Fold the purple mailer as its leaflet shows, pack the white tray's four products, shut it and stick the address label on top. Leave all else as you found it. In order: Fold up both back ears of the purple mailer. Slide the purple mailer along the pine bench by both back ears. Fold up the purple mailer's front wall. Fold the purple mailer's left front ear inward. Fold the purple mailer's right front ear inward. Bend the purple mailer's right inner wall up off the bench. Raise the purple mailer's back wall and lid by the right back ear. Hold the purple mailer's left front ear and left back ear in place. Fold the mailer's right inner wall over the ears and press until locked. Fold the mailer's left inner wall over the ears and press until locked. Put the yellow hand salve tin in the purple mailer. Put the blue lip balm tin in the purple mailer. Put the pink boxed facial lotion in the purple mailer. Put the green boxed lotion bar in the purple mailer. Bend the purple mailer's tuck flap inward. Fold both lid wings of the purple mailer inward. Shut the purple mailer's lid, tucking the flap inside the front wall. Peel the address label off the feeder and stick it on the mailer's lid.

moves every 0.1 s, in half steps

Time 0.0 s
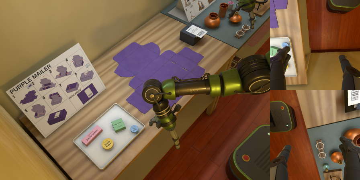C552 R640731544500600500437500577126t500425646i512574647m488574647e686645500 L515731366500600500563500423126t500575645i512426647m488426647e589657378

R504498498 L503498500
B502503501
B509509503
B518519507
B526529510
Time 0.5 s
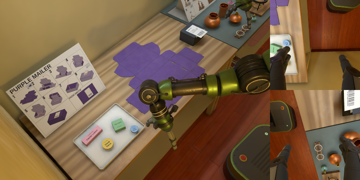C552 R633731544500600500436500577126t500425646i512574647m488574647e680644500 L511730364500600500564500424126t500575645i512426647m488426647e584656377

B533537513
L491506498 B540543515
B544548517
B545551518
B545550518
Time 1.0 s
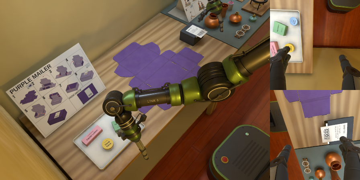C552 R591731540501600500431501573126t500425646i512574647m488574647e644644500 L479731354500600500569500427126t500575645i512426647m488426647e555656372

B544548518
B540544516
B535539514
B528531511
B521523508
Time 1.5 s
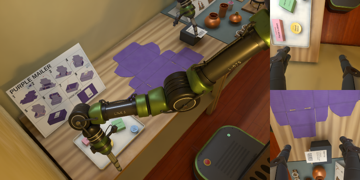C552 R556731535501600500428501569126t500425646i512574647m488574647e610645497 L454732343501600500572500431126t500575645i512426647m488426647e529657364

B512513505
R513494498
hold
hold
hold
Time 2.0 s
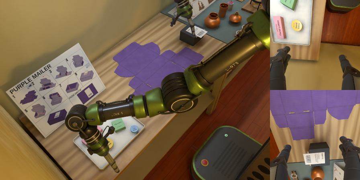C552 R555731535500600500427500569126t500425646i512574647m488574647e605645496 L454730342500600500573500431126t500575645i512426647m488426647e525657363

hold
hold
hold
hold
hold
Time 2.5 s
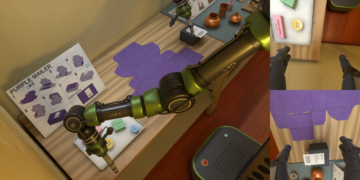C552 R553731534501600500427500569126t500425646i512574647m488574647e604645496 L452731342500600500573500431126t500575645i512426647m488426647e524657363

hold
hold
hold
hold
hold
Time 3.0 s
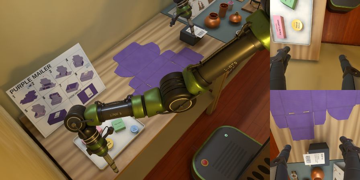C552 R553731535501600500427500569126t500425646i512574647m488574647e604645496 L452731342500600500573500431126t500575645i512426647m488426647e524657363

hold
hold
hold
hold
hold
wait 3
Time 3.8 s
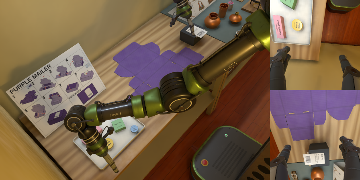C552 R553731535500600500427500569126t500425646i512574647m488574647e604645496 L452731342500600500573500431126t500575645i512426647m488426647e524657363

hold
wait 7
R496496499498492509500t500503500i500497500m500497500 L499496518504506501500t500498500i500502500m500502500
R486494501498482517500t500505502i500496501m500496501 L495494541507514501500t500495502i500504502m500504502
R477494501495474526500t500503500i500497500m500497500 L489494574513524501500t500497500i500503500m500503500
R473492502495470528500t500504500i500496500m500496500 L484492597517530502500t500496501i500503501m500503501
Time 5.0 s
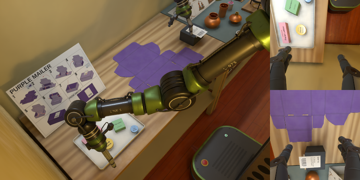C552 R550730535491600498421494561124t500429646i512570647m488570647e606647495 L451731350500600505566503425125t500571646i512429647m488429647e524657365

R473492502494466530500t500502499 L483492615523536502500t500488503i500509502m500509502
R472492504497466530500t500506499i500493499m500493499 L487490627523540502500t500495499i500505499m500505499
R475492501497464530500t500504500i500499500m500499500 L493492632524544503500t500492499i500509499m500509499
R476494500498464528500t500510502i500493501m500493501 L497492633524544503500t500502499i500498499m500498499
R477492498498462528500t500505500i500495500m500495500 L501492632524544503500t500489501i500508501m500508501
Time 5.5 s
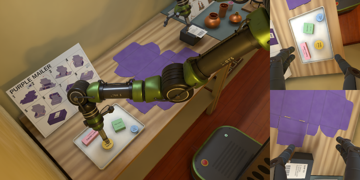C552 R543729535472595490411478540108t500438647i512563647m488563647e609650494 L448730377503598521542518411110t500564647i512436647m488436647e525658374

R480492498500462527500t500510499i500490499m500490499 L504490634524544500500t500496499i500505499m500505499
R483492498500462527500t500508499i500491499m500491499 L510490634523544502500t500492499i500509499m500509499
R484494496501462525500t500509499i500490499m500490499 L515490634523544502500t500494499i500508499m500508499
R487492496502462524500t500503500i500497500m500497500 L522490632523544502500t500491499i500510499m500510499
R488492495502462524500t500512500i500491501m500491501 L526490631523544502500t500496500i500504500m500504500
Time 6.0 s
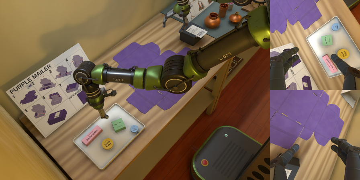C552 R539728534459589481409461514086t500448646i512551646m488551646e611653493 L450728405511593534512533406083t500551646i512450647m488450647e526658383

R491492495504460522500t500505500i500494500m500494500 L531492629523546502500t500500499i500502500m500502500
R494494495504460522500t500507498i500491497m500491497 L536492629523546502500t500494498i500508497m500508497
R497492494504460520500t500504495i500496498m500496498 L542492629521546501500t500489493i500512492m500512492
R498492496504460520500t500506493i500494493m500494493 L546490627521546501500t500487490i500513489m500513489
R501492496506458520500t500505493i500495493m500495493 L552490624521546501500t500488490i500506495m500506495
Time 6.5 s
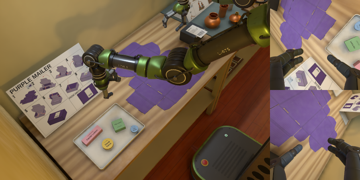C552 R537727533453583470416448487064t500459640i512540642m488540642e613655492 L458727433523588542481547414058t500539638i512464638m488464638e529658392

R504494496508458518500t500508489i500492489m500492489 L556492622523546502500t500492498i500505499m500505499
R507494495508458518500t500505493i500496493m500496493 L560492621523546502500t500499497i500502496m500502496
R507492495509460517500t500507493i500493493m500493493 L564492616521544503500t500494494i500508492m500508492
R508492497509458517500i500496496m500496496 L564492608520542502500t500492493i500509493m500509493
R511492497511458515500t500508497i500492497m500492497 L562492595517538502500t500500499i500499500m500499500
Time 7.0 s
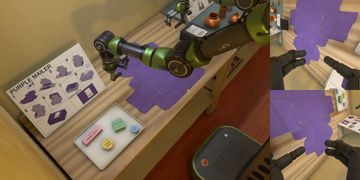C552 R537726532453579461429440463046t500468631i512531632m488531632e616658491 L470725455535582545457557430041t500530631i512471632m488471632e533658400

R514492499512458514500t500501499i500500499m500500499 L551494574516532501500t500491495i500507497m500507497
R514492499510460512500t500509496i500493497m500493497 L539494555510524501500t500497499i500502499m500502499
R511494500509472508500t500503500i500497500m500497500 L524496530507514501500t500490495i500508496m500508496
Rt500507497i500494498m500494498 Lt500499501i500503500m500503500
Rt500501502i500498501m500498501 Lt500496499i500504499m500504499
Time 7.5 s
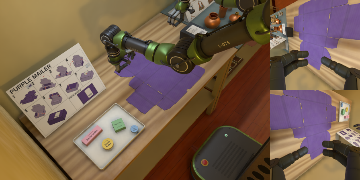C552 R540724532458579455446439443031t500476628i512524629m488524629e618660490 L477725466542579544446561443028t500523628i512477630m488477630e535658404

Rt500503500i500497500m500497500 Lt500502502i500499501m500499501
Rt500508497i500494498m500494498 Li500500501m500500501
Rt500501500i500499500m500499500 Li500499501m500499501
Rt500497502i500501501m500501501
Rt500495503
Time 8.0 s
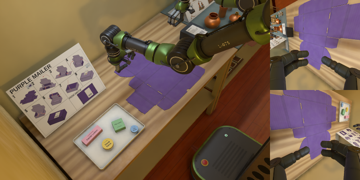C552 R540724532458579455446439443025t500479628i512521629m488521629e618660490 L477725466542579545446561443029t500524630i512477631m488477631e535658404

R503496497 L504496498
hold
L504496498
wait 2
R504502498 L503500497
R504510498e496508504 L503510497e494508503
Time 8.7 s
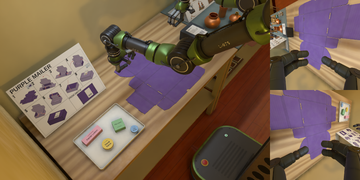C552 R540724532458579455446439443029t500476629i512523630m488523630e618660489 L477724466542579545446561443029t500524630i512477631m488477631e535658404

R504526498e496524504 L503526497e494524503
R501542499e496540504 L503544500e494538503
R501558499e495546506 L503558500e493546505
R500564500e495548506 L503562500e493546505
R501560499e495548506 L501558499e493548505
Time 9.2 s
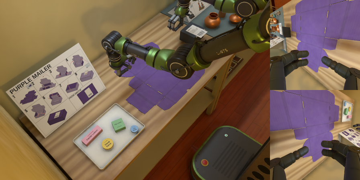C552 R540732532458579455446439443029t500476629i512523630m488523630e618668490 L477732466542579545446561443029t500524630i512477631m488477631e535666404

R501554499e496550504 L501552499e494548503
R504550498e496550504 L501550499e494550503
R504550498e496550504 L504550498e494550503
R503552500e496548504 L504552498e494548503
R501550499e496548504 L503550500e494548503
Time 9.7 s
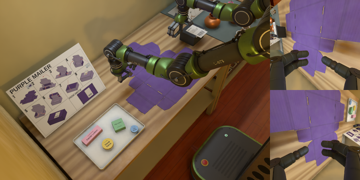C552 R540745532458579455446439443029t500476629i512523630m488523630e618679490 L477745466542579545446562443029t500524630i512477631m488477631e535677404

R501550499e496548504 L501550499e494548503
R501550499e496550504 L501550499e494548503
R501550499e496550504 L501550499e494548503
R501544499e497550503 L503542500e497550503
R503530500e497542503 L503530500e497542503
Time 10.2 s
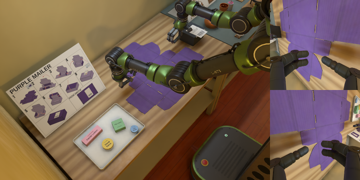C552 R540755532458579455446439443029t500476629i512523630m488523630e618690490 L477755466542579545446562443029t500524630i512477631m488477631e535688404

hold
hold
hold
R503498497 L503498497
hold
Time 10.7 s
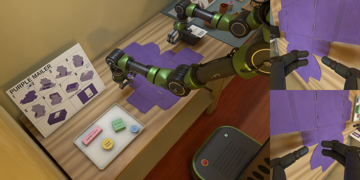C552 R540758532458579455446439443029t500476629i512523630m488523630e618694489 L477758466542579545446561443029t500524630i512477631m488477631e535692404

hold
R499520499 L501520499
R499540499499498501500 L503540500500498500500
R497558497 L504556501
R497558497 L506556503
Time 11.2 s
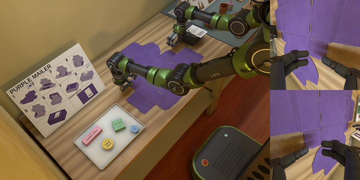C552 R539765532458578454446438443029t500476629i512523630m488523630e617693490 L477765466542579545446562442029t500524630i512477631m488477631e534691404

R498550496 L506548503
R498534496 L506534500500500500500
R501518496 L504518501
hold
hold
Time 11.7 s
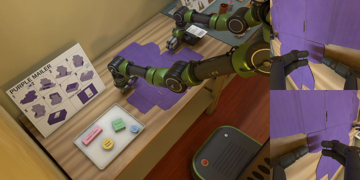C552 R538771531458578454446438443029t500477629i512523630m488523630e615691492 L478770467542579545446562442029t500524629i512477631m488477631e532689406

hold
hold
R497502494t500499500 L507500501
R493502490 L510502507
R488502486 L513502509
R489500485 L515502511
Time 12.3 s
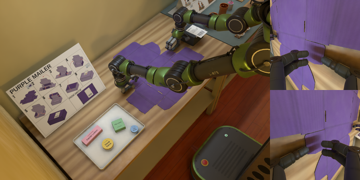C552 R537771530458579455446438442029t500476629i512523630m488523630e614690492 L479771468542579545446561442029t500524629i512477631m488477631e533689406

R491496486 L513496509t500501501
R492492488t500499501 L512492508
R494486489t500501501 L510486507
R495480490t500503501 L510480507t500497500
R494474489 L512474508t500495499
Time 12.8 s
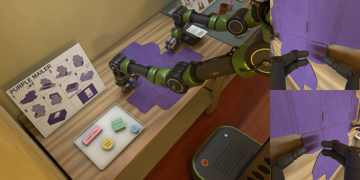C552 R537768530458579455446439442035t500470631i512523630m488523630e615691491 L479768469542579544446561442035t500529631i512477631m488477631e534690406

R494468486t500507499 L513466509t500493499
R489462482t500509498 L516462512t500492498
R483458477t500510498 L522460518t500491498
R476458470t500511498 L528460526t500490498
R469460463t500511498 L535460533t500490498
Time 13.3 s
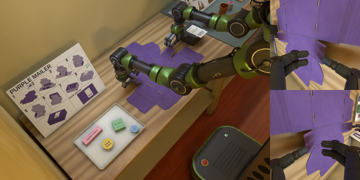C552 R535761528458579456446439442032t500474629i512523630m488523630e615693489 L481761470541580544446560442031t500525629i512477631m488477631e537692406

R463466455t500509499 L541466541
R458474451 L546474545
R454480447t500499502 L549482548t500502502
R453488445t500495503 L553488552t500505504
R453502445t500492504 L553504552t500507504
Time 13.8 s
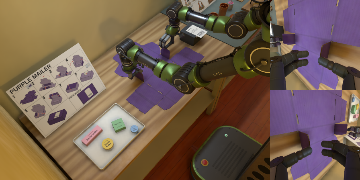C552 R526754518458579455446438442021t500485627i512523630m488523630e612692485 L490754480542579545446561442021t500516626i512477631m488477631e542694408

R455520448t500491504 L550520549t500509505
R463536455t500490505 L543538542t500510505
R469550460t500488505 L535550535t500512505
R473546470t500492503 L527546530t500508502
R479542475t500495501 L524540522
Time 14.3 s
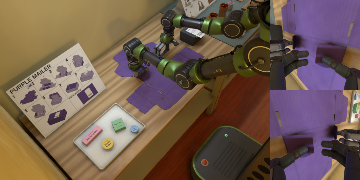C552 R518763510458579454446438443032t500473631i512523630m488523630e606689483 L498763489542579545446562442033t500527631i512477631m488477631e544693413

R488538481 L519536515
R491532486t500499500 L516532509t500501500
R497524492t500501499 L509524505t500499500
Rt500502499 Lt500498499
R507490501t500502499 L498490496t500498500
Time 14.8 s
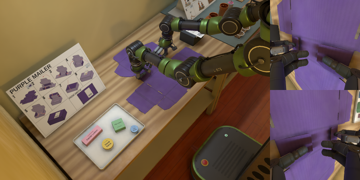C552 R516768508458579455446438443031t500474630i512523630m488523630e602685483 L500768490542579545446562442032t500526630i512477631m488477631e544692415

R513468507 L494470492t500498500
R522452518t500501500 L484450479
R532446530501500499500 L473446467499500501500
R543460539508500491500t500503499i500498500m500498500 L463460455492500506500t500497498i500502499m500502499
R547478546515500484500t500506497i500496499m500496499 L458480451482500513500t500494497i500504499m500504499
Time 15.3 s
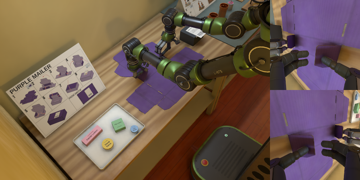C552 R522760513460581457445441441029t500476629i512522630m488522630e607690483 L495760485541581543445559441028t500523629i512478630m488478630e544694411

R540498539522500476500t500511494i500492497m500492497 L464498459475500518500t500490495i500507497m500507497
R528508529522500474500t500511495i500491497m500491497 L473508470471500522500t500491495i500507497m500507497
R519512518523498472500t500511494i500491496m500491496 L482512481471502522500t500489494i500510496m500510496
R516514515522498474500t500500504i500498502m500498502 L488514483473502521500t500503503i500499502m500499502
R513512509518498481500t500498506i500499503m500499503 L494512489481502515500t500499502i500501501m500501501
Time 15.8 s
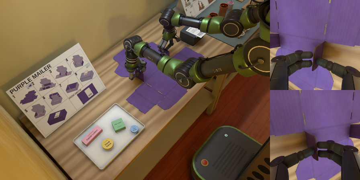C552 R527762519475591468437460434006t500489624i512512627m488512627e604687483 L489762479529592528438540432008t500512624i512487627m488487627e544692414

R507510504t500498506i500499504m500499504 L498510493489500509500t500502506i500501504m500501504
Rt500502502i500497501m500497501 Li500503502m500503502
Rt500504500i500495500m500495500 Lt500498502i500503501m500503501
Rt500505500i500495500m500495500 Lt500496501i500505500m500505500
Rt500505500i500495500m500495500 Lt500495500i500505500m500505500
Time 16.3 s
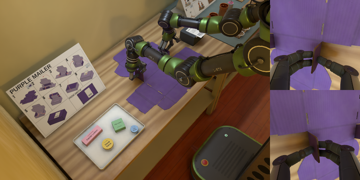C552 R527763520479594472435465432002t500490629i512509631m488509631e602686483 L489763478526594523437534431005t500512629i512489630m488489630e545692415

Rt500500501i500495500m500495500 Lt500495500i500505500m500505500
Rt500504497i500497498m500497498 Lt500495500i500505500m500505500
R507498495t500510492i500493495m500493495 L507498495t500497498i500502499m500502499
R517500488t500516487i500490492m500490492 L515498487t500492494i500506496m500506496
R532498477m500490493 L532498477t500486488i500510492m500510492
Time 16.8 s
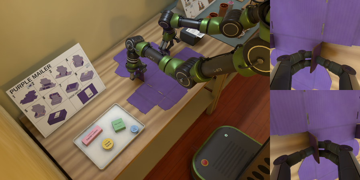C552 R528763519479594472435465432000t500492627i512507629m488506629e603687482 L490763477526594523437534431000t500508629i512492630m488492630e545693414

R551496468t500514491i500489494m500489494 L550498470t500485488i500512492m500512492
R565494468 L565496470
R576494477 L576494480t500486491i500511494
R578496495 L576494497
R573498513 L573496515
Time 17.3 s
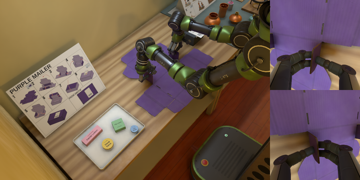C552 R542763515479594473435466432000t500492628i512506630m488506630e617699476 L503762473525594523437534431000t500508628i512493629m488493629e555702407

R560498523 L560498526
R544498527499502499500 L545498528
R528498520t500507496i500494497m500494497 L531498520t500493496i500506497m500506497
R515498511t500501500i500499500m500499500 Lt500500499i500501500m500501500
Rt500499500i500501500m500501500 Lt500501500i500499500m500499500
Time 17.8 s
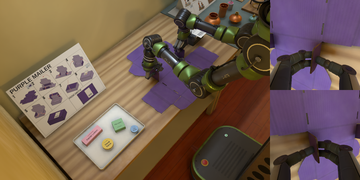C552 R550763519479594473435466433000t500491628i512507630m488507630e623702476 L511762478525594523437534431000t500508628i512493630m488493630e559703407

Rt500497500i500503500m500503500 Lt500502500i500497500m500497500
Rt500497499i500504499m500504499 Lt500503499i500496499m500496499
R500498500t500492499i500509499m500509499 Lt500508500i500491500m500492500
Rt500488500i500512500m500512500 Lt500513500i500489500m500489500
Rt500491501 Lt500510501
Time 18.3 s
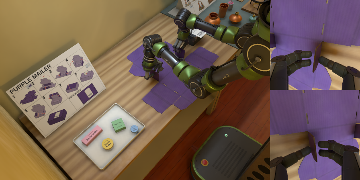C552 R550762519479594472435466433019t500481628i512517630m488517630e623702476 L511762478526594523437534431019t500519628i512483630m488483630e559703407

R501498499
Lm500497501
Lt500500501
hold
L501496499
hold
R507496495 L510496493
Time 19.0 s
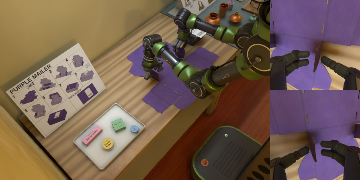C552 R550762519479594472435466433026t500478629i512521630m488521630e623702476 L511762478526594523437534431026t500522630i512479630m488479631e559703407

R515494487 L523494478
R527492473 L544492459500498500500
R538492462 L564488439501494499500
R546492450499500501500t500501500i500499500m500499500 L581488427506480500500t500501500i500499501
R546492439496500504500t500503499i500497499m500497499 L586490422510462501500
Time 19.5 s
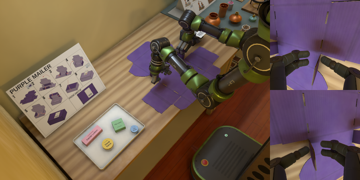C552 R556761513479594472435465433025t500478629i512521630m488521630e629706471 L522760468524593526441536427026t500522630i512479630m488479631e567708398

R532498427492500509500t500504500i500495500m500495500 L585494423516444501500m500499500
R514504417485500513500t500504501 L581496427518432501500i500499500
R495512414481500518500t500504501i500496501m500496501 L579498435520426502500t500501500i500499500
R484516417480500519500t500504501i500495501m500496501 L580498440520424502500
R482524431482500516500t500505500i500495500m500495500 L583500449520424502500i500499500m500499500
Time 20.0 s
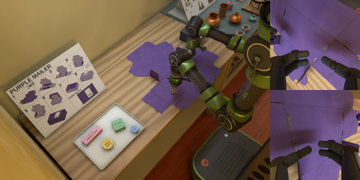C552 R557763496469587463439452437013t500484630i512514631m488515631e638711464 L538760454504589546481546413028t500524630i512478631m488478631e584715374

R487534455488500510500t500503499i500498499m500498499 L587502458521424501500
R493540475t500507496i500495497m500494497 L592504471521424501500t500501500i500499500m500499500
R498538490497500503500t500502499i500498499m500498499 L597506481521424501500
R500530497t500504498i500496499m500497499 L599506490521424503500i500499500m500499500
R501522499t500498502i500502501m500502501 L602506496521424503500
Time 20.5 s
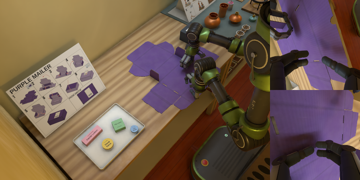C552 R555770491466585459441447439003t500490627i512510629m488510629e640711462 L557761449474581553526559423030t500525630i512477631m488477631e593713353

R501518501i500501501m500501501 L602510502521426501500t500501500i500499500m500499500
R501514501 L599514504521428501500
R501514501m500500501 L581526504517442499500
R500514500 L554536503511462500500
R501512499 L527536500
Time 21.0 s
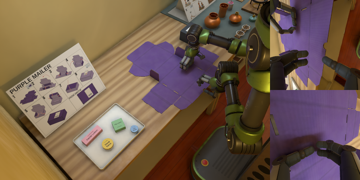C552 R555773492466585459441447439004t500490627i512511630m488511630e640711463 L573765450451574546553567448032t500525630i512476631m488476631e585712347

R500510497t500497502 L510524501
Rt500496503
R500508497t500495504
Rt500494505
hold
Rt500493505
Rt500492506
L497500500
Rt500491506
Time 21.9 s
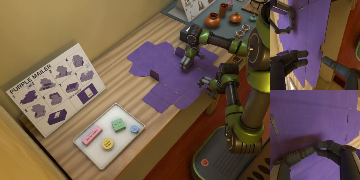C552 R555773492466585460441447439004t500490627i512511630m488511631e640711463 L574767450451574546554567449032t500525630i512476631m488476631e585712347

Rt500490506
Rt500490507 L499500501
Rt500489507
hold
Rt500488507
L500504500
Rt500487508 L497520500
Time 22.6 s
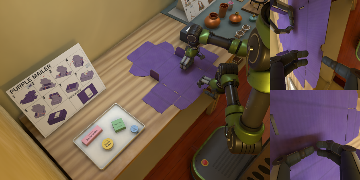C552 R555773492466585460441447439004t500490628i512511630m488511631e640711463 L573767450451574546554567449032t500525630i512476631m488476631e585712348

L494540500
Rt500487508 L492544503
Rt500486507 L490538507
Rt500486507 L485522513
L480510519
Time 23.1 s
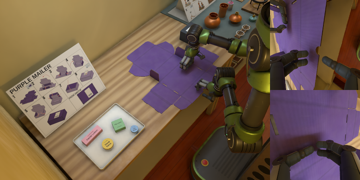C552 R555772491466585460441447439005t500489629i512511630m488511631e640711463 L571775451451574546554567449032t500525630i512476631m488476631e586712349

L478498521
Rt500485507 L484490518
Rt500485508 L491482510
L496478504
Rt500485508 L497470503
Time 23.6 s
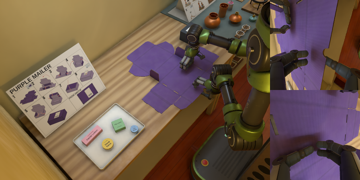C552 R555772491466585460441447439005t500489629i512511630m488511631e640711463 L569772454451574546554567449033t500526630i512476631m488476631e587713352

Rt500484508 L496464504
L493454507503500503500t500499499
L489448512504500504500
L482442519506500505500t500496498
Rt500484508 L476442526506500505500
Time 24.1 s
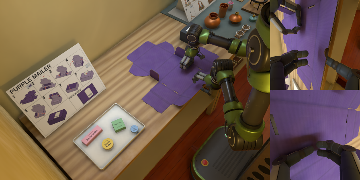C552 R555772491466585460441447439006t500489629i512511630m488511631e639711463 L566763456450572548552569451036t500529631i512476631m488476631e587713352

Rt500483508 L466446534505500507500t500494497
L459454541503500506500
L452468549503500503500t500493497
L448480553
L448498550500500500500t500493498
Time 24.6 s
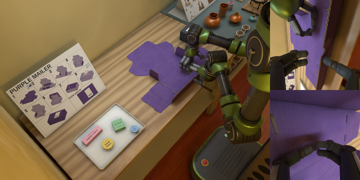C552 R555772491466585460441447439006t500488629i512511630m488511631e639711463 L558755464448569550550572452033t500526629i512476631m488476631e588714359

L451510547497500497500
Rt500483507 L458522543494500495500
L463526537491500492500
L471528528491500492500
L478524521493500493500t500499500
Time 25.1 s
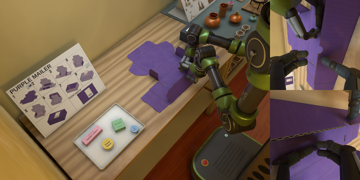C552 R555772492466585460441447439006t500488630i512511630m488511631e639711463 L550759472451574547553567449029t500522628i512476631m488476631e587715371

L488520513
Rt500483507 L493516507497498497500t500501501
Lt500502502
L499508501t500503503
L504498496503500503500t500504503
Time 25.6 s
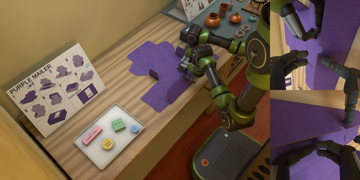C552 R555772491465585460441447439007t500487630i512511630m488511631e639711463 L549761473453575545555566448028t500521627i512476631m488476631e586715374

L512486490506500505500t500505504
L523476478509500511500t500506504
L534470469510500512500t500506503
L542476460
L546482456
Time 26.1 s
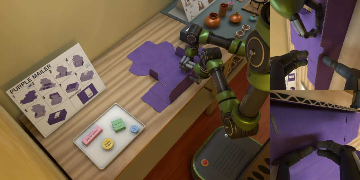C552 R555772491466585460441447439007t500488629i512511630m488511631e639711463 L555755467448570550551572452034t500527631i512476631m488476631e587715365

L550484451
L550480448
L533474449t500499499
L509468452499502501500t500498498i500499499m500499499
L490468452497514503500
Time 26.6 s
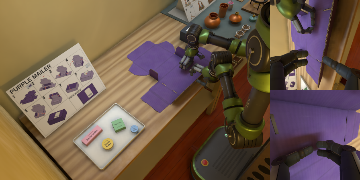C552 R555772491466585460441447439007t500488629i512511630m488511631e639711463 L561750457448569550550572452034t500527630i512476631m488476631e588714354

L481472455496528504500t500500499i500498500m500498500
L481484455492548509500
Rt500483508 L484494461489562512500t500502500i500498500m500498500
L486500462488572513500
L487502464486576512500t500502500i500498500m500498500
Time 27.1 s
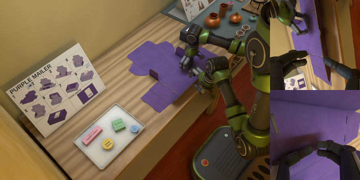C552 R555772491466585460441447439007t500488629i512511630m488511631e639711463 L558748448466570563523571433037t500528630i512474630m488473631e592711344

L487502464486576512500i500498500
L487502464485576513500t500502500i500498500m500498500
L487502467486576515500i500498500
L487502467486576515500t500502500i500498500m500498500
L487504467486576512500m500498500
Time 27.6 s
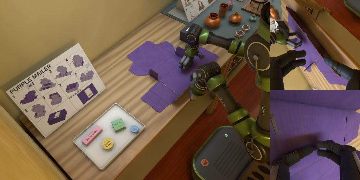C552 R555772491466585460441447439007t500487629i512511630m488511631e639711463 L556748441495575567476564427042t500531630i512471631m488471631e601709341

L487504467486576512500t500502500i500498500m500498500
L489508468486574512500m500498500
L489518471488568513500
L492538479491552510500
L495558487495532506500
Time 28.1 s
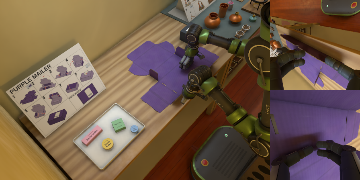C552 R555772491466585460441447439007t500487629i512511630m488511631e639711463 L554752435519580556440555442046t500532630i512469631m488469631e605710345

L500564494
L501556499
Rt500484508 L503536500
L501518501
hold
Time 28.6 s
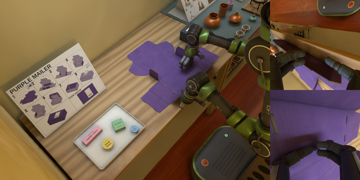C552 R555772491466585460441447439007t500487630i512511630m488511631e639711463 L554761434521581555437555444046t500532630i512469631m488469631e606710345

hold
hold
L482500502500502500500
L462498503500504500500
L449492511
L447484519499504501500
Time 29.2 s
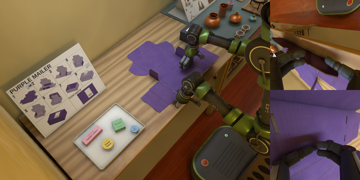C552 R555772491466585460441447439007t500488630i512511630m488511631e639711463 L548761435522580555437555445046t500532630i512469631m488469631e605711349

L452478532
L456476544
Rt500484507 L467476557
L478476562
L494482565
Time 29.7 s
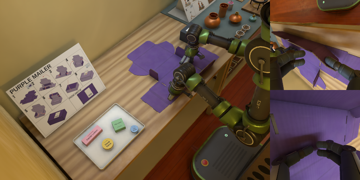C552 R555772491466585460441447439007t500488630i512511630m488511631e639711463 L540756445522581554436554446047t500533630i512469631m488469631e596714359

L510486563
L525492558t500498499
L537496551
L548500542
L556504530t500498500
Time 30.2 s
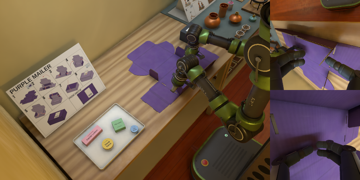C552 R555772491466585460441447439007t500488630i512511630m488511631e639711463 L546755456522581554436554445046t500533629i512469631m488469631e591715363

L562510519
L564514507
L561518499
L554520495
L542522493
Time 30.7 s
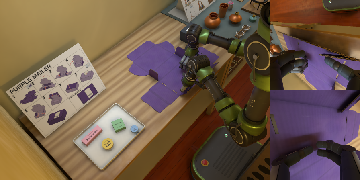C552 R555772491466585460441447439007t500488630i512511630m488511631e639711463 L559758456522581554436554446045t500531629i512469631m488469631e592714358

L528516493
L500494500
L470468505
L438450508
L419444502t500501500
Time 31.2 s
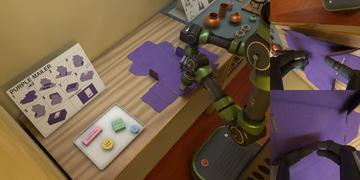C552 R555772491466585460441447439007t500488630i512511630m488511631e639711463 L555754457522581555436554446045t500531629i512469631m488469631e592714359

R504510496 L416444491
R503504494 L426446480t500496500i500504500m500504500
R500494492 L443466497495502506500t500492500i500510500m500510500
R500484489 L459490524488504513500t500498500i500502500m500502500
R508472491501502501500t500488505 L474516560482504516500t500492497i500506498m500506498
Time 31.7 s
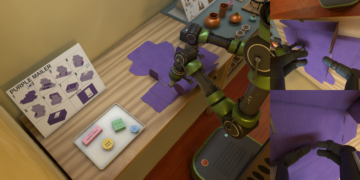C552 R554770490466585460441447439015t500479634i512511630m488511631e639711462 L541747457520584551433550445035t500527629i512475631m488474631e588715368

R522460493509502502500t500492503 L485532587482504516500t500494500i500506500m500506500
R535440497516502504500t500498500 L501548599485504508500t500489500i500512500m500512500
R547422497523504505500t500492501i500501500m500501500 L514562597489502500500t500490502i500511501m500511501
R561412493524504506500t500496499i500497498m500497498 L517582570490500493500t500497499i500502499m500502499
R576414486524506509500t500496494i500508500m500508500 L514594540491500492500t500490494i500507496m500507496
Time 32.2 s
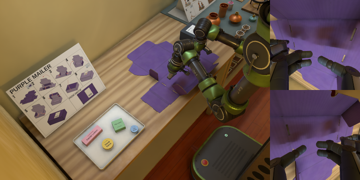C552 R562756490462588472441454434024t500469636i512511629m488511630e648713457 L541759475518589542431542441013t500515629i512485630m488485630e580714384

R592436474516506512500t500504494 L508590515493500493500t500498499i500501499m500502499
R606460462508506515500t500504495i500514501m500514501 L504574504496500496500t500493497i500506498m500506498
R616484454501504517500 L503550500t500491495i500508497m500508497
R617498450499504518500t500501499i500507500m500507500 L501534499t500502502i500499502m500499502
R614510450498504517500t500495500i500508500m500508500 L501524499500500500500t500498500i500502500m500502500
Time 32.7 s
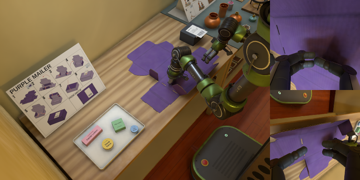C552 R584750482451585478444450434035t500473630i512525630m488525631e673714445 L542773476521590539432542440000t500508625i512491628m488491628e579713387

R602522455496504516500t500497500i500505500m500505500 L500520497t500506505i500497503m500497503
R572542466t500495500i500505500m500505500 L500514497t500504503i500498502
R542560479499502507500m500503500 Lt500505504m500498502
R517562491 Lt500507505
R506554497 Lt500508506
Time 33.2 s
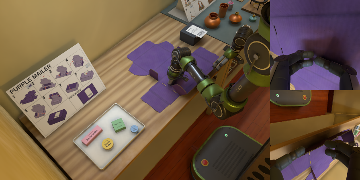C552 R596759477445581478446446436046t500468630i512531630m488531631e690709434 L542774476521590539432542440001t500507625i512489630m488489630e579713387

R500534500500500500500 Lt500509507
Lt500510507
Lt500511508
R500500500 L501510499t500512508
Lt500513509
Lt500514509
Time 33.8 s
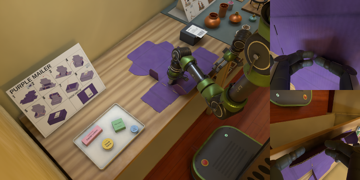C552 R596762477445581478446446436046t500468630i512531630m488531631e691709433 L542773476521590539432542440002t500508627i512489630m488489631e579713387

Lt500515509
Lt500515509
R496502502 Lt500516509
Lt500517509
Lt500518509
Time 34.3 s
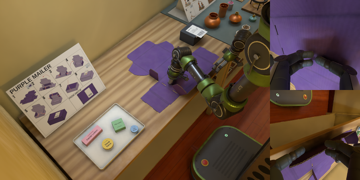C552 R596763477445581478446446436046t500468630i512531630m488531631e690709433 L542773476520590539432542440003t500509628i512489630m488489631e579713387

Lt500518509
Lt500519509
hold
Lt500519509
R502504504 Lt500520509
R506512514
R505508524 Lt500520510
R496492534 Lt500521510
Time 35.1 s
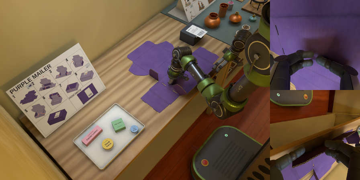C552 R597764478445581478446446436046t500468630i512531630m488531631e689709433 L543773477520590539432542440005t500511628i512489630m488489631e579713387

R482474538
R468464538
R455460532 Lt500521509
R446462523 Lt500522510
R440466510
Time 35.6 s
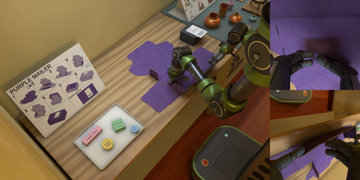C552 R591757486445581478446446436047t500467630i512531630m488531631e681712437 L543773477520590539432542440005t500511629i512489630m488489631e579713387

R439474495t500501500
R441482481 Lt500523510
R445492468
R453500457
R460506449
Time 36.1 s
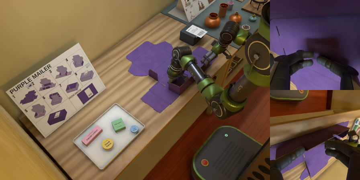C552 R580754482446581478445446436047t500467630i512531630m488531631e675714444 L542772477520590539432542440006t500513629i512489630m488489631e579713388

R471512443
R483520441t500501500
R492528444
R498532449
R501532457
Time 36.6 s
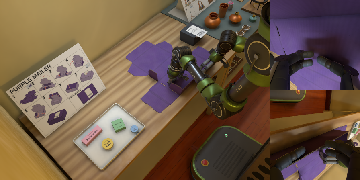C552 R576758470446581478446446435046t500468630i512531630m488531631e678713445 L542772477520590539432542440006t500513629i512489630m488489631e579713387

R503528467
R502508489
R498476514
R496448543
R498432567
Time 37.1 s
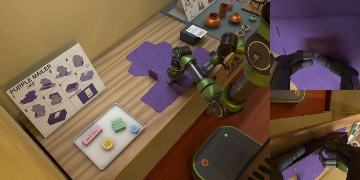C552 R576757469445581478446446436046t500468630i512531630m488531631e679713445 L542772477520590539432542440006t500513629i512489630m488489631e579713387

R510430577t500499500
R521432577
R527450571499498499500t500501500i500499500m500499500
R524474566494498497500t500501500
R520498576488496495500t500502499
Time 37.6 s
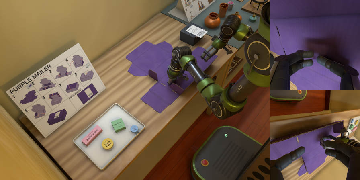C552 R580745484446581476446445436045t500468630i512530630m488531631e672714445 L542772477520590539432542440006t500513629i512489630m488489631e579713387

R521516593484494491500t500506498i500496499m500496499 Lt500521509
R523524614480492489500t500501500i500499500m500499500
R528530626478492488500t500506498i500496499m500495498
R533540629478492488500t500502501i500497501m500497500
R538552624483494489500t500503500i500498500
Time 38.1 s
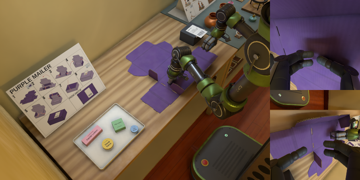C552 R586750507453579462446440441036t500474628i512527630m488527630e658715455 L542772477520590539432542440006t500513629i512489630m488489631e579713387

R541564612487496493500t500508497i500494498m500494498
R542572596493498496500t500501500i500499500m500499500
R540568575t500505498i500496499m500496499
R532556554t500496503i500501502m500501502
R521538533i500501501
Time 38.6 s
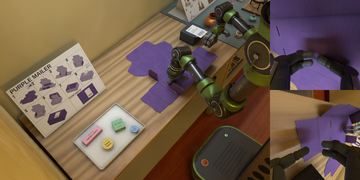C552 R594764526456578455445437445028t500478628i512523630m488523629e653713467 L542772477520590539432542440006t500513629i512489630m488489631e579713387

R509520517t500496502
R503508506501500499500
hold
hold
hold
R506496481
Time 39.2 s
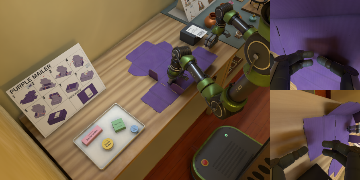C552 R596766529456578456445438444033t500474630i512524630m488524631e652713468 L542772477520590539432542440006t500513629i512489630m488489631e579713387

R517490464
R529484439 Lt500520509
R538480421500498500500
R546476403
R549476393500498500500t500499500i500501500m500501500
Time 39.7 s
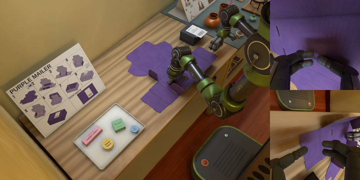C552 R602763516457579456445438444033t500474630i512524630m488524631e659715457 L542772477520590539432542440006t500512629i512489630m488489631e579713387

R541476385504498501500
R523478380507500504500t500497500i500503500m500504500
R494482380514504508500i500503500
R467488385520506511500t500496500i500504500m500504500
R446494396525508512500t500497500i500504500m500503500
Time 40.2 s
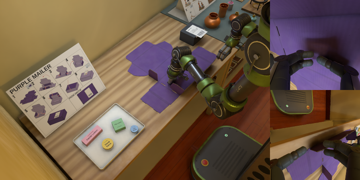C552 R606759495454580461446440441039t500472630i512527631m488528631e674713435 L542772477520590539432542440006t500513629i512489630m488489631e579713387

R438500408525508515500t500497500m500503500
R448512430519508512500i500502500
R463522452513506509500
R479522475
R490514491
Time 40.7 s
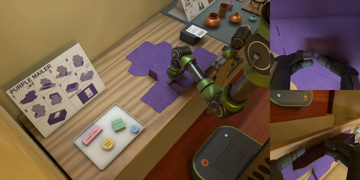C552 R595761478446581476447446435045t500468630i512531631m488531631e688710434 L542772477520590539432542440006t500513629i512489630m488489631e579713387

hold
hold
hold
R496496516
R493492531
R486484544
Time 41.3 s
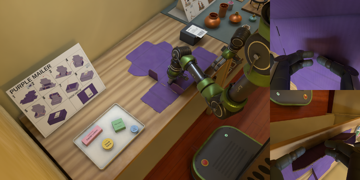C552 R595761480446581476447446435045t500468630i512531631m488531631e687710434 L542772477520590539432542440006t500513629i512489630m488489631e579713387

R478482548
R465478547 Lt500519509
R454478541
R443478532
R436480522
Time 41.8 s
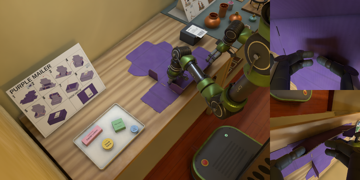C552 R588757489446581476447446435046t500468630i512531631m488531631e676713440 L542772477520590539432542440006t500512629i512489630m488489631e579713387

R435484505
R436488490
R442492474
R450496462t500501499
R461500451
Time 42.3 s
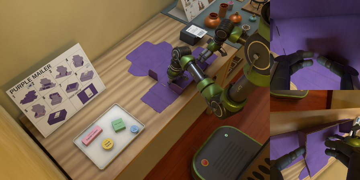C552 R575755487446581476447446435047t500467630i512531631m488531631e669715446 L542772477520590539432542440006t500512629i512489630m488489631e579713387

R471506443
R483510438
R493514437
R502518442t500501500
R508520447
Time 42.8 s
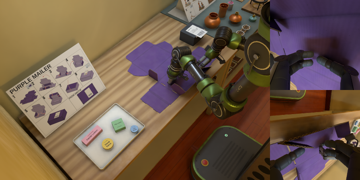C552 R572757475446581477447446435046t500467629i512531631m488531631e672714447 L542772477520590539432542440006t500512629i512489630m488489631e579713387

R508520459
R507516471t500501500
R500494500
R491468530
R488450563t500500501
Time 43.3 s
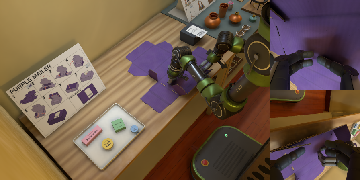C552 R573757471446581476447446435045t500468629i512531631m488531631e674714446 L542772477520590539432542440006t500512629i512489630m488489631e579713387

R495446582
R509446585
R521450577t500501500i500499500m500499500
R527466568497498497500
R527488565493496496500t500503500i500497500m500497500
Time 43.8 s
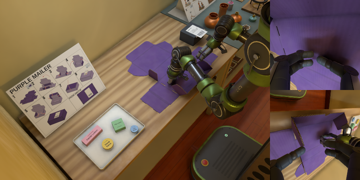C552 R575747487446581476447445435045t500469630i512530631m488530631e667715448 L542772477520590539432542440006t500512629i512489630m488489631e579713387

R527506580486496492500t500503499m500498499
R532518595481494491500t500503500i500497500m500496500
R538526612478492488500t500504498i500498499m500497499
R544534617478492488500t500507497i500495498m500494498
R547544617481494488500t500502500i500499500m500499500
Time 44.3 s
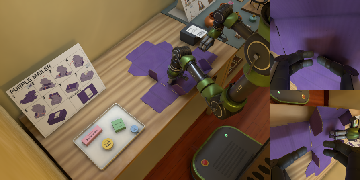C552 R581749504452580464447441439037t500473629i512527630m488527630e657714456 L542772477520590539432542440006t500512629i512489630m488489631e579713387

R550556611486494492500t500504499i500496499m500496499
R546564597491496495500t500499501i500500501m500500501
R543568580496498496500t500499501 Lt500518509
R533560558
R524546541
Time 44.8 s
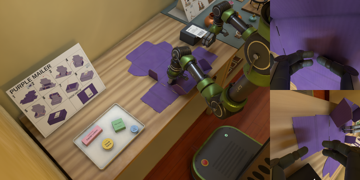C552 R592763526457578455446437443032t500475629i512525630m488524630e651712469 L542772477520590539432542440006t500512629i512489630m488489631e579713387

R515528522
hold
hold
hold
hold
hold
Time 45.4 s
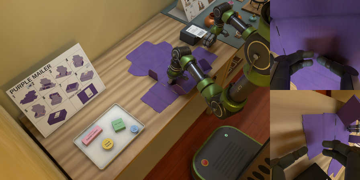C552 R594766529457579455446438443033t500475629i512525630m488524630e651712470 L542772477520590539432542440006t500512629i512489630m488489631e579713387

R496510496
R495522493
R495528490
R495524493
R494514492
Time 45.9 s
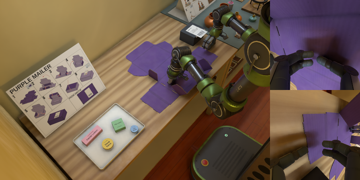C552 R593770528457579455446438443033t500475629i512525630m488524630e651712469 L542772477520590539432542440006t500512629i512489630m488489631e579713387

R490506491
R488502486
R487500485t500499501
R491496489t500498501
R493492490
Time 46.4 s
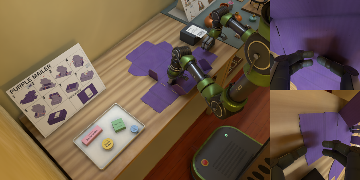C552 R591770527457579456446439443035t500473629i512525630m488524630e651712468 L542772477520590539432542440006t500513629i512489630m488489631e579713387

R494486492
R494480492t500502500
R494474492t500504499
R491470489t500505499
R487466485t500506499
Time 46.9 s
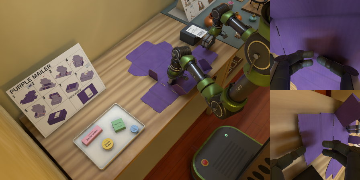C552 R591765526457579456445439443038t500470630i512525630m488524630e651712468 L542772477520590539432541440006t500513629i512489630m488489631e579713387

R482462481t500507499
R476460475t500508498
R472462471t500509498
R469468466
R467476465t500507500
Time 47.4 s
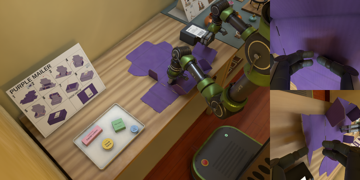C552 R587757522458579456445439443030t500478627i512525630m488524630e651713467 L542772477520590539431541440006t500513629i512489630m488489631e579713387

R469484466t500503501
R472488469t500500502
R476494475t500496503
R487494485t500494504
R509486508t500493504
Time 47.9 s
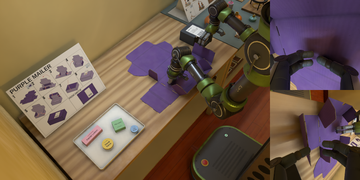C552 R583754518457579456446439443027t500480628i512525630m488524630e650713466 L542772477520590539432542440006t500512629i512489630m488489631e579713387

R524476530t500492504
R497468541t500493503
R454462541t500499500i500498500m500499500
R407468533499500501500t500502499
R381476526499500504500t500505498i500496500m500496500
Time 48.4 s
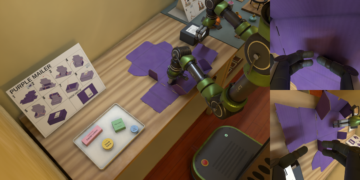C552 R576747525457578455446438443032t500475630i512523630m488524630e645710473 L542772477520590539432542440006t500512629i512489630m488489631e579713387

R368492517499500507500t500504498i500499500m500499500
R364506508499500510500t500507497i500496499m500496499
R364516503498500511500t500502500i500498500m500498500
R365522498496502513500t500504498i500496499m500496499
R370534497499502513500t500501502i500498501m500498501
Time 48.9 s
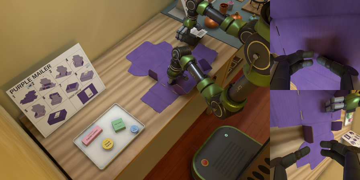C552 R548749527452574453451433444021t500481628i512519630m488519630e629702483 L542772477520590539432542440006t500512629i512489630m488489631e579713387

R381548493499502513500t500504501i500496501m500496501
R415572489t500501502i500499501m500498501
R450586489t500506497i500495498m500495498
R481586488t500501500i500498500m500498500
R494568492t500505498i500496499m500497499
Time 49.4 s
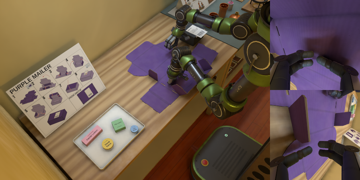C552 R533764525448572453454430445013t500485628i512515630m488515630e619696487 L542772477520590539432542440006t500512629i512489630m488489631e579713387

R500540494t500498502i500501501m500501501
R500518497t500499501i500500501m500500501
hold
R501502499500500500500
hold
hold
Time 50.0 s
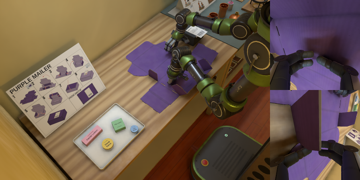C552 R533768525448572453454431445014t500484629i512515631m488515631e619695487 L542772477520590539432542440006t500512629i512489630m488489631e579713387

R505500494
R512500487
R515498484
R515492484
R512484487
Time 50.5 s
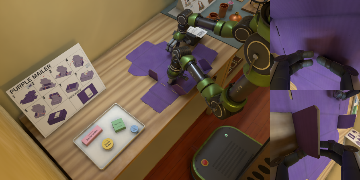C552 R536767523448572454454431445014t500484629i512515631m488515631e621698485 L542772477520590539432542440006t500512629i512489630m488489631e579713387

R511476488
R509470490
R512468487
R516464482
R522464479501500501500
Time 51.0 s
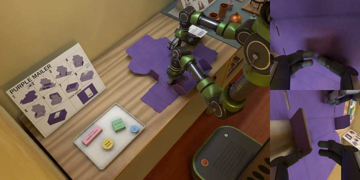C552 R538761520448572454454431445014t500484630i512515631m488515631e625701482 L542772477520590539432542440006t500512629i512489630m488489631e579713387

R526464475503500503500
R531468469503500503500
R534468466503500506500
R538472462503500506500
R541478459503500506500
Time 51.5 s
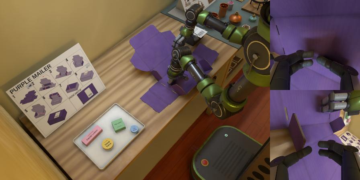C552 R544753514445571456457431442014t500485629i512515631m488515631e632706475 L542772477520590539432542440006t500512629i512489630m488489631e579713387

R542486457504500504500
R545492457504500504500 Lt500519509
R545500457503500506500
R544506459503502506500t500498501
R539512460503502506500
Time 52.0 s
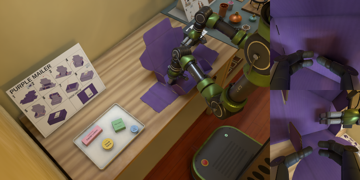C552 R553751506443571458459432439012t500486628i512515631m488515631e643711466 L542772477520590539432542440006t500512629i512489630m488489631e579713387

R535514465503502506500t500497502
R531518469503500506500t500496502
R526520475
R519522479
R512520487t500496503
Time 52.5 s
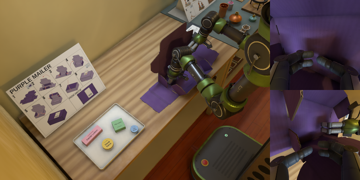C552 R558754501441570460461432438012t500486628i512515631m488515631e651714459 L542772477520590539432542440006t500512629i512489630m488489631e579713387

R508520491t500495503
hold
R503516494t500493504
Rt500492504 Lt500520509
Rt500491505
Rt500490505
hold
Rt500489506 L503516497
L506512500
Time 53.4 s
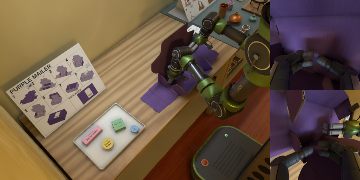C552 R559754500441571461461433437011t500487628i512515631m488515631e652714459 L542772477520590539432542440006t500512629i512489630m488489631e579713387

Rt500488506 L507502501
L510494504t500519509
Rt500487506 L507482501503500497500t500517508
L501472499507502495500t500514506
Rt500486506 L497452492514502491500t500509504
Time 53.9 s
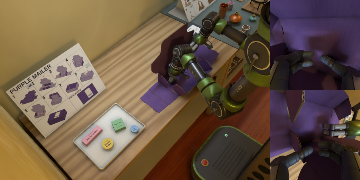C552 R559754500441571461461433437012t500486628i512515631m488515631e652714458 L543769477521589540432543441018t500525637i512489630m488489631e579713387

L492430488522504488500t500502500
Rt500485506 L493412478528504485500t500510500i500502499m500502499
L496404463529506483500t500498497i500507496m500506496
Rt500485506 L505416442526506483500t500503492i500498500m500498500
L514436417521506486500t500495492
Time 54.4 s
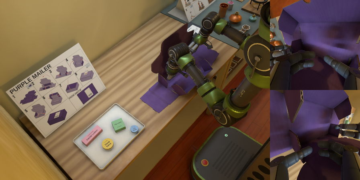C552 R559754500441571461461433437013t500485629i512515631m488515631e652714458 L542752472531578554436559452021t500530635i512492628m488492628e581714379

L522460403515504489500t500495494i500494502m500494502
L523476404511502491500t500493498
Rt500485507 L522484420508502491500t500487500i500498501m500497501
L517488440t500497498i500502499m500502499
L511492461503502497500t500498500i500499500m500499500
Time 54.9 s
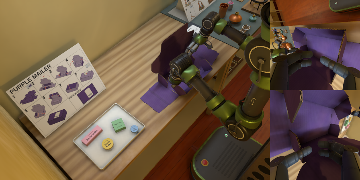C552 R559754500441571461461433437014t500484629i512515631m488515631e652714458 L546746455537571560439567458017t500521630i512486630m488486631e591715365

L505496480t500498499i500500499m500501499
L502500491t500491497i500503498m500504498
Lt500498501i500499501m500499501
Lt500499500i500501500m500501500
Lt500500502i500497501m500497501
Lt500499501
Li500498501
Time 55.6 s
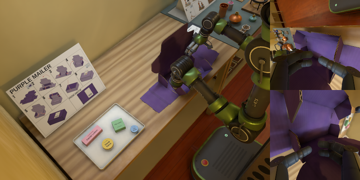C552 R559754500441571462461433436014t500484630i512515631m488515631e652714458 L547745451538570560439568459013t500516629i512486630m488486630e593714363

L500502503
hold
hold
hold
L497512506
L493522507
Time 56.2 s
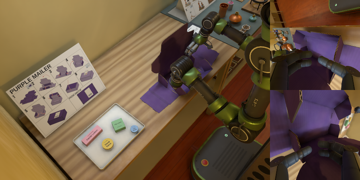C552 R559754500441571462461433436014t500484630i512515631m488515631e652714458 L547746451538570560439568459013t500516630i512485631m488486630e593714363

L493524507
L493516507
L485512516
Rt500486506 L471512528
L463518537
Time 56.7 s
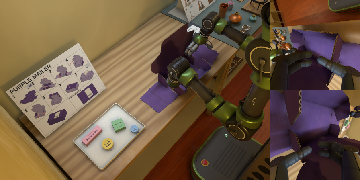C552 R559754500441571462461433436014t500484630i512515631m488515631e652714458 L544750455538570560439568459012t500515629i512485631m488486630e591715365

L459524541
L462532541
L465534538
L470532530t500502501
L477524522
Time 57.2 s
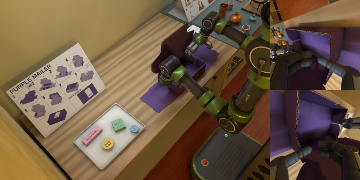C552 R559754500441571462461433436014t500484630i512515631m488515631e652714458 L536755462538570560439568459012t500515629i512485631m488486630e584715373

L485518513
Rt500487506 L493518507
L499518501
L503520500t500503502
L504518498500500497500t500505503
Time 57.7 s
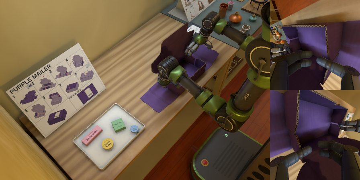C552 R559754500441571462461433436014t500484630i512515631m488515631e652714458 L534757464537571560438567459009t500512627i512485631m488486630e582715375

hold
R503520497 Lt500508505
Lt500509505
Lt500510506
Lt500511506
R503514497 Lt500512506
R503502497t500486505 Lt500513506
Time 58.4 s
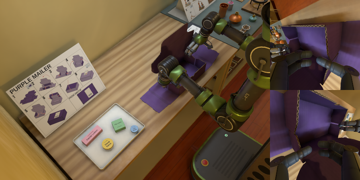C552 R559754500441571461461433436015t500484630i512515631m488515631e652714458 L534757464537572559438566459009t500512627i512485631m488486630e582715375

R503488497 Lt500513506
R503474497 Lt500514507
R512466508496502499500t500487502i500503500m500503500 Lt500514507
R531466523497502494500t500493500 Lt500515507
R553472540497504489500t500501497i500508500m500508500 Lt500515507
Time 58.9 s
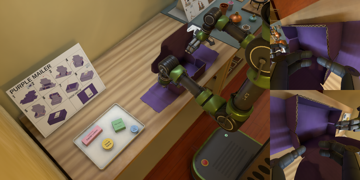C552 R562748502442571460459433438032t500468634i512517631m488517631e652714459 L534757464537572559438566458011t500514628i512485631m488486630e582715375

R573478554495504485500t500506496 Lt500515507
R585486565495504482500t500502496i500509499m500509499 Lt500516506
R589498571495502482500t500500498i500506500
R591514573495502482500t500497499i500506500m500507500
R588530573494502483500i500504500m500504500 Lt500515506
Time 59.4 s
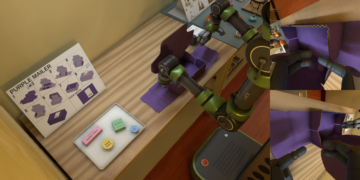C552 R580747515450576459450436442040t500471630i512527631m488528630e652713463 L534757464537572559438566458013t500516629i512485631m488486630e582715375

R581544569494500483500t500497500i500504500m500504500
R572554564494500486500i500503500
R554564547497500489500t500498500
R531570528
R510568509 Lt500515506
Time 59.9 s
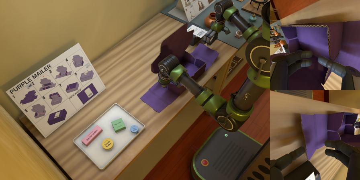C552 R593759526456578456445438444046t500468630i512531631m488531630e652713468 L534757464536572559438566458013t500516629i512485631m488486630e582715375

R500558500
R497542497
hold
hold
hold
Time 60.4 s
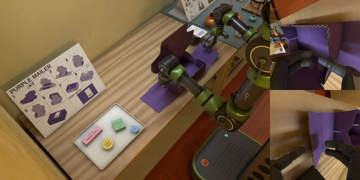C552 R593766526456579456445438444046t500468630i512531631m488531630e652713467 L534757464536572559438566458013t500516629i512485631m488486630e582715375

hold
R485504486
R472508474
R462512465
R460512461
R462504462
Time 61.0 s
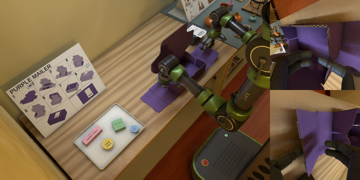C552 R588767522456579457445438444046t500468630i512531631m488531630e652713465 L534757464536572559438566458013t500516629i512485631m488486630e582715375

R465494465 Lt500515507
R468484470
R473480473
R478474480 Lt500515506
R482468484
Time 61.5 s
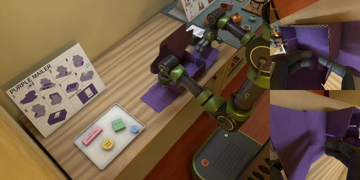C552 R581765515456579457445438444046t500467630i512531631m488531630e651713463 L534757464536572559437566458014t500516630i512485631m488486630e582715375

R484460485
R482458484
R481458482 Lt500513506
R478460480t500502499
R475464477 Lt500511505
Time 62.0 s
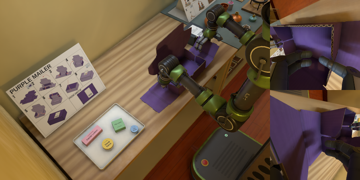C552 R578756512456579457445438444048t500466630i512531631m488531630e650713463 L534757463536573559437565458015t500518630i512485631m488486630e582715375

R472468474t500503499
R469470472
R473470473497498500500t500503500 Lt500510505
R491478492495498509500
R521490519491498516500
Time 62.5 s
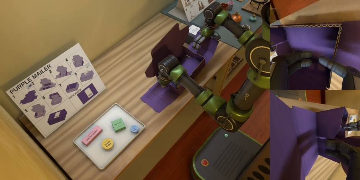C552 R573750507456578456445437444046t500468629i512531631m488531630e649713463 L533757463536573559437565458015t500517630i512485631m488486630e582715375

R552500550488500527500 Lt500509506
R575506572484500535500
R587514586486500533500
R591522590488498527500
R581534583498498514500 Lt500510505
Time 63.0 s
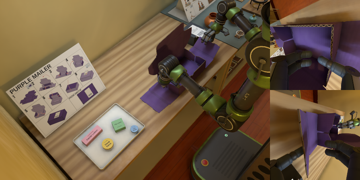C552 R587751520441562448461422451045t500469629i512531631m488531630e654713466 L534757464536572559437566458013t500515630i512485631m488486630e582715375

R565544571503500503500t500499500 Lt500511505
R540550551507502495500t500499500
R523546534505502494500
R509532517t500499500
R503516506503500497500 Lt500513505
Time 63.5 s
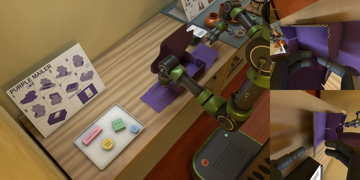C552 R596759531440562450462423450045t500469629i512531631m488531630e655712470 L534757464536572559437566458012t500514630i512485631m488486630e582715375

hold
hold
Lt500514505
hold
hold
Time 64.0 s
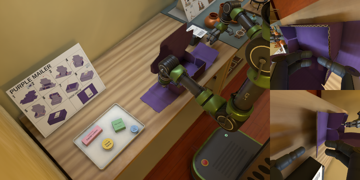C552 R597760531441563450461423449046t500468629i512531631m488531630e655712470 L534757464536572559437566458012t500515629i512485631m488486630e582715375

Lt500514505
hold
R496504496501500496500 L504514496t500515506
R491508492504500490500 L506510497
R490512488505502486500 L507510498
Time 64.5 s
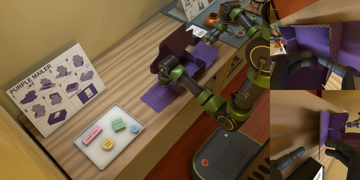C552 R596761531442565450459425448046t500468629i512531631m488531630e654712470 L534757464537572559438566458014t500516630i512485631m488486630e582715375

R487512485506502484500 L509510502
R488512483505502483500 L512510505
R487514485505500483500 L514512508t500511505
R487514485505500483500 L517512511t500510504
R488514486506500484500 L520514513t500508504
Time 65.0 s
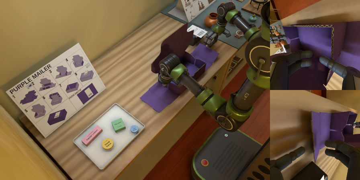C552 R594764528450573454450432446046t500468629i512531631m488531630e653713468 L535756465537572559438566458017t500519631i512485631m488486630e582715375

R490512488505500486500 L519514512t500508503
R491510489504500487500 L516516509t500507503
R494506492502500491500 L512520505t500506503
L509522502t500506503
L507524501t500506503
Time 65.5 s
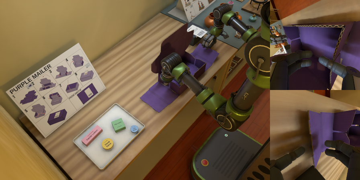C552 R592766526456578456445438444046t500468629i512531631m488531630e652713468 L537757467537572559438566458014t500517630i512485631m488486630e582715376

L507524498t500507504
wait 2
L506520497
hold
Lt500511506
Lt500512506
R493502493 Lt500513506
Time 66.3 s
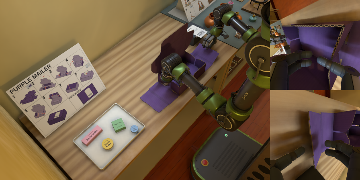C552 R592766526456578456445438444046t500468629i512531631m488531630e652713467 L537757467537572559437566458011t500513628i512485631m488486630e582715376

R482506481
R470510470 Lt500514506
R464512462500502500500
R463506463
R463496463 Lt500515507
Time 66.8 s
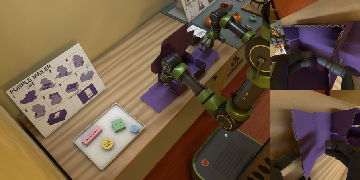C552 R586768520456578456445438444046t500468629i512531631m488531630e652713465 L537757468536572559437566458011t500514629i512485631m488486630e582715376

R468488467
R472482471 Lt500515507
R478478477 Lt500516507
R481470482
R482464484
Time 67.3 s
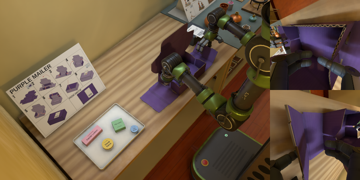C552 R582763515456578456444438445047t500467629i512531631m488531630e651713464 L538757468536572559437566458012t500514629i512485631m488486630e582715376

R482458484 Lt500516506
R479458481t500502500
R478458480 Lt500517506
R476462475t500503500
R476466475
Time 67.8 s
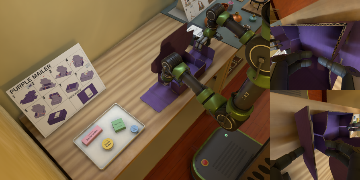C552 R578755511456579457444438445047t500467630i512531631m488531630e650713463 L538757468536572559437566458013t500515629i512485631m488486630e582715376

R472468471
R469470469
R471474473t500502500
R479486481
R488494489
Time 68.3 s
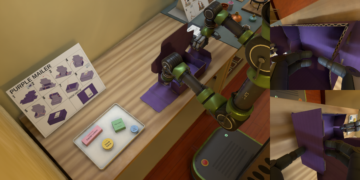C552 R573749506456579457444438444045t500469629i512531631m488531630e649713463 L538757468536572559437566458013t500516629i512485631m488486630e582715376

Rt500501500 Lt500516507
hold
hold
hold
R503504503499500501500t500499500
R507504510497500506500 Lt500517506
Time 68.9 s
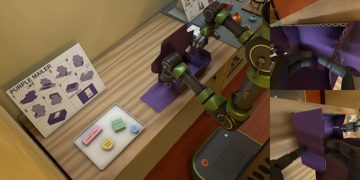C552 R573749506456578456445438444045t500469629i512531631m488531630e649713463 L538757468536572559437566458013t500515629i512485631m488486630e582715376

R521504522495500512500
R534504534491500519500
R553506552487498526500
R569508567486498533500
R582514579488498530500
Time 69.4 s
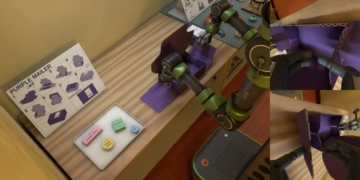C552 R579750512448570452453429448046t500468629i512531631m488531630e653713464 L538757468536572559437566458013t500515629i512485631m488486630e582715376

R587520583491500524500
R577534579498500511500
R559544566504500501500
R537550548507500495500
R520544532507500493500 Lt500518506
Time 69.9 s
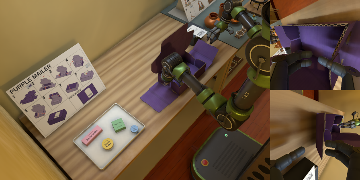C552 R596757529440561449463422450046t500468629i512531631m488531630e655713469 L538757468536572559437566458013t500515629i512485631m488486630e582715376

R509530517
hold
hold
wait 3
R497500497
R496500496
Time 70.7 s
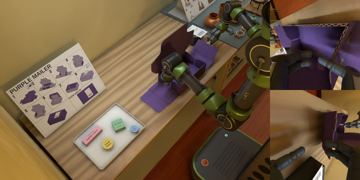C552 R597760532441564450461423449046t500468629i512531631m488531630e655712470 L538757468536572559437566458013t500516629i512485631m488486630e582715376

hold
R496500499
hold
hold
hold
R494522495
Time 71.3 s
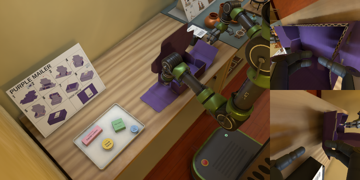C552 R597761531441564450461424449046t500468629i512531631m488531630e655712470 L538757468536572559437566458013t500516629i512485631m488486630e582715376

R488540489
R472536471
R456510459t500499500i500501500m500501500
R447480448
R447460448t500497503i500503503m500504503
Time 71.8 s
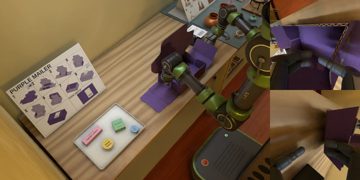C552 R590764525441564450461424449047t500467629i512531631m488531630e654713467 L538757468536572559437566458013t500516630i512485631m488486630e582715376

R450460451i500503503m500504504
R450470451t500496505i500504504m500506506
R448478450497500503500t500496505i500504505m500506507 Lt500517506
R448480450495500506500t500497505m500506507
R451482450t500498503
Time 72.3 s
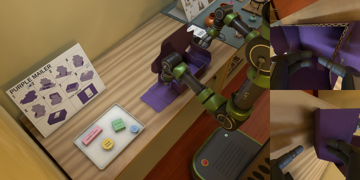C552 R580757515440562449462422450060t500462636i512538637m488540639e654714463 L538757468536572559437566458013t500516630i512485631m488486630e582715376

R453486451
R453488454499498501500
R454490455500498500500t500503496i500497496m500496496
R456492456505500494500t500503499i500497499m500497500
R456496456511502488500t500509498i500494499m500493499
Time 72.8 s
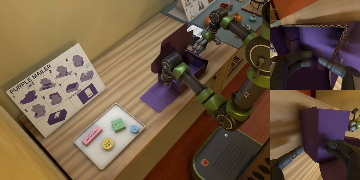C552 R571755506440562449461423450055t500464635i512535636m488536638e654714461 L538757468536572559437566458013t500516630i512485631m488486630e582715376

R457500458520504481500t500515495i500489497m500489498
R462506462525504476500t500516494i500488496m500489497
R470512470527508473500t500514493i500490496m500490496
R481518480524510474500t500509493i500492495m500491495 Lt500516506
R487522485525514476500t500503496i500496497m500496495
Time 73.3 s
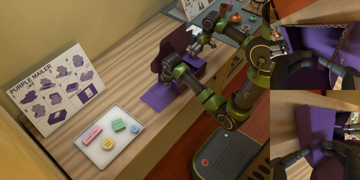C552 R566756500449577463449438441028t500479629i512524631m488524634e652714458 L538757468536572559437566458014t500516630i512485631m488486630e582715376

R491526486522512476500t500499499i500499499m500499496
R497534486525510476500t500495502i500502501m500503498
R506544484523506475500t500497503m500499499
R519548479522502476500t500502501i500499502m500495499
R533546476522500482500t500504499i500497501m500495499 Lt500515506
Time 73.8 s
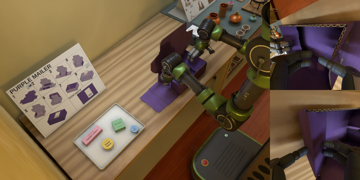C552 R567763498462591481436459435030t500476629i512524630m488523630e651714457 L538757468536572559437566458013t500516629i512485631m488486630e582715376

R534538477527498495500
R532532483530498509500
R528524490535496518500t500502499i500497499m500496499
R525522493533496523500t500502499m500496499
R518518495529496516500t500503500i500496499m500495499
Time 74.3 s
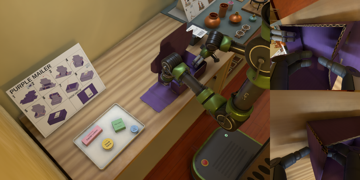C552 R572768495455589500440470426025t500480627i512524630m488521630e664715450 L537757467536572559437566458013t500516629i512485631m488486630e582715376

R513516498520500505500t500503500
R507514501513502495500i500494498m500494498
R506512503508504491500t500502499
R506512503508504491500m500494498 Lt500515507
R507512504508504491500t500502499i500494499
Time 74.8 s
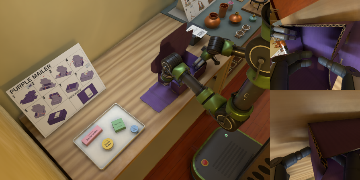C552 R573768495457590509438478425021t500483627i512523629m488520630e667715449 L537757467536572559437566458013t500516630i512485631m488486630e582715376

R507512504508504491500t500502499m500494498
R507512504505504491500t500503499i500494499m500493498
R506512503505504491500i500493499
R507512504505504491500t500503498i500493498
Rm500493497
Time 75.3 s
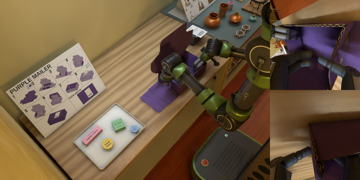C552 R573769495461591514435484426019t500484626i512521629m488519629e665715449 L537757467536572559437566458013t500516630i512485631m488486630e582715376

Rt500503498m500493497
Rt500504498i500493498m500492497 Lt500516506
hold
Rt500506497i500491498m500490497
Rt500507497i500490498m500489497
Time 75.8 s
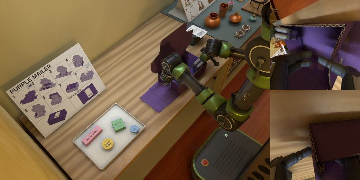C552 R573769495462591514435485426016t500485626i512520629m488518629e665715449 L537757467536572559437566458013t500516630i512485631m488486630e582715376

hold
Ri500491497m500489496
Rt500507497i500491497
Rt500508496i500490496
Rm500489495 L507520498
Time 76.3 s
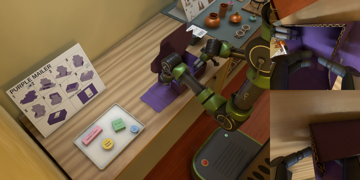C552 R573769495462591514435485426014t500486626i512519629m488517629e665715449 L537757467536572559437566458013t500516630i512485631m488486630e582715376

Rt500508495m500488495 L507512498
R504508504t500508495i500489496 L506500497
L506488497
Rt500510496i500489496m500487495 L506478503504500493500t500514504i500499500m500498500
L511474518508500488500t500510502
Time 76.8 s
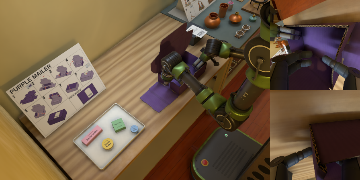C552 R573769495462592514435485426010t500488625i512516629m488514629e665715449 L538755468538571559439567459027t500529635i512485631m488485630e582715376

L519470539512498484500t500507499i500496500m500496500
L529464560516498480500t500495497
L537458578519498477500t500504500i500496499m500497499
L542454590523498472500t500504499i500496500m500496500
R504506501500500500500 L548452599521498471500t500497497i500495500m500494501
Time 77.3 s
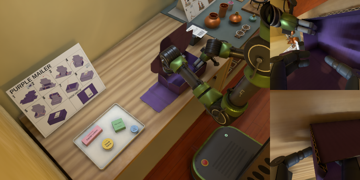C552 R573769495462592514435485426010t500488625i512516629m488514629e665715449 L545746482547556568451581467036t500534633i512480630m488480630e578714381

L554458601520498472500t500500499i500497499m500497500
L561466602518498478500t500501498i500496500m500496500
Ri500490495m500487494 L568480603512498484500t500500498m500498500
L575492599
L576502595t500497498
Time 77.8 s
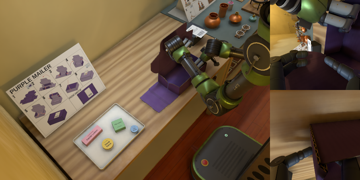C552 R573769495462591514435485426009t500488625i512516629m488514630e666715449 L558741504553543573463589474038t500531630i512476630m488476630e575712391

L571510582501500499500t500494499
L559518566t500495498i500503499m500503499
L543524545t500499500i500500501m500499500
L525526526t500499500i500502500m500501500
L512526508t500499501i500499500m500499500
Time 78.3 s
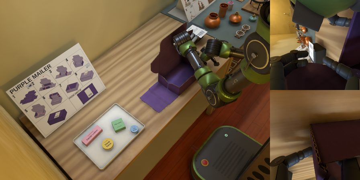C552 R573769495462591514435485426009t500488625i512515629m488514630e666715449 L568745516554543573463590475033t500527629i512477631m488476630e576710399

R501506501501500499500 L501524496i500499500
L497522492m500499500
R501508501503502497500 L497522492t500503502
R501508501503502497500 L498522490
R501506501503502497500t500509496i500490495m500487493 L500522492t500508504
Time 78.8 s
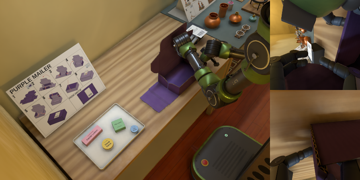C552 R573770495463592516435487426007t500489625i512514628m488512629e665715449 L567747515553543573462589475026t500519627i512476631m488476630e576710398

R503506500501502496500 Lt500511504
R503506500501502496500 L501520493t500513505
L501520493t500515505
R503506500503502497500 Lt500517506
Lt500518506
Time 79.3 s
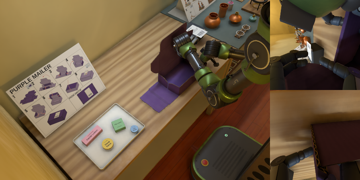C552 R574770496465592518434489426003t500490625i512511628m488510629e664715450 L567747515552544573462589474025t500518627i512476631m488476630e576710398

Rt500509497i500492496m500489494 Lt500520506
Lt500521506
Lt500522506
Lt500522506
Lt500522506
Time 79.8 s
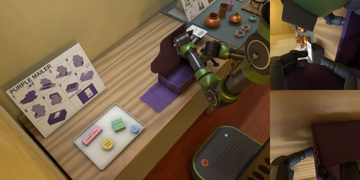C552 R574770496465592519433490426003t500490625i512511628m488510629e664715450 L567746515552544573461589474029t500522628i512476631m488476630e576710398

Lt500523506
hold
Lt500523505
Lt500523505
Lt500523505
Rt500508497m500488492 Lt500523504
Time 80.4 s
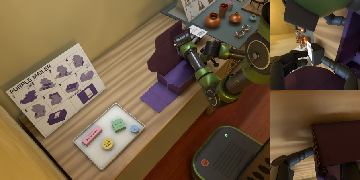C552 R574770496465592519433490426003t500491625i512511629m488511629e664715450 L567746515552544573461588474031t500524629i512476631m488476630e576710398

R499506499496500502500 L500528492t500524504
R499506499494498503500 L500530492
R499506499493498505500 L498534490
hold
R500506500500500500500
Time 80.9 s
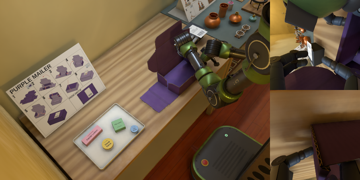C552 R574770496463592516434486426003t500491625i512511629m488510629e665715450 L567746515552544573461588474032t500525629i512476631m488476630e576710398

R499506499504502496500
R499506499505504494500 Lt500524504
R499506499507504493500
Lt500525505
hold
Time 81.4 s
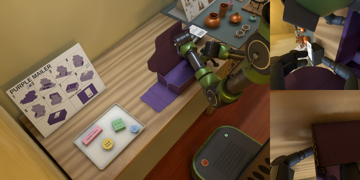C552 R574770496466592520433491426003t500490625i512511629m488510629e664715450 L567746515552545573461588474032t500525629i512476631m488476630e576710398

hold
L497536489t500526505
Rt500506498i500493496m500490494 L497540486
Rt500502499i500498498m500496498 L495548485
R499504499t500499500i500501500m500501500 L495554482
Rt500498500i500502500m500502500 L499556486t500526505
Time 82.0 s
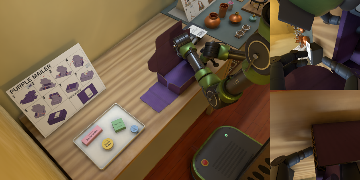C552 R574770495467592520433492426005t500489626i512512629m488511630e663715450 L566747514552545573460588474031t500524629i512476631m488476630e576710398

R500502500t500497500i500503500m500503499 L499558486
R499500501i500503500 L501558487t500530506
Ri500502500m500502500 L502556486t500533506
Lt500535507
R497500506
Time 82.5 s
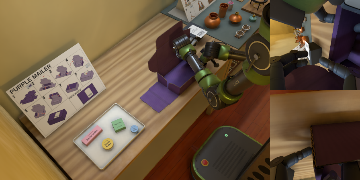C552 R574770495467592520433492426011t500486626i512515629m488514629e664715450 L565749513551545573460588474025t500518626i512476631m488476630e576710397

R499498504 L507550490
R499498504
Rm500501500 L507548490
R497500503t500498502i500501501m500503501 L508544491
Rt500497503i500502501 L510530495
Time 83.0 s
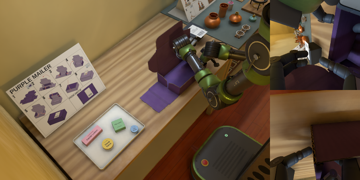C552 R574769495467592520433492426012t500486626i512515629m488515630e664715450 L565749513551545573460588474025t500518626i512476631m488476630e576710397

R497500503t500497503 L513514501
R499500504i500502501 L517500508
Rt500498501 L519492512
R500500503 L513486509
L507484504t500522503
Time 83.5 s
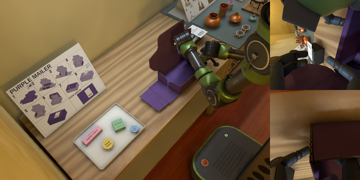C552 R574769496467592520433492426018t500482629i512517630m488517630e664715450 L568745515552545573461588473046t500539632i512476631m488476630e576710399

L503480500t500515502
L501478499t500508501
L501482499t500501500
L501488499504500498500t500488498
Lt500482496
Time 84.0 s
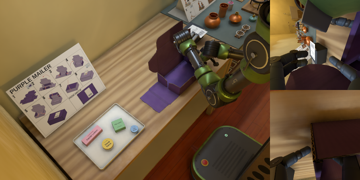C552 R574769496467592520433492427018t500482629i512517630m488517630e664715450 L568742515553543573463589475047t500540633i512476631m488476630e576710399

Lt500483496
Lt500489497
hold
hold
L500500497
R504500498 L501500496
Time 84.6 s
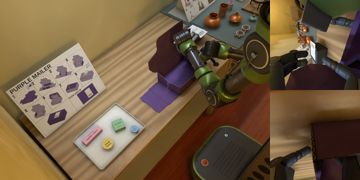C552 R574769496467592520433492426018t500482629i512517630m488517630e664715450 L568741515553542573463590475033t500526630i512476631m488476630e576710398

hold
L501498496
hold
hold
hold
R501498499i500501500m500501500 L489498482496500502500
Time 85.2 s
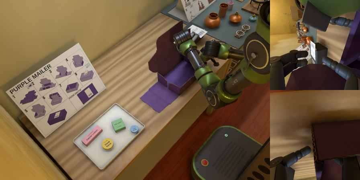C552 R574769496467592520433492426018t500482629i512517630m488517630e664715450 L568741515553542573463590475033t500526630i512476631m488476630e576710398

R501494499 L476496464493500505500
R501482499 L457494441488500508500
R501468499 L445492424483500512500
R501450499 L433490411479500514500
R500438497499500499500 L427488400478500515500
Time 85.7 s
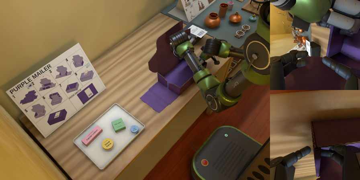C552 R574766496467592520433492426019t500482629i512518630m488517630e664715450 L560740505551550570459586469033t500526630i512476631m488476630e575711394

R487428493493500502500i500499500m500499500 L424488397478502515500
R473426488485498502500t500503500i500497500m500497500 L422488396478502515500
R450442478470494505500t500503499i500498499m500498499 L422492396478502512500
R429466470459490506500t500503500i500497500m500497500 L419496396478500512500
R416488464452488508500t500502499i500498499m500498499 L418502397481502509500
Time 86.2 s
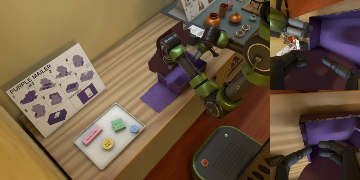C552 R567752492465593506435480427014t500484629i512516630m488515630e656715452 L542739481545567560450574455033t500526630i512476631m488476630e574712388

R414502464451488506500t500506497i500495498m500495498 L419508399482502508500
R428528469458490505500t500500501i500500501m500500501 L418512400485502505500
R447554478467494500500t500505498i500496499m500496499 L418516400486502503500
R468576487479498497500t500500502i500499501m500499501 L418518400487504502500
R484582494487500496500t500503499i500497499m500497499 L418520400486504501500
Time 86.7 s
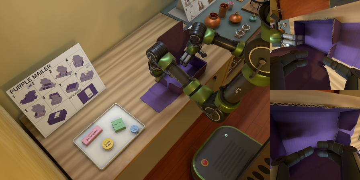C552 R553757486463591479440459431007t500488628i512513630m488512630e643713457 L526741462543574552447567449033t500526630i512476631m488476630e571712384

R493574496493500496500t500499502i500499501m500500501 L418528403487504502500
R497560497t500502499i500498500m500498500 L421540408487502502500
R499542499499500499500t500499501i500500501m500501501 L427560417
R500530500t500499501 L436576428493500502500
R501522499m500501501 L449586440
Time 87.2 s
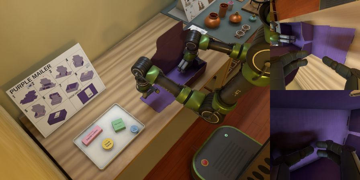C552 R551771486466590474439457433005t500489629i512511630m488511630e641712458 L508751441544578545446563445033t500526630i512476631m488476630e566712382

R501518499500500500500 L460586452
R501516499 L472572466
R503516500 L481554477
Rt500497502 L488532486
R501512499
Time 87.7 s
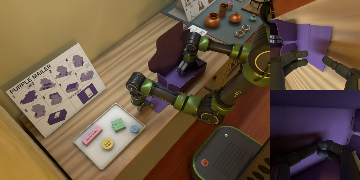C552 R551774486465590474439458433002t500492626i512511630m488512631e641712458 L501766434544578544446562444033t500526630i512476631m488476630e564711381

Rt500494505
Rt500493506
Rt500492507
Rt500491507
R503510497t500490508
Rt500489508
Rt500488508 L500498503
Rt500488508
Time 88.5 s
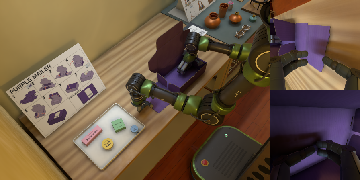C552 R551773486466590475439458433003t500491627i512511630m488512631e640712458 L501766434543578544445562444033t500526630i512476631m488476630e564711381

Rt500487508
Rt500486509
hold
Rt500485509
Rt500484509
L501504501
Rt500483509 L500516503500502500500
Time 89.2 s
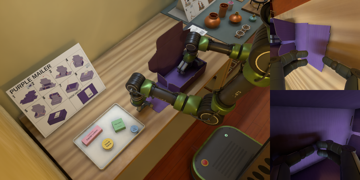C552 R551773486466590475439458433004t500490628i512511630m488512631e640712458 L501766434543578544445562444033t500526630i512476631m488476630e564711381

L500524503
Rt500483509 L500526503
Rt500482509 L503518506
L509510508
Rt500481509 L512504511
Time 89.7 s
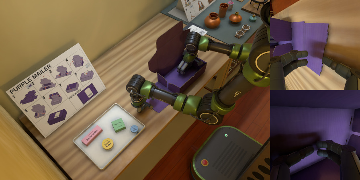C552 R551773486466590475439458433005t500489629i512511630m488512631e640712458 L501770435544578544445562444032t500525629i512476631m488476630e563711382

L515502514
Rt500481509 L515498514
L512494511
Rt500481509 L510490509
L509484508
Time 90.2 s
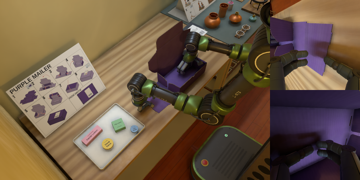C552 R551773485466590475439458433006t500488629i512511630m488512631e640712458 L502769436543579544445561444037t500530630i512476631m488476630e564711382

L510476509t500495500
L510472509
L515468514t500493499
L518464516t500492498
Rt500481509 L524462522t500491498
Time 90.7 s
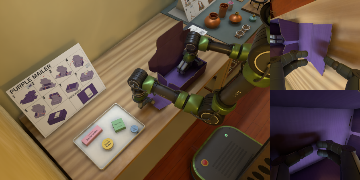C552 R551773486466590475439458433007t500488629i512511630m488512631e640712458 L503762437543579544444561444035t500528630i512476631m488476630e565712382

L528462526t500491498
L532466530
L534470531t500495500
Rt500482510 L534478531
L531484528t500500502
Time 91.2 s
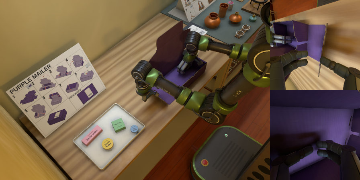C552 R551773486465590475439458433006t500488629i512511630m488512631e640712458 L509755442543579544444561444026t500519627i512476631m488476630e567712383

L526490524t500502502
L522494520t500504502
L506494503t500505502
Rt500481509 L482490481t500506503
R504520498 L463500460t500510503i500496500m500496501
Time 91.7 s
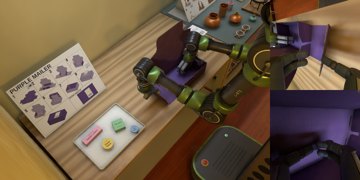C552 R551773486465590475439458433006t500488630i512511630m488512631e640712458 L510753443543579544445562444032t500524630i512476631m488476630e567712383

L453518451t500510501m500496500
L457544455t500510500i500494500m500494500
L468566467t500506499
L479572481t500501499
L490564491t500498499
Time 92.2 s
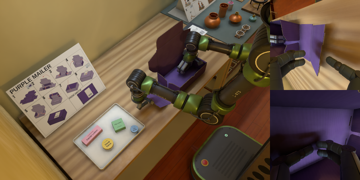C552 R551772486466590475439458433006t500488630i512511630m488512631e640712458 L502764436544578544445562444048t500535630i512469631m488469630e564711382

L503544503
L519524520
L534510534t500499500
Rt500480509 L541502541
L541496541
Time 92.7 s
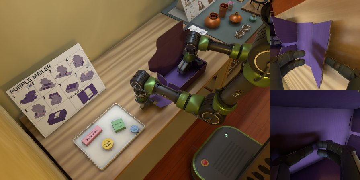C552 R551772486466590475439458433006t500488630i512511630m488512631e640712458 L506768439544578544445562444046t500533629i512469631m488469630e566712382

L538492538
L533484535
L528482529
L522476523
L519470518
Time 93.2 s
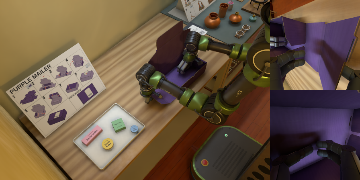C552 R551772486466590475439458433006t500488630i512511630m488512631e640712458 L513765446544579544445562444046t500533630i512469631m488469630e569712382

L515464516
L516460518
L518458519
L521458522t500498500
L522462523
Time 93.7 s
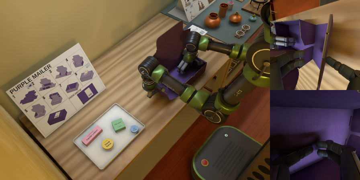C552 R551772486466590475439458433007t500488630i512511630m488512631e640712458 L517756450543579544445562444047t500533630i512469631m488469630e570712383

L524466525
Rt500481508 L527468527t500498499
L531468531500500500500t500498499
L519474520504500498500
L496484496513500495500
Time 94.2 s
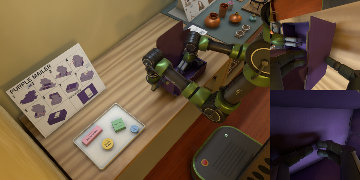C552 R551772486466590475439458433007t500487629i512511630m488512631e640712458 L521750455543579544445562444046t500532629i512469631m488469630e570712384

L466496463521500489500
L442504436531502485500
L423510418535502483500t500499500
L413516409533502487500
L414526413522500493500
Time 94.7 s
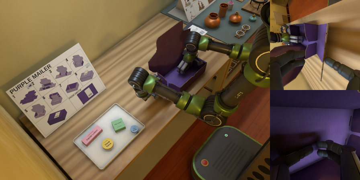C552 R551772486465590475439458433007t500487629i512511630m488512631e640712458 L508751441551562559452578461045t500531629i512469631m488469630e567712380

L423540427507500501500t500501500
L440548447497500506500
L459550468493500507500
Rt500481509 L477538484
L490522493
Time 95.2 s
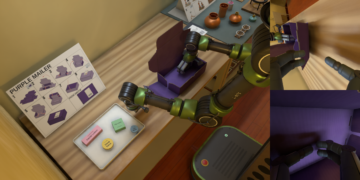C552 R551772486466590475439458433007t500487629i512511630m488512631e640712458 L498760432550563559450577461046t500532629i512469631m488469630e560711379

hold
L499502501
hold
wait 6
L506524508
Rt500482509 L512542517
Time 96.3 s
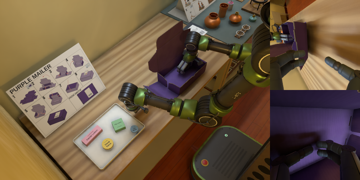C552 R551772486466590475439458433007t500487629i512511630m488512631e640712458 L497760431550564559449576460046t500532629i512469631m488469630e560711379

L528538531
L543512545i500499500m500499500
L550480552
L552460553t500503504i500497503m500496504
L549458550i500497503m500496504
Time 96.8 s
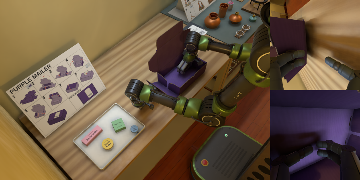C552 R551772486466590475439458433007t500487629i512511630m488512631e640712458 L505763440549564559449576460047t500533630i512468631m488468631e565712379

L550468549t500504504i500496504m500494505
L549478550503500497500t500504504i500496504m500494506
L549482550505500494500t500504504i500497504m500494506
L549484550i500498503m500495505
L547486549t500501502
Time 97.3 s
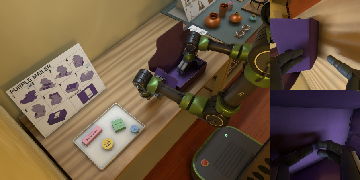C552 R551772486466590475439458433007t500487629i512511630m488512631e640712458 L515757450551562560451578462061t500539636i512462637m488459639e570713380

L546488545m500500502
L543490542t500496496i500504496m500505496
L543492542495500506500t500496499i500503500m500504500
L541494544489498512500t500491498i500506499m500508499
L540500542481498518500t500486495i500510497m500512497
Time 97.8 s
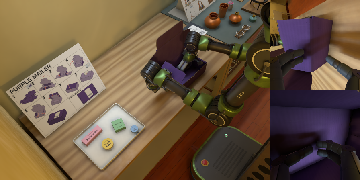C552 R551772486466590475439458433007t500487629i512511630m488512631e640712458 L523755458550563560450577461055t500536635i512465636m488463639e573713380

L538504538475496524500t500485494i500511496m500512496
L530512530474492525500t500486493i500510497m500511496
L521516519474488525500t500490493i500508495m500509494
L516522512475486524500t500496496i500504497m500504495
L517526511477488522500t500500499i500501499m500500497
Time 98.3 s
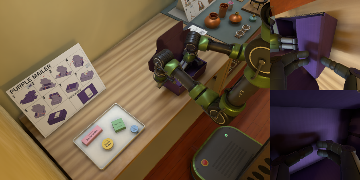C552 R551772486466591475439458433007t500487629i512511630m488512631e640712458 L528757463533581549441558444026t500522627i512478630m488479632e576713382

Rt500483509 L519534503477492522500t500504502i500497501m500496499
L520544496477496522500t500503503i500498502m500501500
L523548481477498522500t500498501i500502501m500505499
L527546468482498522500
L526538466495500526500t500495499m500504499
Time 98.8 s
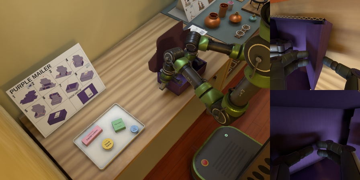C552 R551773486466590475439458433006t500488629i512511630m488512631e640712458 L531764461517592536435538434029t500524628i512478630m488479631e580714381

L520530469511502529500
L513524474520506535500t500496498i500502499m500503499
L509520478523506534500t500496498
L505516483515504528500t500496499i500504499m500504499
L502514489505500518500
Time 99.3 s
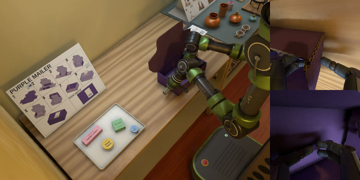C552 R551773486465590475439458433006t500488629i512511630m488512631e640712458 L534768457498589545426529440023t500520627i512478630m488481630e589715366

Rt500482509 L501512493498496511500t500497500i500506499m500505499
L500512494492496509500t500497499i500507498m500505499
L500512494490496507500t500496499i500507498m500506499
Rt500481509 L500512494490496507500t500495498i500507498m500506498
L500510494492496506500t500495498i500507498
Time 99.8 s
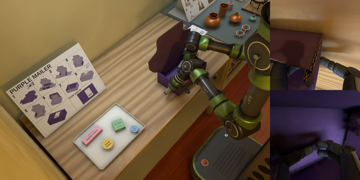C552 R551773486465590475439458433006t500488629i512511630m488512631e640712458 L533769456490590542425521437017t500517626i512481629m488484630e589715366

L501510496492496506500t500495497m500506498
L500510497492496506500t500494497i500506498
L501510496493496505500t500494497i500506498m500506498
Lt500493497i500506499
Lt500493497i500506499m500506499
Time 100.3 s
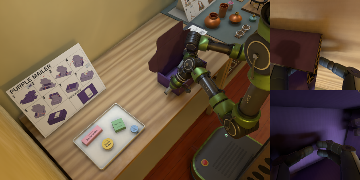C552 R551773486465590475439458433006t500488629i512511630m488512631e640712458 L533769456485591538426516434013t500516626i512484628m488486629e588715367

L501508496499500501500t500492497i500506499m500506499
Lt500492496i500506498m500507498
Lt500491496i500507498m500507498
hold
Lt500490495i500507498m500508497
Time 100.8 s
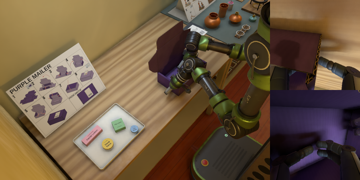C552 R551773486465590475439458433006t500488629i512511630m488512631e640712458 L533769456484591538426515434010t500514626i512486629m488487630e588715367

hold
Lt500489494i500508497m500509497
hold
Rt500480509 Lt500488493i500508497m500510496
hold
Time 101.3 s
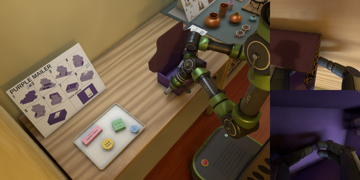C552 R551773486466590475439458433006t500488629i512511630m488512631e640712458 L533769456485591538426515434008t500513626i512488629m488489630e588715367

hold
hold
R503514497
R500508494 L506506500499500499500
R497498492t500481509
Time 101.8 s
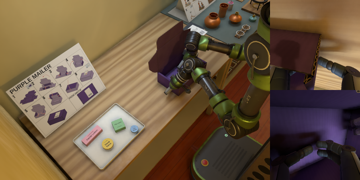C552 R551772485466590475439458433008t500486630i512511630m488512631e640712458 L533770455485591538426515434007t500513625i512488629m488489630e588715367

R497488492 Lt500488492i500508497
R496472496500500503500t500485507
R494456500502500504500t500489505 L503506500
R492428503503500508500t500495502 Lt500488494i500508497m500510496
R483404501502500513500t500488501i500503500m500502499
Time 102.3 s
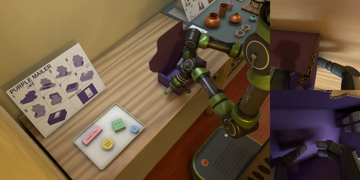C552 R549765485464590475439457433023t500471638i512511630m488512631e640712458 L533770456485591538426515434003t500511624i512489628m488490629e588715367

R467396486491500522500t500497499i500499498m500498498
R446402470477500533500t500497492i500508500m500508500
R427422449464500545500t500507492 Lt500489493i500509496m500511495
R414442437454500553500t500507493i500511501m500511501
R408458429451500556500t500498501i500506500m500506500
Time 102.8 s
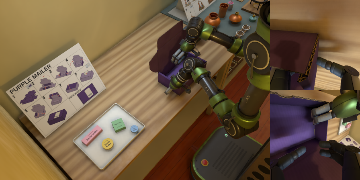C552 R537746478444574462452434442031t500471631i512519630m488519631e639711459 L533770456485591538426515434003t500510625i512490629m488490630e588715367

R408466429451498553500t500497502i500502499m500502499
R411482431461500543500t500498501i500501499m500500499
R418496438472500531500t500504498i500502500m500502500
R430510446t500506497i500503501m500503501
R443518456
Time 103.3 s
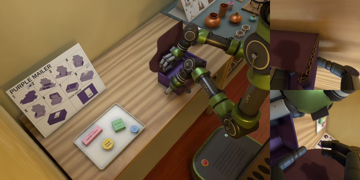C552 R518742464428544447474411462034t500472631i512523630m488523630e636710459 L533770456485591538426515434003t500510625i512490629m488490630e588715367

R463524472
R484528485
R501526499 L501504499499500501500
R509520502
R510520504 L501504499497498503500
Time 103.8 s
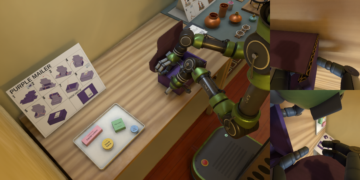C552 R514746461427543447475411462030t500477628i512524630m488524631e633710459 L533770456485591538426515434003t500510625i512490629m488490630e588715367

R509520502t500496502
R510520501t500493503 L501504499496498502500
Rt500491504 L501504499496498502500
R508518500t500489504
R508518500t500487504 L501506499497498503500
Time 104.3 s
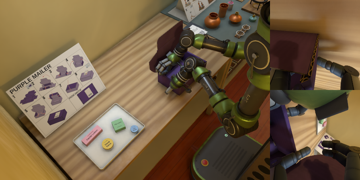C552 R514747462427543447475411461025t500481627i512524630m488524631e633710459 L533770456483592536427512433003t500510625i512490629m488490630e588715368

Rt500486505 L501506499497498503500
R507518498t500484505
Rt500483505
Rt500483505
Rt500484505
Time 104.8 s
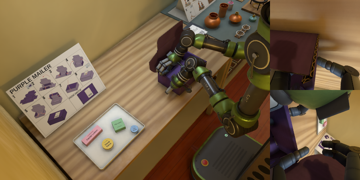C552 R515747462427544447475411461029t500478628i512524630m488524631e633710459 L533770456481592535427511433003t500510625i512490629m488490630e587715368

Rt500483505
hold
Rt500483506
Rt500482506
hold
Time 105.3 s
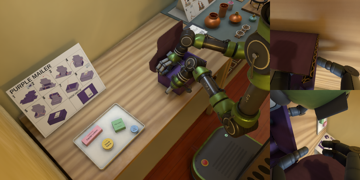C552 R515747462427544447475411461031t500476628i512524630m488524631e633710459 L533770456481592535427511433003t500510625i512490629m488490630e587715368

hold
Rt500482505
hold
hold
R504526498
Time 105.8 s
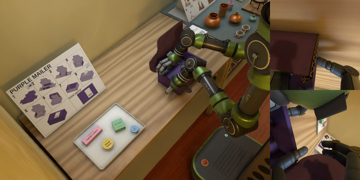C552 R515747462427544448475411461032t500475629i512524630m488524631e633710459 L533770456481592535427511433003t500510625i512490629m488490630e587715368

R508534500 Lt500492496i500507497m500509496
R510542501 L501504499t500497499i500503499m500503499
R511548502t500482505 Lt500501500i500500499m500500499
R513552501 L500502500t500502500i500498499m500498499
R513552501t500478506 Lt500503500i500497499m500497499
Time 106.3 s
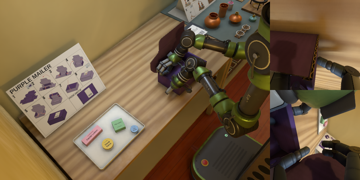C552 R516748462427544448475412461028t500479628i512524630m488524631e634710459 L533770455481592535427510432005t500511625i512488630m488489631e587715368

R513552501t500475507 L497500500
R513550498t500471507 L497498500t500502500i500498500
Rt500468508
Rt500466508 Li500498500m500498500
Rt500463508 L497500500t500501502i500498501m500497500
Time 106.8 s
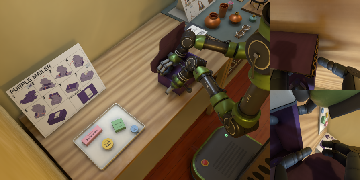C552 R516750463427544448475412460023t500484626i512524630m488524631e634710459 L534769455481592534427510432012t500515625i512485629m488486630e587715368

Rt500462508 L497498500t500502503i500498501m500497500
R508542494 Lt500503503
R508538494 L497498503
R504526493 Lt500502501m500499500
R500512489 L497498503t500501501
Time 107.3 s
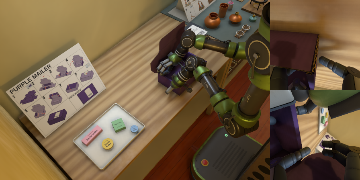C552 R516749463427544448475412460027t500480627i512524630m488524631e634710459 L534769455481592534427510432017t500518629i512484630m488483630e587715368

R494498486
R488490483493498502500t500468506 L497500500
R490486488
R493482493t500479503
R499480499t500486502
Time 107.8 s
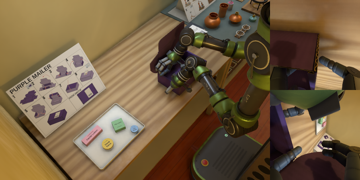C552 R514745461428544447474411461048t500459633i512524630m488524631e633710459 L533769455481592534427510432018t500518629i512484630m488483630e588715368

R500478500t500493502
R501482499t500500501
Rt500512498
R504494498t500519496
Rt500517496
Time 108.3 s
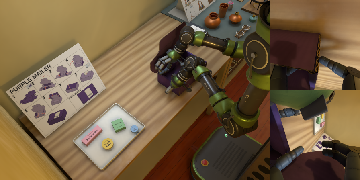C552 R514741461427542446475411463043t500463633i512524630m488524631e633710459 L533769455481592534427510432018t500518629i512484630m488483630e588715368

Rt500511497
Rt500505498
hold
hold
L503500497
hold
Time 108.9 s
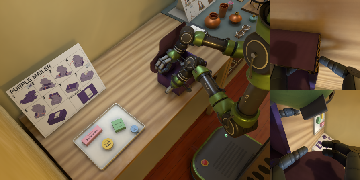C552 R514741461427542446476410463033t500474629i512524630m488524631e633710459 L533769455481592534427510432018t500518629i512484630m488483630e588715368

hold
hold
R501496499 L501498499t500501500i500498500m500499500
R504494501 L501494499
R519492509503500497500 L501488499
R538492521507502493500 L501480499
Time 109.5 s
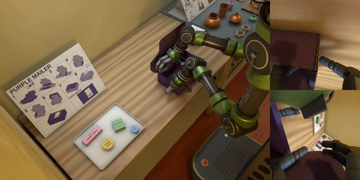C552 R515741461427543446476411462033t500474629i512524630m488524631e633710459 L533768455481592534427510432020t500519629i512482630m488482631e588715367

R562490539511502488500 L503464500
R583488552514502485500 L501446501
R600488562516500482500 L501418501
R609488568519500482500 L497398497t500502500i500498500m500498500
R610486569520500481500 L476400475499500499500
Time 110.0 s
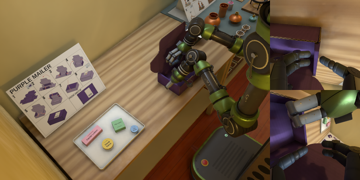C552 R529739471431553451467417455033t500474629i512524630m488524631e642712459 L533758455481592534427511432020t500519629i512482630m488482631e587715368

R612486571522500482500 L451418450497500497500t500504500i500496500m500496500
R610482572525496485500 L425448425497498494500
R609480573531490490500i500501500m500501500 L411472410495498493500t500504500i500496500m500496500
R606474576539480496500 L404488403t500504500i500496500m500496500
R604470579550470499500t500499500 L403494402496498496500t500504500i500496500m500496500
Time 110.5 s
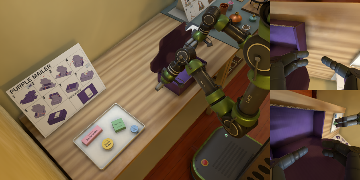C552 R552736486438568460461430440033t500474629i512524631m488524631e651714457 L521745443485593533428512432030t500524630i512477630m488477631e588715368

R604466579555464499500i500501500 L403496402t500504500i500496500m500496500
R605468578558462496500 L401494401496498499500t500504500i500496500m500496500
R606468574558464493500 L401494401494500500500t500505500i500495500m500495500
R608468572559466489500i500501500m500501500 L400494402494502500500
R609468568556470484500 L400496402493504502500t500505502i500495502m500495502
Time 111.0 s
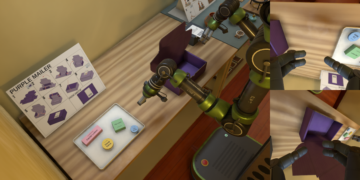C552 R576729504449583477481463409035t500473629i512525631m488525631e661715452 L498744421487595530428512431043t500531630i512470631m488470631e586715370

R610470564554472479500 L400496402493504502500
R604472555549478477500 L403494402492506503500t500505505i500495505m500495505
R594476549543482477500 L403494402492506503500t500505505i500495505m500495505
R575482537535486480500 L403494402492508503500t500505506i500495506m500495506
R555486526525490485500 L400494402490510505500t500504505i500496505m500496505
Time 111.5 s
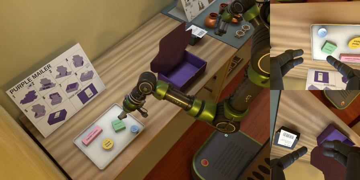C552 R597724517465594500494498400035t500473629i512526631m488526631e668715445 L477743400488596526425508434058t500538636i512463637m488463637e576714373

R532492513 L401494403490512505500t500504506i500496506m500496506
R516496506507498495500 L403494405489514503500t500503505i500497505m500497505
L410494409489514503500t500504506i500497506m500496506
L419494417490514502500i500497504m500497504
L435494435490510502500t500502503i500498503
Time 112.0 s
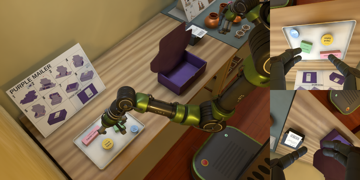C552 R601723519469595506496505400035t500473629i512526631m488526631e669714443 L458742382488597521419503441070t500544643i512457644m488457645e560711372

L453494451493508502500
L473496473
hold
L498498496
hold
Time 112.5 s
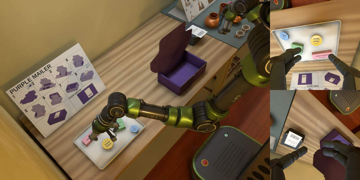C552 R601723519469595506496505400035t500473629i512526631m488526631e669714443 L450742374489598518417500445072t500545645i512456646m488456646e554709371

hold
L503498500
hold
R503498500 L504496501
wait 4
Lt500502501i500499501m500498501
Lt500509502i500491502m500491502
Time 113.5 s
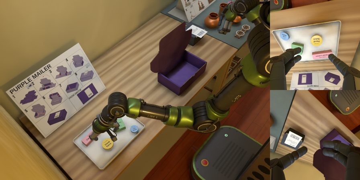C552 R601723519469595506496505400035t500473629i512526631m488526631e669714443 L450741374489598518417500445073t500546646i512455647m488455646e555709371

Lt500517502i500482502m500485502
Lt500523500i500479500m500476500
Lt500521498i500479498m500482499
Lt500514498i500486498m500485498
hold
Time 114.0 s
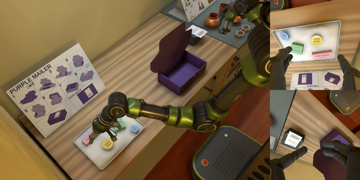C552 R601723519469595506496505400035t500473629i512526631m488526631e669714443 L450741374489598518417500445126t500573646i512429647m488430647e555709371

hold
hold
L503512500t500495500i500505500m500505500
L503528500t500491500i500509500m500510500
L503548500t500488500i500512500m500512500
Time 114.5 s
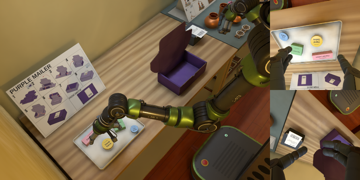C552 R601723519469595506496505400035t500473629i512526631m488526631e669714443 L450744374489598518417500445118t500569646i512433647m488433647e555709371

L501556499t500489500i500511500m500511500
L501552499t500489500i500511500m500511500
L501542499t500489500i500511500m500511500
L503526500t500489500i500511500m500511500
Lt500489500i500511500m500511500
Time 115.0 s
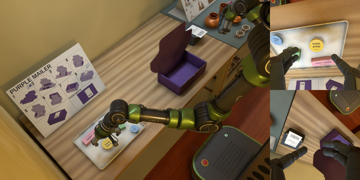C552 R601723519469595506496505400035t500473629i512526631m488526631e669714443 L450753374489598518417500445088t500553646i512448647m488448647e557710371

Lt500498500i500502500m500502500
Lt500488500i500509500m500509500
Lt500500499i500500499m500501500
Lt500489499i500509499m500509499
Lt500501500i500500499m500500499
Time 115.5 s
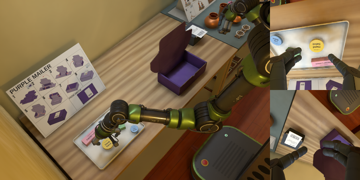C552 R601723519469595506496505400035t500473629i512526631m488526631e669714443 L450754374489598518417500445067t500542645i512457646m488458646e557710371

L501508499t500501500i500500501m500499500
L499530499i500498500
L497552497
L499566499
L500564500
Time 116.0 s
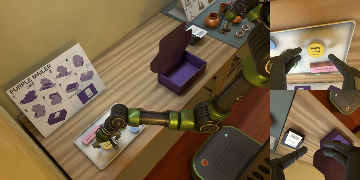C552 R601723519469595506496505400035t500473629i512526631m488526631e669714443 L450761374489598518417500445072t500545645i512456646m488456647e557710371

L503554500
L503536500
hold
hold
hold
Lt500495500i500505501m500505500
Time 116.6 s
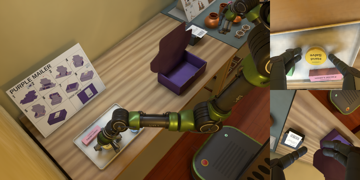C552 R601723519469595506496505400035t500473629i512526631m488526631e669714443 L450769374489598518417500445072t500545645i512456646m488456647e557710371

hold
Lt500495500i500505500m500505500
Lt500495500i500505500m500505500
Lt500495500i500505500m500505500
Lt500495500i500505500m500505500
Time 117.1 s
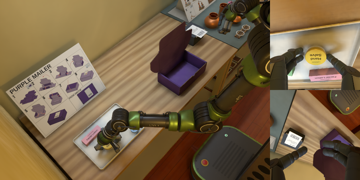C552 R601723519469595506496505400035t500473629i512526631m488526631e669714443 L450769374489598518417500445060t500539646i512460646m488462647e557710371

Lt500495500i500505500m500505500
Lt500495500i500505500m500505500
Lt500495500i500505500m500505500
Lt500501500i500505500m500500499
Lt500501500i500505500
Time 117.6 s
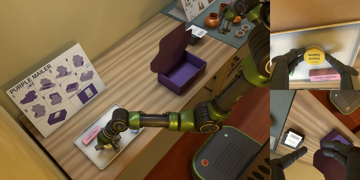C552 R601723519469595506496505400035t500473629i512526631m488526631e669714443 L450769374489598518417500445051t500534646i512466647m488466647e557710371

Li500505500
Li500505500
Lt500496499i500501500m500502500
Lt500492498i500503499m500505500
Lt500489498i500506499m500507500
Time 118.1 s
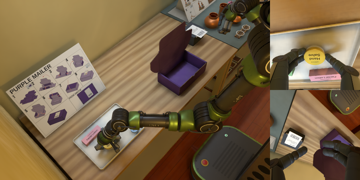C552 R601723519469595506496505400035t500473629i512526631m488526631e669714443 L450769374489598518417500445049t500534645i512468646m488466646e557710371

hold
Li500508499m500507499
Lt500492499
hold
hold
L501478499
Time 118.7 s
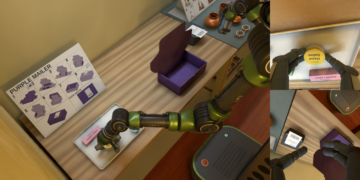C552 R601723519469595506496505400035t500473629i512526631m488526631e669714443 L450769374489598518417500445048t500533645i512468647m488466646e557710371

L501452499
L501416501
L509394508
L530390530500502500500
L555406553501504501500
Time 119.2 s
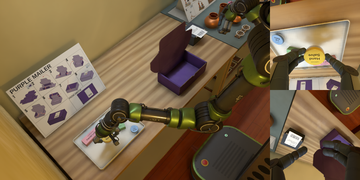C552 R601723519469595506496505400035t500473629i512526631m488526631e669714443 L452751376488598518417500445048t500533645i512468647m488466646e557710371

L578440578501508501500
L591468593501510501500
L599490599501510501500
L602496602501512501500
L602500602501514499500
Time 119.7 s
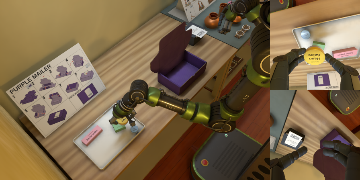C552 R601723519469595506496505400035t500473629i512526631m488526631e669714443 L471746396488597519413499451048t500533645i512468647m488466646e572714373

L600498601501516499500
L600500601503516497500
L600498601503518497500
L599498602503518497500
L599498602500520497500
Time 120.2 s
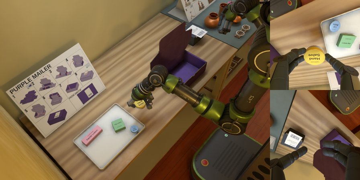C552 R601723519469595506496505400035t500473629i512526631m488526631e669714443 L490745415491597521408500461048t500533645i512468647m488466646e584715372

L600500601500522497500
L600500601500522497500
L600500601501524499500
L600498601501524499500
L599498602501524499500
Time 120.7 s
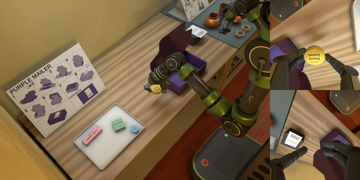C552 R601723519469595506496505400035t500473629i512526631m488526631e669714443 L513746439496598521403501478048t500533645i512468647m488466646e587715369

L599498602501522499500
L599498602500522500500
L600500601500522500500
L600500601500520500500
L597504598500518500500
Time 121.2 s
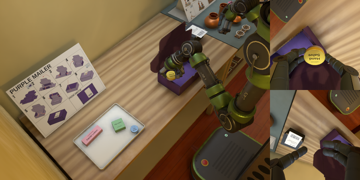C552 R601723519469595506496505400035t500473629i512526631m488526631e669714443 L533746461498598521400500493048t500533645i512468647m488466646e585715373

L577528579500514500500
L556556554500510500500
L529582527
L513590509
L503582500501502499500
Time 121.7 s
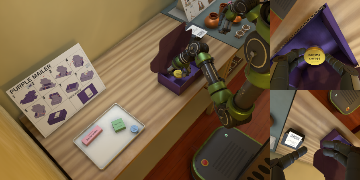C552 R601723519468595505496505400035t500473629i512526631m488526631e669714443 L542759470499598520400500498048t500533645i512468647m488466646e585715377

L500566497
L500548497
L501534499
L501520499
hold
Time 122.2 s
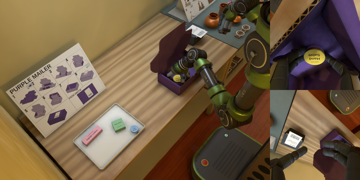C552 R601723519468595505496505400035t500473629i512526631m488526631e669714443 L542768470500598521400500499048t500533645i512468647m488466646e585715376

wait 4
L500498497
hold
hold
L500500497t500496499i500504499m500504499
Lt500499500i500501500m500501500
Lt500502500i500498500m500498500
Lt500503500i500497500m500497500
Lt500504500i500496500m500496500
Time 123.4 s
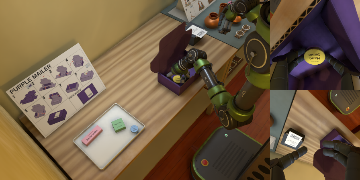C552 R601723519468595505496505400035t500473629i512526631m488526631e669714443 L542769470500598521400500499052t500535645i512467647m488465646e585715376

Lt500505500i500494500m500495500
Lm500497500
hold
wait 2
L500486500
L501466499
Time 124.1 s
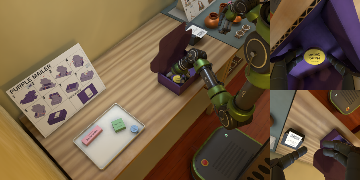C552 R601723519468595505496505400035t500473629i512526631m488526631e669714443 L542768470500598521400500499062t500540645i512461647m488461646e585715376

L500436500
L501408499
L492396488500496500500
L476400467500492500500
L455424440500486500500t500499500i500501500
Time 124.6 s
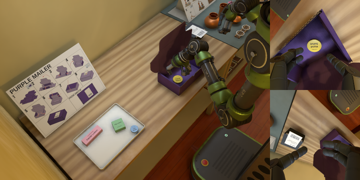C552 R601723519468595505496505400035t500473629i512526631m488526631e669714443 L541751468500598521400500497062t500540645i512461647m488461646e585715377

L434456415500480500500
L422482398500474500500t500497500i500502500m500502500
L416494390500472500500t500499500i500501500m500501500
L416498390500470500500t500498500i500502500m500502500
L416498390499468501500t500500501i500501500m500501500
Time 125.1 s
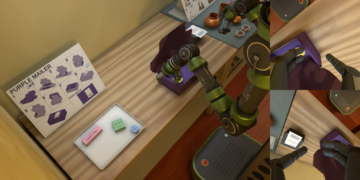C552 R601723519468595505496505400035t500473629i512526631m488526631e669714443 L527746451497598521402501482059t500538645i512462647m488462646e587715369

L415500392499466501500t500499500
L415500389499466501500m500501500
L413500390499466501500i500501500
L415500392499464501500m500501500
L415498392499464501500t500498500i500502500m500501500
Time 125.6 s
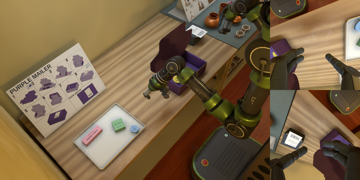C552 R601723519468595505496505400035t500473629i512526631m488526631e669714443 L509746428492598520409501459057t500537645i512463647m488463646e590715367

L416498390499464501500t500499500m500501500
L415498389499466501500t500498500m500502500
L416500390499468501500t500499500
L418506394499470501500t500498500i500502500
L423518404499472501500t500500501i500501500
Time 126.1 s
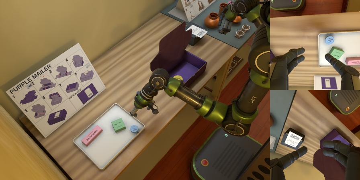C552 R601723519468595505496505400035t500473629i512526631m488526631e669714443 L489746403487598517423501436053t500535645i512465647m488465647e585715371

L440532423497478500500t500501500
L463544452499486501500t500501500
L483542477
hold
L500510497
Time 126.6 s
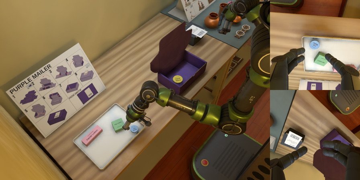C552 R601723519469595505496505400035t500473629i512526631m488526631e669714443 L481753393486598515430501429054t500536646i512465647m488465647e582715371

hold
hold
L504522501
L509544502
L510564504
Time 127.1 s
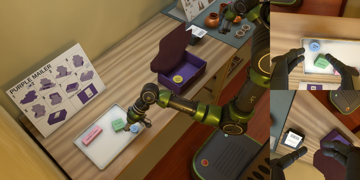C552 R601723519469595505496505400035t500473629i512526631m488526631e669714443 L481758393485598515430500429054t500536646i512465647m488465647e583715371

L509570502
L504562501
L503548500
L501526499
hold
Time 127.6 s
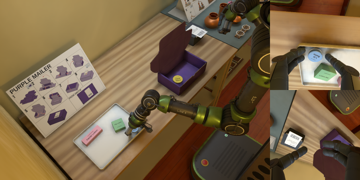C552 R601723519469595505496505400035t500473629i512526631m488526631e669714443 L482768393485598515430500429053t500536646i512466647m488465647e585715371

hold
Lt500496500i500504500m500504500
Lt500495500i500505500m500505500
Lt500495500m500505500
Lt500495500i500505500m500505500
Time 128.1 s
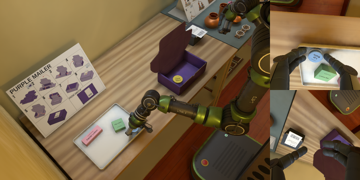C552 R601723519469595505496505400035t500473629i512526631m488526631e669714443 L482769393485598515430501429046t500532646i512469646m488469647e585715371

Lt500495500i500505500m500505500
Lt500495500i500505500m500505500
Lt500494500i500505500m500505500
Lt500495500i500505500m500505500
Lt500500499i500505500m500501500
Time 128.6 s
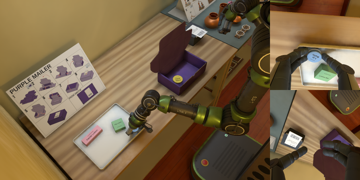C552 R601723519469595505496505400035t500473629i512526631m488526631e669714443 L482769393485598515430501429034t500526646i512475646m488473647e585715371

Li500505500
Li500505500m500500499
hold
Lt500501500i500505500
Lt500498500i500501500m500502500
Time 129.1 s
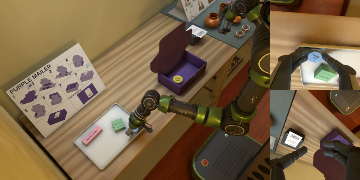C552 R601723519468595505496505400035t500473629i512526631m488526631e669714443 L482769393485598515430501429034t500528645i512479647m488473646e585715371

Lt500494499i500503499m500505499
Lt500490498i500505498m500507499
Lt500492498
hold
Lt500495499i500504499m500505499
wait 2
L500480500
L500456500
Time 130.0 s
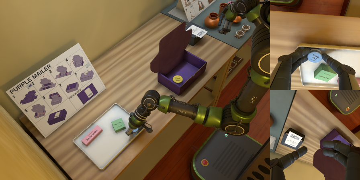C552 R601723519469595505496505400035t500473629i512526631m488526631e669714443 L482768393485598515430500429032t500526645i512479646m488474646e585715371

L501422501
L506402505499502499500
L522394523499512499500
L539404547500524497500
L559434571501538499500t500494498i500505499m500506499
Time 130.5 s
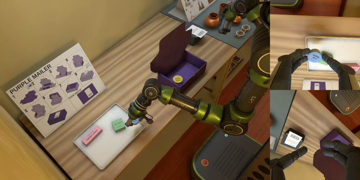C552 R601723519469595506496505400035t500473629i512526631m488526631e669714443 L484750396486598515426500433032t500526645i512479646m488474646e584715371

L573464592503548497500t500493498m500507499
L581488601501554499500t500492498i500506499
L583496604500556497500
L583500604500558497500m500508498
L583500604503558497500
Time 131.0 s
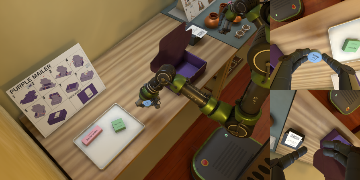C552 R601723519469595506496505400035t500473629i512526631m488526631e669714443 L500746417494598519407501464031t500525645i512479646m488475647e590715368

L584500607503558497500
L584500607501558499500
L584500607501558499500
L585500606503558500500
L583498604503558500500
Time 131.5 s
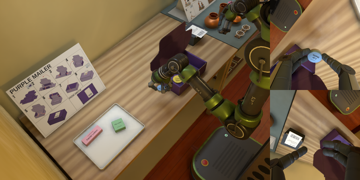C552 R601723519469595506496505400035t500473629i512526631m488526631e669714443 L518746439503598519400502506031t500525645i512479646m488475647e590715367

L584498607503558500500
L582498606503556500500
L584500607503554500500
L584500607503552500500
L584500607503552500500
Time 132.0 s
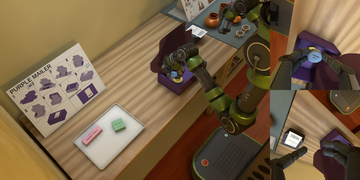C552 R601723519469595506496505400035t500473629i512526631m488526631e669714443 L535746462510598517410501545031t500525645i512479646m488475647e586715372

L582502606503550500500
L578512599503546500500
L558536573503534500500
L536564544503520500500
L516584518
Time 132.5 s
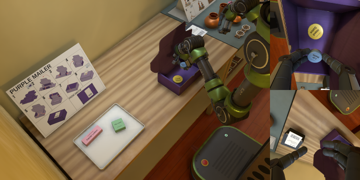C552 R601723519469595505496505400035t500473629i512526631m488526631e669714443 L550751480515598514427501569031t500525645i512479646m488475647e583714380

L506588505
L501576499
L500558497
L500542497t500496499i500503499m500506498
L500532497
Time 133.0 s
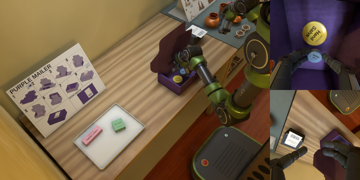C552 R601723519469595505496505400035t500473629i512526631m488526631e669714443 L550766481515598515428500569031t500526645i512479647m488475647e583714379

L500520497
Lt500495499m500505499
hold
hold
Lt500496499i500502499m500504499
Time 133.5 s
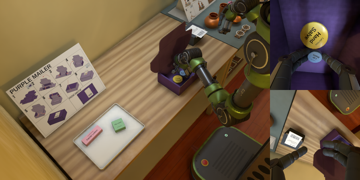C552 R601723519468595505496505400035t500473629i512526631m488526631e669714443 L550768481515598515428500569032t500526645i512479646m488475646e584714379

Lt500499500i500501500m500501500
Lt500501500i500499500m500499500
Lt500502500i500498500m500498500
Lt500503500i500496500m500497500
Lt500504500i500495500m500496500
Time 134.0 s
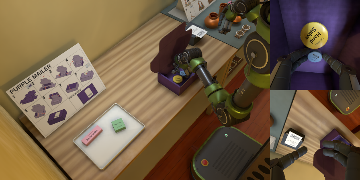C552 R601723519468595505496505400035t500473629i512526631m488526631e669714443 L550768481515598515428500569036t500528645i512477646m488473647e584714379

Lt500504500i500491500m500496500
hold
Lm500498500
hold
L501496499
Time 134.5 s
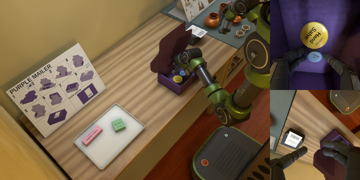C552 R601723519468595505496505400035t500473629i512526631m488526631e669714443 L550768481515598515428500569046t500532645i512469647m488469647e584714379

L501478499
L501456499
L501424499
L498402496t500502500i500498500m500498500
L485394481500492500500
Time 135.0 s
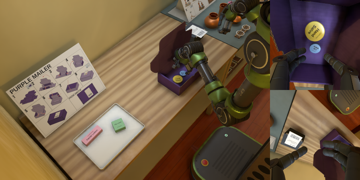C552 R601723519468595505496505400035t500473629i512526631m488526631e669714443 L550756481515598515428500569048t500533645i512468647m488468647e583714379

L466406460503484500500t500504500i500496500m500496500
L442436433504470498500t500504500m500496500
L423468413504462498500t500504500i500496500m500496500
L412490400504454498500t500505500i500496500m500495500
L410498397506452500500i500496500
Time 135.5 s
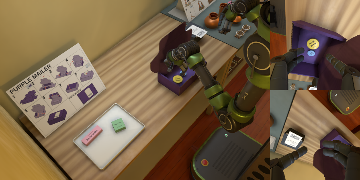C552 R601723519468595505496505400035t500473629i512526631m488526631e669714443 L536746466511597521414499550059t500539645i512463647m488463647e585715373

L408500399506450500500t500505500i500495500m500495500
L405500402507450501500
L403500405507450501500t500505500i500494500m500494500
L401500406506450503500i500496500m500496500
L399498409504450501500t500506500i500494500m500494500
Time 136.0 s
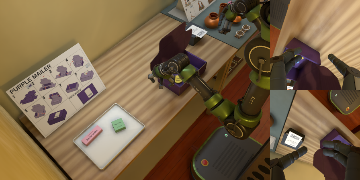C552 R601723519468595505496505400035t500473629i512526631m488526631e669714443 L516746446502596529401498516071t500545645i512456647m488456647e590715367

L396500412504450501500t500504500i500497500m500497500
L392500417504450501500t500506500i500494500m500494500
L392500419506452503500t500503500i500496500m500496500
L391498421504454504500t500506500i500494500m500494500
L391500421504454504500t500503500
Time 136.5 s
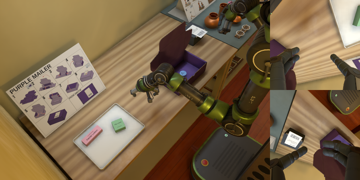C552 R601723519468595505496505400035t500473629i512526631m488526631e669714443 L493746429491594532402497481085t500552645i512449647m488449647e587715370

L389498422504456504500t500506500i500494500m500494500
L389498422504458504500t500503500i500496500m500496500
L389498422504460504500t500506500i500494500m500494500
L391498421504460504500t500504500i500496500m500497500
L391498421503462503500t500507500i500494500m500494500
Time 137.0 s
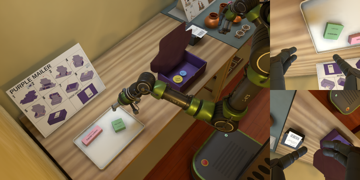C552 R601723519468595505496505400035t500473629i512526631m488526631e669714443 L469746413480593531412497453098t500558645i512443647m488443647e576714374

L392498422503464503500t500504500i500496500m500496500
L391498424504466501500t500506500i500494500m500493500
L389498422503466500500m500496500
L389498422503466500500t500506500i500494500m500494500
L391500424501468499500
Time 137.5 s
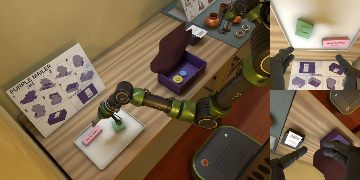C552 R601723519469595505496505400035t500473629i512526631m488526631e669714443 L445746397473592528426499432115t500567645i512435647m488435647e559710376

L399508429500472497500t500505500i500495500m500495500
L411520437500476497500
L439534454500484497500
L465542473499490499500
L488532489
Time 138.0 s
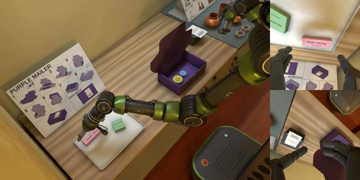C552 R601723519469595506496505400035t500473629i512526631m488526631e669714443 L430752386472593524436501423123t500571645i512431647m488431647e543704375

hold
L503502500
hold
hold
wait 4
L501518501t500501500i500499500m500499500
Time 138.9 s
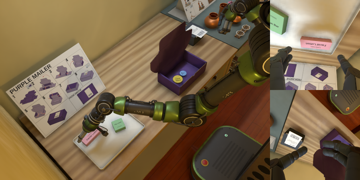C552 R601723519469595506496505400035t500473629i512526631m488526631e669714443 L430753386471593524436500423123t500571645i512431647m488431647e543704375

L500542503501502501500
L499562504
L499568501
L500558500500502500500
L501544499
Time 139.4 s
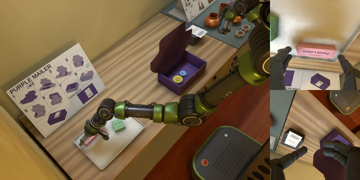C552 R601723519469595506496505400035t500473629i512526631m488526631e669714443 L429765386471593524436500423125t500572645i512430647m488430647e542703375

L503524500
hold
hold
L503500500t500495500i500504500m500504500
Lt500494500i500505500
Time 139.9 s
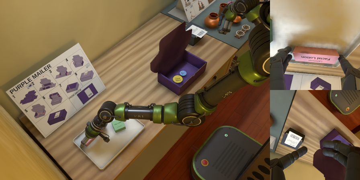C552 R601723519469595506496505400035t500473629i512526631m488526631e669714443 L429768386472593524435500424123t500571645i512430647m488430647e541703376

Lm500504500
Lt500495500i500504500m500504500
Lt500495500i500504500m500504500
Lt500495500i500505500m500504500
Lt500495500i500505500m500504500
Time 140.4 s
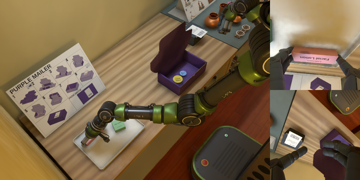C552 R601723519469595506496505400035t500473629i512526631m488526631e669714443 L429768386472593525435500424108t500562645i512437647m488437647e541703376

Lt500499500i500501500m500499500
Lt500496501i500502501m500502500
Lt500492501i500505501m500505501
Lt500490502i500508502m500508502
hold
Lt500490501i500510501m500509501
Lt500491501
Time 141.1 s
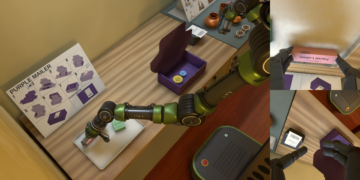C552 R601723519469595506496505400035t500473629i512526631m488526631e669714443 L429768386472593525435500424104t500559646i512438647m488438647e541703375

hold
hold
L503476500
L503450500
L503414503
L510394507
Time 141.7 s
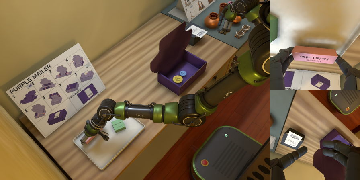C552 R601723519469595506496505400035t500473629i512526631m488526631e669714443 L429762386472593524435500424104t500560646i512438646m488438647e542704375

L532392527501498501500
L559410549504496501500
L585442570504496501500
L601470582504496501500
L608490589506496500500
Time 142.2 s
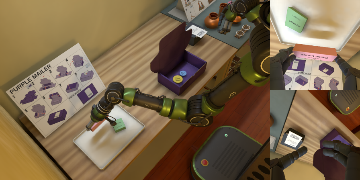C552 R601723519469595506496505400035t500473629i512526631m488526631e669714443 L439746394470592525437501422103t500560646i512438646m488440647e552708378

L610496590506498500500i500509502m500505501
L610498590507498498500
L610500590
L610500590504500496500
L610500590503502497500
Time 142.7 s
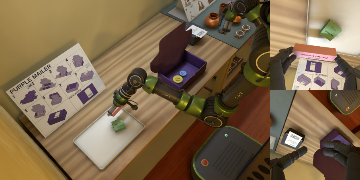C552 R601723519469595506496505400035t500473629i512526631m488526631e669714443 L464746416470591528438504421102t500559646i512438647m488442647e568713379

L610498590504504496500
L610498590
L607498591503506497500i500511502m500502501
L608500589501506496500
L607500591500506497500
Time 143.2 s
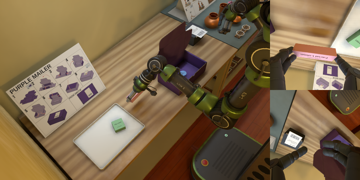C552 R601723519469595506496505400035t500473629i512526631m488526631e669714443 L486746435472591530436506423102t500559646i512437647m488442648e577714378

L608498592500506497500
L607498593499508499500
L607498593499508499500
L604498593499508499500
L602498596499506499500
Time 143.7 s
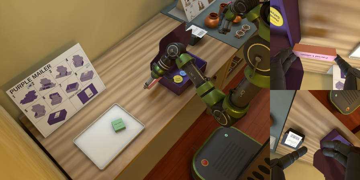C552 R601723519469595506496505400035t500473629i512526631m488526631e669714443 L509746454474592530433505426102t500559646i512438647m488442648e580714380

L599498599497506500500
L599498602497506500500
L598498604496504502500
L593504600494502503500
L577528579494502503500
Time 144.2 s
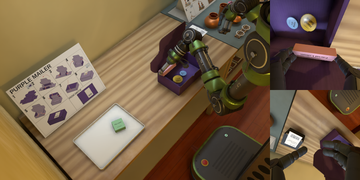C552 R601723519469595506496505400035t500473629i512526631m488526631e669714443 L529746476474592528431502428102t500559646i512438647m488442648e580712392

L555556556
L531580528
L513588512
L503578500
L500564497500500500500
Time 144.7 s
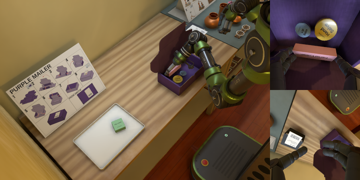C552 R601723519468595505496505400035t500473629i512526631m488526631e669714443 L536761484473593526430500428102t500559646i512438647m488442648e581711397

L500546497
L500534497
L501520499
L500518497
hold
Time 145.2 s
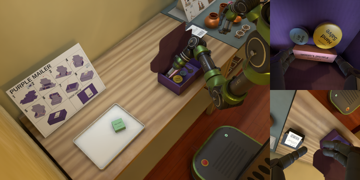C552 R602723518468595506496505400035t500473629i512526631m488526631e669714443 L537767483474593527430501428104t500560645i512438647m488439647e581711397

Li500509501m500508501
hold
hold
Lt500495501i500504501m500504501
Lt500499500i500500501m500499500
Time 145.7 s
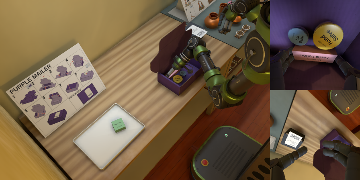C552 R602723519468595505496505400035t500473629i512526631m488526631e669714443 L536768483473593527430501428104t500560645i512438647m488438647e581711397

Lt500501500i500498500m500498500
Lt500503500i500497500m500497500
Lt500504500i500497500m500497500
Lt500507500i500496500m500496500
Li500498500m500498500
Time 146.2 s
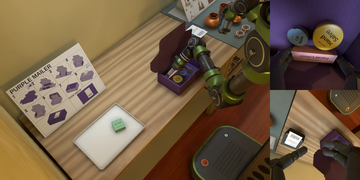C552 R601723519468595505496504400035t500473629i512526631m488526631e669714443 L536768483473593526430500428114t500565645i512433647m488433646e581711397

Lt500503500
Lm500501500
hold
L501488499
L501466499
L501436499
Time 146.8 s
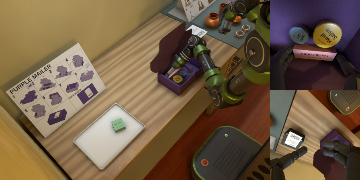C552 R601723519468595505496504400035t500473629i512526631m488526631e669714443 L536765483473593526430500428118t500568645i512433647m488433647e581711397

L500406497
L489396485501502499500t500497501i500502501m500502501
L470402464500504494500t500493502i500505501m500505501
L445428436501508490500t500499500i500501500m500501500
L423458415500512489500t500497500i500502500m500502500
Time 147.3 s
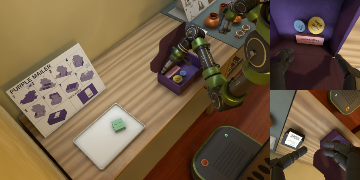C552 R602723519468595505496504400035t500473629i512526631m488526631e669714443 L531747477478594527428503430112t500565646i512435647m488436647e580711394

L411482402500514489500t500499499i500501499m500501499
L407496395500514489500t500497500i500504500m500504500
L406500392498512490500t500496500i500504500m500504500
L406500392498512493500t500496500i500505500m500505500
L407498395497512494500t500496500i500504500m500504500
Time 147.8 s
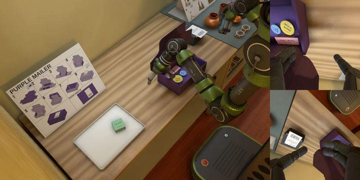C552 R601723519468595505496504400035t500473629i512526631m488526631e669714443 L511746456488595528422509438102t500560646i512440647m488441647e579714383

L407498395496512496500t500496500i500504500m500504500
L407498395497512497500t500496500i500504500m500505500
L408500393496512499500t500496500i500504500
L408500393494512500500t500496500i500504500m500505500
L408498393494512503500t500496500i500505500m500504500
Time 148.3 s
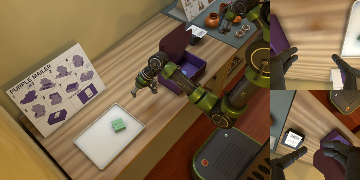C552 R601723519468595505496505400035t500473629i512526631m488526631e669714443 L492746434493596527417509445090t500554646i512446647m488447647e577714378

L407498395494512503500t500496500i500505500m500505500
L407498395493512505500t500496500i500505500m500505500
L407498395493514505500t500496500i500505500m500505500
L408498393492514506500t500496500i500505500m500504500
L412504397492514506500t500496500i500505500m500505500
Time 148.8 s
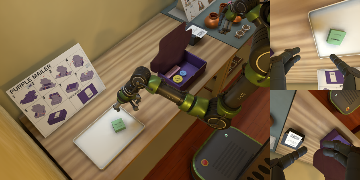C552 R601723519468595505496505400035t500473629i512526631m488526631e669714443 L474746414493597523412506453079t500549646i512452647m488453647e570713377

L418516406490514507500t500496500i500505500
L436532428492512506500t500499500i500501500m500501500
L460544452t500495500i500504500m500504500
L482540478t500499500i500501500m500501500
L495526490t500495500i500504500m500504500
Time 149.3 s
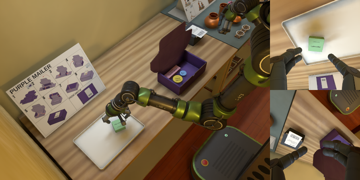C552 R601723519469595506496505400035t500473629i512526631m488526631e669714443 L461753400492598520409501459069t500544646i512457647m488458647e564712376

L501510499t500500499i500499500m500499500
Lt500500499i500499500m500499500
Lt500501500i500499500
hold
L503502500t500501501i500499500m500499500
L503520500t500501500
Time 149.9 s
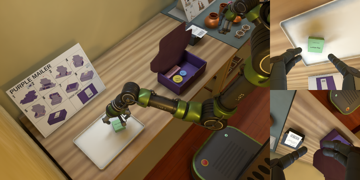C552 R601723519469595506496505400035t500473629i512526631m488526631e669714443 L461754400492598519409500459070t500544646i512457647m488457647e565712375

L506542500
L504562498
L504568498
L503560500
L503546500
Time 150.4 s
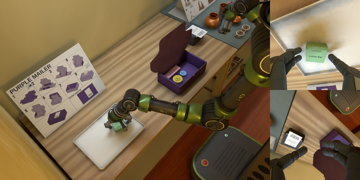C552 R601723519469595506496505400035t500473629i512526631m488526631e669714443 L461765400492598519409501459071t500545645i512457647m488457647e566712375

L503526500
hold
hold
Lt500496500i500504500m500504500
Lt500495500i500505500m500505500
Lt500495500m500505500
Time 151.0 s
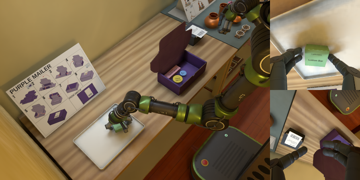C552 R601723519469595506496505400035t500473629i512526631m488526631e669714443 L461769400492598519409501459066t500542645i512458647m488459647e566712375

Lt500495500i500505500m500505500
Lt500495500i500505500m500505500
Lt500495500i500505500m500505500
Lt500495500i500505500m500505500
Lt500495500i500505500m500505500
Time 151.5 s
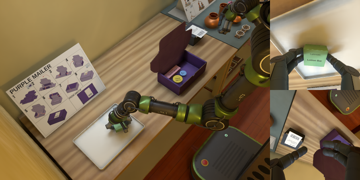C552 R601723519469595505496505400035t500473629i512526631m488526631e669714443 L461769400492598519409501459054t500536645i512464647m488465647e566712375

Lt500501500i500505500m500500499
Lt500501500i500505500
Lt500496500i500502500m500503500
Lt500491499i500503500m500506500
Lt500488498i500505499m500508499
Lt500490498
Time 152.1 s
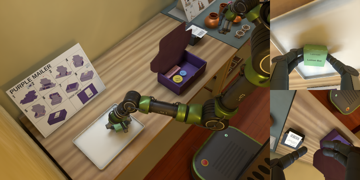C552 R601723519469595506496505400035t500473629i512526631m488526631e669714443 L461769400492598519409501459051t500534646i512466647m488466647e566712375

Lt500490498i500507499m500508499
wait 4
L501502499
hold
hold
L501480499
L500456500
L501422501
L506398505499502501500
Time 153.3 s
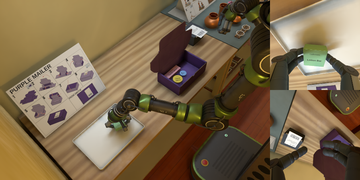C552 R601723519469595505496505400035t500473629i512526631m488526631e669714443 L461763400492598519409501459051t500534645i512466647m488466647e566712375

L526392522500508503500
L550402543500514503500
L575436566501522501500
L590466583501526501500
L598488591501530501500
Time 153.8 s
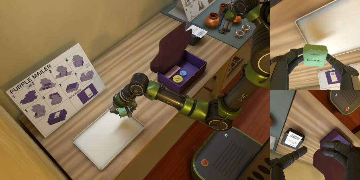C552 R601723519469595506496505400035t500473629i512526631m488526631e669714443 L469746407492598520406499467051t500534645i512466647m488466647e571713375

L600496592501532501500
L600498592501534501500
L600498592501534501500
L601498594503536500500
L601498594501536499500
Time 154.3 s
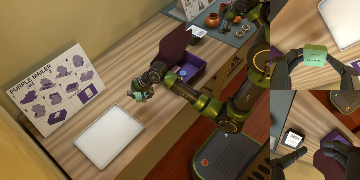C552 R601723519469595506496505400035t500473629i512526631m488526631e669714443 L492746429496598522400497492051t500534645i512466647m488466647e582715373

L601500594501538499500
L600500592501538499500
L600500592501538499500
L600498592501538499500
L600498592501538499500
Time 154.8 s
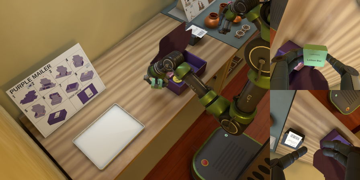C552 R601723519469595505496505400035t500473629i512526631m488526631e669714443 L511746447502598522401498517051t500534645i512466647m488466647e585715371

L600498592501538499500
L601498594501538499500
L601498594500538500500
L601498594500536500500
L600498592500536500500
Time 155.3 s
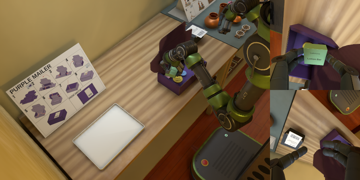C552 R601723519469595506496505400035t500473629i512526631m488526631e669714443 L535746468508598520411498545051t500534645i512465647m488466647e584715375

L600498592500534497500
L600498592500534497500
L600500592500532497500
L594508587499530499500
L572534566499522499500
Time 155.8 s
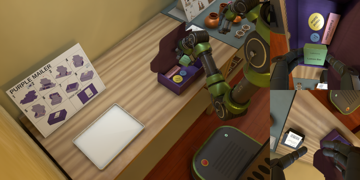C552 R601723519469595505496505400035t500473629i512526631m488526631e669714443 L553746486513598517423499564051t500534645i512466647m488466647e583713386

L547562541499514499500
L522584518t500492499m500509498
L507588504
L501576499
L500560497
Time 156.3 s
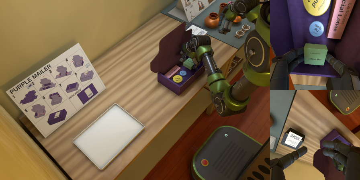C552 R601723519468595505496505400035t500473629i512526631m488526631e669714443 L561762493515598514428501570051t500534646i512466647m488466646e583713389

L500544497
L500532497
L500520497
hold
hold
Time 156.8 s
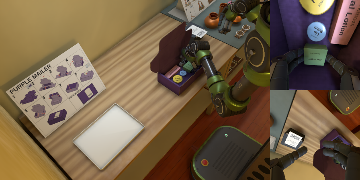C552 R601723519468595505496505400035t500473629i512526631m488526631e669714443 L561768493515598515428500570051t500534646i512466647m488466646e583713388

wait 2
Lt500495500i500503500m500504500
Lt500501500i500501500m500501500
Lt500502500i500499500m500499500
Lt500503500i500497500m500497500
Lt500503500i500496500m500496500
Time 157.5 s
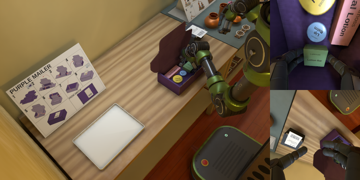C552 R601723519468595505496504400035t500473629i512526631m488526631e669714443 L561769493515598515428500570056t500537646i512464647m488464646e583713388

Lt500505500i500495500m500495500
Li500495500
hold
Li500499500
hold
L501488499
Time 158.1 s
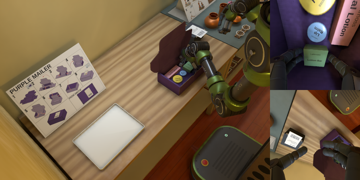C552 R601723519468595505496505400035t500473629i512526631m488526631e669714443 L561769493515598515428500570064t500541646i512459647m488460646e583713388

L501468499
L501440499
L501414499
L501394493
L504382484
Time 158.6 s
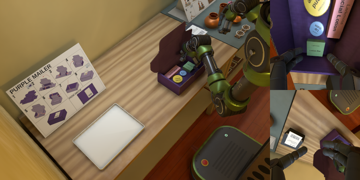C552 R601723519468595505496505400035t500473629i512526631m488526631e669714443 L561759493515598515428500570064t500541646i512460647m488460646e583713389

L509384470
L512396457
L515418451
L514440456
L510460468
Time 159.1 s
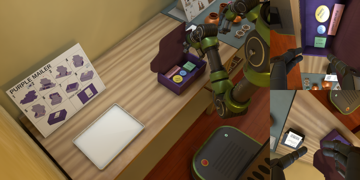C552 R601723519468595505496504400035t500473629i512526631m488526631e669714443 L564736486515598515428500570064t500541646i512460647m488460646e584713386

hold
L502492491
hold
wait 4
Lt500505501i500495501m500495501
Lt500516503i500484503m500485503
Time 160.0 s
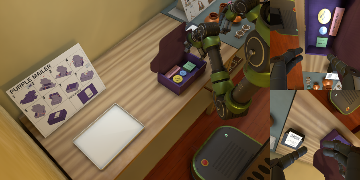C552 R601723519468595505496505400035t500473629i512526631m488526631e669714443 L564734483515598515428500570066t500542646i512459647m488459646e584714385

Lt500527501i500474501m500473501
Lt500526499i500473499m500472499
Lt500518498m500480498
Lt500510498i500490498
hold
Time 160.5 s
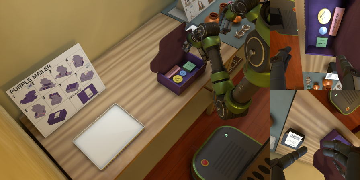C552 R601723519468595505496505400035t500473629i512526631m488526631e669714443 L564734483515598515428500570126t500573646i512428647m488427647e584714385

hold
B499500500
B490502496
B476506491
B461510486
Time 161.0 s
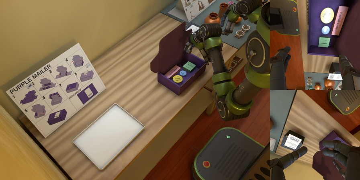C552 R606724516469595505495504400035t500473629i512526631m488526631e672714440 L568734481515598514429501571126t500575646i512427647m488426647e586714382

B456512484
B460510485
B474507490
hold
hold
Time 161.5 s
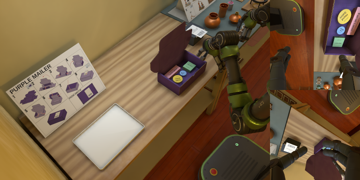C552 R620722501468594508491505401035t500473629i512526631m488526631e682714424 L581733467515598515432499573126t500575646i512427647m488426647e594714370

hold
hold
hold
hold
R504496493
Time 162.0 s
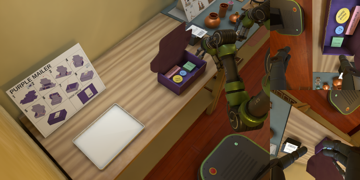C552 R619722503469595507491505400035t500473629i512526631m488526631e682714424 L580733469515598514432500573126t500575646i512427647m488426647e594714371

hold
hold
hold
hold
hold
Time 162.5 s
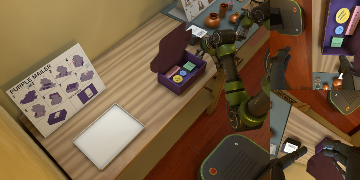C552 R618723504469595507491504400035t500473629i512526631m488526631e682714425 L579734470516598514432500573126t500575646i512427647m488426647e594714371

R483492495504494498500 L483492498501498499500t500497500i500503500m500503500
R460484496507488498500 L460486499503494494500t500497501i500502501m500502501
R428476496511480497500 L429478500504490490500t500494502i500504501m500504501
R406468495514474494500 L408470497505486486500t500494500i500506500m500506500
R388462492518468492500 L391464492507486487500t500490499i500510499m500510499
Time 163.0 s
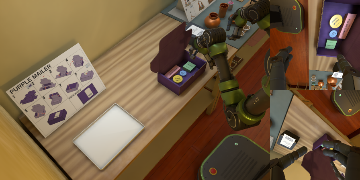C552 R609720503470595509501510400035t500473629i512526631m488526631e678715430 L570731470520597516429503570121t500570647i512431648m488431648e591713373

R379456489519464491500 L381462485508484486500i500509499m500509499
R376456489521464492500 L379460478509484487500t500491499i500509499m500509499
R376454489520464494500 L379460472511484488500t500490499i500511499m500511499
R374456490520464494500 L380462465512486490500t500489500i500511500m500511500
R374456490520462494500t500501500i500499500m500499500 L381462461514486491500t500489500i500512500m500512500
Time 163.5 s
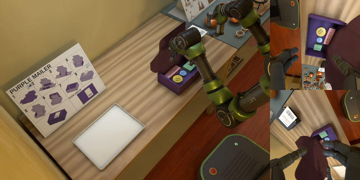C552 R583711502473595515527523406035t500473629i512526631m488526631e662713440 L545723466527593525422505562090t500555645i512447646m488447646e583712377

R374456490520462494500 L384464455512486492500t500488496i500513495m500513495
R375456491520462494500 L385464451514486494500t500488493i500512492m500512492
R376456489520464494500 L385468451513488495500t500487487i500513485m500513485
R378456491521464492500 L385478459513488495500t500488487i500511488m500511488
R386458490520466494500 L393494483510492498500t500489491i500510492m500511492
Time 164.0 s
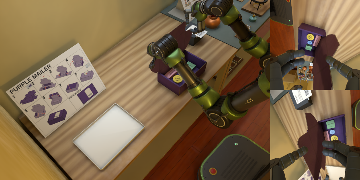C552 R556702500474594522552533421034t500474629i512525631m488525631e643708446 L520716457529588537417504555050t500535634i512468633m488468633e573710376

R399462494518470495500 L408512508507494498500t500496498i500499500m500499500
R421470495514476497500 L433520525t500498498i500501499m500502499
R443478497510482498500 L456520530t500496499i500504499m500504499
R469486498 L478514521t500496498i500504498m500504498
Lt500495498i500504499m500504499
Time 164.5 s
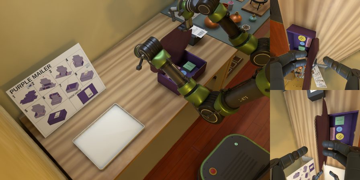C552 R539696499473593526566537435034t500474629i512525631m488525631e631702448 L505720461529587540415504553036t500527629i512473630m488474630e566706380

Lt500498500m500502500
Lt500498500
Lt500501500i500500501m500500501
Lt500500501i500501500m500501500
R501510499 L504506504
R501526499 L509518511i500501500
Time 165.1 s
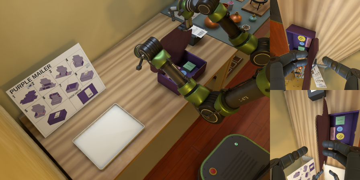C552 R539696499473593526566538435034t500474629i512525631m488525631e631702448 L505720461528587540415503553033t500526630i512475631m488475631e566706380

R501544499 L513534518
R503552500 L515544522
R503552500 L515546522t500500499
R503546500 L514542521
R503534500 L512530517
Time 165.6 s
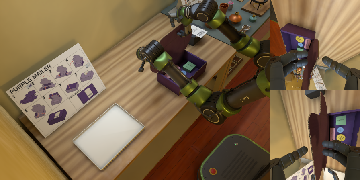C552 R539706499473593526566538435034t500474629i512525631m488525631e636705447 L508728466529587540415503553033t500526629i512475631m488476631e568707380

hold
hold
hold
Rt500505500i500495500m500495500 Lt500495500i500505500m500505500
hold
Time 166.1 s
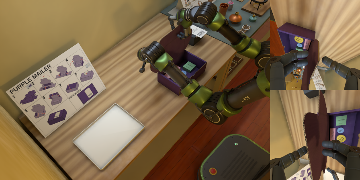C552 R539709499473593526566538435030t500476629i512523631m488523631e637705446 L508730467528587540415503553029t500524629i512477631m488478631e569708380

Rt500505500i500495500m500495500 Li500505500m500505500
Rt500505500i500495500m500495500 Lt500496500i500505500m500505500
Rt500505500i500495500m500495500 Lt500496500i500505500m500505500
Rt500505500i500495500m500495500 Lt500496500i500505500m500505500
Rt500505500i500495500m500495500 Lt500496500i500505500m500505500
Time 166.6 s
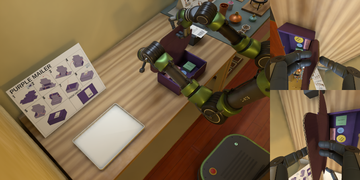C552 R539709499473593526566538435015t500484629i512516631m488516631e637705446 L508730467528587540415503553015t500517629i512484631m488485631e569708380

Rt500505500i500495500m500495500 Lt500496500i500505500m500505500
Rt500505500i500495500m500495500 Lt500496500i500505500m500505500
Rt500505500i500495500m500495500 Lt500496500i500505500m500505500
Rt500505500i500495500m500495500 Lt500496500i500505500m500505500
Rt500503500i500495500m500495500 Lt500496501i500505500m500501500
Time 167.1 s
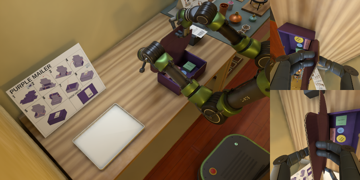C552 R539709499473593526566538435003t500490630i512510631m488510631e637705446 L508730467528587540415503553003t500512629i512491631m488491631e569708380

Rt500502499i500499499m500499499 Lt500500501i500505500m500499500
Rt500505496i500497497m500497497 Lt500498498i500501499m500503498
Rt500508494i500495496m500495496 Lt500496496i500502498m500506497
Rt500508494i500494496m500494496 Lt500493495i500503497m500508496
R504498498503500503500m500493496 Li500503497
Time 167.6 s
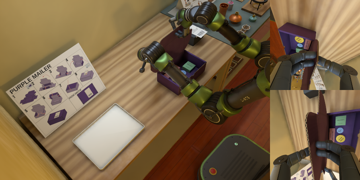C552 R539709499473593526566537435002t500491629i512510630m488510631e637705446 L508731467529587540415503553000t500510628i512495629m488492630e569708380

R507500495506500505500 L501500499i500504498
R511502491512500511500t500507496 Lt500494497m500507497
R514504488516500515500 L501502499
R516506485519500520500
R518508484522500523500
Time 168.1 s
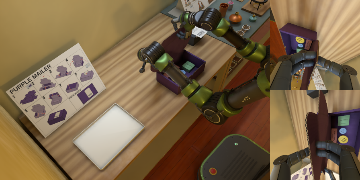C552 R540709498466588533563547438001t500491629i512509630m488509630e643708443 L509731467529587540415503553000t500510628i512495629m488491631e569708380

R521512484525500526500 L500500500500500500500
R521516484527500527500
R522522482530500530500
R521528484531500531500
R521534484532500533500
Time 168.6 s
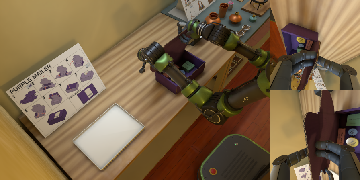C552 R544711494449569551548572451001t500489629i512508628m488508629e658713437 L509731467529587540416503554000t500509628i512496629m488491631e569707380

R519538488531500531500i500496499m500496498 Lm500509495
R517542491532500530500
R512544492532500530500t500509495i500498501m500498500
R510544495532498530500
R506542497531498531500 L500500500
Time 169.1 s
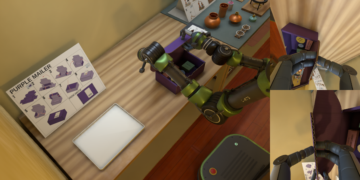C552 R546717492436543564530590470000t500491628i512507629m488507629e670715433 L508731467529587540416503554000t500509628i512495629m488492631e569707380

R504536498527498527500i500497499
R503528500522498523500m500497499
R503512500510498509500
R503492503494500495500t500506497
R502474504479500481500m500496498
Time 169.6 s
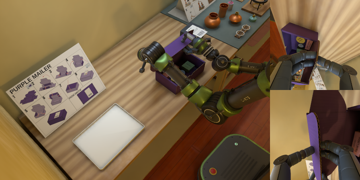C552 R546720492432530567521595479000t500492628i512507630m488508630e672715432 L508731467529587540416503553000t500509628i512495629m488492631e569707380

R500464506471502473500
R496464507470500470500
R493466507470498470500
R493472507475498474500t500504498i500498499m500498499
R495480506482498481500t500500499i500499500m500499500
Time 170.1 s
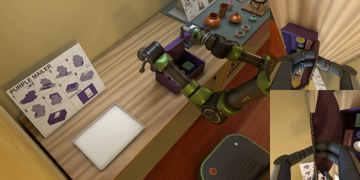C552 R545713494442557558540582459000t500492628i512508630m488507630e667714434 L508731467529587540416503553000t500509628i512495629m488492631e569707380

R497486503490498488500t500499499i500501500m500501500
Rt500498499i500503500m500503500
Rt500497499i500504500m500504500
Rt500493500i500508500m500508500
Rt500487501i500512500m500513500
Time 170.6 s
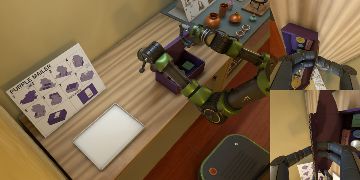C552 R545712494444561555544579457011t500486628i512514630m488513630e665714434 L508731467529587540416503553000t500509628i512495629m488492631e569707380

hold
Rt500493501
hold
R503498497t500498501i500502501m500502501
R511486488
R525470479497500500500t500498500i500502500m500502500
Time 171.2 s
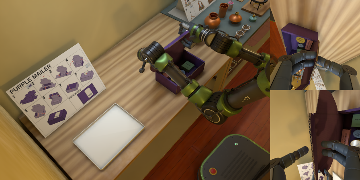C552 R545712494444561555544579457029t500476629i512522631m488523630e665714434 L508731467529587540416503553000t500509628i512495629m488492631e569707380

R545458484486500498500i500502500
R564458499470500494500t500499500m500501500
R572478534449500488500
R570500562433498484500 L503500500
R566516582423496483500
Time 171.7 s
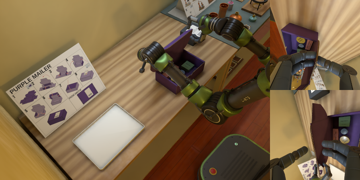C552 R555706494446573543546568443033t500475629i512524631m488524631e666714435 L508731467529587540416503553000t500509628i512495629m488492631e569707380

R563522588420496483500
R563524591419496485500
R562526592420496483500
R546532594427496485500
R525540591439498487500
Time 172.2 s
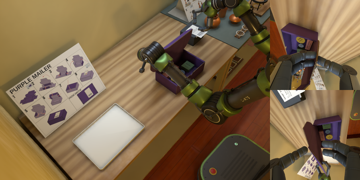C552 R569713514457589488554515417033t500474629i512524631m488524631e655710453 L508731467529587540415503553000t500509628i512495629m488492630e569707380

R499540575457498490500
R481536553477500495500
R479522529
hold
hold
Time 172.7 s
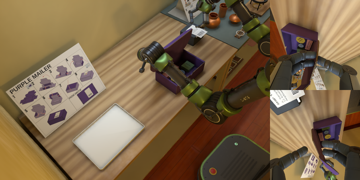C552 R567720525461587471555497416033t500474629i512524631m488524631e649705465 L508731467529587540415503553000t500509628i512495629m488492630e569708380

hold
R501500499500500500500
hold
hold
R495512493
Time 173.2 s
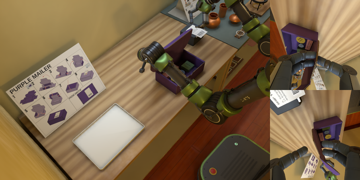C552 R567720525461587471555497416033t500474629i512524631m488524631e649705465 L508731467529587540415503553000t500509628i512495629m488492630e569708380

R488526489500502500500
R481542482500504500500 Lt500496498i500503499
R479548481
R481546480 Li500502499m500506496
R485538484500502500500t500504500i500496500m500496500
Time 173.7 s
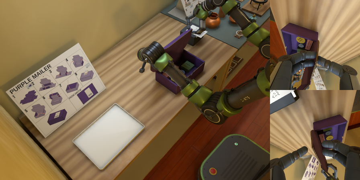C552 R563728522460587472553497415033t500475630i512524631m488524631e650706461 L508731467529587540415503553000t500510628i512495629m488493630e569708380

R490524491t500505500i500495500m500495500 L497498503500502500500
R497510494501502501500t500505500i500495500m500495500 L492496506501506501500
R503502494503502503500t500505500i500495500m500495500 L494496503503506503500
R508500491506502505500t500505500i500495500m500495500 L503498497505502507500
R512500487510500507500t500505500i500495500m500495500 L512500490507500510500
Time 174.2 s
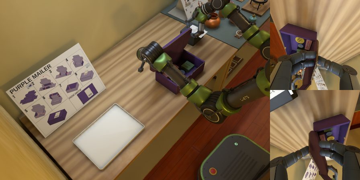C552 R563731520458587474552499415018t500482630i512517631m488517631e651707459 L508731468528587541417501556000t500510628i512495629m488493630e568707380

R516500482512502508500t500505500i500495500m500495500 L518500484509498511500
R516500480509510508500t500505500i500495500m500495500 L521500484507488510500
R516502477505522507500t500499500i500495500m500495500 L523500483504478504500
R513502477499532504500t500498500i500495500m500495500 L524502486504466498500
R512502475494538503500i500495500m500495500 L524502486504462496500
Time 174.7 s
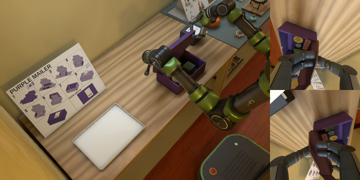C552 R565731517452586483541505409010t500483630i512510631m488510631e657711452 L512731465519586547410495544000t500510629i512495629m488492630e576711374

R512502475494542503500i500495500m500495500 L524504489504458493500
R510504474493542505500i500495500m500495500 L524504489504458493500
R507504474493542505500t500503498i500500499m500500499 L524504492504458493500
R506504476493542505500t500506497i500499498m500499498 L525504493505456494500
R505504474495542506500t500508495i500498497m500498497 L527504495505456494500
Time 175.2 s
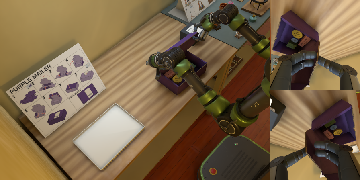C552 R567732513446584493514501401006t500483629i512506630m488507630e661713445 L515732463509584553402498519000t500510629i512495629m488492630e583713369

R505504474493542507500t500507496 L525506496507456493500
R502504474493542510500t500506497m500496498 L525506496508458494500
R499504475493542510500t500505498 L525506499510458493500
R498506473492544512500t500504499 L527508500511456491500
R495506473491546513500i500499500m500496498 L526508502512454490500
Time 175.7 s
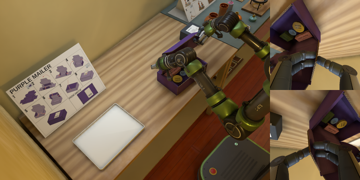C552 R567733508440580508481496402001t500487627i512504628m488506629e665714439 L520732463494580560401504484000t500510628i512495629m488493630e589714365

R493506472489546515500t500504499 L527508503517454488500
R492506473489546517500m500496499 L527508506517454488500
R490506475488546519500i500499500 L526508507519456488500
R488506475488544522500m500496499 L524508509519456488500
R486506476487544523500i500498499m500496498 L525508512522458488500
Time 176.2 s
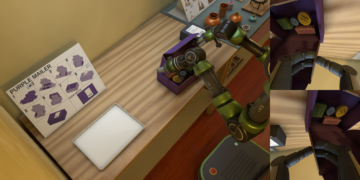C552 R566734503435572523451484414000t500488627i512504628m488505629e667714437 L525733464479573565412516454000t500509628i512495629m488493630e592714363

R486506476490540523500 L522510512524460489500
R495512479500528524500 L520514505525472496500
R503518481509514522500i500497498 L518520495524484509500
R512524481517504523500t500503500 L519526488523496516500
R515526481522500523500 L519528485524500522500t500497500i500504498
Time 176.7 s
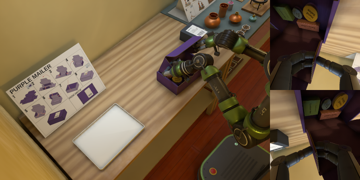C552 R566736499428560536442477422000t500488627i512504628m488505629e672715433 L529736463467560573420523445000t500509627i512494630m488493630e595715357

R515532481525500526500 L518534484526502524500
R515538481529498527500 L518538484529500527500
R513538482528498529500 L516538485529500527500
R512536484525498526500 L517534488526502524500
R508528488519498520500 L514526491521502519500
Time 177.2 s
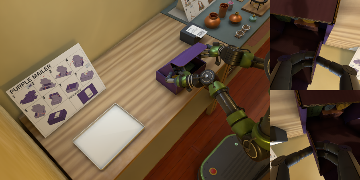C552 R569742496419537545446482418000t500488628i512504628m488505629e685714428 L531742460458538582416518449000t500509628i512494630m488493630e600714344

R505522491515498514500 L511520494515502514500
R503514494i500496497
Li500505497m500504498
R499506499 L500500500501500501500
L500500500
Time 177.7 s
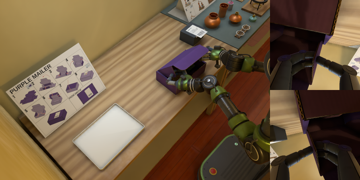C552 R569743495417531547447484417000t500488628i512504628m488505629e688714428 L532744460457531584415517450000t500509628i512494630m488493630e601714341

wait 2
Rt500501500i500498498m500498499
Rt500500501i500499500m500499500
Rt500498500i500502500m500502500 Li500505496
Rt500497500i500503500m500503500
Rt500496500i500504500m500504500
Rt500493500i500510500m500509500
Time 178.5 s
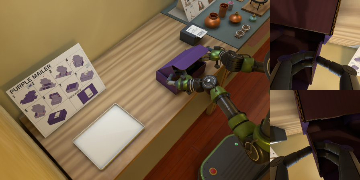C552 R569744495417531546447484417006t500484628i512507629m488509630e688714428 L532744460457531584415517450000t500509628i512494630m488493630e601714341

Rt500493501i500510502m500509501
hold
Rt500500501i500505502
Rt500503501
R511494494
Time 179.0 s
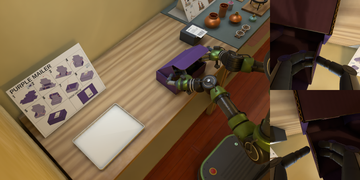C552 R569744495417532546447484417019t500480629i512516631m488516630e687714428 L532744460457531584415517450000t500509628i512494630m488493630e601714341

R529488483
R554478482
R579466488
R589456506500496497500t500498500i500502500m500503500 Li500506495
R586446522502488489500
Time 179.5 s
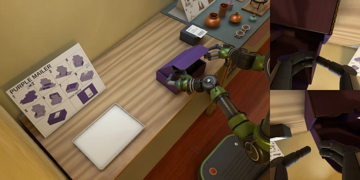C552 R580739493417532546447484416018t500482630i512517631m488517630e698712424 L532744460457531584415517450000t500509628i512494630m488493630e601714341

R566440523505476474500t500494500i500506500m500506500
R539436511507462460500
R515436498509452449500t500493500i500507500m500507500
R504436490510446444500t500494500i500506500m500506500
R498438487510444442500t500493500i500507500m500507500
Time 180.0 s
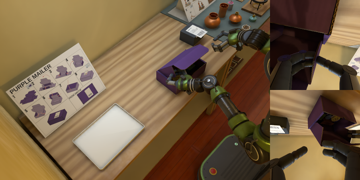C552 R589726495421556524472501404036t500473630i512526631m488526631e698711416 L532744460457531584415517450000t500509628i512494629m488493630e601714341

R494440483509442440500t500494500i500506500m500506500
R482448478510442439500t500494501i500506501m500506501
R462458470510442439500
R438474461509442440500
R413486453509442440500
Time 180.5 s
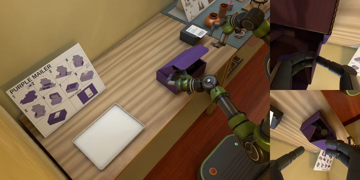C552 R584718490444583502511511401049t500466631i512532632m488532631e680715429 L532744460456531584415517450000t500509628i512494629m488493630e601714341

R396496448509442440500
R386500444509444440500
R387500442508446442500
R392500444508448444500
R406500449508454453500
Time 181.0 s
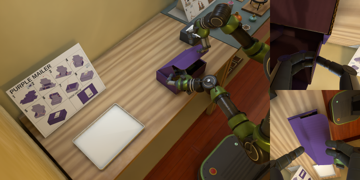C552 R560718478489599493555500417050t500466631i512532632m488533631e647710442 L532744460456531584415517450000t500509628i512494629m488493630e601714341

R425500461506464464500
R451500474503476476500
R477500487
hold
R501498499500498500500
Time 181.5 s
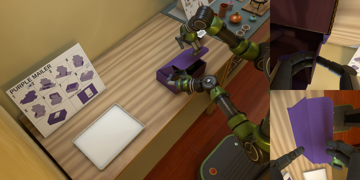C552 R551719473505600495566493425050t500466631i512532632m488533631e633704443 L532744460457531584415517450000t500509628i512495629m488493630e601714341

hold
hold
R501510501
R503522503
R504532504
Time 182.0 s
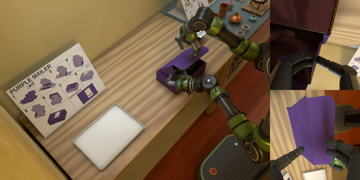C552 R551721473505600495567493426050t500466631i512532632m488533631e634704443 L532744460457531584415517450000t500509628i512495629m488493630e601714341

R506532503 Lt500498500i500504497m500503499
R504532501500502500500 Lt500499500i500501499m500501500
R504528501 L504498498t500501500i500499500m500499500
R503520500 L512492484t500502500i500498500m500498500
L517486464t500504500i500497500m500497500
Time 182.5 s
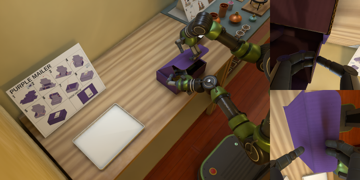C552 R552727474505600495566493425050t500466631i512533632m488533631e636706442 L533743459457531584415517450002t500512629i512493630m488492631e601714340

L510474439t500504500i500496500m500496500
L494466421t500508500i500491501m500492500
L458462415498502496500t500505500i500492500m500493499
L429466426495504490500i500493500
R501500501 L415478468486510476500t500500501i500497500
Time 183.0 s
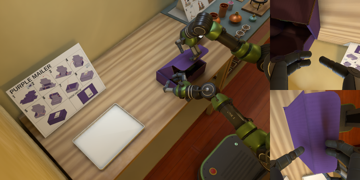C552 R552727473505600495566493425050t500466631i512533632m488533631e637706442 L527737444459535584415519451018t500518629i512483630m488483630e609711332

L420492510477516463500m500499500
R504506498 L428504548470524450500
R508516494 L436512569467528442500t500501500
R512524490 L439514577465532438500
R514528485i500501501 L441514579463532436500
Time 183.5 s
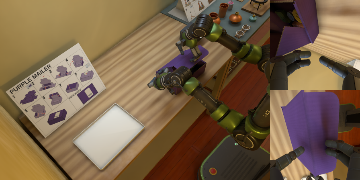C552 R553729473505600495566493425049t500466631i512532631m488532631e638706442 L512740454491562578419541459019t500519630i512483630m488482630e595715356

R514530485 L441516579462532435500
R512530487 L440516580462530435500
R510524493 L451528585467528442500
R507514495 L471542593471522452500
L502560592480516468500
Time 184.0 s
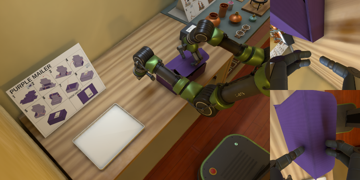C552 R554734471505600495566493425050t500466631i512533632m488533631e641708440 L502747472535573559433564462019t500519630i512483630m488482630e561703386

Ri500501501 L527570585488508483500
L544572568
L546566551
L541556535
L536548525
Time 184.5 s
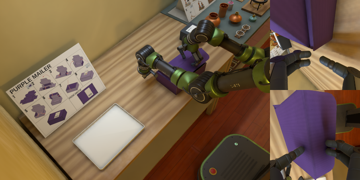C552 R555734471505600495566493425050t500466631i512533632m488533631e642708440 L510761485540573556435565461019t500519630i512483630m488482630e557696397

R500500500i500501500 L529536516
L524524509
L517514502
hold
hold
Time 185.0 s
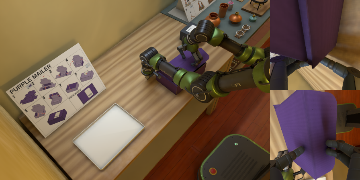C552 R554734471505600495566493425051t500466631i512534632m488533631e642708440 L514765486539573556435565461019t500519630i512483630m488482630e559696398

Ri500499500
hold
Rm500500501
R501502499
R500506497503498503500 L501498496500498500500
R498514496506498505500i500499500 L501498493
R499520499515498514500i500499500
R497522500521500519500i500498500
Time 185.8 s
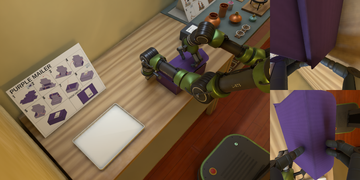C552 R554736471502600498567497426051t500466631i512534632m488534632e644709439 L514765486539573556435565460019t500519630i512483630m488482630e559697397

R496522504522500520500m500499500
R495522509519500518500
R492522512515500514500
R491520513510500509500
R489520515m500498500 Li500499501
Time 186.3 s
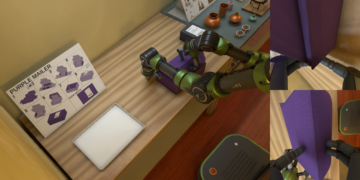C552 R552740472491599510566513426051t500466631i512534632m488534632e650711437 L514765486539573556435565460019t500519630i512483630m488482630e559697397

R491518513
R496518507507500507500
R501520499513500512500i500497500
R507522493518500516500
R510522493519500518500
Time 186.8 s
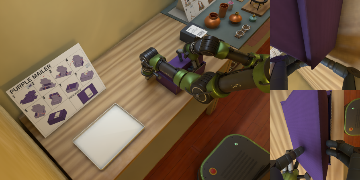C552 R551744473486598516565521427050t500466631i512533632m488533632e654712436 L513765486539573556435565460019t500519630i512482631m488482630e559697397

R508524494519500518500m500498500
R508524494519500518500 Li500499500
R510524493519500518500t500501500
R509520490518500516500
R510516493
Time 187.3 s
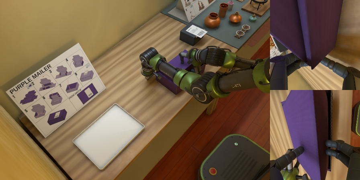C552 R553748472474592528562538431051t500465631i512533632m488533632e663714433 L513765486539573556435565460019t500519630i512482631m488482630e559697397

hold
L501498499
Rt500503499
hold
Rt500501502i500500502m500500502 Li500499499
R504500496503500503500t500500504i500502504m500502504
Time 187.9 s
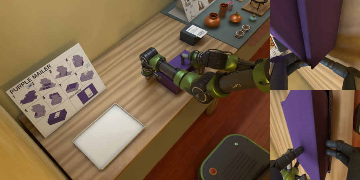C552 R553749471472591530561541432051t500465631i512533632m488533632e665714433 L513765485539573556435565460020t500519630i512482631m488482630e559697397

R508500491506498505500
R512500487503498503500t500496507i500504507m500504507
R516500485493498493500t500498505m500503505
R519500482484500485500t500494509i500506507m500506507 Li500500501
R520502481476500478500i500502502m500502502
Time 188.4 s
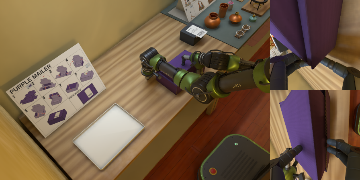C552 R555749469473592529562539432063t500458640i512539641m488539641e667714433 L514765485539573556435565460020t500519630i512482630m488482630e559697397

R518506481475500477500t500495509i500504505m500504505
R515514484475500477500i500502503
R514518485476500478500t500499505i500503504m500503504
R515518487479500478500
R514518488484500482500
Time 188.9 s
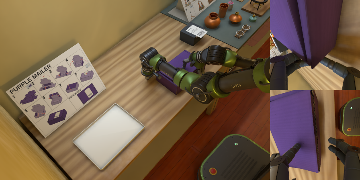C552 R558752465488598513566518427077t500450649i512544646m488544646e662714434 L513765485539573556435565460020t500519630i512482631m488482630e559697397

R511516488488500489500t500504499
R508514491t500506498
R505512494t500506498
R506512497t500507498
R504510498t500508498
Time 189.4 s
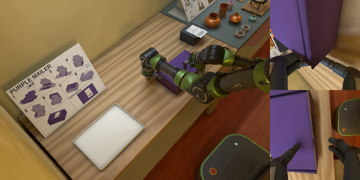C552 R559753464491599509567512427077t500450647i512544646m488544646e661714434 L514765485539573556435565460020t500519630i512482631m488482630e559697397

Rt500509498 Li500501500
Rt500510499
Rt500509499
Rt500509500
L497494497
R504500498 L486482495
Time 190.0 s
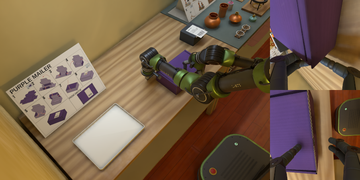C552 R559754464491599509567513427072t500455645i512544646m488544646e661714434 L513765485539573556435565460019t500519630i512483631m488482630e559697397

R504494498 L471462487
R504486498 L461438472
R504474498 L457418455
R507456495499500499500t500498500 L463404436
R514440497501500501500t500496499i500499499m500499499 L473400423i500499500m500499500
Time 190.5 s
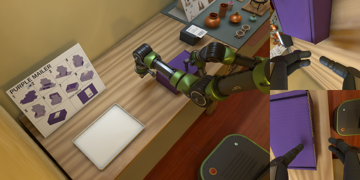C552 R560750464492599508567511427066t500461645i512544646m488544646e660714434 L506753479539573556435565460019t500519630i512483631m488482630e557698394

R526424507506502511500 L485400413499504504500
R539422531514504524500t500499496i500497496m500497496 L498408405496508510500t500501500i500498500m500498500
R552442567524506536500t500502500i500497500m500497500 L513420398495514520500
R559466598531508543500t500503494i500496494m500496494 L528434390491520530500t500503500i500497500m500497500
R561486616534508545500t500501499i500499500m500499500 L543450385490526540500m500498500
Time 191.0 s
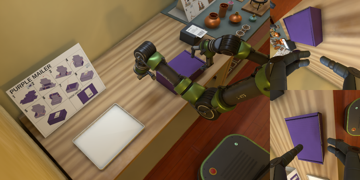C552 R568737475473594522560534427061t500460641i512539642m488539642e672715432 L506734457533579551425555464024t500521630i512480631m488480630e563704383

R560492624536506544500t500503500i500498500m500498500 L552460382488530546500t500504500i500497500m500497500
R559496622537504540500t500503494i500497494m500497494 L555468382488532549500
R557496624538504535500i500497493m500497493 L556470380486532550500t500503500i500497500m500497500
R557498624537502531500i500498493m500498493 L556470380486532550500i500497500
R557498624535502527500t500503493i500497493m500497493 L555470382488532549500t500503500i500497500m500497500
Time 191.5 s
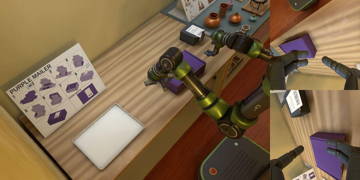C552 R578735499453577543546563437055t500464635i512535637m488536637e689714425 L515728434515591540406525478031t500525630i512477631m488477631e582713367

R557500624535500524500t500504494i500496494m500496494 L551472392488530546500t500502500
R557498624535498521500t500505496i500496496m500495496 L544476405490526540500t500502500i500498500m500498500
R557498626533496520500t500505498i500496498m500496498 L535480426493520531500
R556496625530492517500i500496499m500496499 L525486447494514521500
R551494618527490512500t500505500i500495500m500495500 L513492471
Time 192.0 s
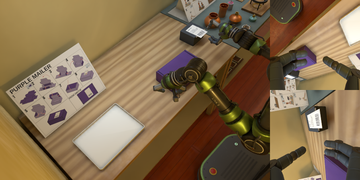C552 R591735528440555558535583457042t500470629i512529631m488529630e685714421 L524723414495595532400496495036t500527630i512474631m488474631e601715351

R547494603523490508500t500505500i500495500m500495500 L507498487497502506500
R537494581517490505500t500505500i500495500m500495500
R528496555513492504500t500502500i500499500m500499500
R517496529i500499500m500499500
Rt500502500i500499500m500499500
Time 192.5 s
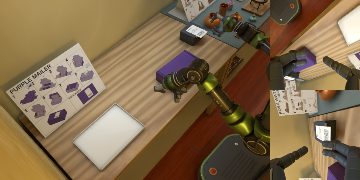C552 R597734542434547559535588468033t500475629i512525631m488525631e678715427 L524723414493595531400495496036t500527630i512474631m488474631e603714350

Rt500501500i500499500m500499500 L501498499
Rt500502500
Rt500500501i500499500m500499500
Rt500499500
Rt500499500
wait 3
R500514500
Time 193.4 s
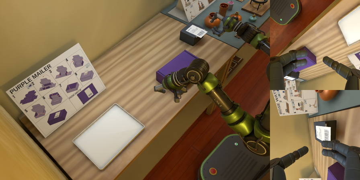C552 R597734542435547559535588468030t500476630i512523630m488523630e678715427 L524723414494595532400495496036t500527630i512474631m488474631e603714350

R501534499
R500556497
R500566497
R500562497500502500500
R501548499
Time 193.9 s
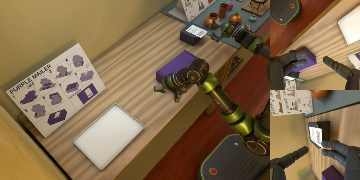C552 R597746542435547560534588468030t500476630i512523630m488523630e677715428 L524723414494595531400495496036t500527630i512474631m488474631e603714350

R501528499
R501512499
hold
hold
hold
R492510509
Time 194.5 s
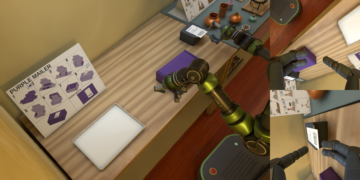C552 R597748542435547560534588468030t500476630i512523630m488523630e677715429 L524723414494595532400495496036t500527630i512474631m488474631e603714350

R482520516
R473530527500498500500
R471532528
R471530528
R475524524
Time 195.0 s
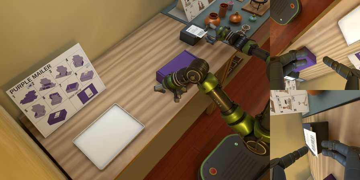C552 R592754547435547559535588468030t500476630i512523630m488523630e673715437 L524723414494595531400495496036t500527630i512474631m488474631e603714350

R477518519
R479514516
R486508512
hold
hold
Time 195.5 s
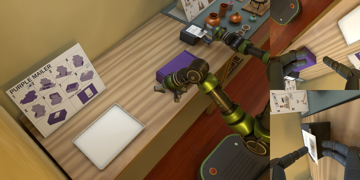C552 R588757551435547559535588468030t500476630i512523630m488523630e670714442 L524723414494595531400495496036t500527630i512474631m488474631e603714350

Rt500504500i500496500m500496500
Rt500505500i500495500m500495500
Rt500505500i500495500m500495500
Rt500505500i500495500m500495500
Rt500505500i500495500m500495500
Rt500505500i500495500m500495500
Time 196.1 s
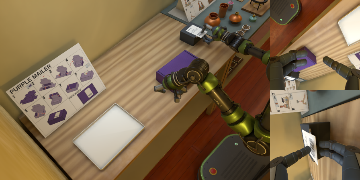C552 R588757551435547559535588468017t500483630i512517631m488516630e670714442 L524723414494595531400495496036t500527630i512474631m488474631e603714350

Rt500505500i500495500m500495500
Rt500505500i500495500m500495500
Rt500505500i500495500m500495500
Rt500505500i500495500m500495500
Rt500505500i500495500m500495500
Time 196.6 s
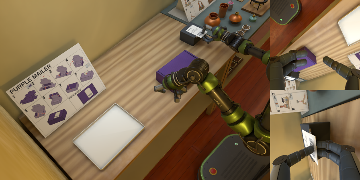C552 R588757551435547559535588468003t500490630i512509631m488509631e670714442 L524723414494595532400495496036t500527630i512474631m488474631e603714350

Rt500499500i500495500m500495500
Rt500501499i500500499m500500499
Rt500504497i500499498m500499498
Rt500506496i500499498m500499498
hold
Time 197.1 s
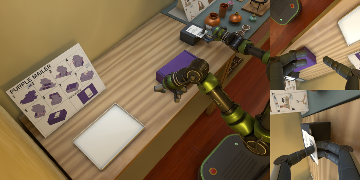C552 R588757551435547559535588468000t500491629i512507630m488507630e670714442 L524723414494595531400495496036t500527630i512474631m488474631e603714350

Rt500505497i500497499m500497499
hold
hold
R501492499
R501484499m500497498
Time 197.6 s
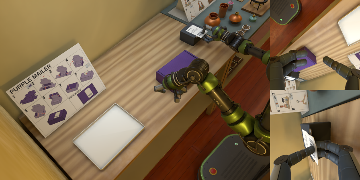C552 R588757551435547559535588468000t500491629i512507630m488507630e670714442 L524723414494595532400495496036t500527630i512474631m488474631e603714350

R500474500
R497466500m500497498
R496454502503500503500t500504498
R494444503
R496436502504500504500
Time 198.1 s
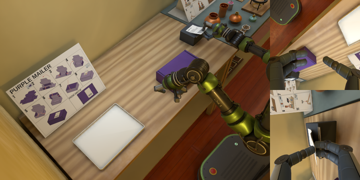C552 R587750551434546560534589469000t500493628i512506630m488507630e671714441 L524723414494595531400495496036t500527630i512474631m488474631e603714350

R499432501504500504500i500497498
R506432497
R508436491
R500452476499500499500
R488472459494500495500
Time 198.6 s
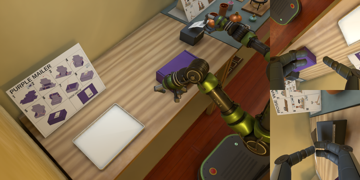C552 R587738551434544560533590470000t500493628i512506630m488507630e673715437 L524723414494595531400495496036t500527630i512474631m488474631e603714350

R473488437491500489500
R463494419490500488500
R454496403488502486500
R450496394488502486500
R455496401490502488500
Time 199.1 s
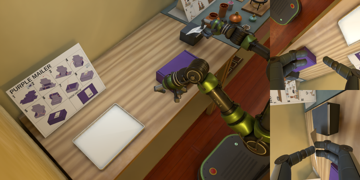C552 R580736534439555557540584463000t500493628i512506630m488507630e677715430 L524723414494595531400495496036t500527630i512474631m488474631e603714350

R463498417493502490500
R467498429
R466500425497504497500
R458500410499506499500
R450498394
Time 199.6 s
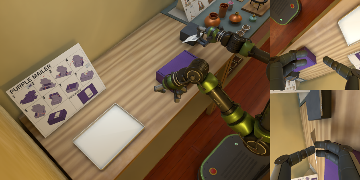C552 R573736519443560556544580459000t500493628i512506630m488507630e681715428 L524723414494595531400495496036t500527630i512474631m488474631e603714350

R447496386503506503500
R449498385506506505500t500503499m500496498
R449500385509506508500
R450500392510504512500
R454498400512502514500
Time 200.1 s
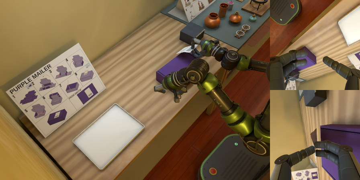C552 R561735493444555562538584461000t500493629i512506630m488506630e682715430 L524723414494595531400495496036t500527630i512474631m488474631e603714350

R463498417510500512500
R472500436509500511500
R484500458
R491500478503500506500
hold
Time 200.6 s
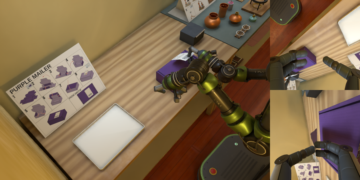C552 R554735481440547565532588465000t500493629i512506630m488506630e679715431 L524723414494595532400495496036t500527630i512474631m488474631e603714350

hold
R503498500
hold
R503502500499500499500t500505498i500495497m500495497
R504516501494500495500t500510494i500492495m500492495
R504530501490500491500t500513491i500489493m500489493
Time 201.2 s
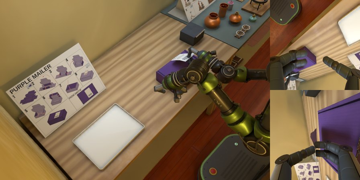C552 R554737480441549564533587464000t500494628i512506629m488506629e679715431 L524723414494595532400495496036t500527630i512474631m488474631e603714350

R504538501487500488500t500513491i500488493
R504536498488500489500m500489493
R507534495487500488500i500488493
R508532491485500486500m500489493
R508528491479500481500
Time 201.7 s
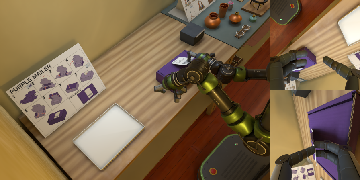C552 R555745480446560559540580456000t500494628i512506629m488505629e678715431 L524723414494595532400495496036t500527630i512474631m488474631e603714350

R507524493474500476500
R506520497469500472500
R504518496466500469500
R503518497465500467500
R501514496465500467500
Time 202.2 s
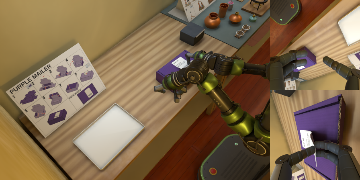C552 R557750479461581543555558440000t500494628i512506629m488505629e674715432 L524723414494595532400495496036t500527630i512474631m488474631e603714350

R503514497466498469500
R503510497468498470500t500509494i500491494m500491495
R501510499466498469500t500503498i500497498m500497498
R500508500463500466500t500499500i500501500m500501500
R497508503457500461500t500498500i500502500m500502500
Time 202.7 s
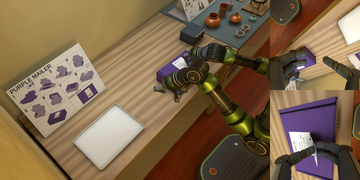C552 R557752478479595523564531430000t500493628i512507630m488506629e664714434 L524722414494595532400495496036t500527630i512474631m488474631e603714350

R495510506454500458500t500499500i500501500m500501500
R493512507457500461500t500498500i500501499m500501500
R495514506462500465500t500493501i500506500m500507502
R500516503466500469500t500489501i500510500m500510501
R501516501471500473500t500491502i500507501m500508502
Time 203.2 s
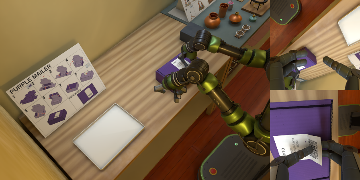C552 R556754478505600494568492427010t500486628i512514630m488513630e647710441 L524723414494595532400495496036t500527630i512474631m488474631e603714350

R503510500478500480500t500491501i500507500m500508501
R504508498487500488500t500490501i500508499m500509501
R507506495496502496500t500489502i500509499m500510501
R510506493503502503500t500487503i500506500m500512501
R512504490507500507500t500484504m500514501
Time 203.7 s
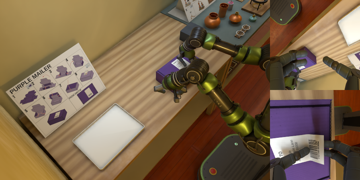C552 R557755478513598486566481428028t500479626i512525630m488521631e642708444 L524723414494595532400495496036t500527630i512474631m488474631e603714350

R514504488507500507500t500482504i500502501m500515500
R514506488506500505500t500480503i500504500m500517499
R512506490504500504500t500481504i500504500m500516499
R511506491504500504500t500479505i500507502m500506502
R510504493t500481506m500498503
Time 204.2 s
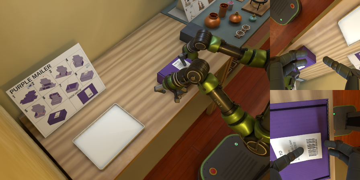C552 R559754476508599490568487427054t500464628i512531632m488539631e647710442 L524722413493595532400495496036t500527630i512474631m488474631e603714350

Rt500483506i500504502
Rm500496501
R503510500t500488504
Rt500490504
R501512501t500492504m500499500
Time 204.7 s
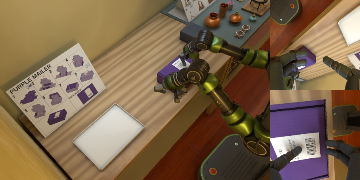C552 R559753475507599492568489427058t500459632i512534633m488534633e648710441 L524722413493595532400495496036t500527630i512474631m488474631e603714350

Rt500493503
R504510498500498497500t500494503
R508506494501494499500t500495503
R507500493504492504500t500496502
R504494496509494508500t500498501
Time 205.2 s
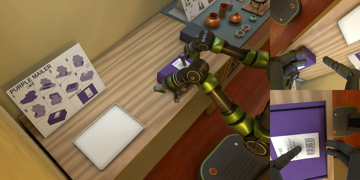C552 R560753475506600494569491429059t500458634i512534633m488534633e649711440 L524723414494595532400495496036t500527630i512474631m488474631e603715350

R492490506510498512500t500499502i500501502m500501502
R477486522512500511500t500502501
R467488535509500508500t500504502i500503504m500503504
R465494538t500504501
R472502531t500502502i500503504m500502504
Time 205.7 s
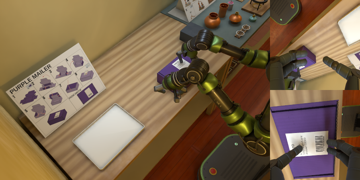C552 R554752480500600500571500429060t500460637i512537637m488537637e648710441 L524722414494595532400495495036t500527630i512474631m488474631e603714350

R481508521500500503500t500501501m500501502
R492512509503500503500
R500512503
R501512499
R503510500
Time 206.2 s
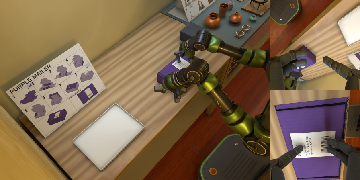C552 R552753482499600502571502429060t500461637i512538639m488538639e646710442 L524722413494595532400495496036t500527630i512474631m488474631e603714350

hold
hold
R503502500
R503494500
R503482500i500499500
R504470498
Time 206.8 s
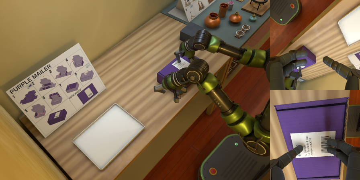C552 R552753482499600502571502429060t500461637i512538639m488538639e646710442 L524723414494595532400495496036t500527630i512474631m488474631e603715350

R506456497
R510446493
R521430489
R536418484
R560416482
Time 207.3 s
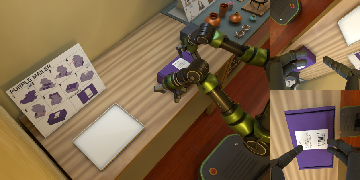C552 R555741481499600502571502429060t500461637i512538639m488538639e647710441 L524723414494595532400495496036t500527630i512474631m488474631e603714350

R584422480
R600432480500500500500
R607438482
R601446482
R590452485
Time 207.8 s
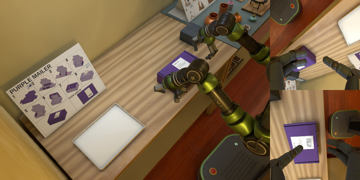C552 R574726477498600502571503429060t500461637i512538639m488538639e658713438 L524723414494595532400495496036t500527630i512474631m488474631e603714350

R572462487
R552472491
R531484493
hold
hold
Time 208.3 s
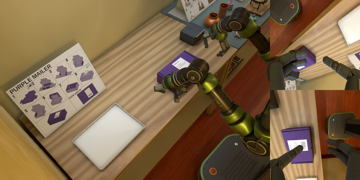C552 R584721475498600502571502429060t500461637i512538639m488538639e664714436 L524723414494595532400495496036t500527630i512474631m488474631e603714350

R503500500
hold
hold
hold
hold
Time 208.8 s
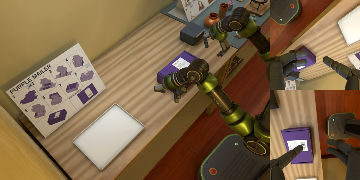C552 R584721475499600502571502429060t500461637i512538639m488538639e664714436 L524723414494595532400495496036t500527630i512474631m488474631e603714350

hold
hold
hold
hold
hold
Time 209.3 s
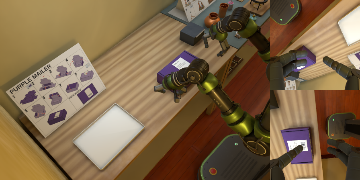C552 R584721475499600502571502429060t500461637i512538639m488538639e664714436 L524723414494595532400495496036t500527630i512474631m488474631e603714350

done
